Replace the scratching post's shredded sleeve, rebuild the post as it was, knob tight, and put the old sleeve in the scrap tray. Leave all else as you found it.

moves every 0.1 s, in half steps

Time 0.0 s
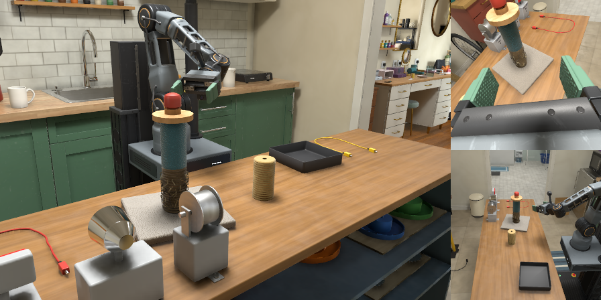C518 R472541507468530410406501534094e433489604

hold
R500496500
R500484500e500484500
R500470500e500468500
R500458500e500458500
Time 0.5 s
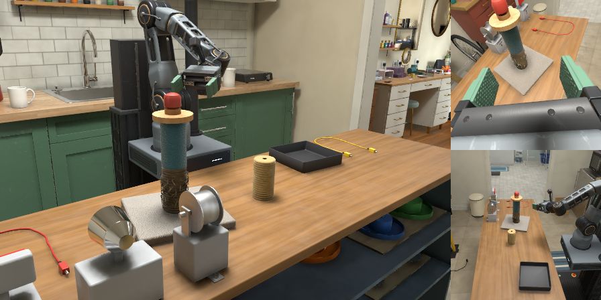C518 R472537507468530410406501534094e432486605

R500448500e497458503
R500446500e497458503
R500454500e500458500
R500458500e500458500
R500458500e500458500
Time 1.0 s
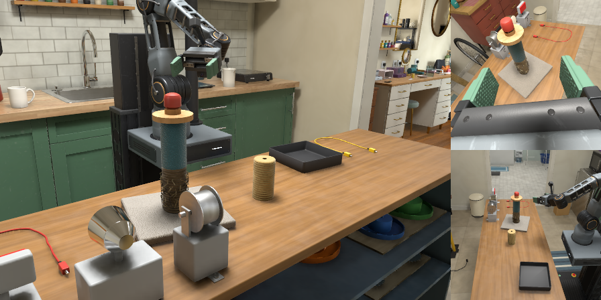C518 R472524507468530410406501534094e432475605

R500460500e502458499
R499462498e502458499
R499460498e502458499
R500460500e500458500
R500466500e501458498
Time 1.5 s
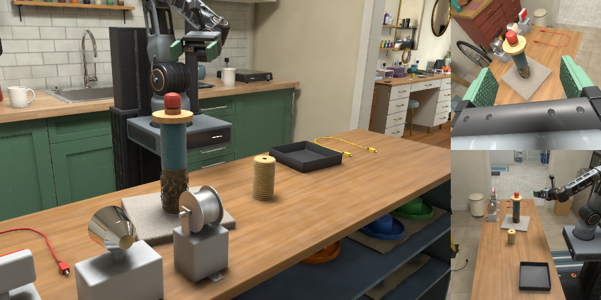C518 R472513507468530410406501534094e432464605

R500478500e505464496
hold
hold
hold
hold
hold
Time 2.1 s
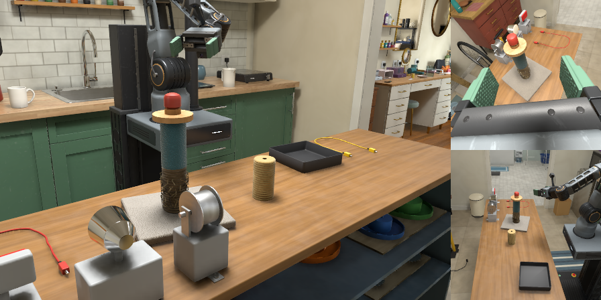C518 R472511507468530410406501534094e433459604

R493496471510498497486
R489496443521498494500
R489502426529496493500
R492508423535494492500
R493510421536494489500
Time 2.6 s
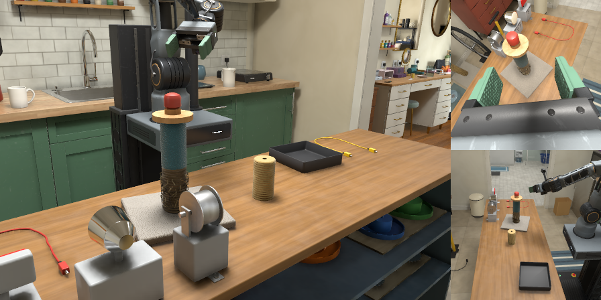C518 R470512493472548417405499532080e440458601

R495512420536494489500
R496514422537494491500
R496514422536494489500
R496514422536494489500
R496514424535494490500
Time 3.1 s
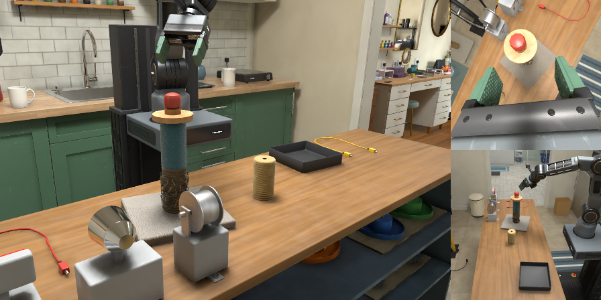C518 R468515472481575437404499527080e450458582

R497516426535494490500
R497518426535492490500
R496522430535494490500
R498526442529494492500
R499518467517496495500
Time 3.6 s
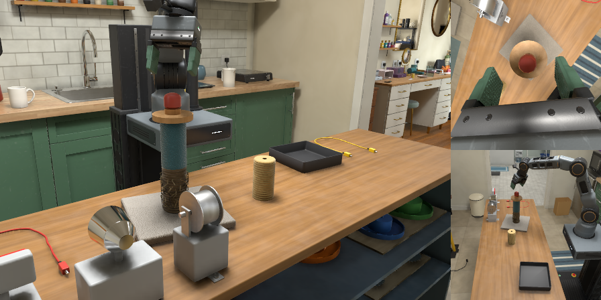C518 R466521454491592462402500522080e454466556

hold
hold
hold
R501504502510508497486
R500510506519518492500
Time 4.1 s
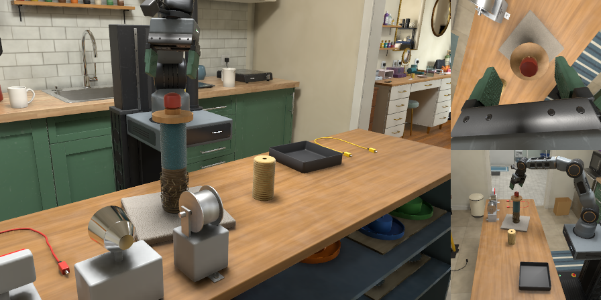C518 R466522453492594467403500523080e454468553

R500518508524520491500
R500524508524520491500
R500530506524520491500
R501536504522520491500
R501542504522520491500
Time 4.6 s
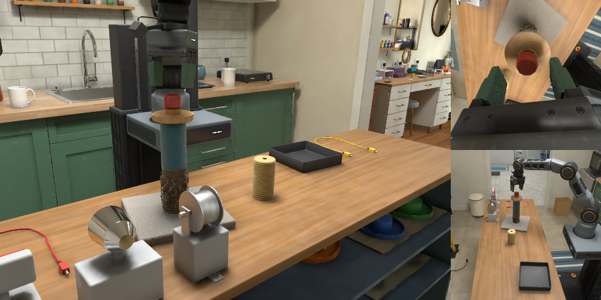C518 R466529455497599489409502541066e455474544

R502544506522526491484
R501532504515556494500
R500514500505588496500
R500502500500604500500
R500502500500606500500
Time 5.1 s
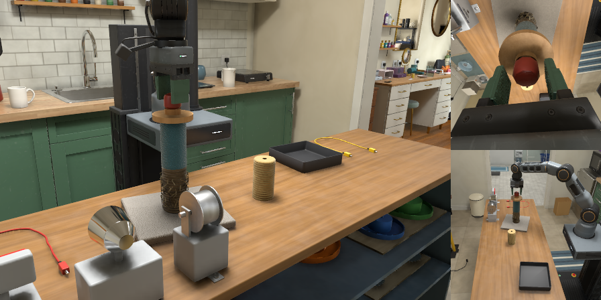C518 R466535455501600499448501586050e454478539

R500504500500606500500
R500504500500608500500
R500502500502608501500
R500502500502606499500
R500504500500606500500
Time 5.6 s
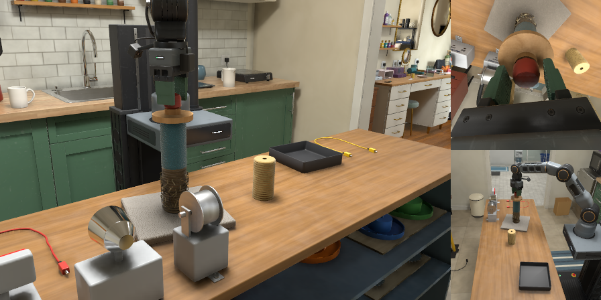C518 R466536455501600500543500591050e454478539

R500502500500608500500
R500502500500608500500
R500504500502608499500
R500504500502608499500
R500502500501606502500
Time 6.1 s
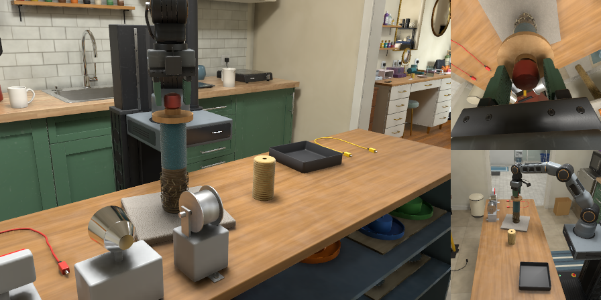C518 R466537455501600499599499514050e454478539

R500502500501606502500
R500502500500600500500
R500502500500564500500
R500502500500524500500
hold
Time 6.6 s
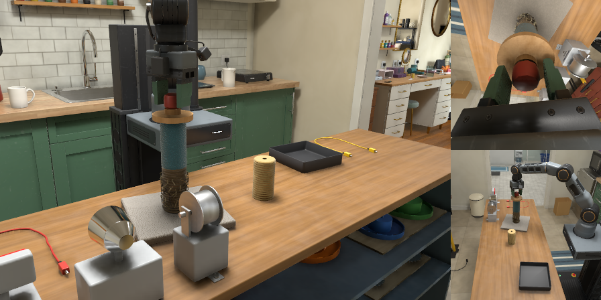C518 R466538455500600499586500449050e455478539

R500500500499500498460
R500500500500500500460
R500498500500500500460
hold
hold
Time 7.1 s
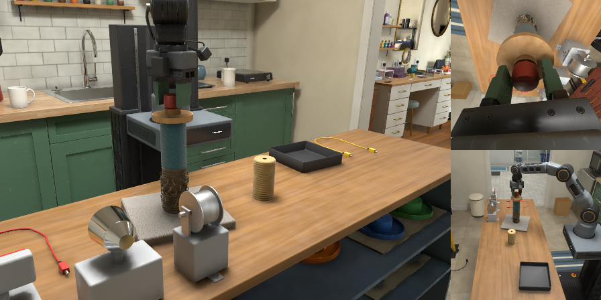C518 R466538455500600499586499449041e455478539

R500500500500500500460
hold
hold
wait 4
R500500500500456500500
R500500500500412500500
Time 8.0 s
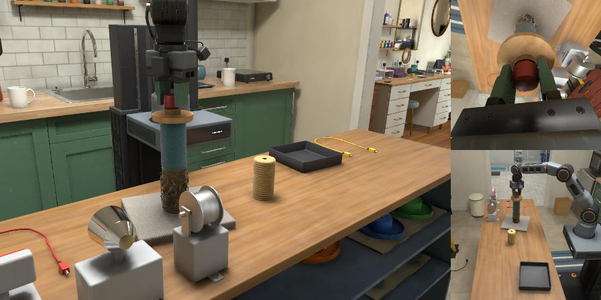C518 R466538455500600499591499459035e454478539

R500500500500394500500
R500500500500394500500
R500500500500394500500
R500500500499394498500
R500500500499394498500
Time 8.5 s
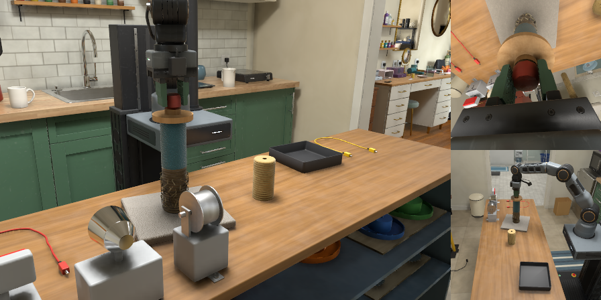C518 R466538455500600500585500552035e455478539

R500502500499394498500
R500502500499394498500
R500502500499394498500
R500502500499394498500
R500502500499394498500
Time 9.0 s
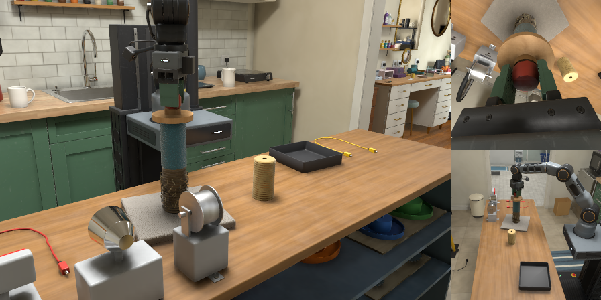C518 R466538455500600500505500600035e455478539

R500502500499394498500
R500502500499394498500
R500502500499394498500
R500502500499394498500
R500502500499394498500
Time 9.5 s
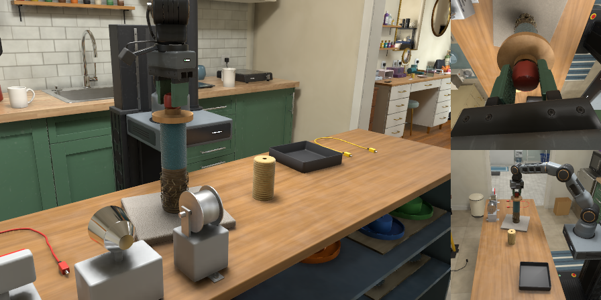C518 R466538455499600499420500560035e455478539

R500502500499402498500
R500502500501438498500
R500502500501476498500
hold
hold
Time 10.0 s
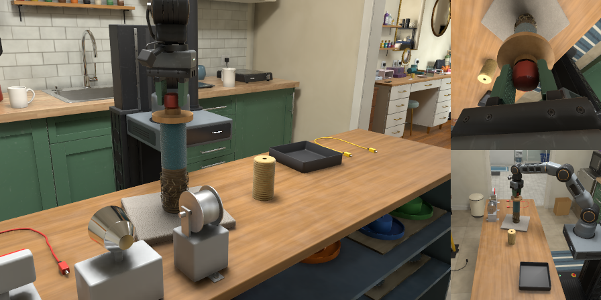C518 R466538455500600499401500517035e455478539

R500502500499500498512
hold
hold
hold
R500498500500508500500
R500498500500546500500
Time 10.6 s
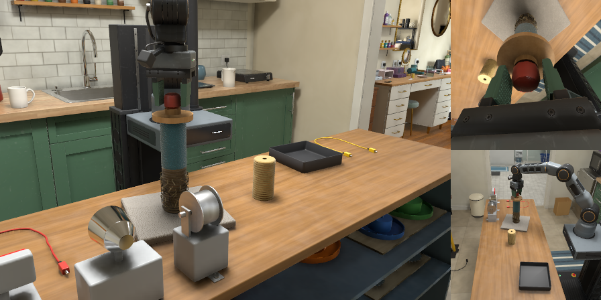C518 R466538455500600499402500518047e455478539

R502500499500586500500
R500500500502606499500
R500500500502610499500
R500500500500610500500
R500500500500610500500
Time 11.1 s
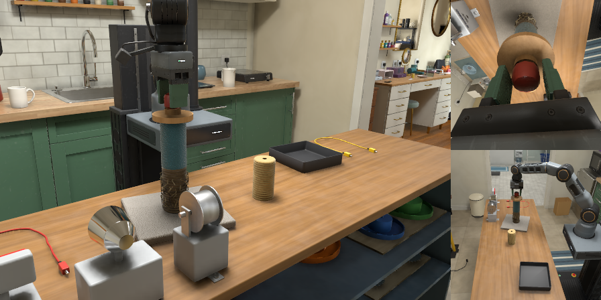C518 R466538455501600499454501589047e454478539

R500500500500610500500
R500500500500610500500
R500500500501610502500
R500500500502610499500
R500500500502610499500
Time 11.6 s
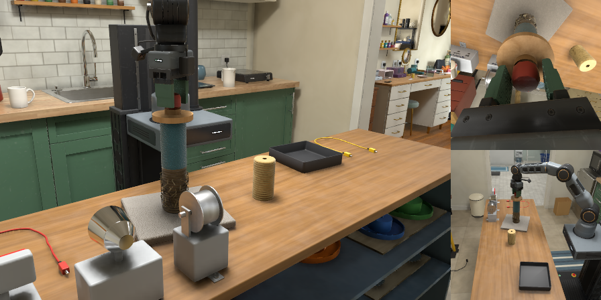C518 R466538455500600499551501586047e455478539

R500500500500610500500
R500500500500610500500
R500500500500610500500
R500500500502610499500
R500500500502610499500
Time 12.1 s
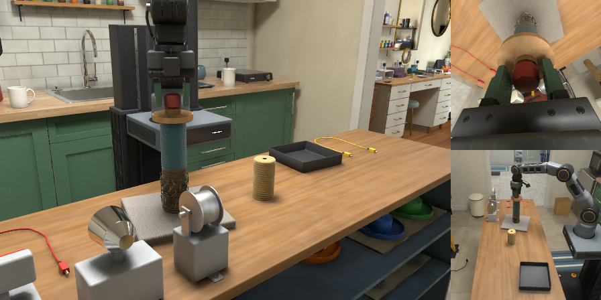C518 R466538455501600499600500503047e454478539

R500500500500610500500
R500500500500610500500
R500500500502608499500
R500500500502608499500
R500500500501610502500
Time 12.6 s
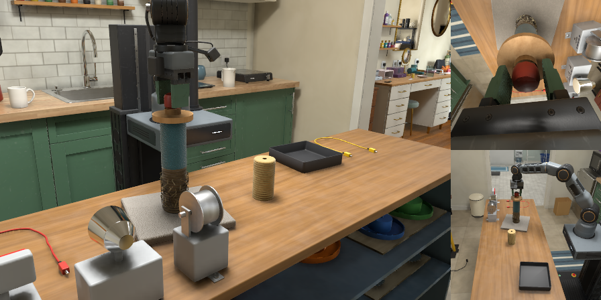C518 R466538455501600500556499417047e454478539

R500500500501610502500
R500500500500610500500
R500500500500610500500
R500498500500610500500
R500498500500610500500
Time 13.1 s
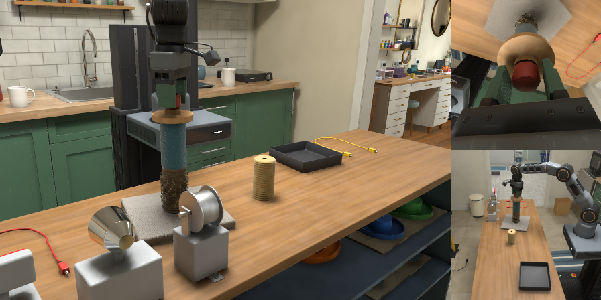C518 R466538455500600499460499409047e455478539

R500500500500610500500
R500500500500602500500
R500500500500566500500
hold
hold
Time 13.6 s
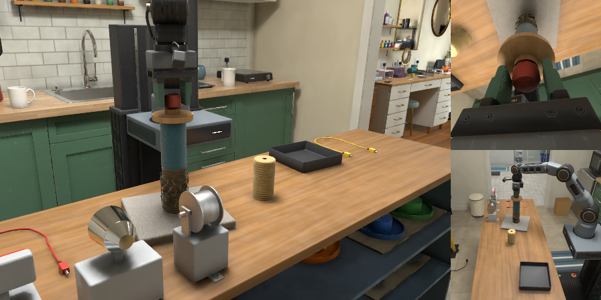C518 R466538455500600499410500456047e454478539

R500500500500500500460
R500500500500500500460
R500500500500500500460
hold
R500500500500500500460
R500500500500500500464
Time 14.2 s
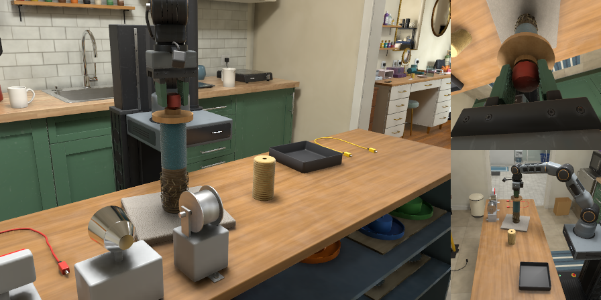C518 R466538455500600499410500456035e454478539

R500500500500492500500
R500500500500454500500
R500500500500414500500
R500500500500394500500
R500500500500390500500
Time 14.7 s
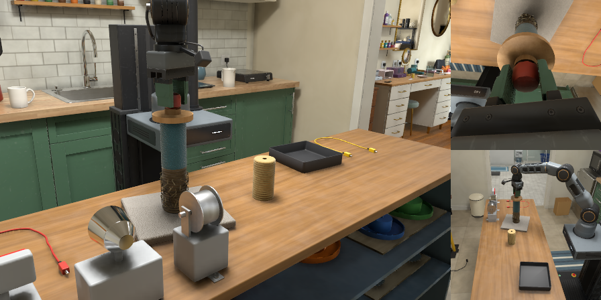C518 R466538455500600499453500412035e454478539

R500500500500390500500
R500500500500390500500
R500500500499390498500
R500500500499390498500
R500500500499390498500
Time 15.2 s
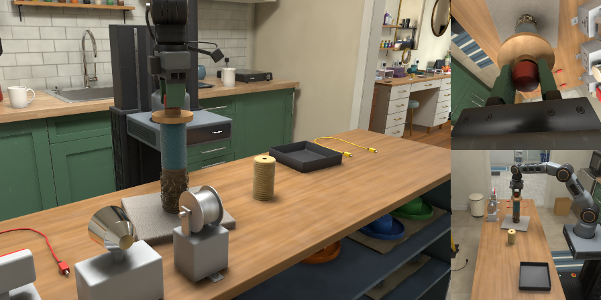C518 R466538455500600500549500413035e455478539

R500500500498390499500
R500500500498390499500
R500500500498390499500
R500500500498390499500
R500500500499390498500
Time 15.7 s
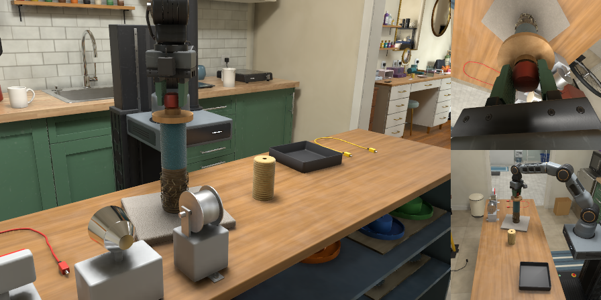C518 R466538455500600500600500495035e455478539

R500500500499390498500
R500500500499390498500
R500500500499390498500
R500500500499390498500
R500500500499390498500
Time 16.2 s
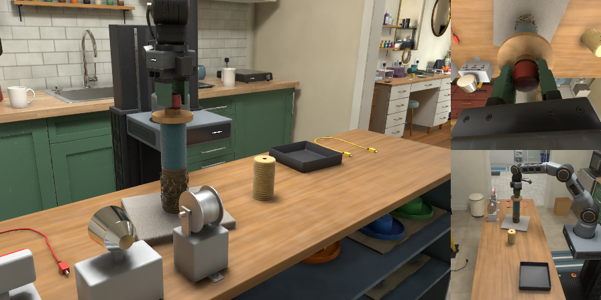C518 R466538455499600499557501582035e455478539

R500500500499390498500
R500500500501390498500
R500500500501390498500
R500500500501390498500
R500500500499390498500
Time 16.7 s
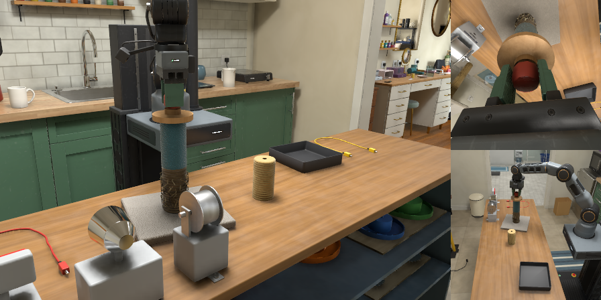C518 R466538455500600499461501592035e455478539

R500500500500390500500
R500500500500390500500
R500500500500390500500
R500500500500396500500
R500500500500434500500
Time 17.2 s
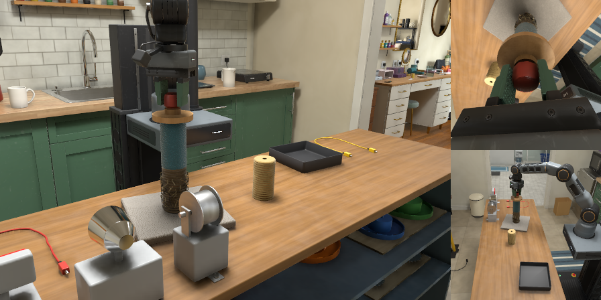C518 R466538455500600499402500521035e455478539

hold
R500500500500496500500
hold
hold
R500500500500500500512
hold
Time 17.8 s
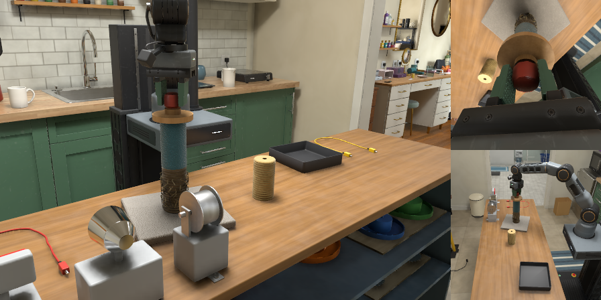C518 R466537455500600499401500517035e455478539

hold
hold
hold
hold
R500500500500508500500
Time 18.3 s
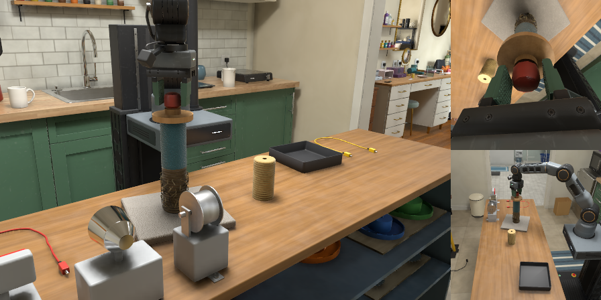C518 R466538455500600499402500517047e455478539

R500500500500546500500
R500500500500586500500
R500498500500604500500
R500498500500608500500
R500500500500610500500
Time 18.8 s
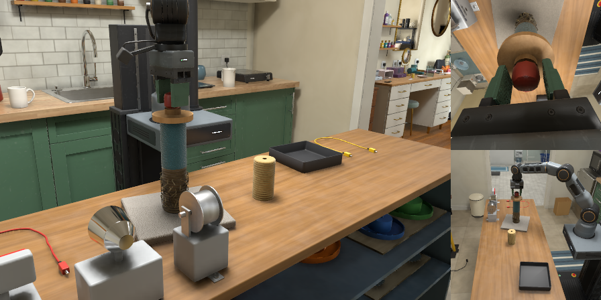C518 R466537455500600499445501583047e454478539

R500500500500610500500
R500500500502610499500
R500500500502610499500
R500500500500610500500
R500500500501610502500
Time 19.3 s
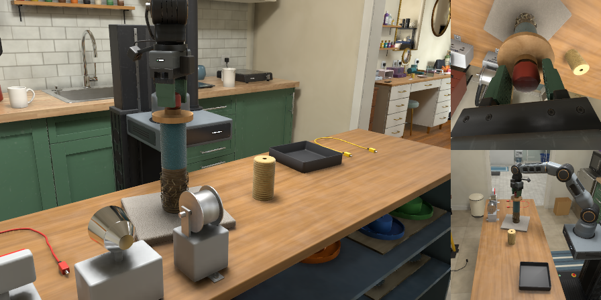C518 R466537455501600499541501591047e454478539

R500500500500610500500
R502500499502610499500
R500500500502610499500
R500500500500610500500
R500500500500610500500
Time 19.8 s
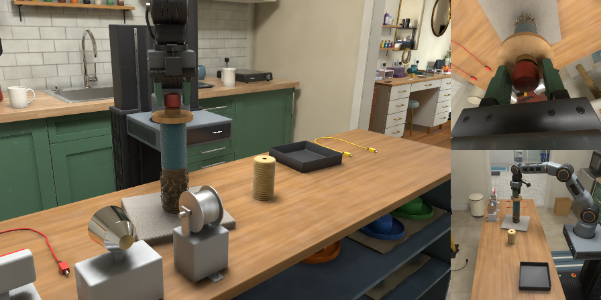C518 R466538455501600499599500513047e454478539

R500498500500610500500
R500500500502610499500
R500500500502610499500
R500500500500610500500
R500500500501610502500
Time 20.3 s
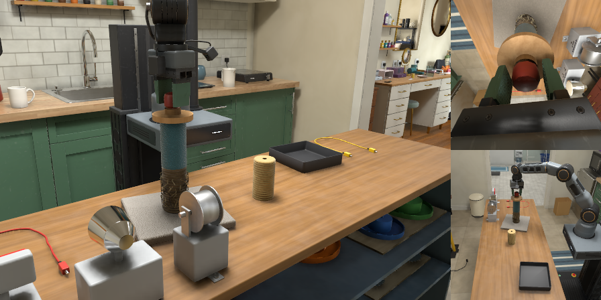C518 R466537455500600499564499423047e454478539

R500500500502610499500
R500500500500610500500
R500500500500610500500
R500500500500610500500
R500500500502610499500
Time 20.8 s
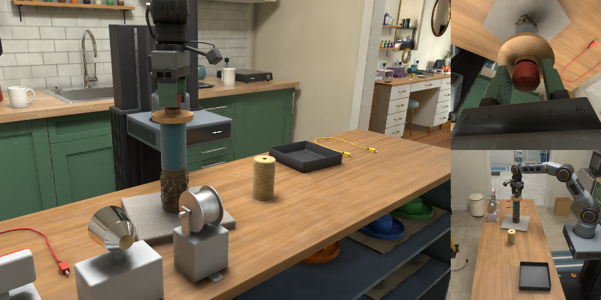C518 R466537455501600499469499405047e454478539

R500500500502608499500
R500500500500608500500
R500500500501602502500
R500500500501566502500
hold
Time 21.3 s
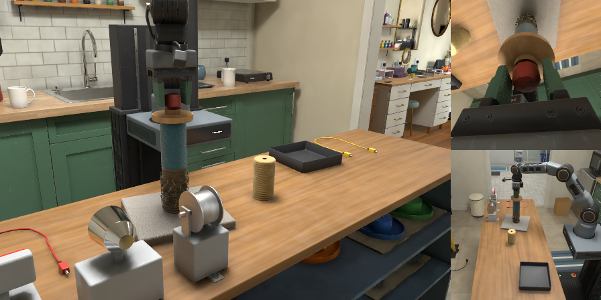C518 R466537455500600499411500454047e455478539

R500500500500504500500
R500498500500500500460
R500500500500500500460
R500500500500500500460
hold
hold
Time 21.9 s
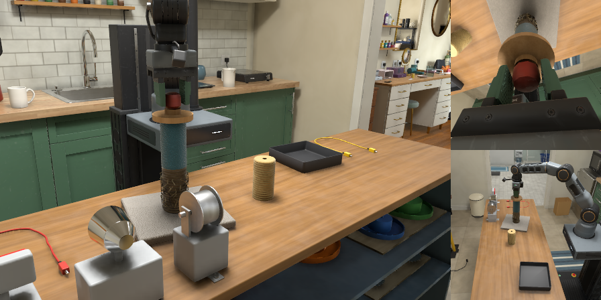C518 R466537455500600499410500456038e455478539

R500500500500500500461
hold
hold
R500500500500492500500
R500500500500454500500
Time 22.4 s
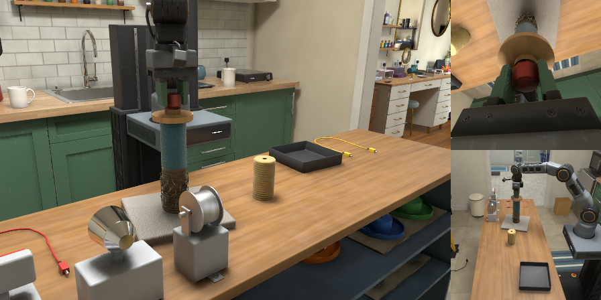C518 R466537455500600499413500451035e455478539

R500500500499414498500
R500500500499394498500
R500500500499390498500
R500500500499390498500
R500500500499390498500
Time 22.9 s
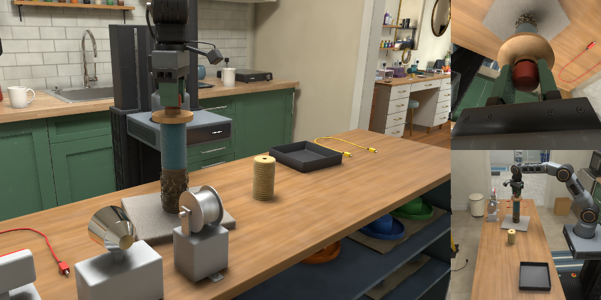C518 R466537455500600499491499400035e455478539

R500500500499390498500
R500500500499390498500
R500500500499390498500
R500500500499390498500
R500500500499390498500
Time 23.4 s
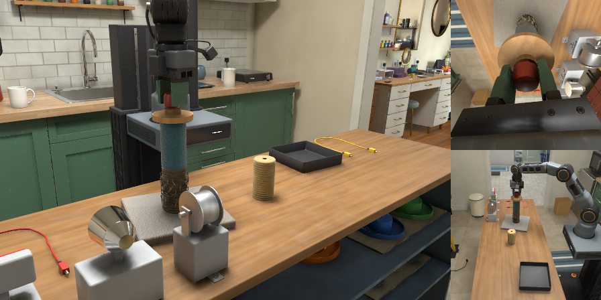C518 R466537455500600500580500439035e455478539

R500500500498390499500
R500500500498390499500
R500500500499390498500
R500500500499390498500
R500500500499390498500
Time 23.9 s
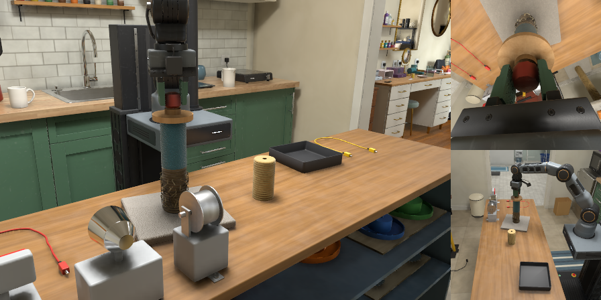C518 R466537455500600500594500535035e455478539

R502500499499390498500
R502500499499390498500
R502500499499390498500
R502500499499390498500
R502500499499390498500
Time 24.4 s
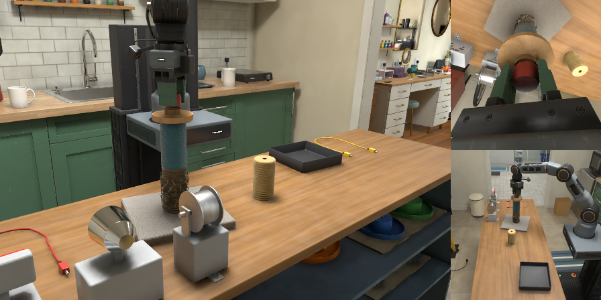C518 R466537455500600499520501598035e455478539

R502500499499390498500
R502500499499390498500
R500500500499390498500
R500500500499390498500
R500500500499390498500
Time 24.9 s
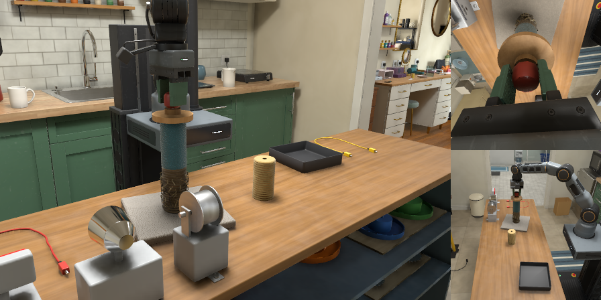C518 R466537455500600499428501569035e455478539

R500500500499390498500
R502500499500398500500
R500500500500434500500
R500500500499474498500
hold
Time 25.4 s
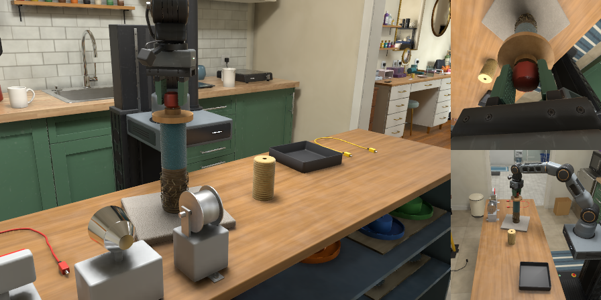C518 R466537455500600499401500517035e455478539

hold
R501500502500500500512
hold
hold
hold
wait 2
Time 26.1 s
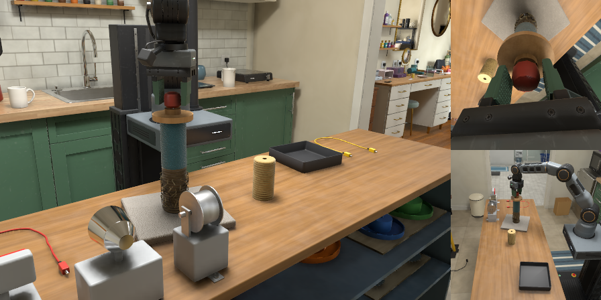C518 R466537455500600499401500517047e455478540

R499500498500508500500
R499500498500546500500
R500500500500586500500
R501500502500606500500
R500500500500608500500
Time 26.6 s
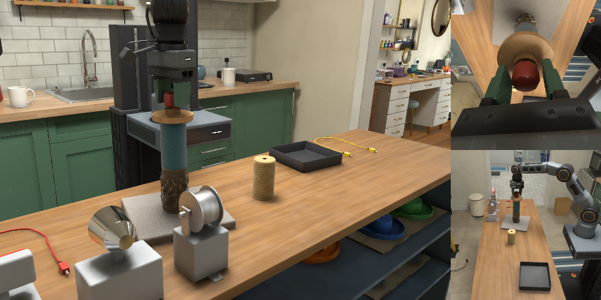C518 R466537456500600499430501571047e455478540

R502500499502610499500
R500500500502610499500
R500500500500610500500
R500500500500610500500
R500500500500610500500
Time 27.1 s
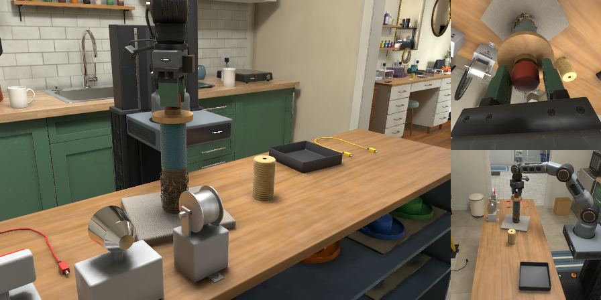C518 R466537455501600499523501597047e454478539

R500500500502610499500
R500498500502610499500
R500498500501610502500
R500500500501610502500
R500500500500610500500
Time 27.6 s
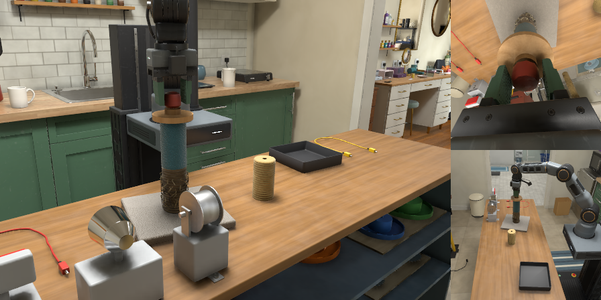C518 R466537455500600499595500533047e455478539

R500500500500610500500
R500500500502610499500
R500500500502610499500
R500500500500610500500
R500500500500610500500
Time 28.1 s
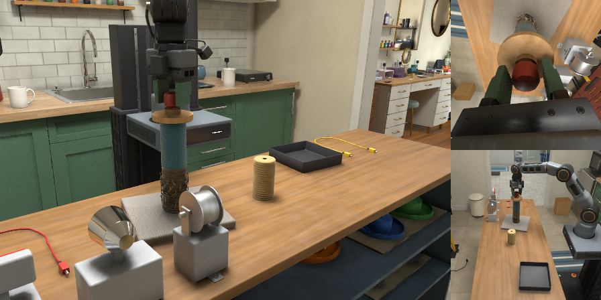C518 R466537455500600499578499437047e455478539

R500500500500608500500
R500500500500610500500
R500500500500610500500
R500500500500610500500
R500500500502610499500
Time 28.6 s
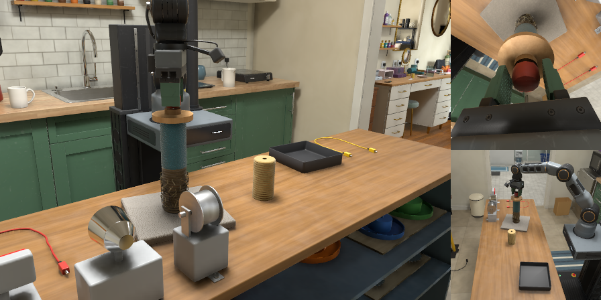C518 R466537455500600499488499401047e454478539

R500500500502610499500
R500500500500610500500
R500500500501610502500
R500500500501602502500
R500500500500564500500
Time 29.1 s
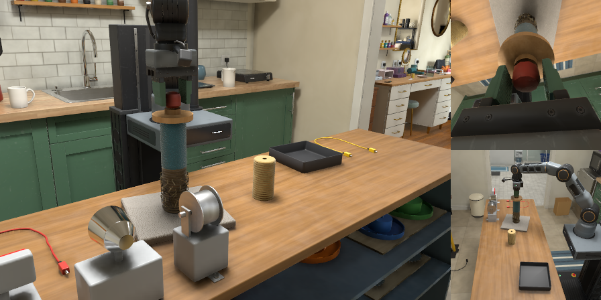C518 R466537455500600499412500452047e455478539

R500500500500524500500
hold
R500500500500500500460
R500500500500498500460
R500500500500500500460
R500500500500500500500
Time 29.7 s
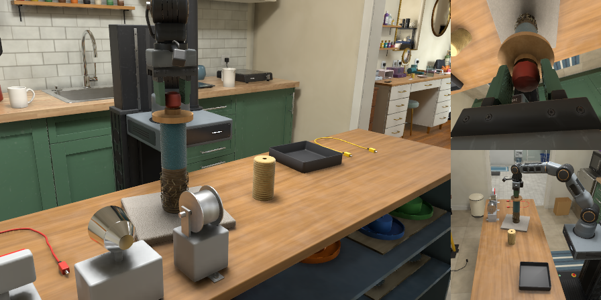C518 R466537455500600499410500456039e455478539

R500500500500500500461
hold
R500500500500492500500
R500500500500454500500
R500500500500414500500
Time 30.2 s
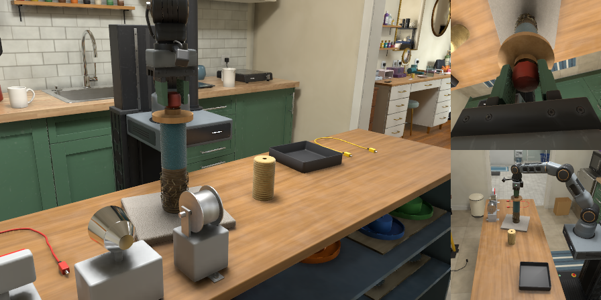C518 R466537455500600499413500451035e455478539

R500500500499394498500
R500500500499392498500
R500500500500390500500
R500500500499390498500
R500500500499390498500
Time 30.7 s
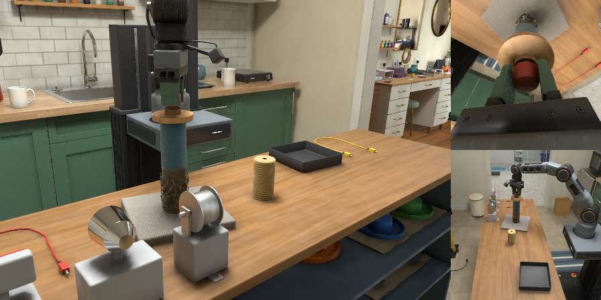C518 R466537455500600499501499400035e455478539

R500500500500390500500
R500500500499390498500
R500500500499390498500
R500500500500390500500
R500500500498390499500
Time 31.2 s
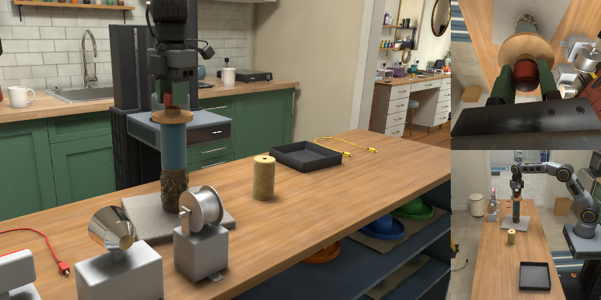C518 R466537455500600500585500448035e455478539

R500500500499390498500
R500500500499390498500
R500500500499390498500
R500500500499390498500
R502500499499390498500
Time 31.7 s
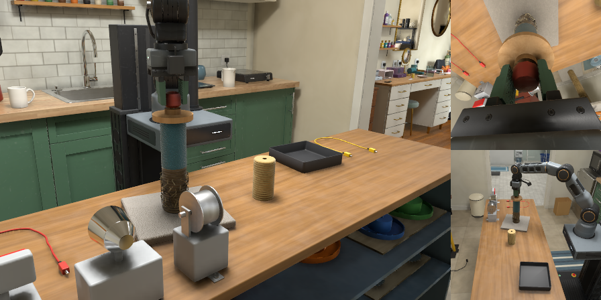C518 R466537455500600500590500544035e455478539

R502500499499390498500
R502500499499390498500
R502500499499390498500
R502500499499390498500
R502500499499390498500
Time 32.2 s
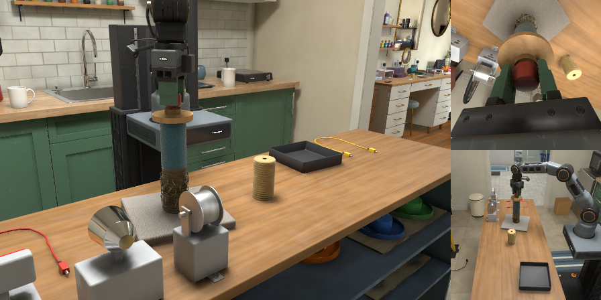C518 R466537455499600499511501599035e455478539

R502500499499390498500
R502500499501390498500
R500500500501390498500
R500500500499390498500
R500500500499390498500
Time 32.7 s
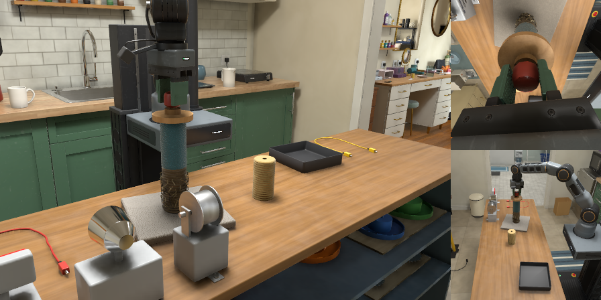C518 R466537455500600499421501562035e454478539

R500500500500396500500
R501500502500434500500
hold
R501500502500496500500
hold
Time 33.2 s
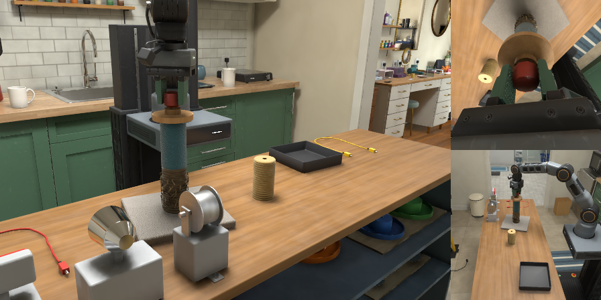C518 R466537455500600499401500517035e455478539

hold
R500500500500502500512
hold
hold
hold
hold
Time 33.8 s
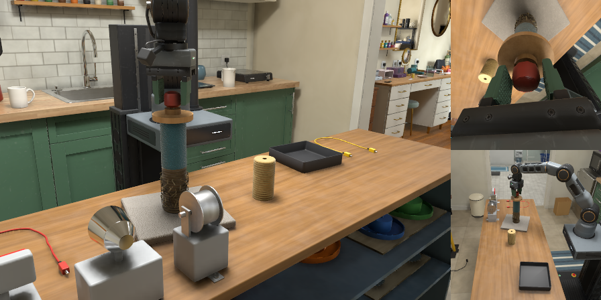C518 R466537455500600499401500517047e455478539

hold
R500500500500506500500
R500500500500544500500
R500500500500586500500
R500498500500606500500
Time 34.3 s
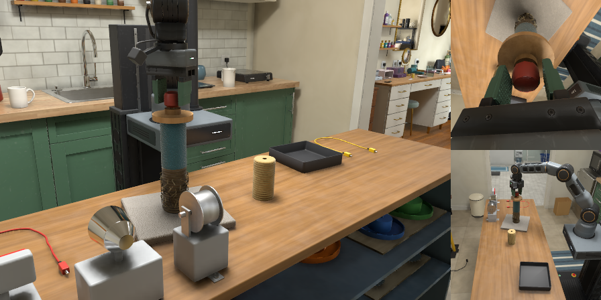C518 R466537455500600499412500547047e455478539

R500498500502610499500
R500500500502610499500
R500502500500610500500
R501500502500610500500
R501498502500610500500
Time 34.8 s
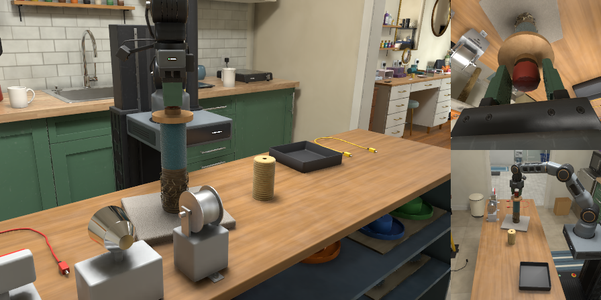C518 R466537455501600499493501600047e454478540

R500500500500610500500
R499500498502610499500
R500500500502610499500
R500500500501610502500
R500500500501608502500
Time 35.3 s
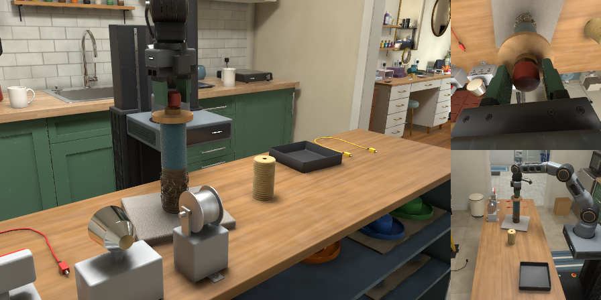C518 R466537455500600499581500559047e454478540

R502500499500610500500
R500500500502610499500
R500500500502610499500
R500500500500610500500
R500500500500610500500
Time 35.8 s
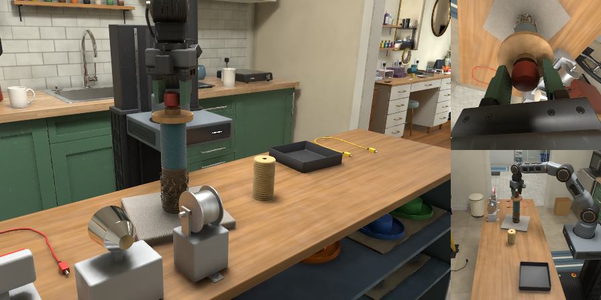C518 R466537455500600499593499463047e455478539

R500500500500610500500
R500500500500610500500
R500500500500608500500
R500498500500610500500
R500500500502610499500
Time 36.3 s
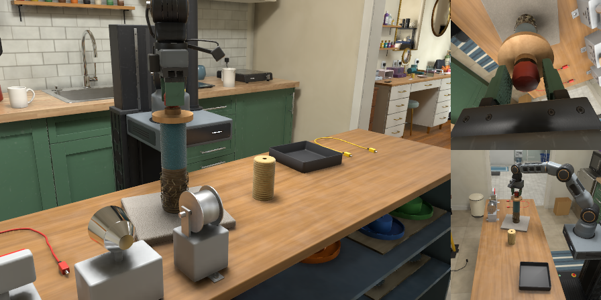C518 R466537455500600499519499402047e454478540

R500500500502610499500
R500500500500610500500
R500500500501610502500
R500500500501610502500
R500500500500602500500
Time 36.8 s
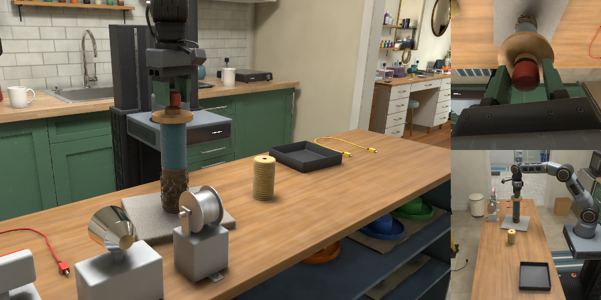C518 R466537455500600499427500432047e455478539

R500500500500564500500
R500500500500524500500
R500500500
R500500500500500500460
R500500500500500500460
R500500500500500500460
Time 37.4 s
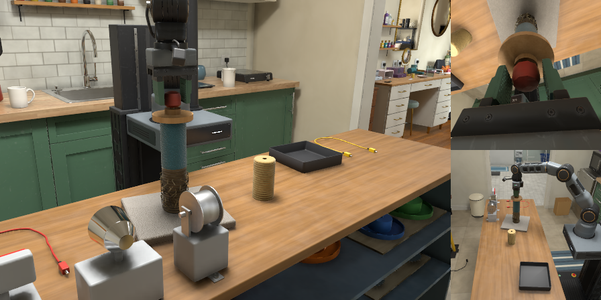C518 R466537455500600499410500456047e455478539

hold
hold
R500500500500500500463
hold
hold
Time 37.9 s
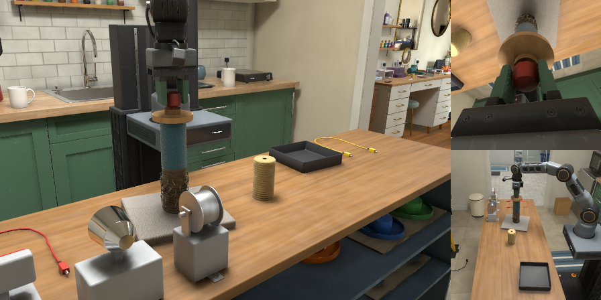C518 R466537455500600499410500456035e455478539

R500500500500492500500
R500500500500454500500
R500500500500414500500
R500500500500394500500
R500500500499390498500
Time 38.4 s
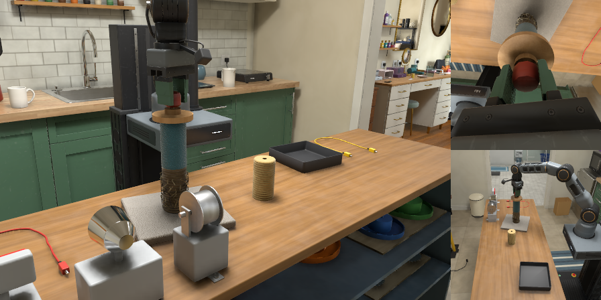C518 R466537455500600499453500412035e455478539

R500500500499390498500
R500500500500390500500
R500500500500390500500
R500500500499390498500
R500500500499390498500
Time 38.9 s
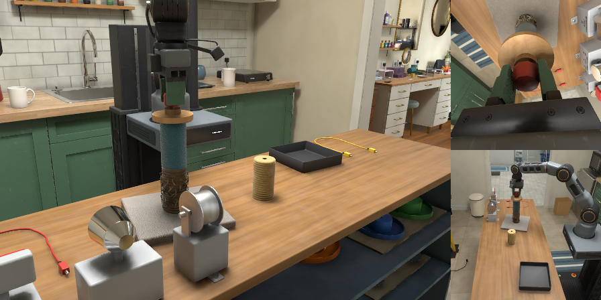C518 R466537455500600500549500413035e455478539

R500500500499390498500
R500500500499390498500
R500500500499390498500
R500500500499390498500
R500500500499390498500
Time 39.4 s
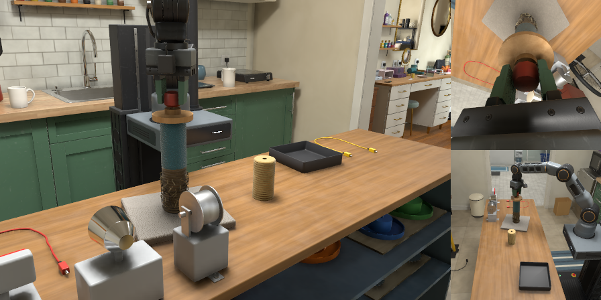C518 R466537455500600499600500495035e455478539

R500500500499390498500
R500500500499390498500
R500500500499390498500
R502498499499390498500
R502498499499390498500
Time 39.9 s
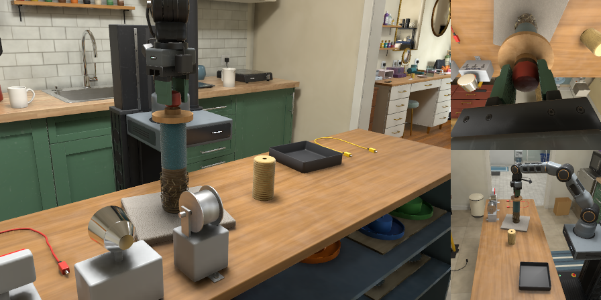C518 R466537455500600499557501582035e455478540

R502496499499390498500
R500494500501390498500
R500494500501390498500
R500492500499390498500
R500492500499390498500
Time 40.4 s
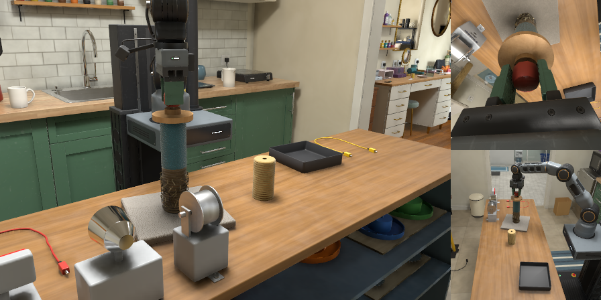C518 R466536455500600499461501592035e454478540

R500492500500390500500
R501496502500390500500
R500502500500390500500
R500500500500398500500
R500500500500434500500
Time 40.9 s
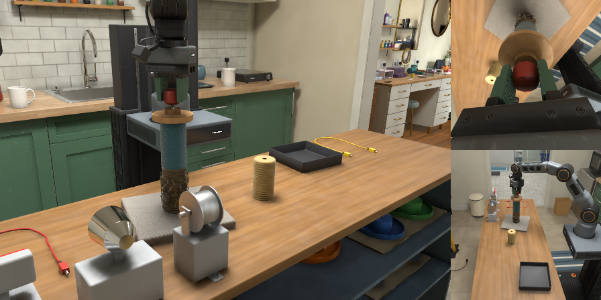C518 R466535455500600499402500521035e454478540

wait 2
R500500500500500500500
hold
R500496500
R500480500
R495462506
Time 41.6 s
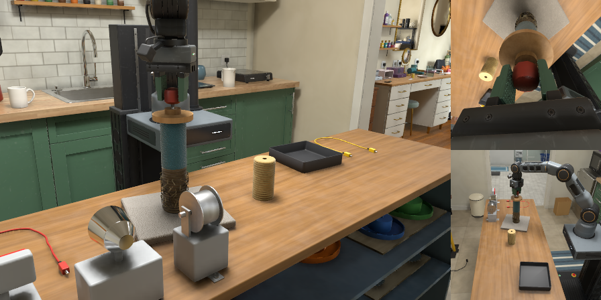C518 R466534455500600499401500517035e455478540

R472454527500506500500
R447458553500510500500
R440476578500512500500
R448500592500510500500
R469532594
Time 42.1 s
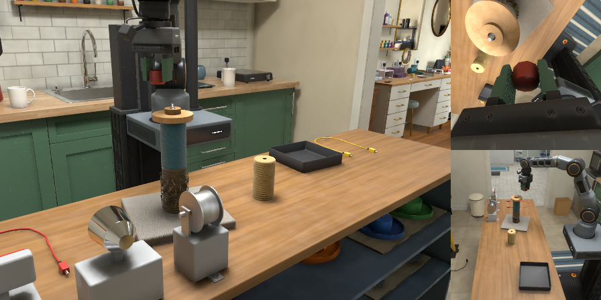C518 R455527471501600499403501524035e449466555

R487556591
R505576580502496501500
R517586570502494499500
R523594558500492500500
R524600547500492500500
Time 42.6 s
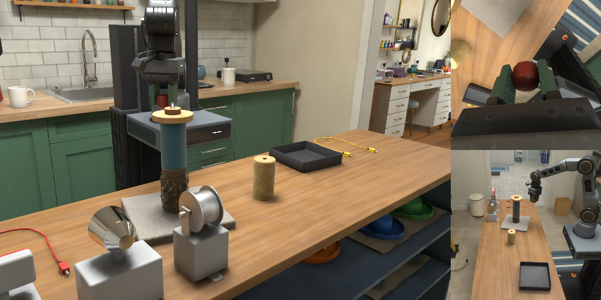C518 R457546491500600499402501521035e449461568

R524604539500492500500
R524606531500492500500
R522608525500492500500
R518610520500494500500
R515610514500496500500
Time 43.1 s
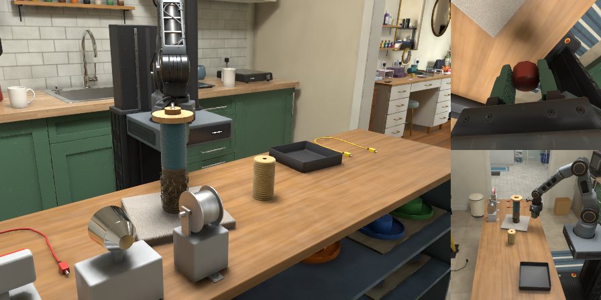C518 R463575499500600500401500514035e453465558

R512606511500496500500
R508596506
R503580503
R501546502
R500514500
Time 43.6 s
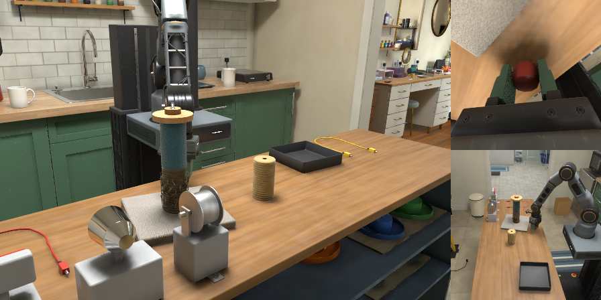C518 R465598501500600500401500512035e457475544

hold
hold
R500514500
R500526500
R500530500
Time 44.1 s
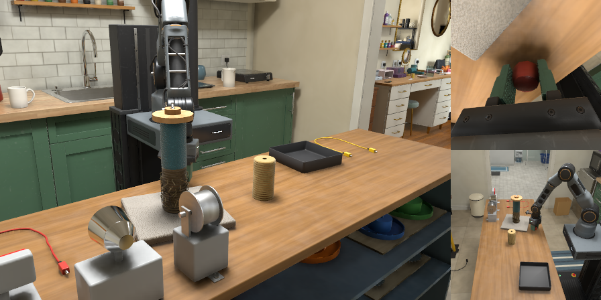C518 R465601501500600500401500512035e457476542

R500526500499500498519
R500516500
hold
hold
hold
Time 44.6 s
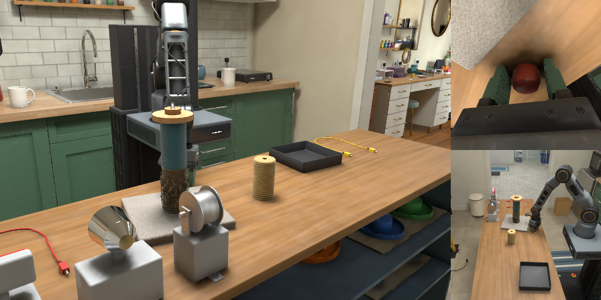C518 R465604500501600500401501512054e457479539

hold
R500500500
hold
hold
R500466500500500500504
R500432500498500501500
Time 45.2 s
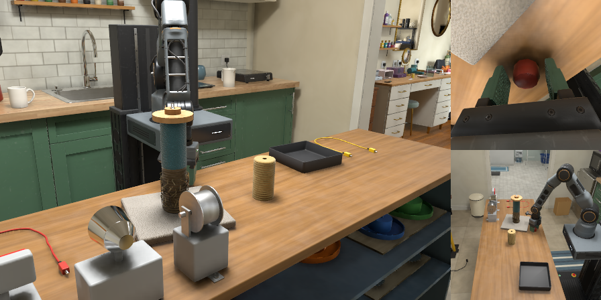C518 R465599500501600499401501512054e457477541

R499406498494500502500
R499398496490502503500
R501392489488504501500
R500390485488504501500
R500388479488504503500
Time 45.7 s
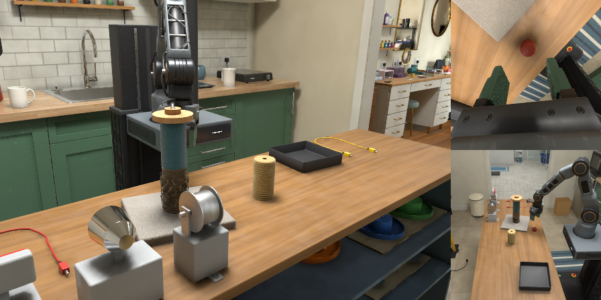C518 R465572498499599489401501515058e453464561

R502390470488504503500
R501394460486504502500
R500398452486504502500
R501404441488504501500
R504410430488504501500
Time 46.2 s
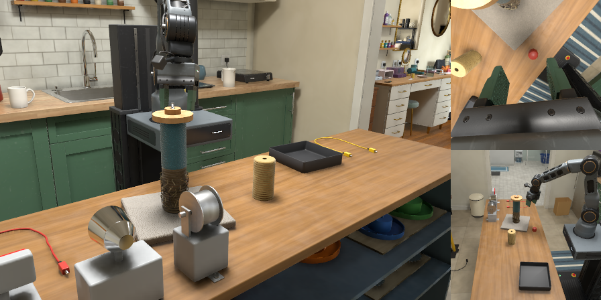C518 R465544486497597478402501518058e451460572

R503422418487504504500
R503430410487504504500
R505442403486504502500
R504454401488504501500
R505474411488504501500
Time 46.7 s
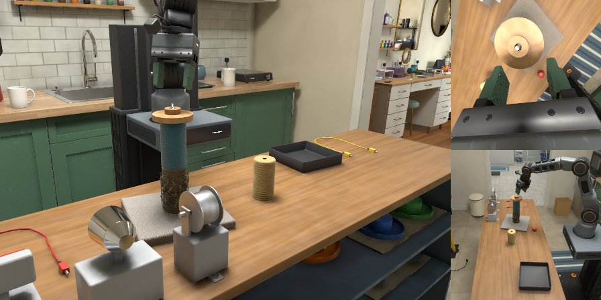C518 R466528461493594467402500522058e453464561

R503490426490502501500
R502498456
R501500483496500501500
hold
hold
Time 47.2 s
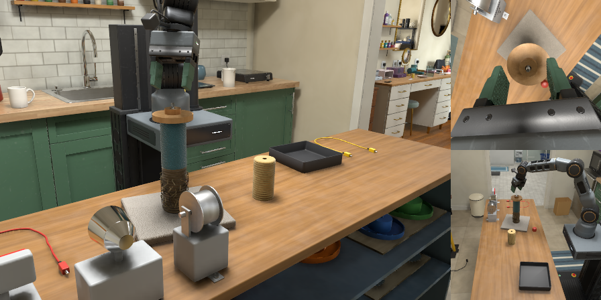C518 R466528453492593464403500522058e454468554

R501528502
R501554502
R500562500
R500550500
R500528500
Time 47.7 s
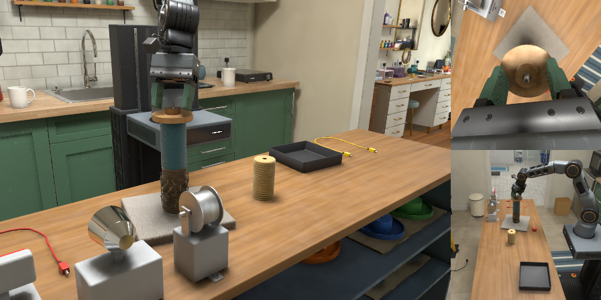C518 R466540453492593464403500522058e455469552

R501508502
hold
R500500500500500500460
R499500498500500500460
R500500500500500500460
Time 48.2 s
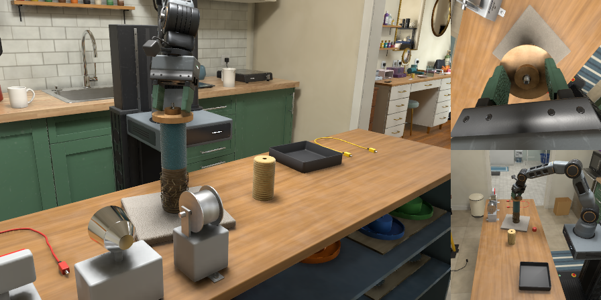C518 R466540453492593463403500522049e455469552

R500500500500500500460
R500500500500500500460
R500500500500500500464
hold
hold
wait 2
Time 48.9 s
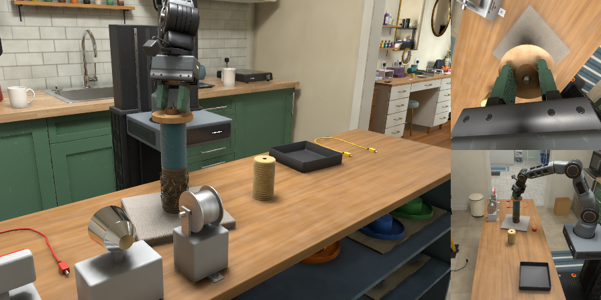C518 R466540454492593463403500522034e455469552

R500478500
R500454500
R501436502
R494436502
R463446494500504500500
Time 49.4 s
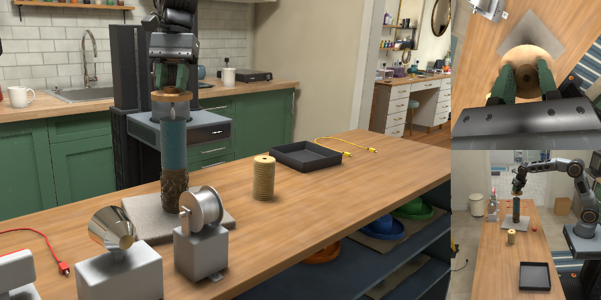C518 R465527454492593463403500522034e454467554

R426464490500510500500
R407498488500512500500
R407532488500512500500
R416558489500510500500
R422570492500510500500
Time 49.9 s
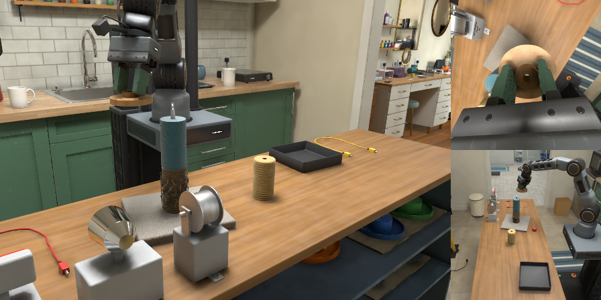C518 R442533451489593465405501532034e448468552

R431578493500512500500
R438584493500512500500
R444588494501512502500
R448592494501512502500
R455594495498512501500
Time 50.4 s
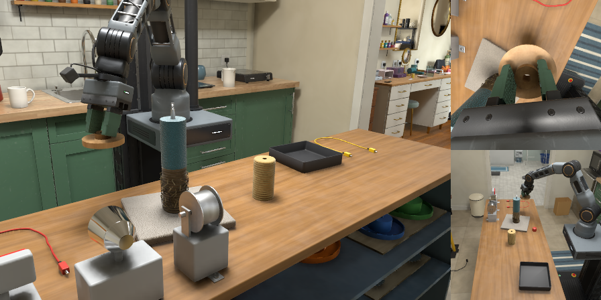C518 R426556450485593466409500542034e442473544

R457594494498510501500
R459596495500510500500
R465598496500512500500
R470598496498512501500
R474594497498510501500
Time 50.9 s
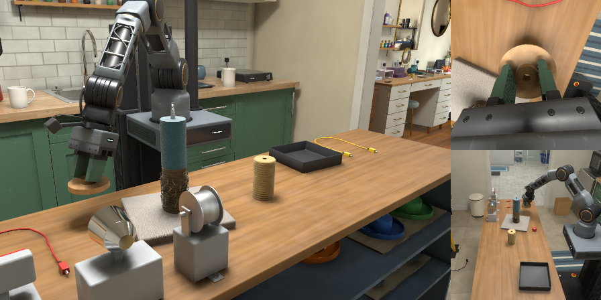C518 R417582449482593467414501551034e438484534

R481584499500510500500
R489570499500508500500
R496542499
hold
hold
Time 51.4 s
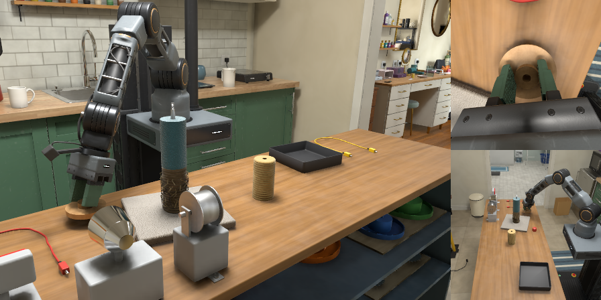C518 R414594449480593468416501555034e436492527

hold
R500512500
R500526500
R500530500
R500524500500500500519
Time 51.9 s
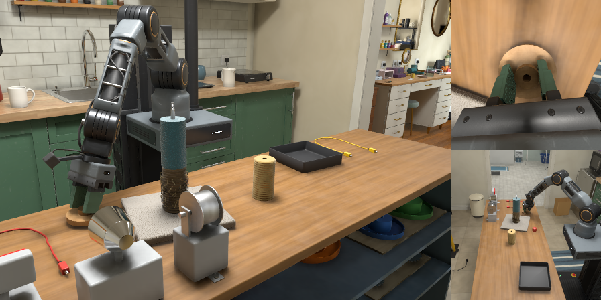C518 R414599449480593468416501555034e436495526

R501514502
hold
hold
R500502500
hold
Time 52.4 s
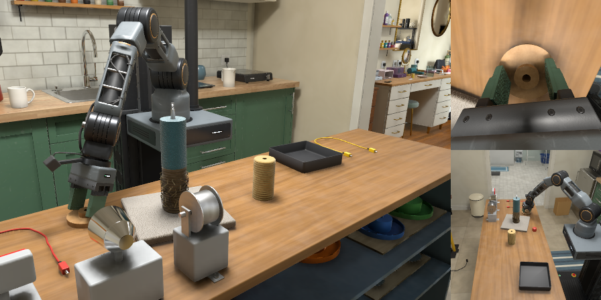C518 R415601449480593468416501555053e436496525

hold
hold
R502468499500500500528
R505434496500498500500
R517410487500492500500
R529406479500490500500
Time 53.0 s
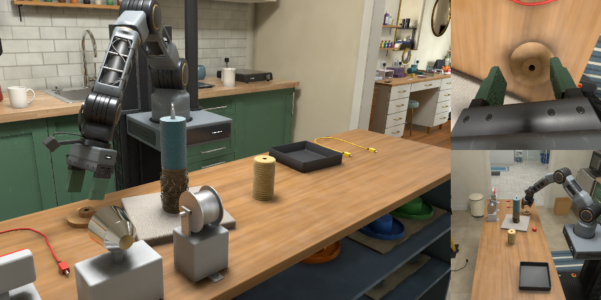C518 R417586447481593467415501552071e437490529

R540404472500488500500
R546404474500488500500
R551406477500488500500
R556408479502488499500
R561410482502488499500
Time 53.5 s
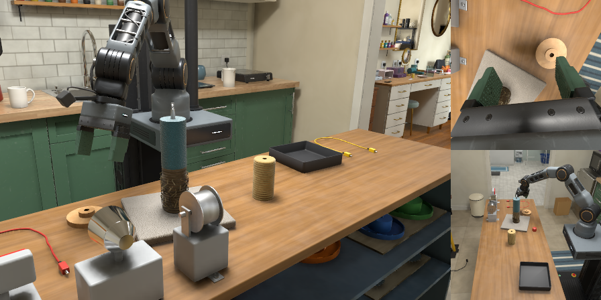C518 R430561440485593466409501542081e443482535

R565412487500486500500
R567416495500486500500
R570418504500488500500
R575422515500488500500
R576428525500488500500
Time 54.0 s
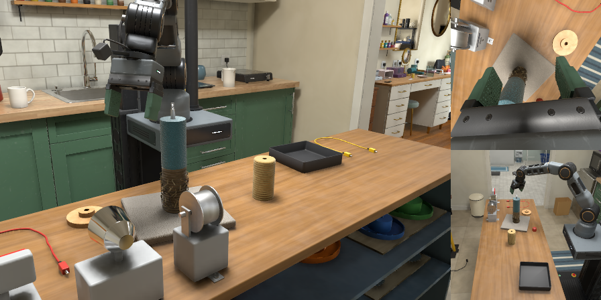C518 R449540441488593464405500531081e449476541

R576440540500488500500
R575452549500488500500
R564472554500490500500
R550490550502492499500
R528500531
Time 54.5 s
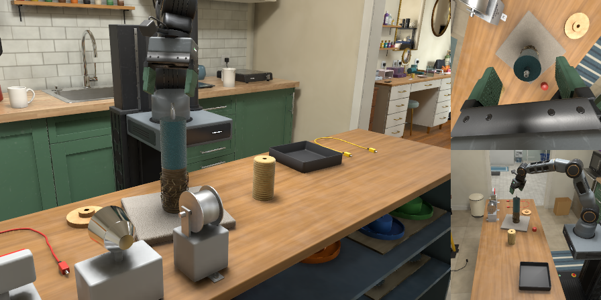C518 R466531453492593464403500523081e454468552

R510502512501498498500
hold
R498500499500500500500
hold
hold
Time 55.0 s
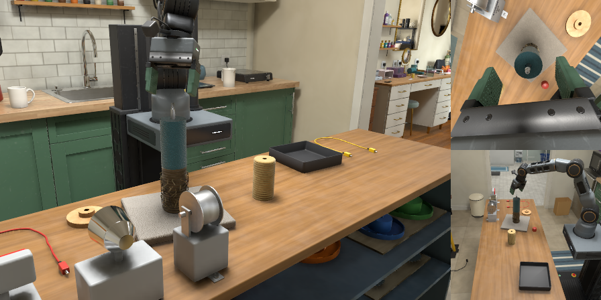C518 R466531453492593464403500522081e454468553

R500530500
R500560500
R501572498
R501564498
R500554500
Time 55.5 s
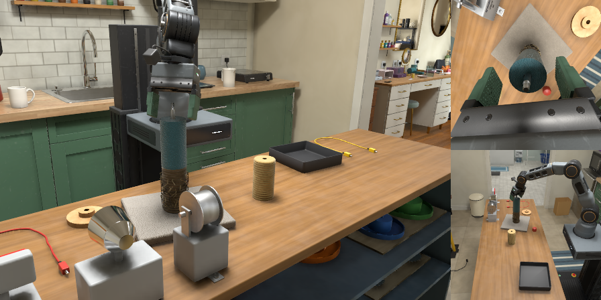C518 R466546453492593464403500522081e455470550

R498546501
R500528500
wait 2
R500498500500500500460
R500500500500500500460
R500500500500500500460
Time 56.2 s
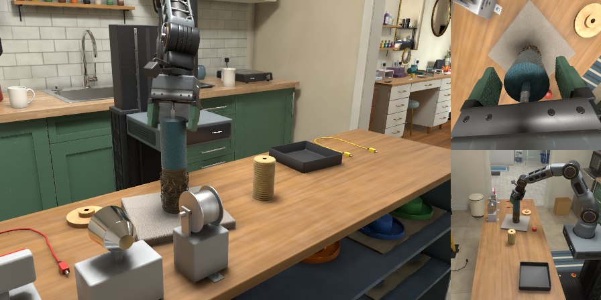C518 R466551453492593464403500522081e455471548

hold
hold
R500500500500500500460
R500500500500500500460
R500500500500500500490
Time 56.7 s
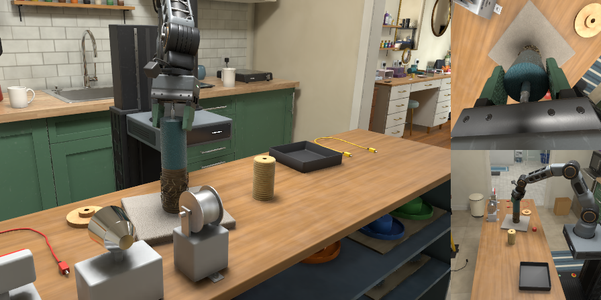C518 R466551453492593464403500522057e455471548

R500500500500500500490
R500500500500500500490
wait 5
R500468500
R500436500
R500412500
R500402500
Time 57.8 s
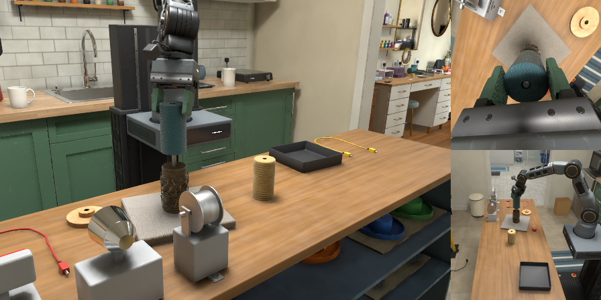C518 R466540453492593464403500522057e455469551

R500396500
R501394502
R500396500
R506402498
R537426498500496500500
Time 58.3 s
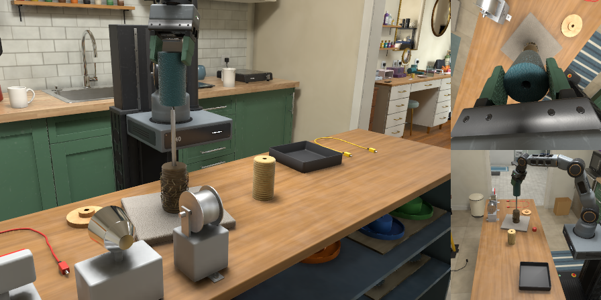C518 R466512453492593464403500522057e454467555

R572458498500492500500
R589502497500490500500
R588536495500490500500
R580560495500490500500
R572572496500490500500
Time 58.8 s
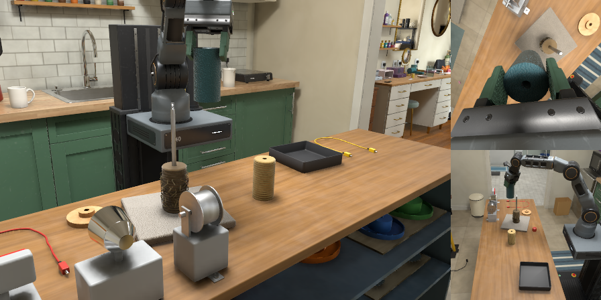C518 R487514452495593463401500514057e462471550

R564580498499490498500
R556584498499490498500
R549588498500490500500
R547590497500492500500
R543592498500492500500
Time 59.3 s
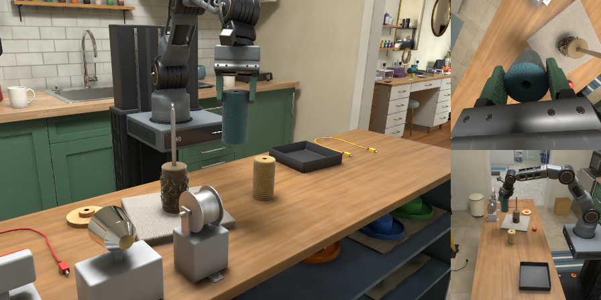C518 R502537451498593463400500506057e468476546

R539594499500490500500
R535596500499490498500
R534596501500490500500
R527596498500490500500
R523592500500490500500
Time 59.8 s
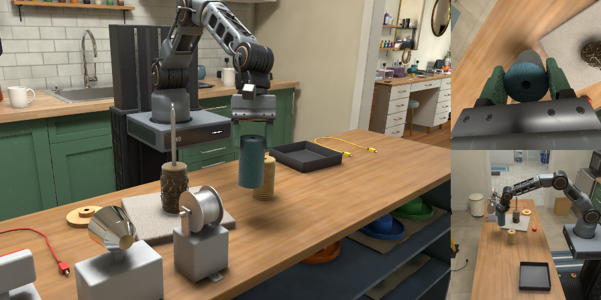C518 R512563450501593463400500497057e475485539

R516582499500492500500
R511568501500494500500
R504540501
hold
hold
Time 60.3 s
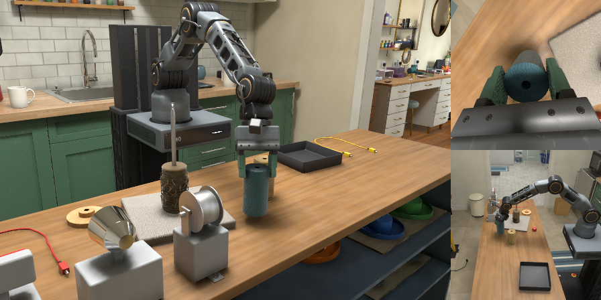C518 R514577450503593463400500492057e478491535

hold
hold
R500512500
R500526500
R499532498
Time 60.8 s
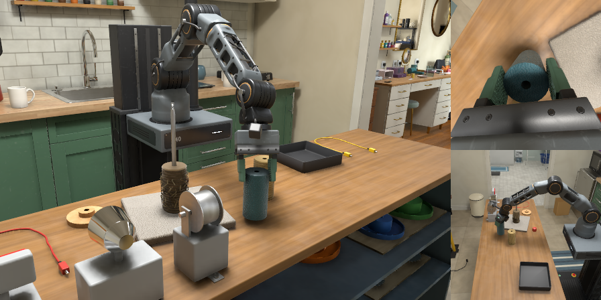C518 R514581450503593463400500492057e478492535

R498526499500500500519
R498514501
hold
hold
hold
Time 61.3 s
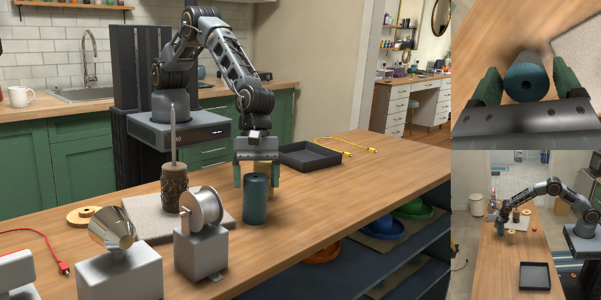C518 R514584450503593463400500492076e478494534

hold
hold
hold
R500468500
R499438502498500499510
R487438520486506502500
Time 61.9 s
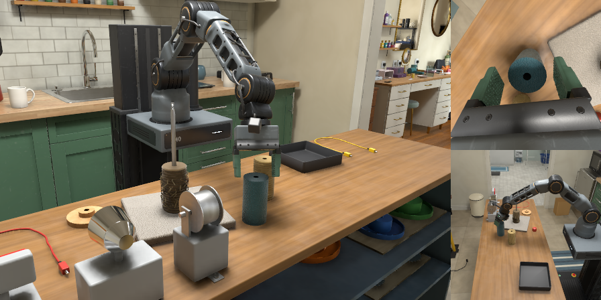C518 R514575451503592461400500493076e477491536

R472458540474514505500
R463472551468516505500
R455478551466516504500
R447484545466518504500
R440484538466518504500
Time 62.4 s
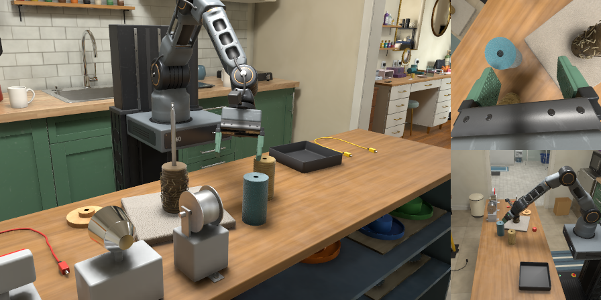C518 R502569464492578438400496508086e473476549

R435484527466518504500
R430484516466518504500
R426486505466518504500
R424486497466518504500
R425488487466516504500
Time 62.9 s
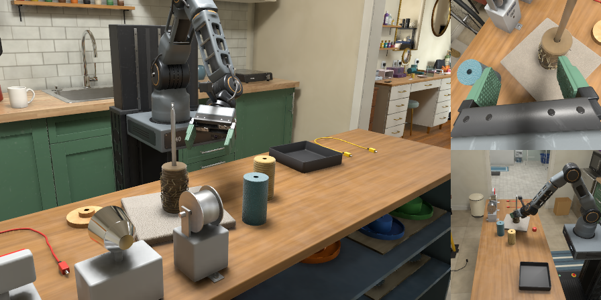C518 R483566467478556420403497525086e469471554

R427492480466516504500
R433500472466518504500
R442504471470516505500
R465504479480510504500
hold
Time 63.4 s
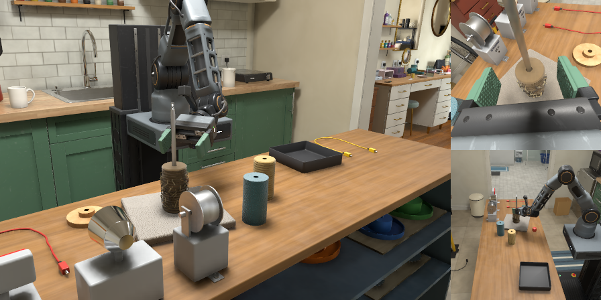C518 R469566461466534412407501536086e468476546

R498500501
hold
R499504498
R494524485
R487546470502500499500
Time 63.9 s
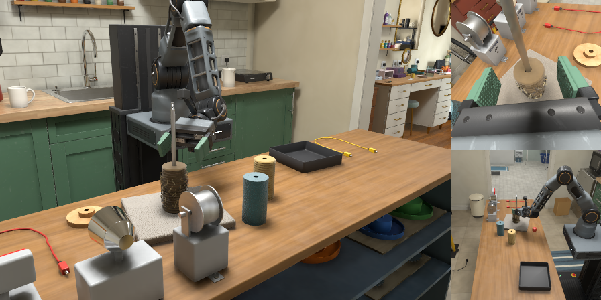C518 R468569460466534412407501536086e468477544

R485554465
R487550470502500499500
R491542476
R491536478
R494522487
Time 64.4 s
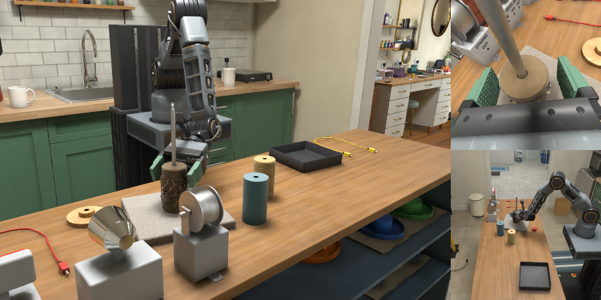C518 R465581452466536413407501537086e469487534

hold
hold
R500500500500500500460
R499500498502500499460
R500500500500500500460
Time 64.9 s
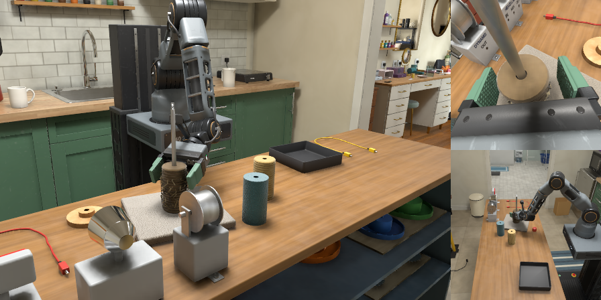C518 R465581452466536413407501537086e469488534

R500500500500500500500
R500500500500500500460
R500500500500500500460
R500500500500500500460
R500500500500500500460
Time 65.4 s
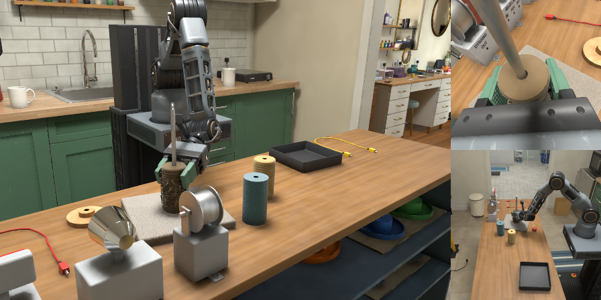C518 R465581452466536413407501536056e469488534

R500500500500500500490
R500500500500500500490
R500500500500500500490
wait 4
R500466500
R500430500
R500402500
R500394500
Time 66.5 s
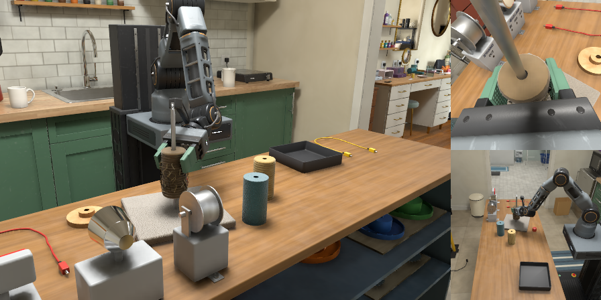C518 R465569452466536413407501536056e466480540

R500388500
R500386500
R500386500
R499386498
R499386498
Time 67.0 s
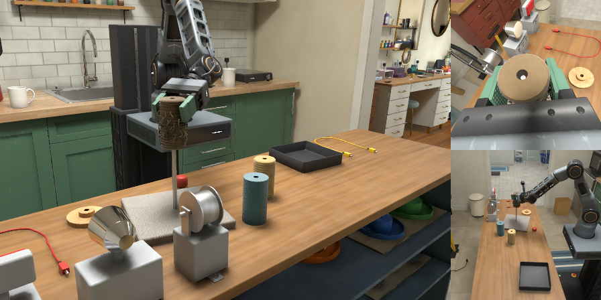C518 R465539452467536413407501536056e460467557

R500388500
R500388500
R506392505500498500500
R527422528500490500500
R553458553500482500500
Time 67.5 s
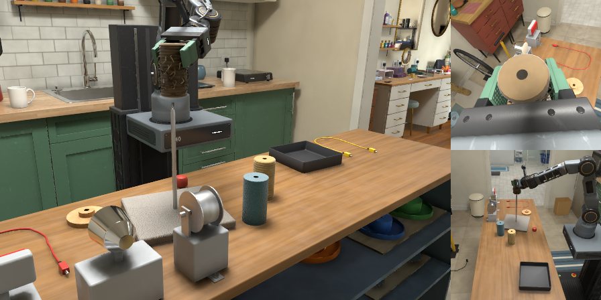C518 R467512454470535412406501533056e455460571

R568494570500478500500
R572516575500478500500
R572532575500476500500
R574538574500476500500
R574540574500476500500
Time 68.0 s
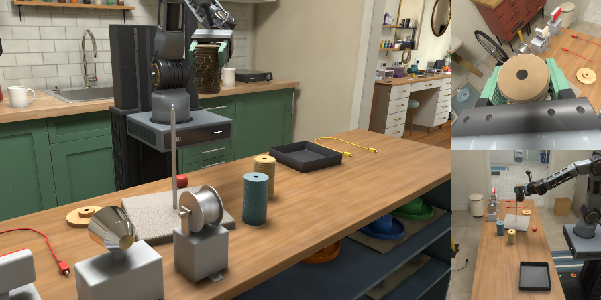C518 R487515473488535407401501513056e452458583

R574540574500476500500
R572542575500476500500
R572544575500478500500
R572546575500476500500
R572546575500476500500
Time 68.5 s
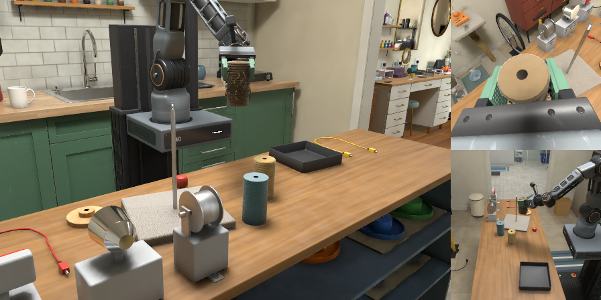C518 R506526493508535407400501492056e453458586

R572546575500476500500
R572546575500476500500
R571548573500476500500
R572548575502476499500
R570548575502476499500
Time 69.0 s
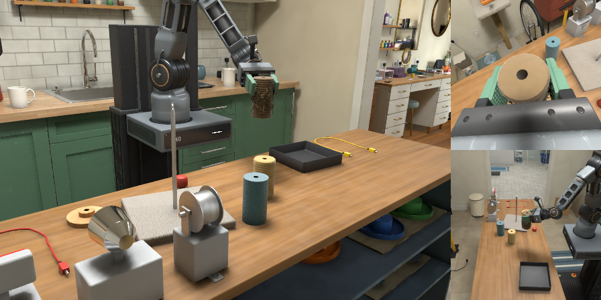C518 R525538512527536410404501472056e460459585

R570548575500476500500
R572550575500476500500
R572550575500476500500
R570550575500476500500
R570550575500474500500
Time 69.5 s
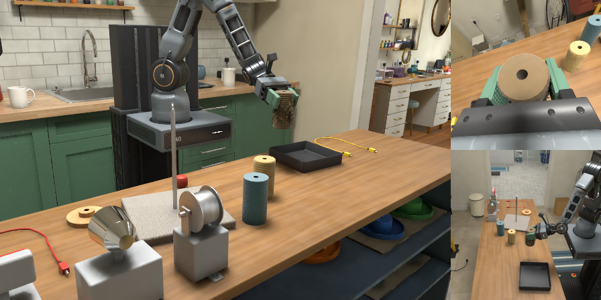C518 R543551532544536418412500453056e475463585

R570550575500474500500
R570552575500476500500
R568552574502476499500
R565552571502476499500
R556550563500478500500
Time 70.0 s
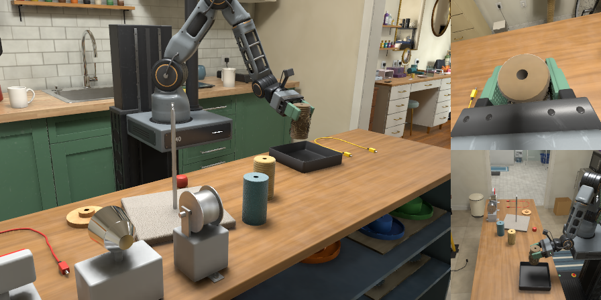C518 R561564551561536429424500435056e491471589

R544544552500482500500
R526528530
hold
hold
hold
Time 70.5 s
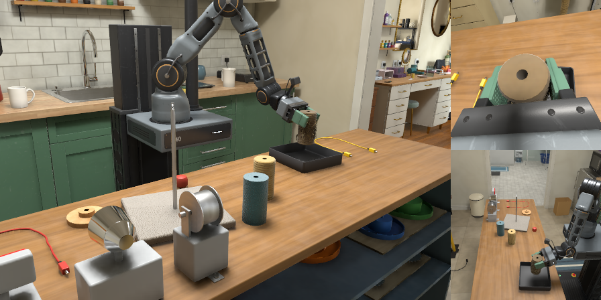C518 R567570557566536434429500429056e497476592

R500528500
R500554500
R500558500
R500548500
R498540501
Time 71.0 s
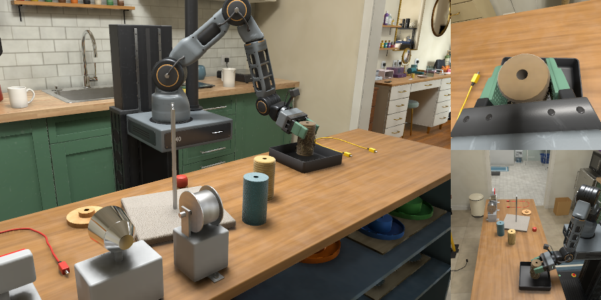C518 R567581557566536434429500430056e505483592

R500534500500498500520
R500518500
R498506501
hold
R500500500
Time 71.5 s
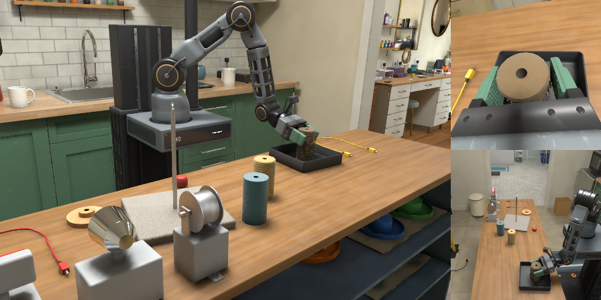C518 R567586557566536434429500429072e508487591

hold
hold
hold
R479486521
R454470543500500500510
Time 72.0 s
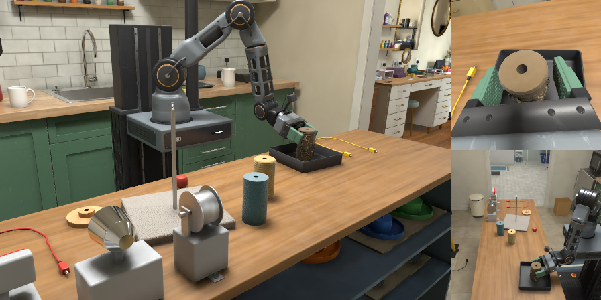C518 R565583560566536434430500429076e506485593

R437452548
R434438532500502500500
R438426493500508500500
R443422456500516500500
R449426427500522500500
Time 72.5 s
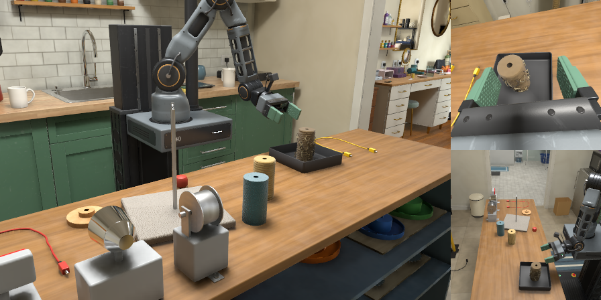C518 R549566560562536430425501434086e489470595

R452434414500526500500
R453444405500528500500
R456456400500530500500
R458470393500532500500
R458480392498532501500
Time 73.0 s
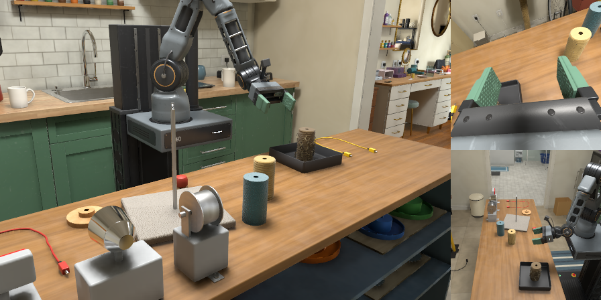C518 R537554535542536417410501456086e474463587

R459496389498530501500
R459508389500530500500
R461522390500528500500
R463534394498526501500
R467548401498524501500
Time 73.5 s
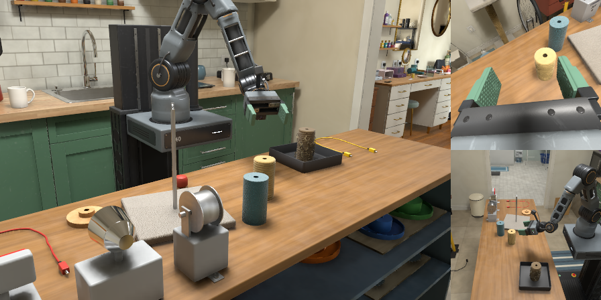C518 R527558509522536409403500477086e479466575

R469556409500522500500
R475560424500518500500
R481556443499512498500
R489536470500506500500
hold
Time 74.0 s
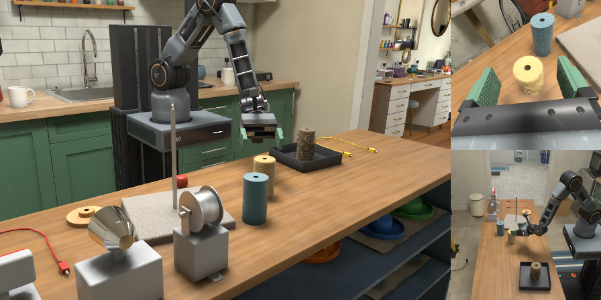C518 R521571492509536407400500490086e487476561

R500502500
hold
R501504496
R503524482
R505546467
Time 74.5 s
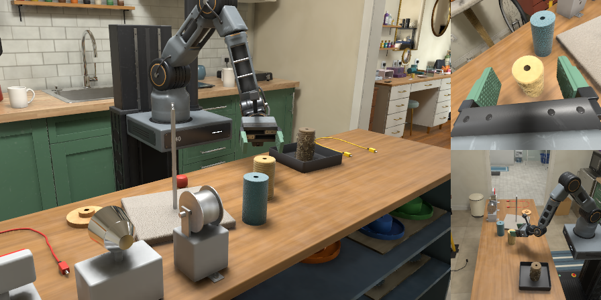C518 R521575490509536407400500490086e489478560

R505554461
R504548465
R502542472
R503536476
R504520484
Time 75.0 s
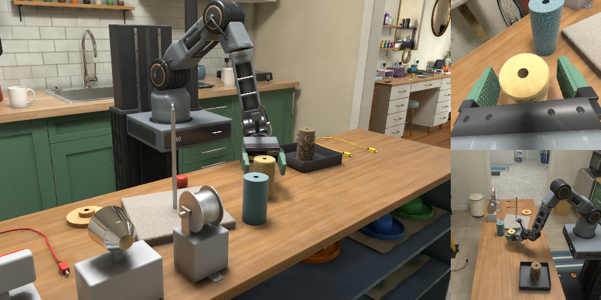C518 R522586482509536407400500490086e494489551

R500506494
hold
R499500502500500500460
R500500500500500500460
R500500500500500500460
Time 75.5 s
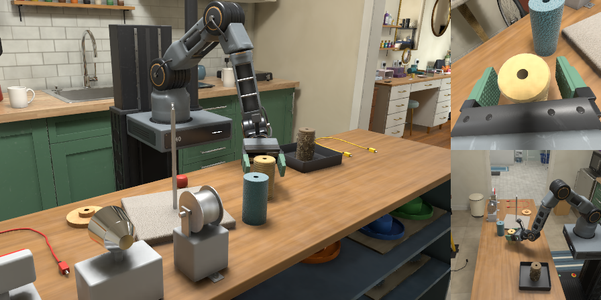C518 R522586481509536407400500490078e494490550

R500500500500500500460
R500500500500500500460
R500500500500500500460
R500500500500500500460
R500500500500500500490
R500500500500500500490
R500500500500500500490
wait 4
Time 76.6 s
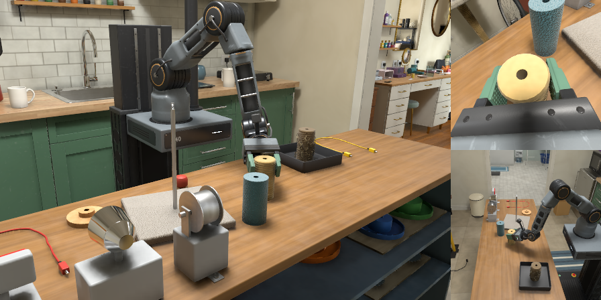C518 R522586481509536407400500490057e494490550

R495470497500502500500
R490438495500504500500
R478412488499508498500
R468406482500512500500
R460402478500514500500
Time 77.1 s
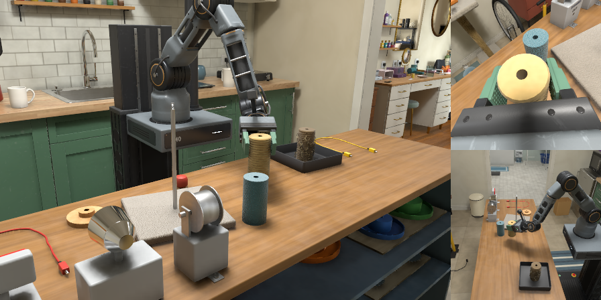C518 R517568478503536407400501497057e486479555

R456404478500514500500
R456404478500514500500
R453406474498516501500
R450408473498516501500
R448410472500514500500
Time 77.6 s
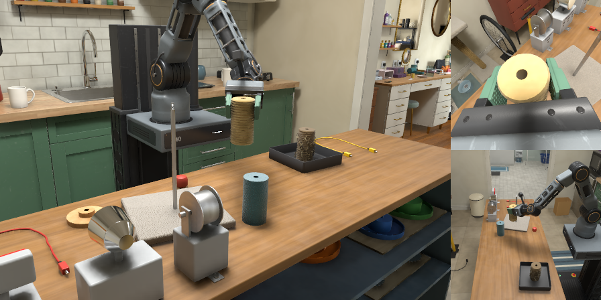C518 R505543472491536407400501510057e471467564

R446410472500514500500
R443412471500514500500
R438416468500514500500
R435422465500516500500
R430426462498516501500
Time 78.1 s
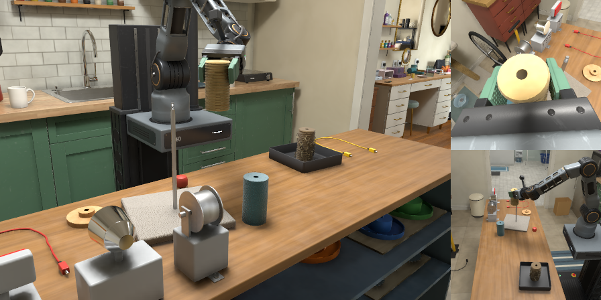C518 R488521463479536409403501523057e460461571

R426432461498514501500
R419446459500514500500
R419460457500514500500
R428486461500512500500
R440506468500510500500
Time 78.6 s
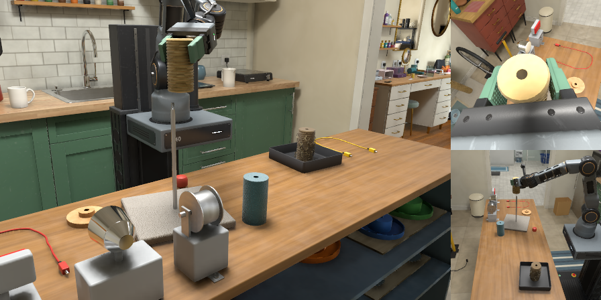C518 R468511453469536412406501534057e455461571

R466510483
R488504495
hold
hold
R502516499
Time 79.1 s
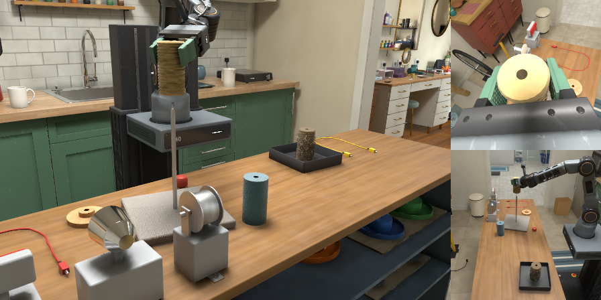C518 R465512451467535412406501535057e455461569

R502530501
R502536501
R500530500
R498518501
hold
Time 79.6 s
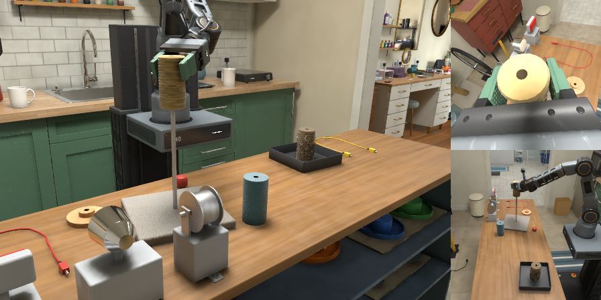C518 R465520451467536412406501535057e456462566

hold
hold
R502514499
R502530499
R500544500
R500552500
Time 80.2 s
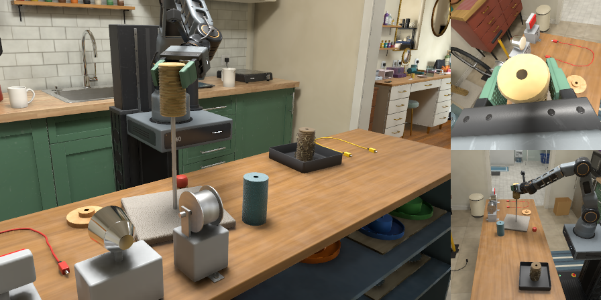C518 R466525452467536412406501535057e457463564

R500564500
R500578500
R500590500
R500596500
R501600502
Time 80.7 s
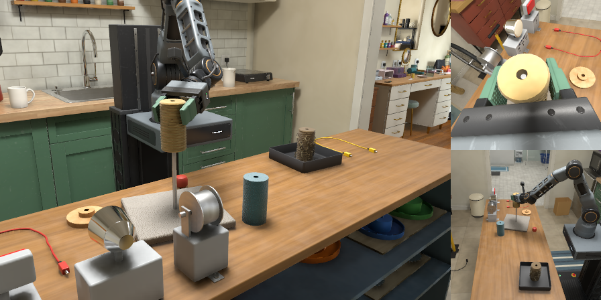C518 R465546452467536413407501536057e461469553

R500602500
R500602500
R500598500
R502586499
R502572499
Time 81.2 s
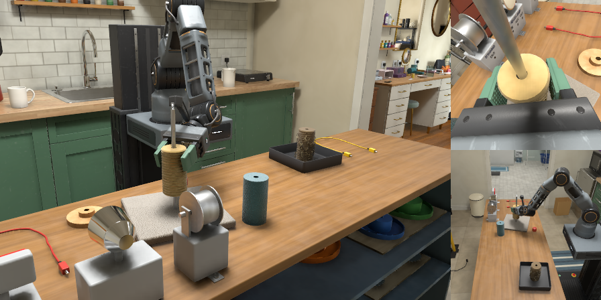C518 R465573452467536413407500536057e467482538

R500556500
R500542500500500500519
R500522500
hold
hold
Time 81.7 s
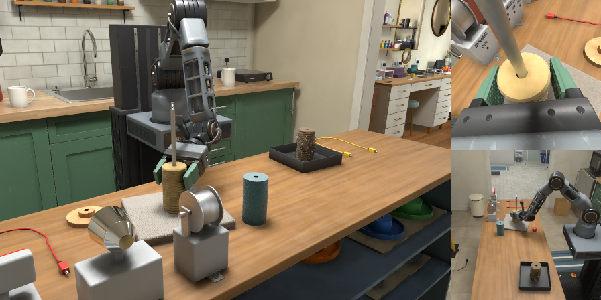C518 R465582452467536413407501536071e469489533

R500500500
hold
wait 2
R510486528
R523472558500500500506
R538468572508496500500
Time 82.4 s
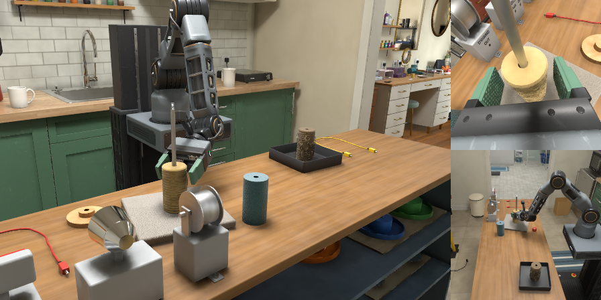C518 R468579458467536413407501536076e470485537

R546474566516492497500
R561480551526488496500
R571486537532484497500
R578488525534482496500
R579488512536482496500
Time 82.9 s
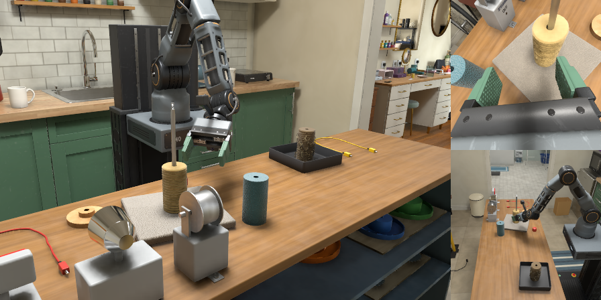C518 R484574470478556420403497524082e472474550

R579488498536482496500
R579488485534482494500
R572488475534482494500
R565490466532482497500
R556492456532482497500
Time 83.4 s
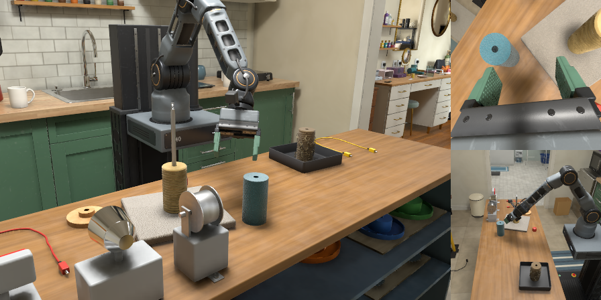C518 R504570465493578438400496507082e474475550

R550494450532482495500
R542498446532482495500
R536506444532482495500
R525510459524486495500
R511506482512492497500
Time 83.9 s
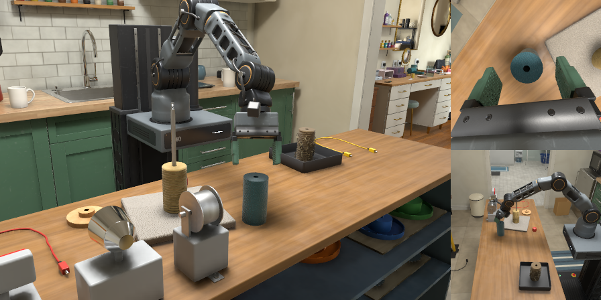C518 R514570451503591460400500493082e476487538

hold
hold
R499506498
R499530498
R498554499
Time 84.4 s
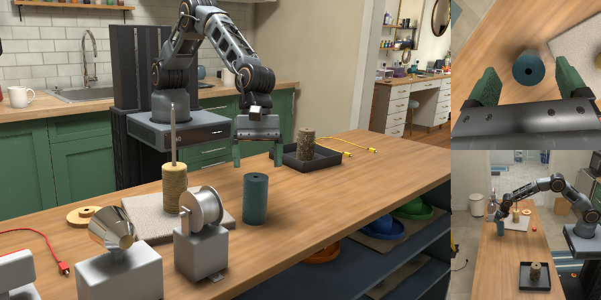C518 R514573450504592461400501492082e477489537

R498562499
R499550498
R500528500
hold
hold
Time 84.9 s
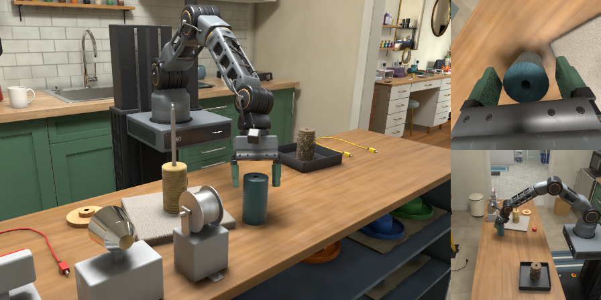C518 R514583450504592461400501492082e478493534

R500498500500500500460
R500500500500500500460
R500500500500500500460
hold
R500500500500500500460
R500500500500500500460
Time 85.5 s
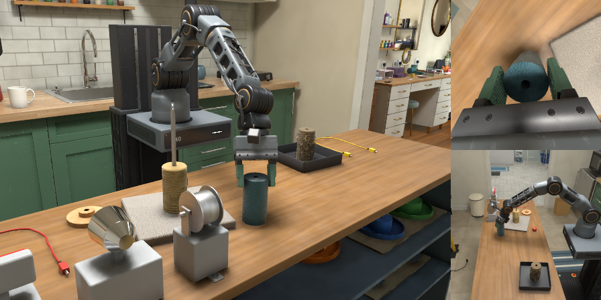C518 R514583450504592461400501492057e478493534

R500500500500500500460
R500500500500500500490
R500500500500500500490
R500500500500500500490
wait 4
R498466501500502500500
R494432500500504500500
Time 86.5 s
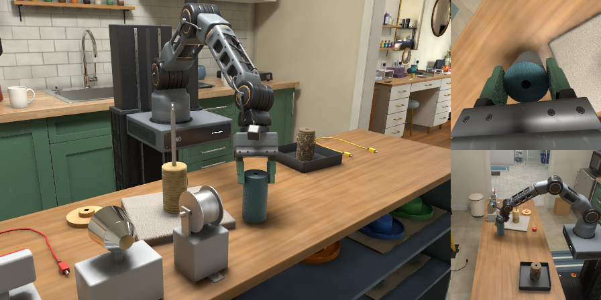C518 R514579450504592461400501492057e478492535

R487404500500508500500
R477396500500510500500
R471390500500510500500
R468392503500510500500
R463394502500510500500
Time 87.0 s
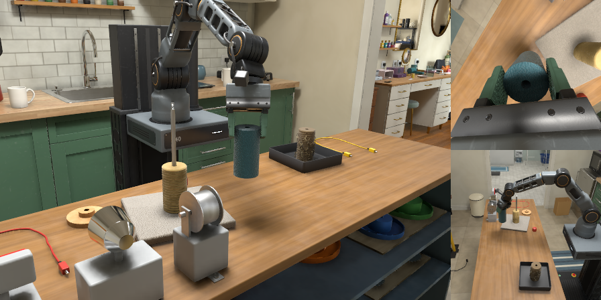C518 R507551451500592460400501501057e472481542

R459394502500510500500
R454396501500510500500
R452398501500510500500
R447400503500510500500
R442402502500510500500
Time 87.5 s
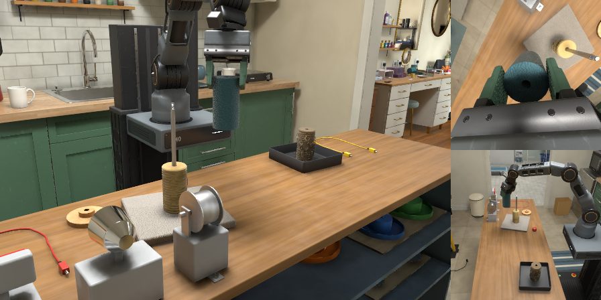C518 R494524451497592460401501510057e465472549

R434408503501510502500
R428416502501510502500
R416430504500510500500
R409448504500510500500
R416484504500510500500
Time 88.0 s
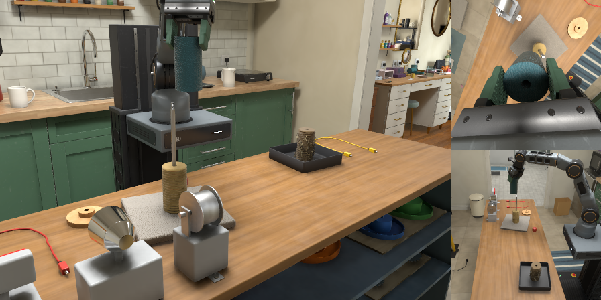C518 R473506453493592461402501519057e457468554

R434514503500508500500
R463518502
hold
hold
hold
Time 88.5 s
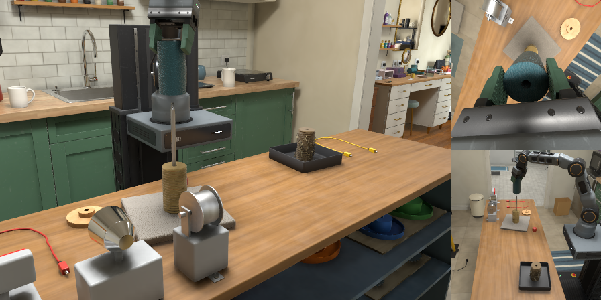C518 R466509453492592461402501522057e454466556

R500514500
R500528500
R500534500
R500536500
R498542501
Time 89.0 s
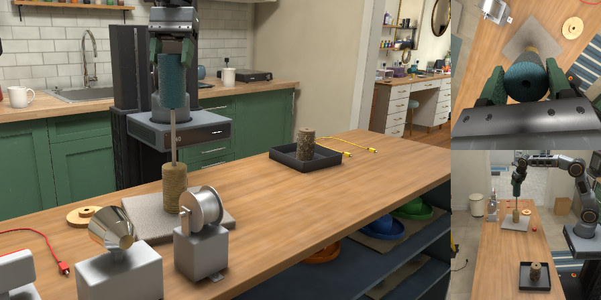C518 R466517453492592461402501522057e454466556

R500550500
R500564500
R501576502
R500586500
R500588500
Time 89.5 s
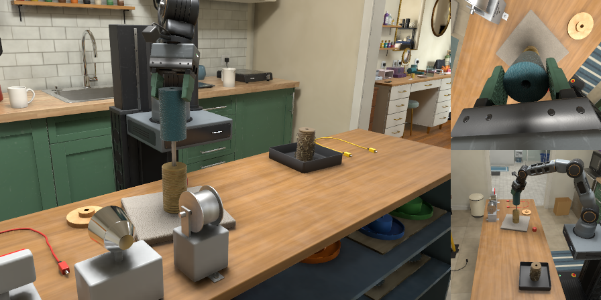C518 R466536453492592461402501522057e454468554

R500578500
R501562502
R501548502
R501538502501500502519
R500520500
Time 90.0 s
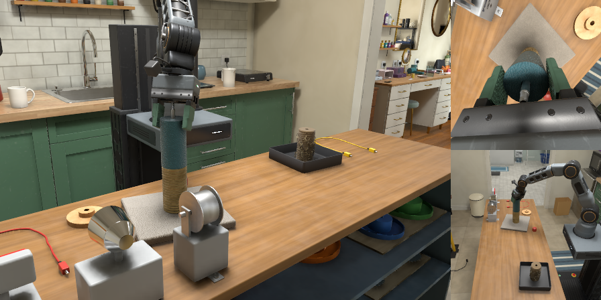C518 R466551453492592461402500522057e455470549

hold
hold
hold
hold
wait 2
R500468500
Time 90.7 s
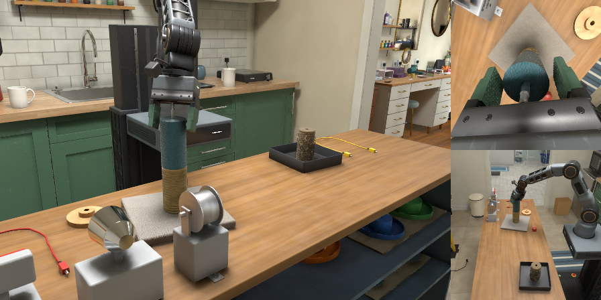C518 R466551453492592462402500522076e455471549

R500434500500500500482
R500408500
R494406495500502500500
R473434471500506500500
R449476446500512500500
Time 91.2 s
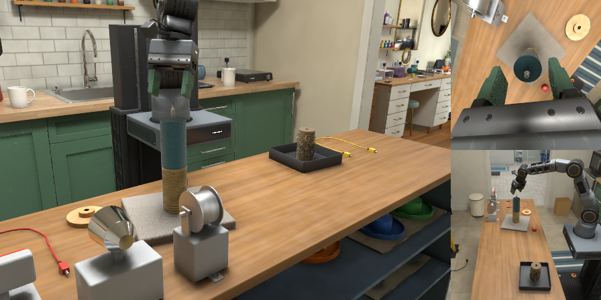C518 R464531451491592461403500524058e454468552

R432522439502514499500
R426550447500512500500
R424564462500512500500
R423572473500512500500
R425578485500512500500
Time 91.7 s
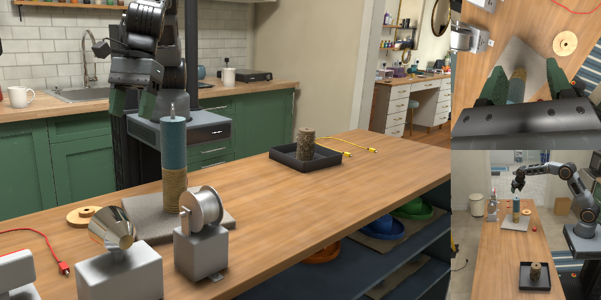C518 R444543439487592464406500535058e449477540

R426580495498514501500
R426580505498514501500
R429582513500512500500
R433584520500512500500
R438586524500512500500
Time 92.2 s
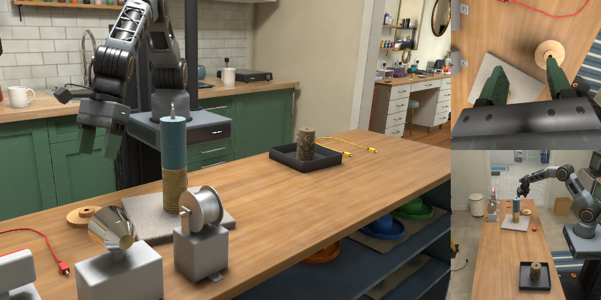C518 R425565441483592465411501546058e442482535

R444586529500512500500
R450586529500512500500
R466580525500512500500
R480568516500510500500
R490542509
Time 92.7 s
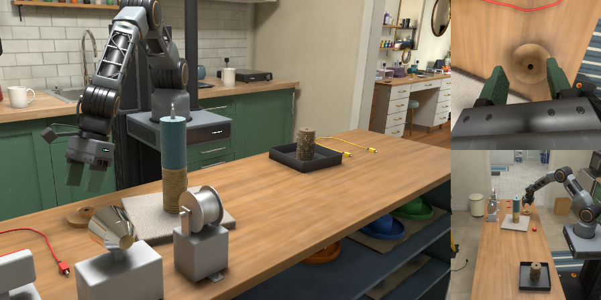C518 R414586448480592467416501555058e436488530

hold
hold
hold
hold
hold
R500526500
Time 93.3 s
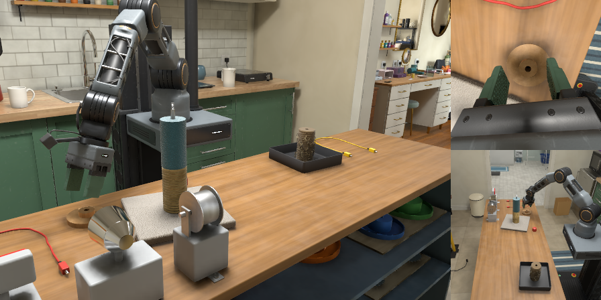C518 R414588448480592468416501555058e436489530

R500552500
R502560499
R502546499
R501526502
R501510502
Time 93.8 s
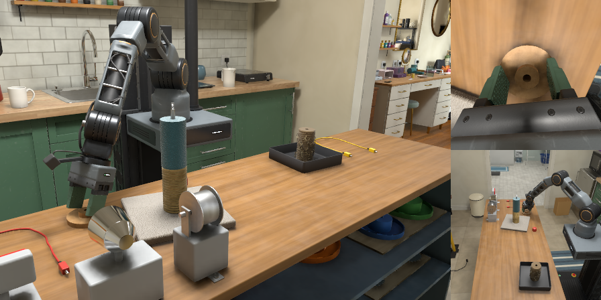C518 R414600448480592468416501555058e436495525

hold
R500500500500500500460
R500500500500500500460
R500500500500500500460
hold
hold
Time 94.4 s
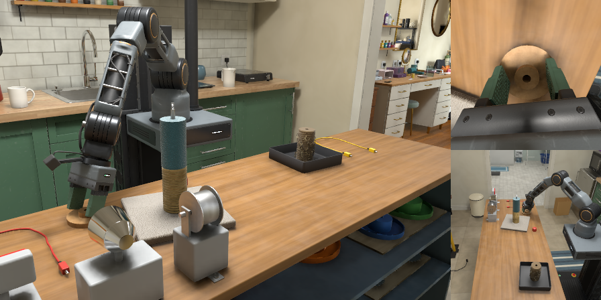C518 R414600448480592467416501555051e436495525

R500500500500500500460
R500500500500500500460
R500500500500500500465
hold
hold
R502466501500498500500
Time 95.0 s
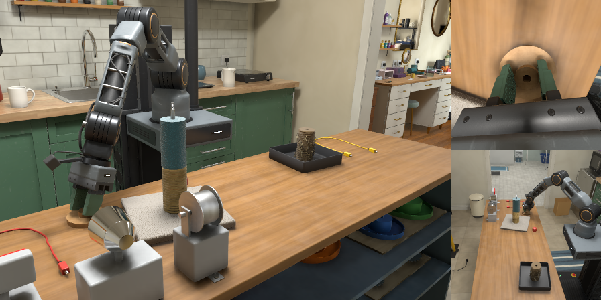C518 R414600448480592468416501555034e436495525

R504430501500496500500
R515402502500492500500
R524396503500490500500
R532392503502488499500
R537390504502488499500
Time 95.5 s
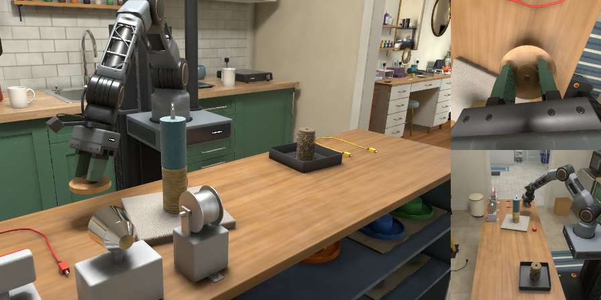C518 R419576449482592466413501549034e439482535

R543390504500488500500
R545394505500488500500
R550396506500488500500
R554398505500488500500
R560400505500488500500
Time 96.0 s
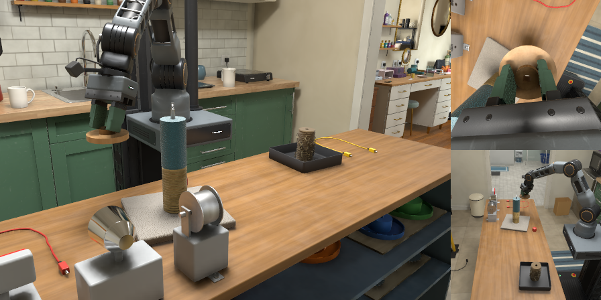C518 R431548450485592464408501539034e444471547

R564404506500488500500
R571410508500488500500
R578420510502488499500
R589434511502488499500
R595452510500488500500
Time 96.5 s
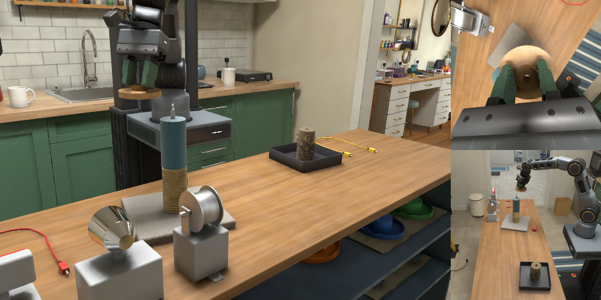C518 R451526452489592463404500529034e450467554

R588486509500488500500
R571514506499490498500
R538518503
R513508502
R501502502500500500500
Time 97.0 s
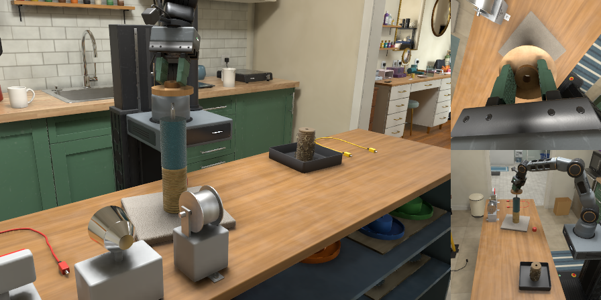C518 R466526453492592462402501522034e454467555

hold
R499502498
R499512498
R498524501
R498532501
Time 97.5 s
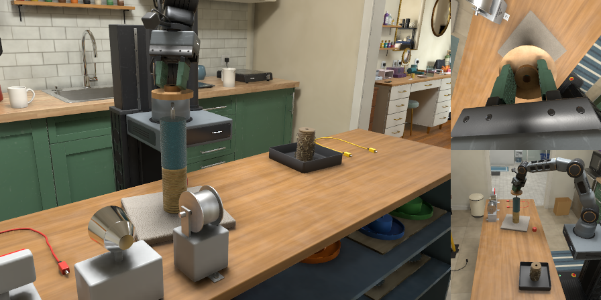C518 R466528453492592462402501522034e454467554

R500532500
R500536500
R500538500
R500536500
R500532500500500500519
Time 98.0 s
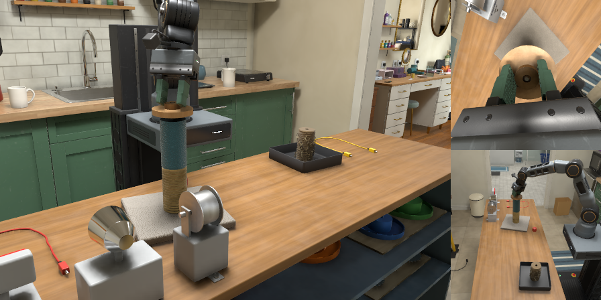C518 R466538453492592462402501522034e454468552

R500520500
hold
hold
hold
hold
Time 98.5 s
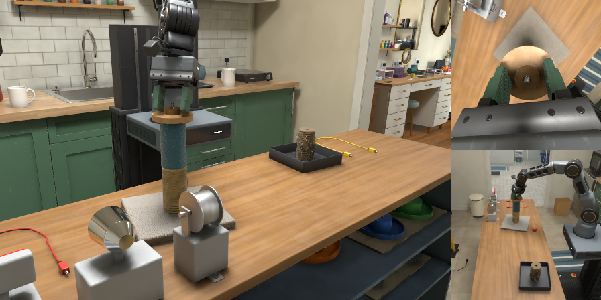C518 R466540453492592462402501522053e455469552

hold
hold
R500468500500500500504
R500442506
R497446540502498499500
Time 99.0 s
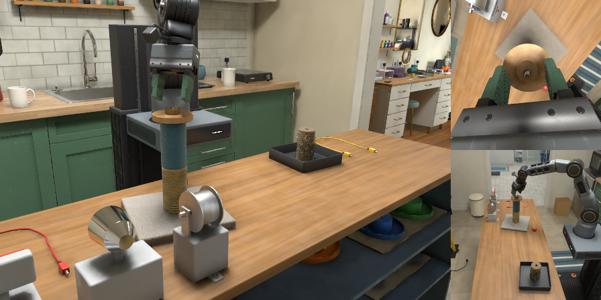C518 R466533454492592462402501522053e454468554

R497472576506496498500
R497502595507496496500
R495530597507496496500
R495554591508496498500
R497568582508496498500
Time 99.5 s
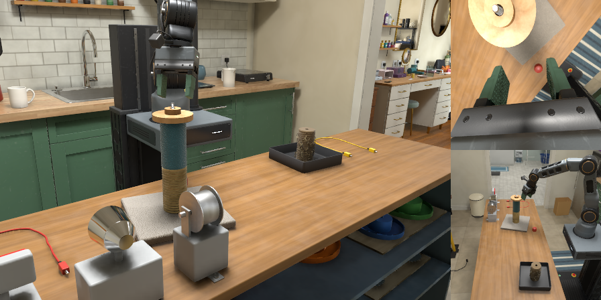C518 R465539478496594467402502518057e451460571

R497578574507496496500
R496584566507496496500
R495590556508496498500
R498594549508496498500
R499596540507496496500
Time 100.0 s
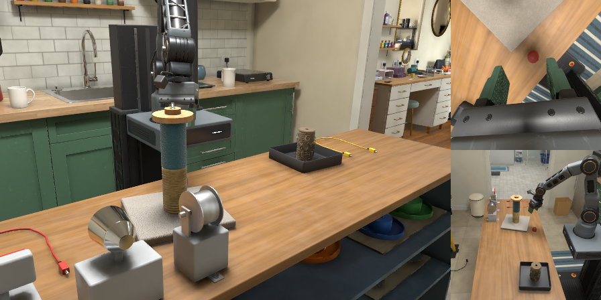C518 R465562494500596473401504515057e451460572

R499598534505496496500
R500600527505496496500
R500598521506496498500
R500586513506496498500
R500572506505496496500
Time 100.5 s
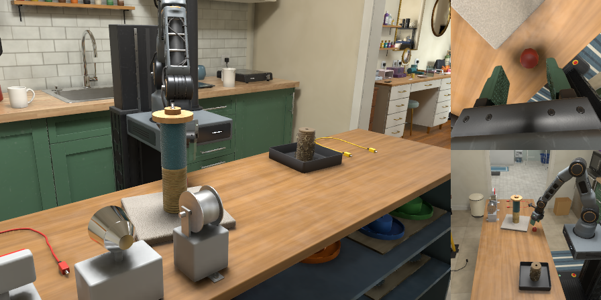C518 R465587500503598478401506511057e454466557

R499542504
hold
hold
hold
R500530500514500504500
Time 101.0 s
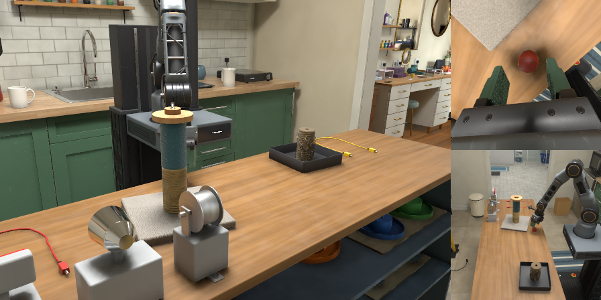C518 R465591500504598480401507511057e455468553

R501558504527500507500
R501566502529500506500
R499552504523500506500
R499530504513502502500
hold
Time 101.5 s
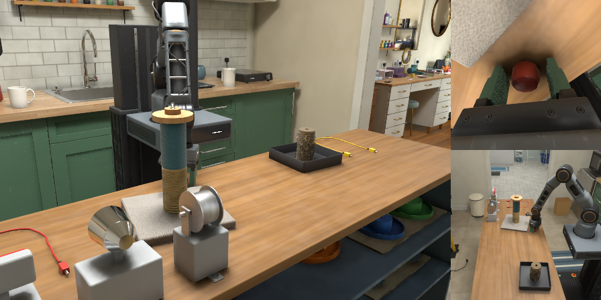C518 R465604501500600499401500512057e458478540

R500500500500500500500
R500498500500500500460
R500500500500500500460
R499500498500500500460
R500500500
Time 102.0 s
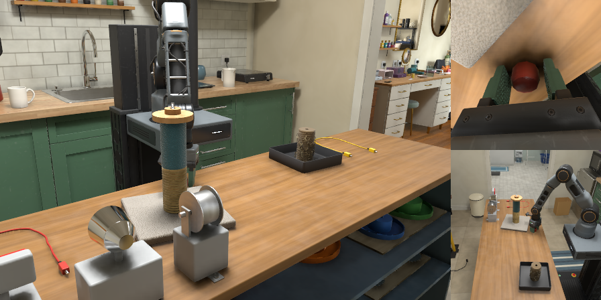C518 R465604501500600499401500512046e458478540

R500500500500500500460
R500500500500500500460
R500500500500500500490
R500500500500500500490
R500500500500500500490
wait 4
R495468497
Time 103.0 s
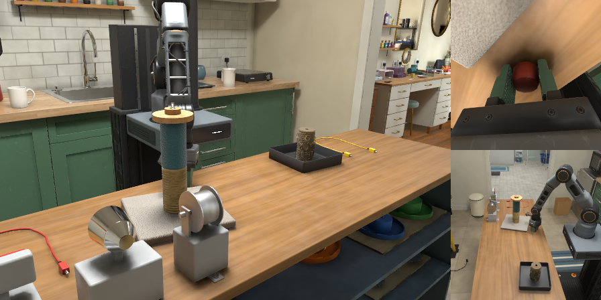C518 R465603501500600500401500512035e457478540

R488436493500504500500
R471416486500510500500
R454414478500516500500
R443414469500518500500
R440414466501518502500
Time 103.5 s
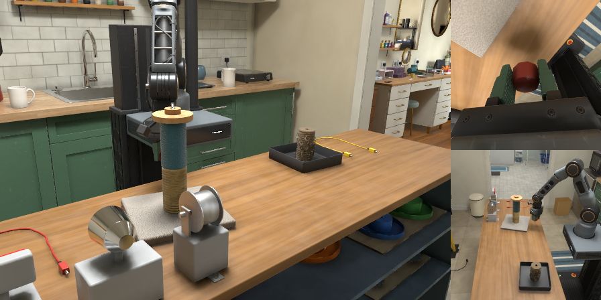C518 R454581496500600499403501524035e451469551

R443414461501516502500
R447414455500516500500
R452412451500514500500
R460412449501512502500
R471412444501508502500
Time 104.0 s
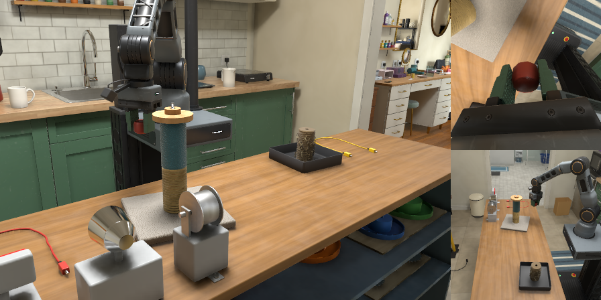C518 R441558483499600499407500536035e445465557

R484412440
R502414435500498500500
R522420433500494500500
R545430435500490500500
R565440437500486500500
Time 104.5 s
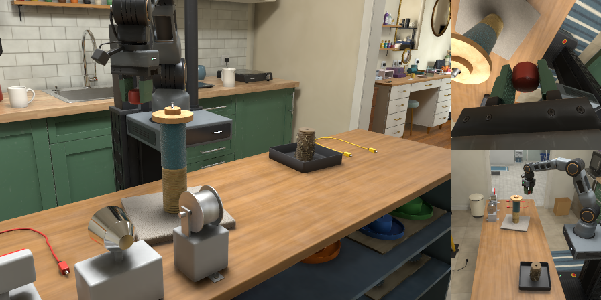C518 R446537466499600500405499532035e446469551

R582454445500482500500
R588470451500480500500
R585488463499482498500
R571500473499486498500
R544502485
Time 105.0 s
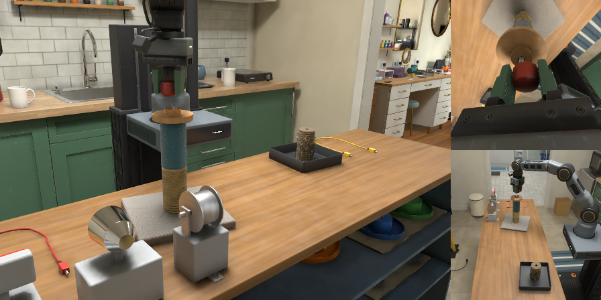C518 R466531455499600500402500518035e454477540

hold
hold
R498500501500498500500
hold
hold
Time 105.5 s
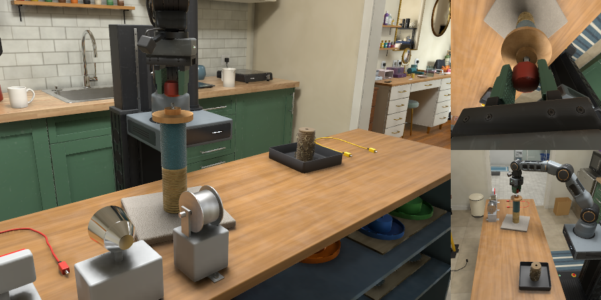C518 R467531455500600500401500517035e455478539

R499510502
R499520502
R500522500
R500518500
R500516500
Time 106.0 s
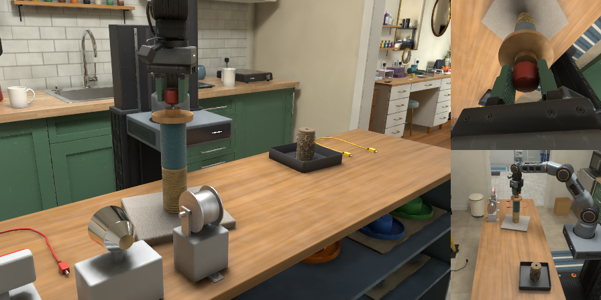C518 R466536455499600500401500517035e455478539

R500514500
R500510500
hold
hold
R499504498500546500500
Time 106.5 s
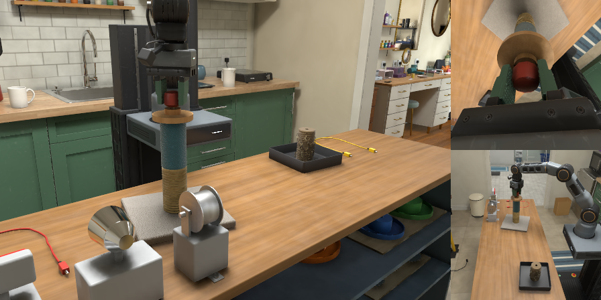C518 R466537455500600499402500520035e455478539

R499504498500590500500
R499504498500610500500
R499504498500612500500
R499504498500612500500
R498504499500610500500
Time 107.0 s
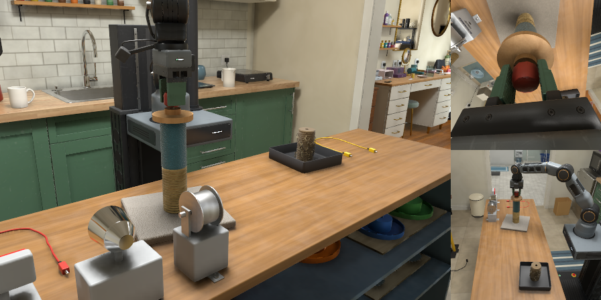C518 R466537455500600499463501593035e455478539

R498504499501610502500
R498504499501612502500
R498504501500612500500
R498504501501612502500
R498504501501612502500
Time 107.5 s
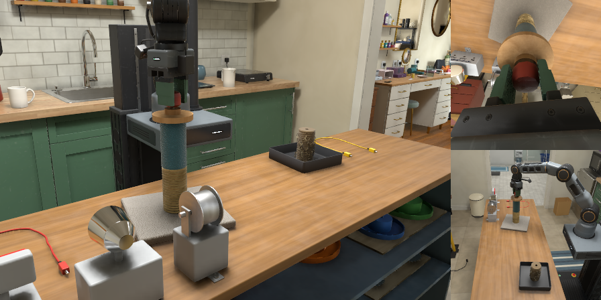C518 R466537455500600499559501581035e455478539

R498504501500612500500
R499504502501612502500
R499504502501612502500
R499504502500610500500
R499504502500610500500
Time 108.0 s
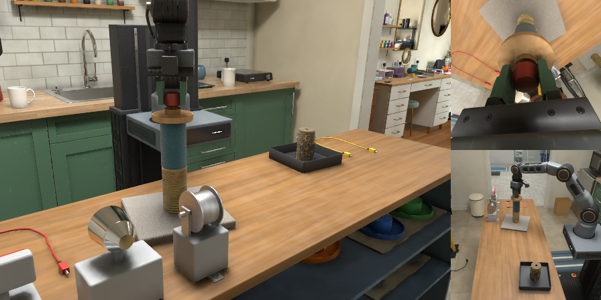C518 R466537455500600499600500494035e455478540

R499504502502612501500
R499504504502612501500
R499504504500612500500
R499504504500612500500
R501504504502612499500
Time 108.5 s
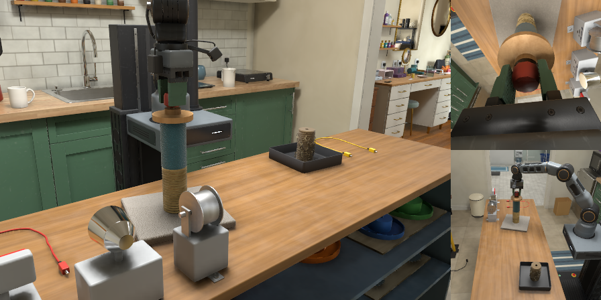C518 R466537455500600499547499412035e455478540

R501504504502610499500
R501504504502610499500
R501504502502612499500
R501504502502612499500
R502504501500612500500
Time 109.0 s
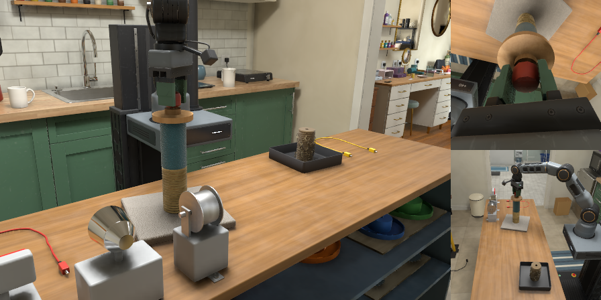C518 R466537455500600499451499413035e455478540

R502504501500612500500
R502504501502604499500
R502504501500566500500
R502504499500526500500
hold
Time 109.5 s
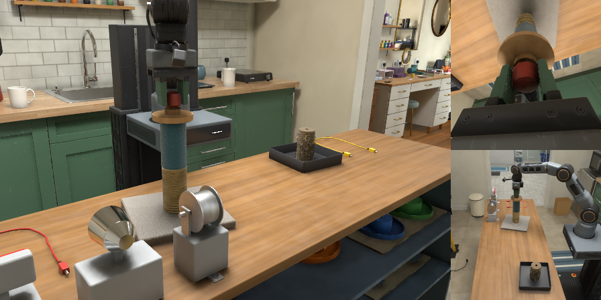C518 R466537455500600499410499456035e455478539

hold
R502504499502500499512
hold
R502504499500500500500
hold
R501500502500492500500
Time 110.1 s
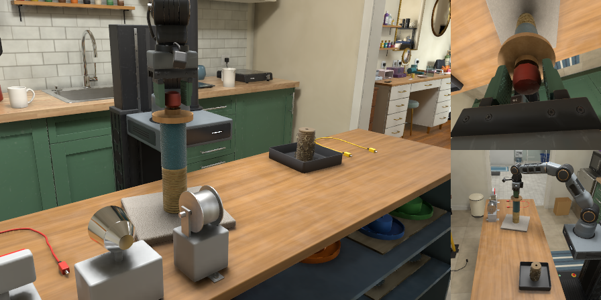C518 R467538455499600499410499456047e455478539

R500500500500456500500
R500500500500416500500
R498498501500394500500
R498498501500390500500
R500500500502390499500
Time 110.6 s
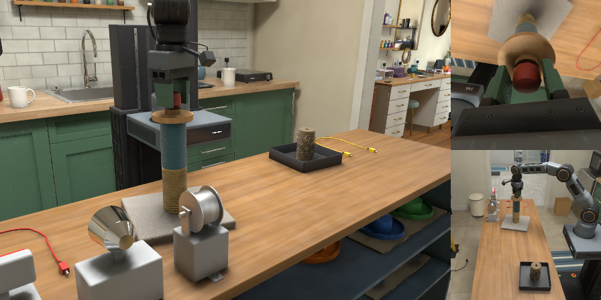C518 R466538456499600499461499408047e455478540

R500500500502390499500
R500500500499390498500
R500498500499390498500
R500498500500390500500
R500500500500390500500
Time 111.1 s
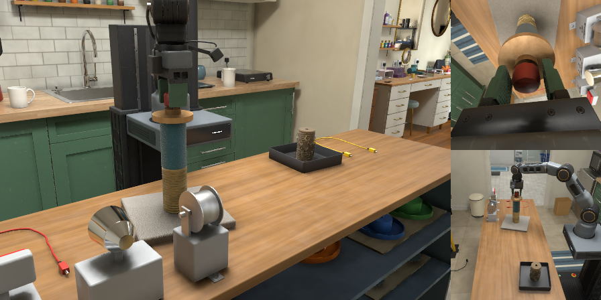C518 R466537455500600499558499418047e455478539

R500500500500390500500
R500500500500390500500
R500500500500390500500
R500500500500390500500
R500498500500390500500
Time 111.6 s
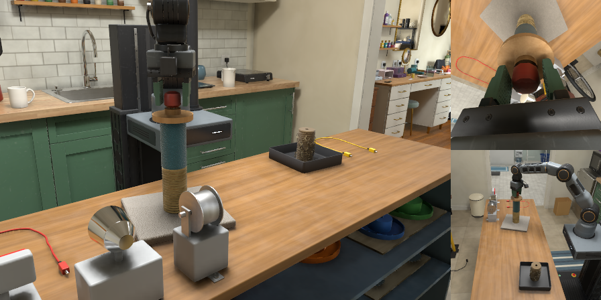C518 R466538456500600499600500505047e455478540

R500500500500390500500
R500500500500390500500
R500500500500390500500
R498498501500390500500
R500500500500392500500
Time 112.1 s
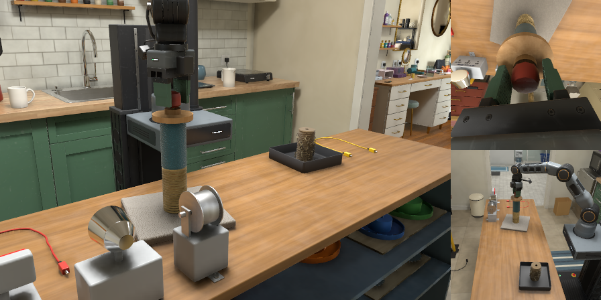C518 R466537456500600499548501587047e455478540

R500500500500392500500
R500500500500390500500
R500498500500390500500
R500498500500390500500
R500500500500390500500
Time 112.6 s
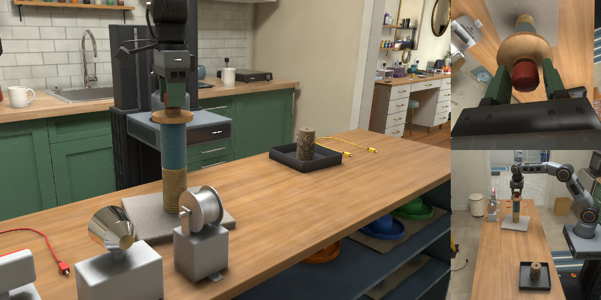C518 R466537456500600499452500588047e455478539

R500500500500390500500
R500500500500390500500
R500500500500398500500
R500500500500434500500
hold
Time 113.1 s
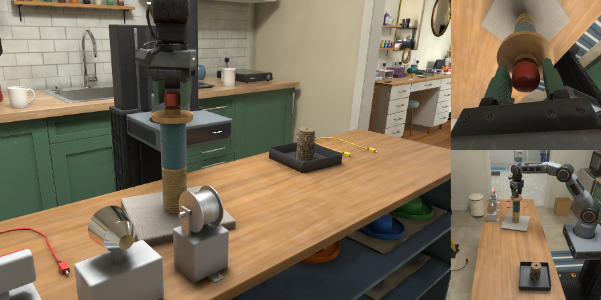C518 R466537456500600499402500519047e455478539

hold
R500500500500500500460
R500500500500500500460
R500500500500500500460
hold
R500500500500500500460
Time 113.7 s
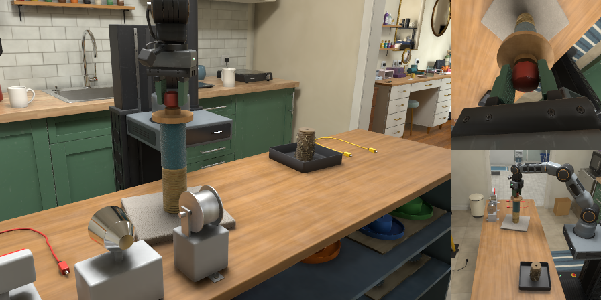C518 R466537456500600499401500517036e455478539

hold
R500500500500508500500
R500500500500546500500
R500500500500586500500
R498500501500606500500
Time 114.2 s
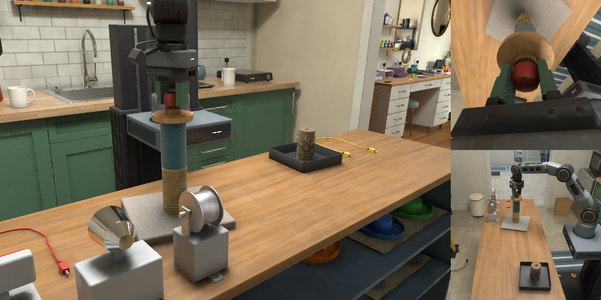C518 R466537456500600499412500547035e455478539

R498500501500610500500
R498500501500610500500
R498500501500610500500
R498500501500610500500
R498500501501610502500
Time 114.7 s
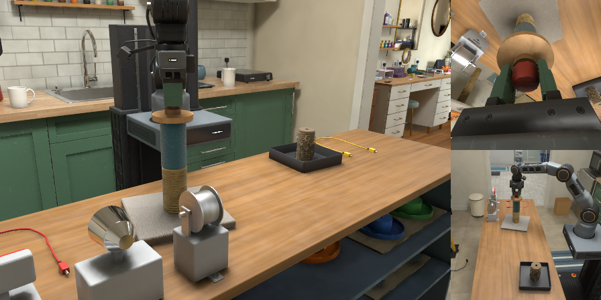C518 R466537455500600499493501600035e455478539

R498500501501610502500
R498500501500610500500
R498500501501610502500
R499500502501610502500
R499500502501610502500
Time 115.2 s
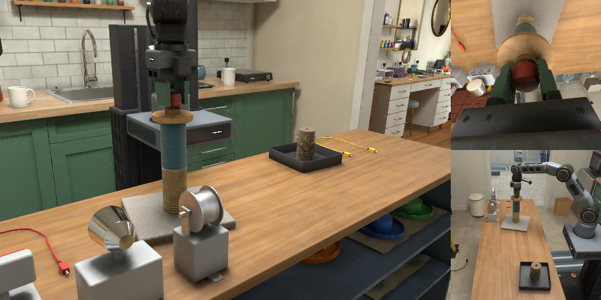C518 R466537455500600499581500559035e455478539

R499500502501610502500
R499500502501610502500
R499500502501610502500
R499500502501610502500
R499500502501610502500
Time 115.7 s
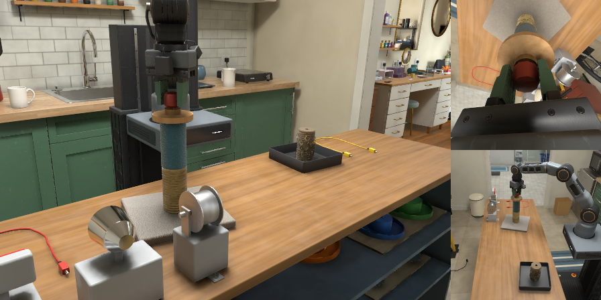C518 R466537455500600499593500463035e455478539

R499500502501610502500
R499500502501610502500
R501500502501610502500
R501500502502610499500
R501500502502610499500
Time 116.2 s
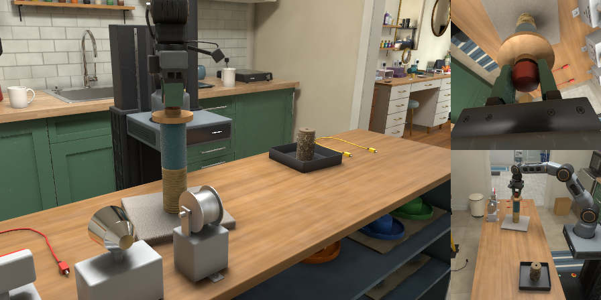C518 R466537455500600499518499402035e454478540

R501500502502610501500
R501500502500610500500
R501500502500610500500
R500500500502610499500
R500500500500602500500
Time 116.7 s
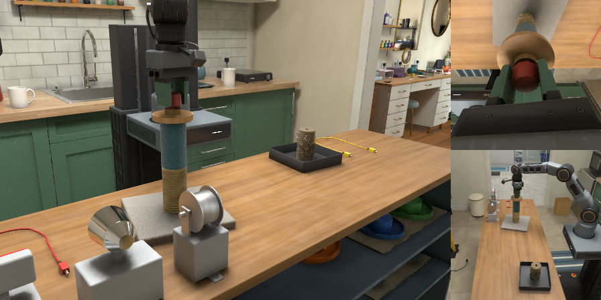C518 R466537455500600499427499432035e455478540

R500500500500566500500
hold
hold
hold
R500500500500500500512
hold
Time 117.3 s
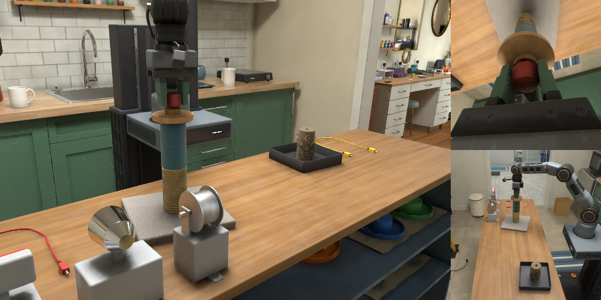C518 R466537455500600499410499456035e455478540

hold
hold
hold
hold
R500500500500476500500
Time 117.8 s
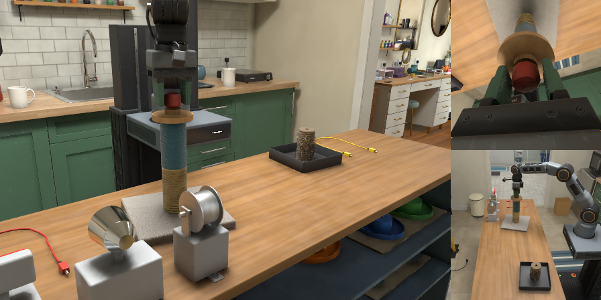C518 R466538455500600499411499455047e455478540

R500500500502434499500
R500500500502402499500
R500500500500392500500
R500500500500390500500
R500500500500390500500
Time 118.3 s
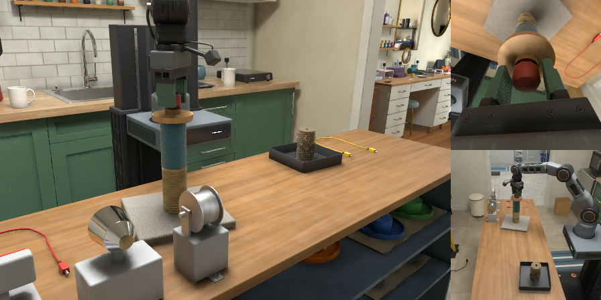C518 R466537455499600500480499402047e455478539

R500500500500390500500
R500500500499390498500
R500498500499390498500
R500500500500390500500
R500500500500390500500
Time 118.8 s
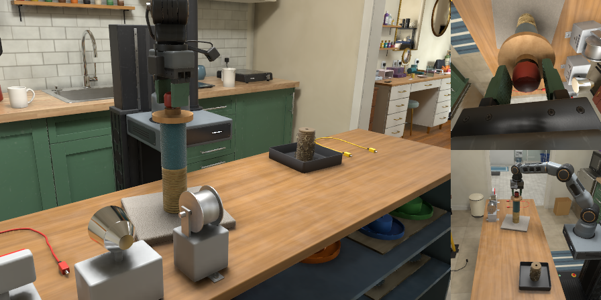C518 R466538455500600499573499431047e455478540

R500500500500390500500
R500500500500390500500
R500500500500390500500
R500500500500390500500
R500500500500390500500
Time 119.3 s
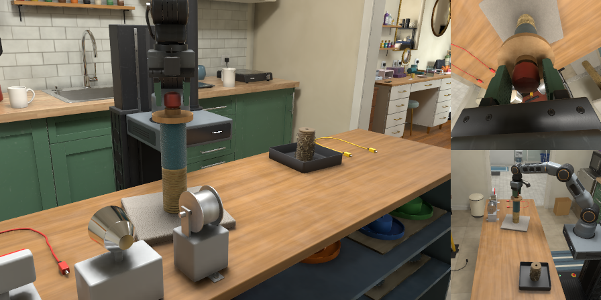C518 R466538455500600499597500525047e454478540

R500500500500390500500
R500500500500390500500
R500500500500390500500
R500500500500390500500
R500500500500390500500
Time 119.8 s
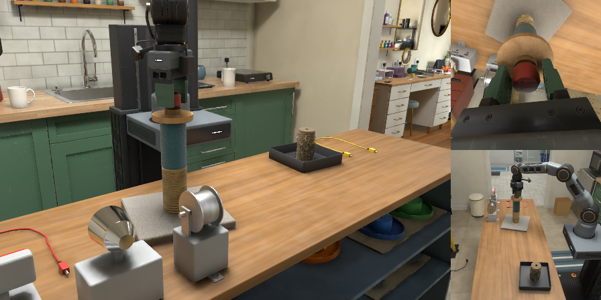C518 R466538455500600499530500595047e454478539

R500500500500390500500
R500500500500390500500
R500500500500390500500
R500500500500392500500
R500498500500392500500
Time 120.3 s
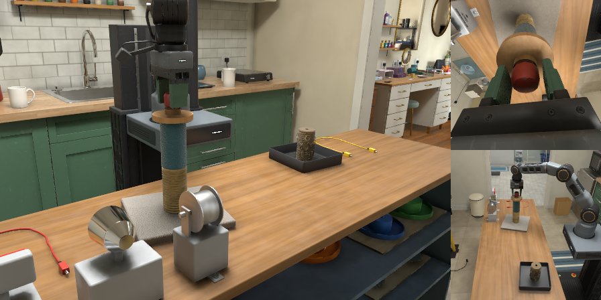C518 R466538455500600500436500577047e455478539

R500498500500390500500
R500500500500390500500
R500500500500414500500
R500500500500456500500
hold
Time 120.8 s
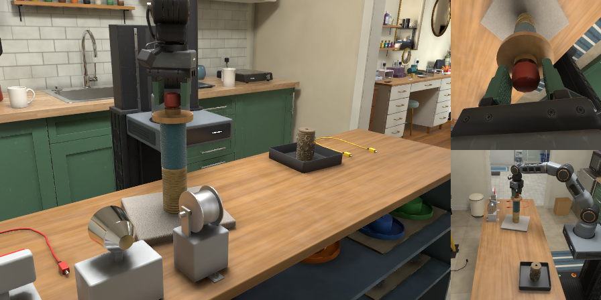C518 R466537455499600500401499517047e455478539

hold
R500500500500502500460
R500500500500500500460
R500500500500500500460
R500500500500500500460
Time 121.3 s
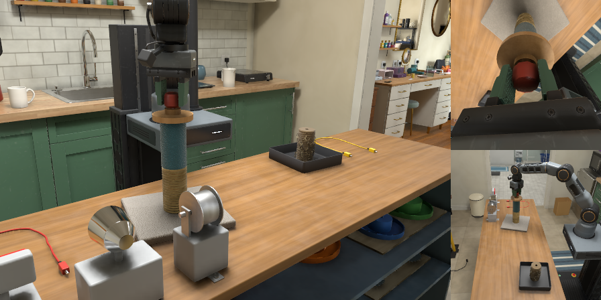C518 R466537455499600500401499517036e455478539

R500500500500500500464
hold
R500500500500524500500
R500500500500568500500
R500500500500600500500
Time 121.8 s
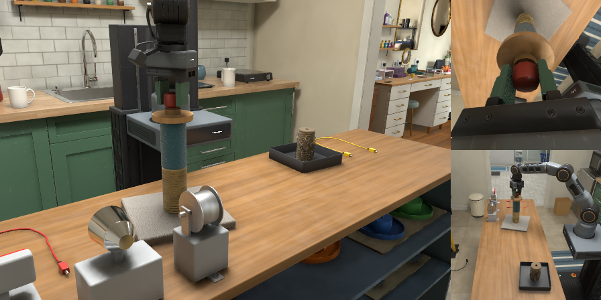C518 R466537455499600500412500547035e455478539

R498500501500608500500
R498500501500610500500
R498500501500610500500
R498500501500610500500
R498500501500610500500
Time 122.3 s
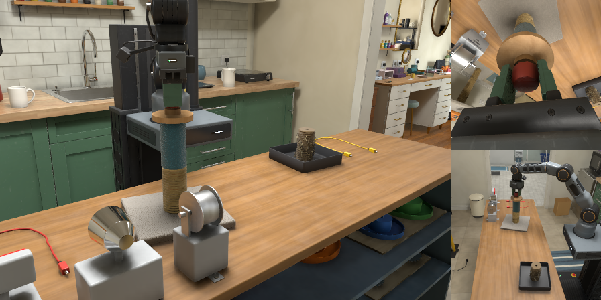C518 R466538455500600500493500600035e455478539

R498500501501610502500
R498500501501610502500
R498500501501610502500
R498500501501610502500
R499500502501610502500
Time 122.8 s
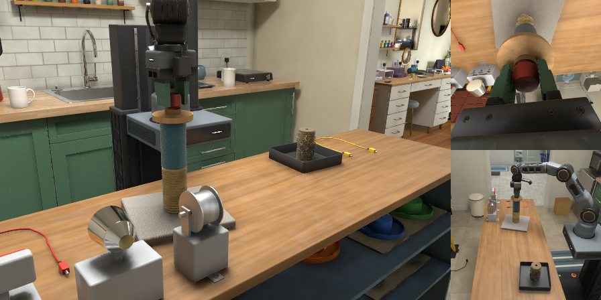C518 R466538455500600499581500559035e455478539

R499500502501610502500
R499500502501610502500
R499500502501610502500
R499500502501610502500
R499500502501610502500
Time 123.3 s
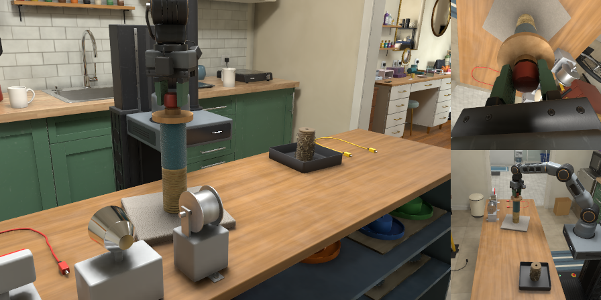C518 R466538455500600499593499463035e454478540

R499500502501610502500
R499500502501610502500
R499500502502610501500
R499500502502610501500
R499500502502610501500
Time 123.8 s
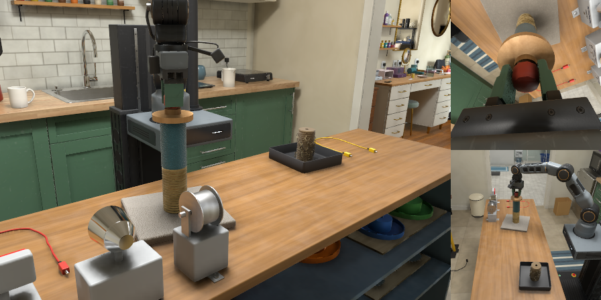C518 R466538455500600499518499402035e454478540

R501500502502610501500
R501500502502610499500
R501500502502610499500
R501500502502610499500
R500500500502610499500
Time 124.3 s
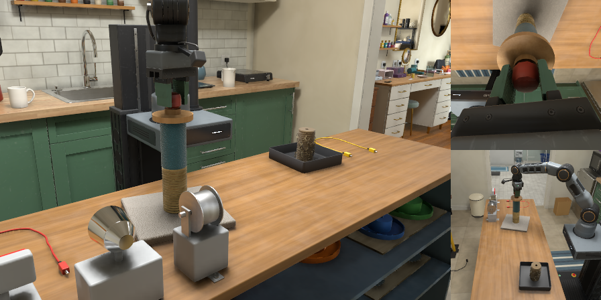C518 R466538455500600499426499432035e455478540

R500500500502586499500
R500500500502544499500
hold
hold
R500500500502498499512
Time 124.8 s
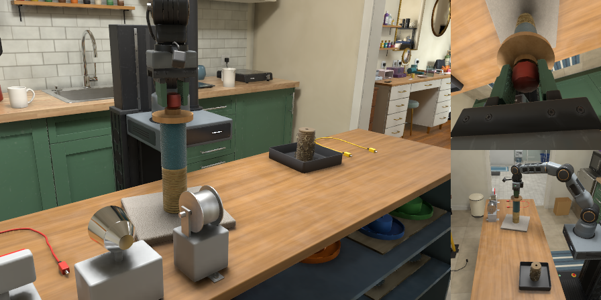C518 R466538455500600499410499456035e455478539

hold
hold
hold
R500500500500500500500
hold
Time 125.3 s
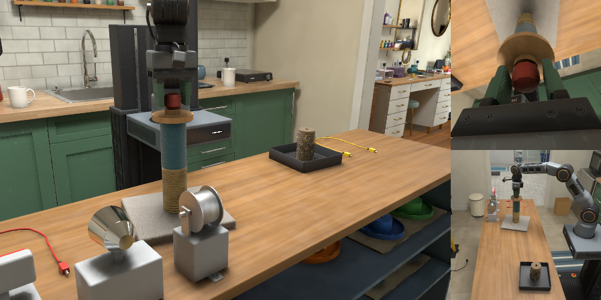C518 R466538455500600499410499456047e455478539

R501500502500494500500
R500500500500456500500
R500500500500414500500
R500500500500394500500
R500500500500390500500
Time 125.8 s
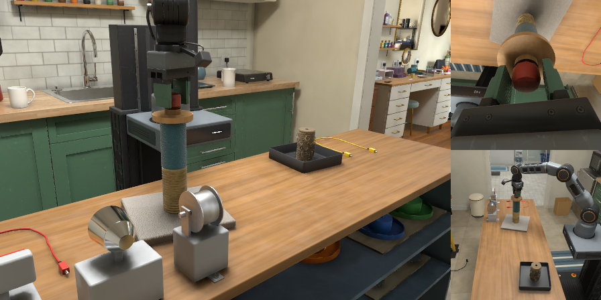C518 R466538455499600499452499412047e455478539

R500500500502390499500
R500500500502390499500
R500500500500390500500
R498500501499390498500
R500500500499390498500
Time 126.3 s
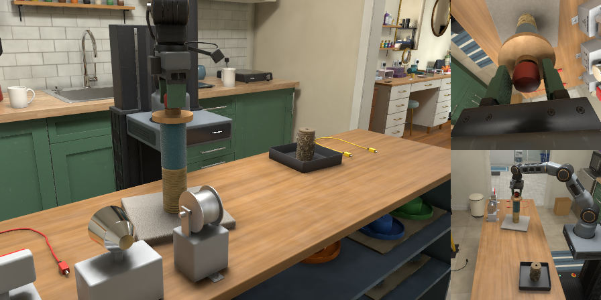C518 R466538456500600499549499413047e455478539

R500500500500390500500
R500500500500390500500
R500500500500390500500
R500500500500390500500
R500500500500390500500
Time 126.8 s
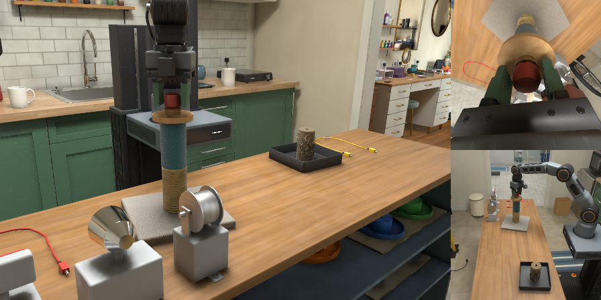C518 R466538455500600499600500495047e455478540

R500500500500392500500
R500500500500392500500
R500500500500390500500
R500500500500390500500
R500500500500390500500
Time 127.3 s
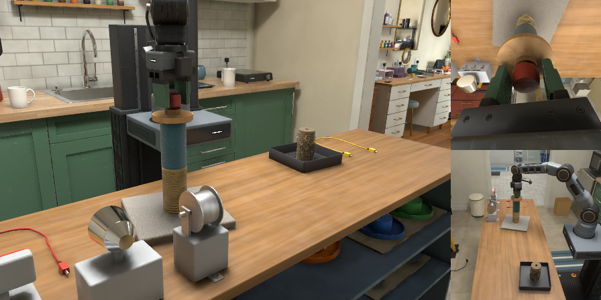C518 R466538455500600499558501582047e454478539

R500500500500390500500
R500500500500390500500
R500500500500390500500
R500500500500390500500
R500498500500390500500
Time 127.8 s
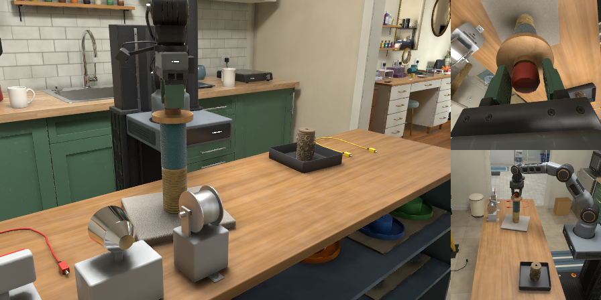C518 R466538456500600500461500592047e455478539

R500498500500390500500
R500500500500390500500
R500500500500390500500
R500500500500398500500
R500500500500436500500
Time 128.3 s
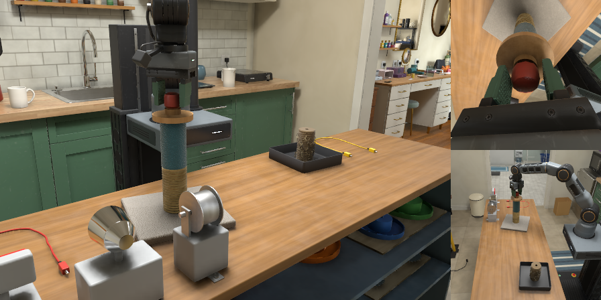C518 R466538455499600500402499522047e455478539

R500500500500476500500
hold
R500500500500500500460
R500500500500500500460
R500500500500500500460
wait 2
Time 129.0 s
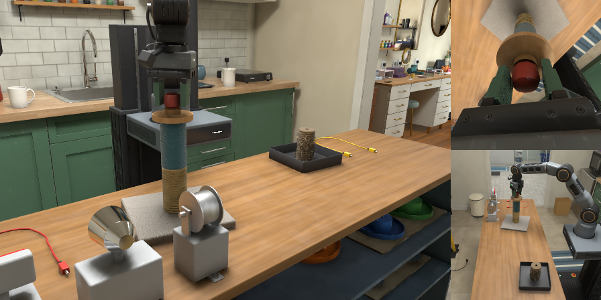C518 R466538455499600500401499517040e455478539

R500500500500500500460
hold
hold
R500500500500508500500
R500500500500546500500
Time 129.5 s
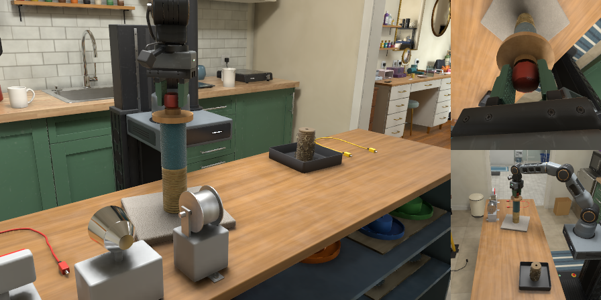C518 R466538455499600500402500519035e455478539

R500500500500586500500
R500500500500606500500
R498500501500610500500
R498500501500610500500
R498500501500610500500
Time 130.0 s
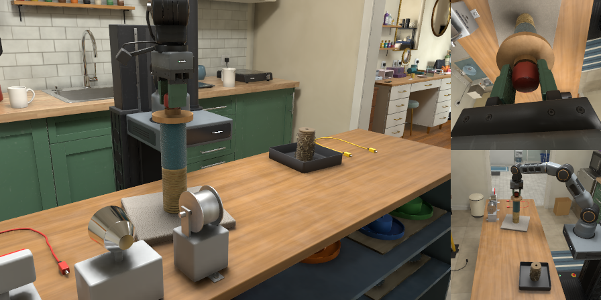C518 R466538455500600500454500589035e455478539

R498500501500610500500
R498500501501610502500
R498500501501610502500
R498500501501610502500
R498500501501610502500
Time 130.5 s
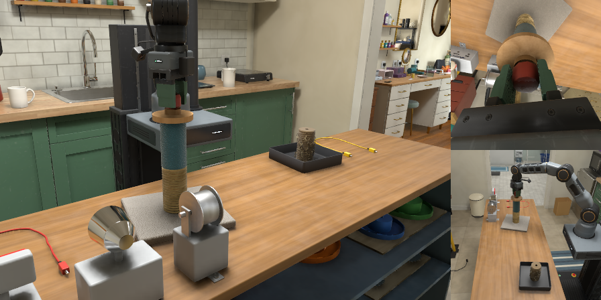C518 R466538455500600499551500586035e455478539

R499500502501610502500
R499500502501610502500
R499500502501610502500
R499500502501610502500
R499500502501610502500
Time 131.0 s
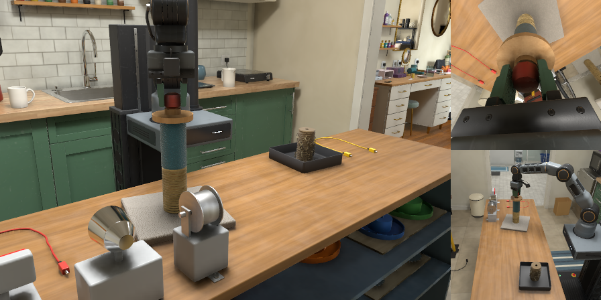C518 R466538455500600499600500503035e454478539

R499500502501610502500
R499500502501610502500
R499500502502610501500
R499500502502610501500
R499500502502610501500
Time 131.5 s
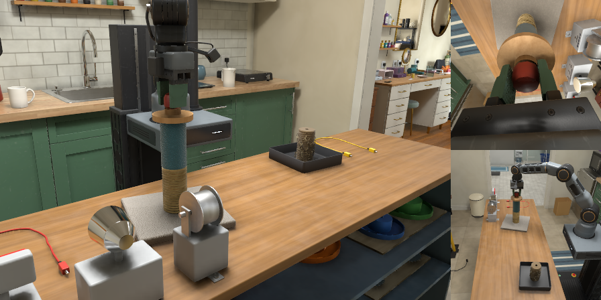C518 R466538455500600499555499417035e454478539

R501500502502610501500
R501500502502610501500
R501500502502610499500
R501500502502610499500
R500500500502610499500
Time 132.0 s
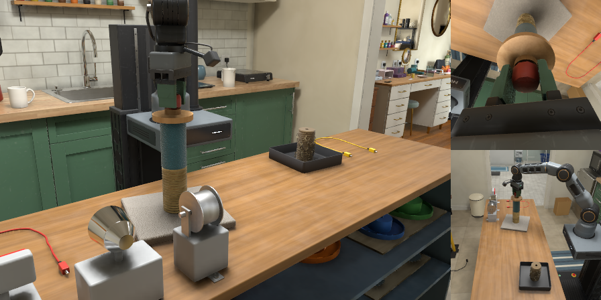C518 R466538455500600499459499409035e455478540

R500500500502610499500
R500500500500602500500
R500500500500566500500
hold
hold
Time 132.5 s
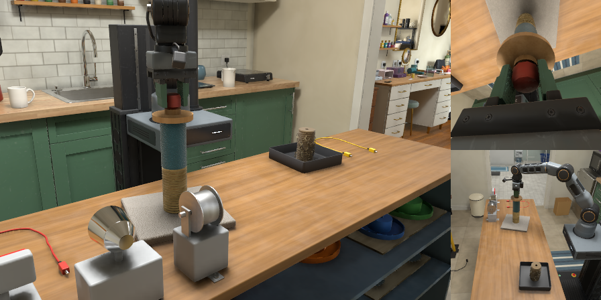C518 R466538455500600499410499456035e455478539

hold
R500500500502500499512
hold
hold
hold
R500500500500500500500
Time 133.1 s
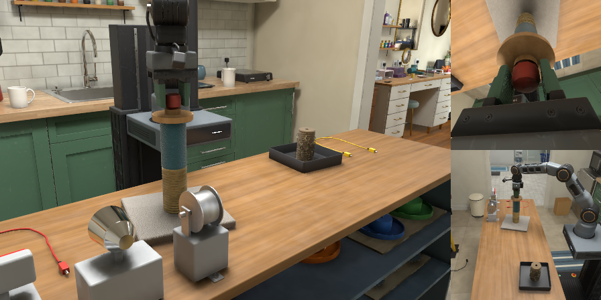C518 R466538455500600500410500456046e455478539

hold
R500500500500478500500
R500500500500438500500
R500500500500408500500
R500500500500398500500
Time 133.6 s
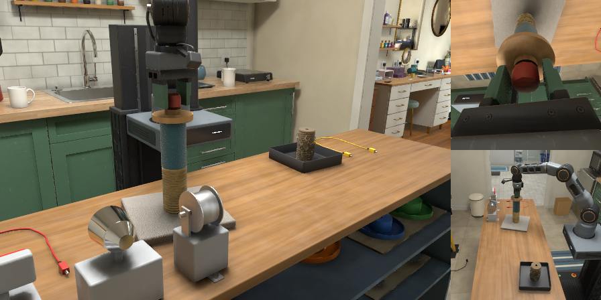C518 R466538455499600499433499425047e455478539

R500500500500398500500
R500500500502398499500
R500500500502396499500
R500500500499396498500
R500500500499398498500
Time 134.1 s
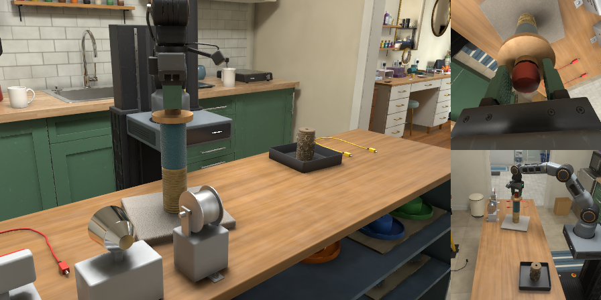C518 R466538455500600499522500402047e455478539

R500498500500398500500
R500500500500398500500
R500500500500398500500
R498500501500398500500
R500500500500396500500
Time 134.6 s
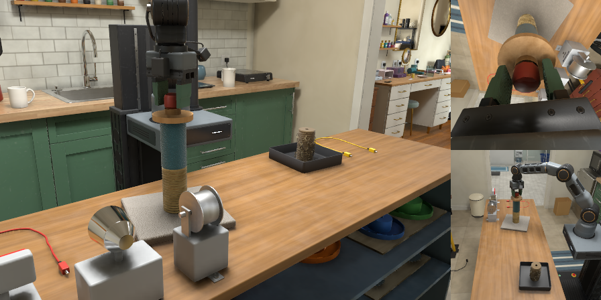C518 R466538455500600499591500460047e455478539

R500500500500398500500
R500500500500398500500
R500500500500398500500
R500500500500398500500
R500500500500398500500
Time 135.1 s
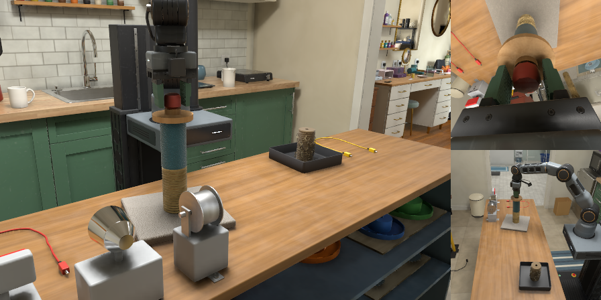C518 R466538455500600499587501550047e455478539

R500500500500396500500
R500500500500420500500
R500500500500460500500
hold
hold
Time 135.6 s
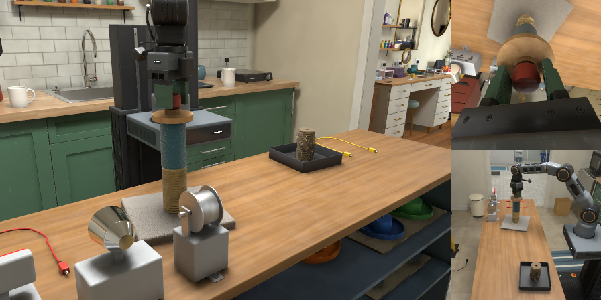C518 R466538455500600499547501589047e455478539

R500500500500502500460
R500500500500500500460
R500500500500500500460
hold
R500500500500500500462
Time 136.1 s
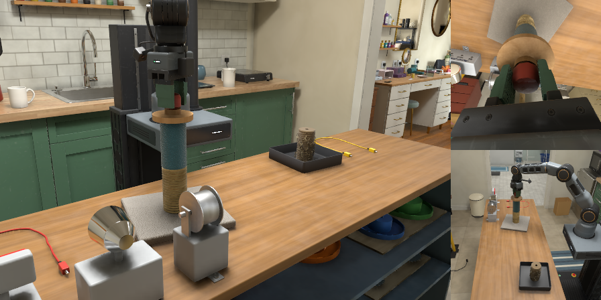C518 R466538455500600499547501588036e455478539

hold
R500500500500524500500
R500500500500564500500
R500500500500594500500
R500500500500604500500
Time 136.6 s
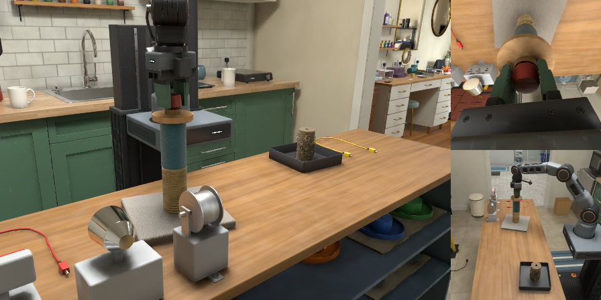C518 R466538456500600499577501563035e455478539

R500500500500606500500
R500500500500606500500
R500500500500606500500
R500500500500606500500
R500500500500606500500
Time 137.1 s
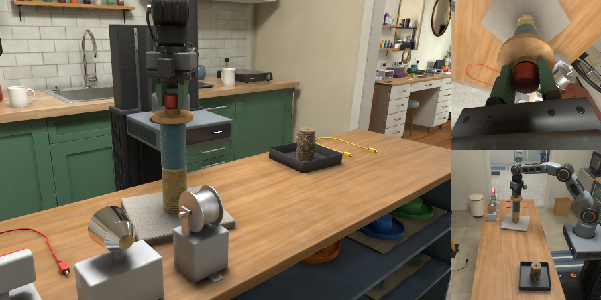C518 R466538456500600499596500472035e455478540

R498500501500606500500
R498500501500606500500
R498500501500606500500
R498500501500606500500
R498500501500606500500
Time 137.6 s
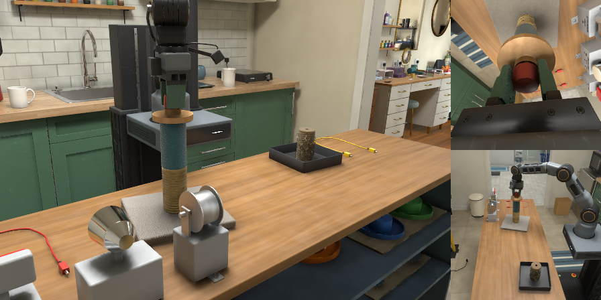C518 R466538455500600499531499405035e455478539

R498500501500606500500
R498500501500606500500
R498500501500584500500
R498500501500544500500
hold
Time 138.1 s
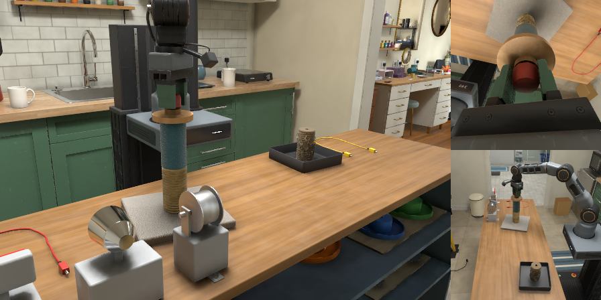C518 R466538455500600499458499409035e455478539

hold
R499500502500504500531
hold
hold
hold
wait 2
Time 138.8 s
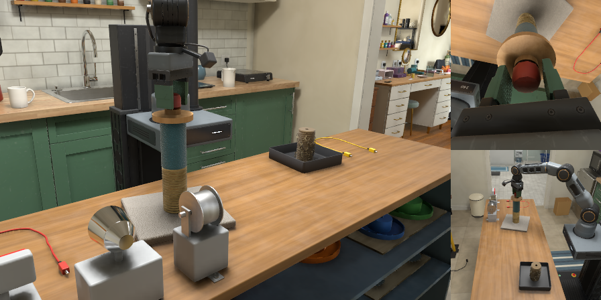C518 R466538456500600499457499410051e454478540

hold
hold
R500494500
R500472500
R502446499500498500514
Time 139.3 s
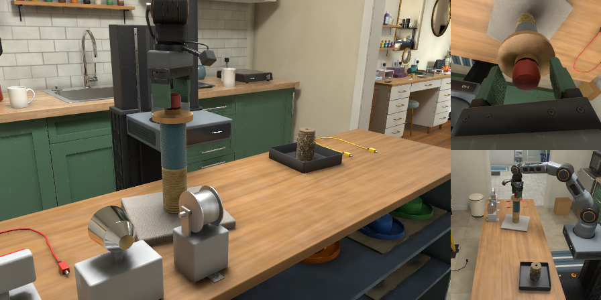C518 R466536456500600499456499410066e454478540

R507436504493490498500
R517442509486480496500
R538450522480474495500
R556454536479474494500
R572462547481474493500
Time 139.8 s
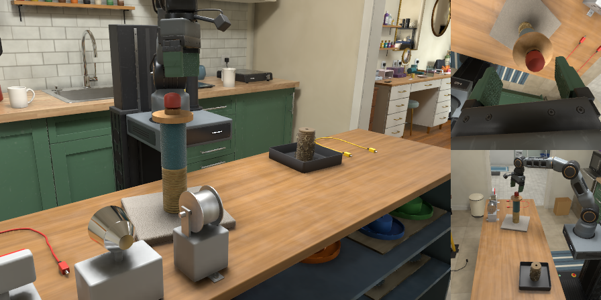C518 R474521460504599487472488405080e455470550

R578468552484476494500
R581476555486480494500
R583480557488482493500
R584482559490484493500
R584484559490486493500
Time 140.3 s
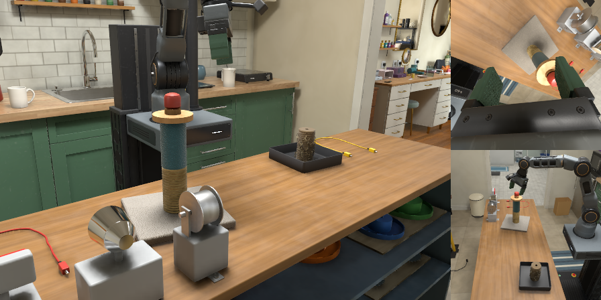C518 R496515474513596475489476403080e457463565

R585488561492486494500
R585490561492486494500
R586490558492486494500
R578492554494488493500
R550496535
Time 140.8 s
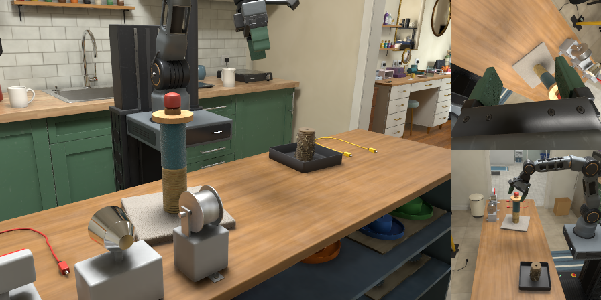C518 R518512489521593470499469405080e459460574

R518498511499498498500
R500500500
hold
hold
hold
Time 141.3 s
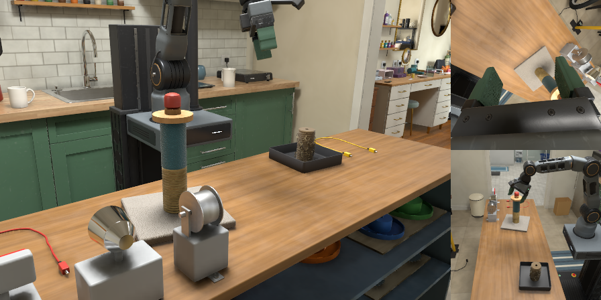C518 R521512491522593469500469405080e459460575

hold
hold
hold
hold
hold
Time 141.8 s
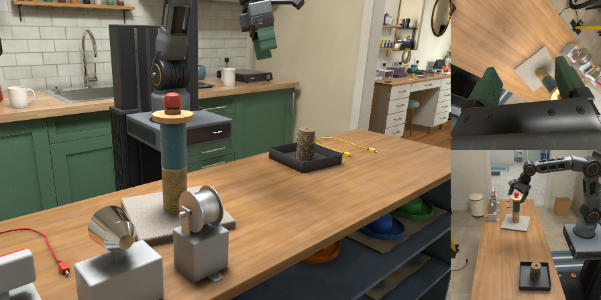C518 R521512491522593469500469405080e459460575

hold
hold
hold
hold
hold
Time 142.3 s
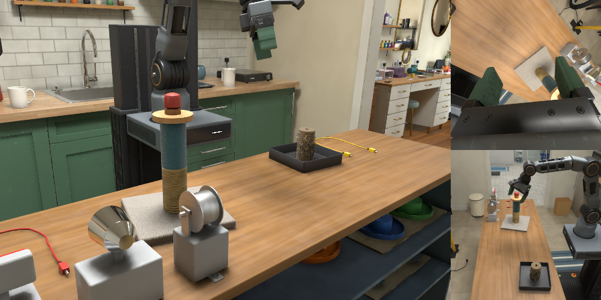C518 R521512491522593469500469405080e459460575

done
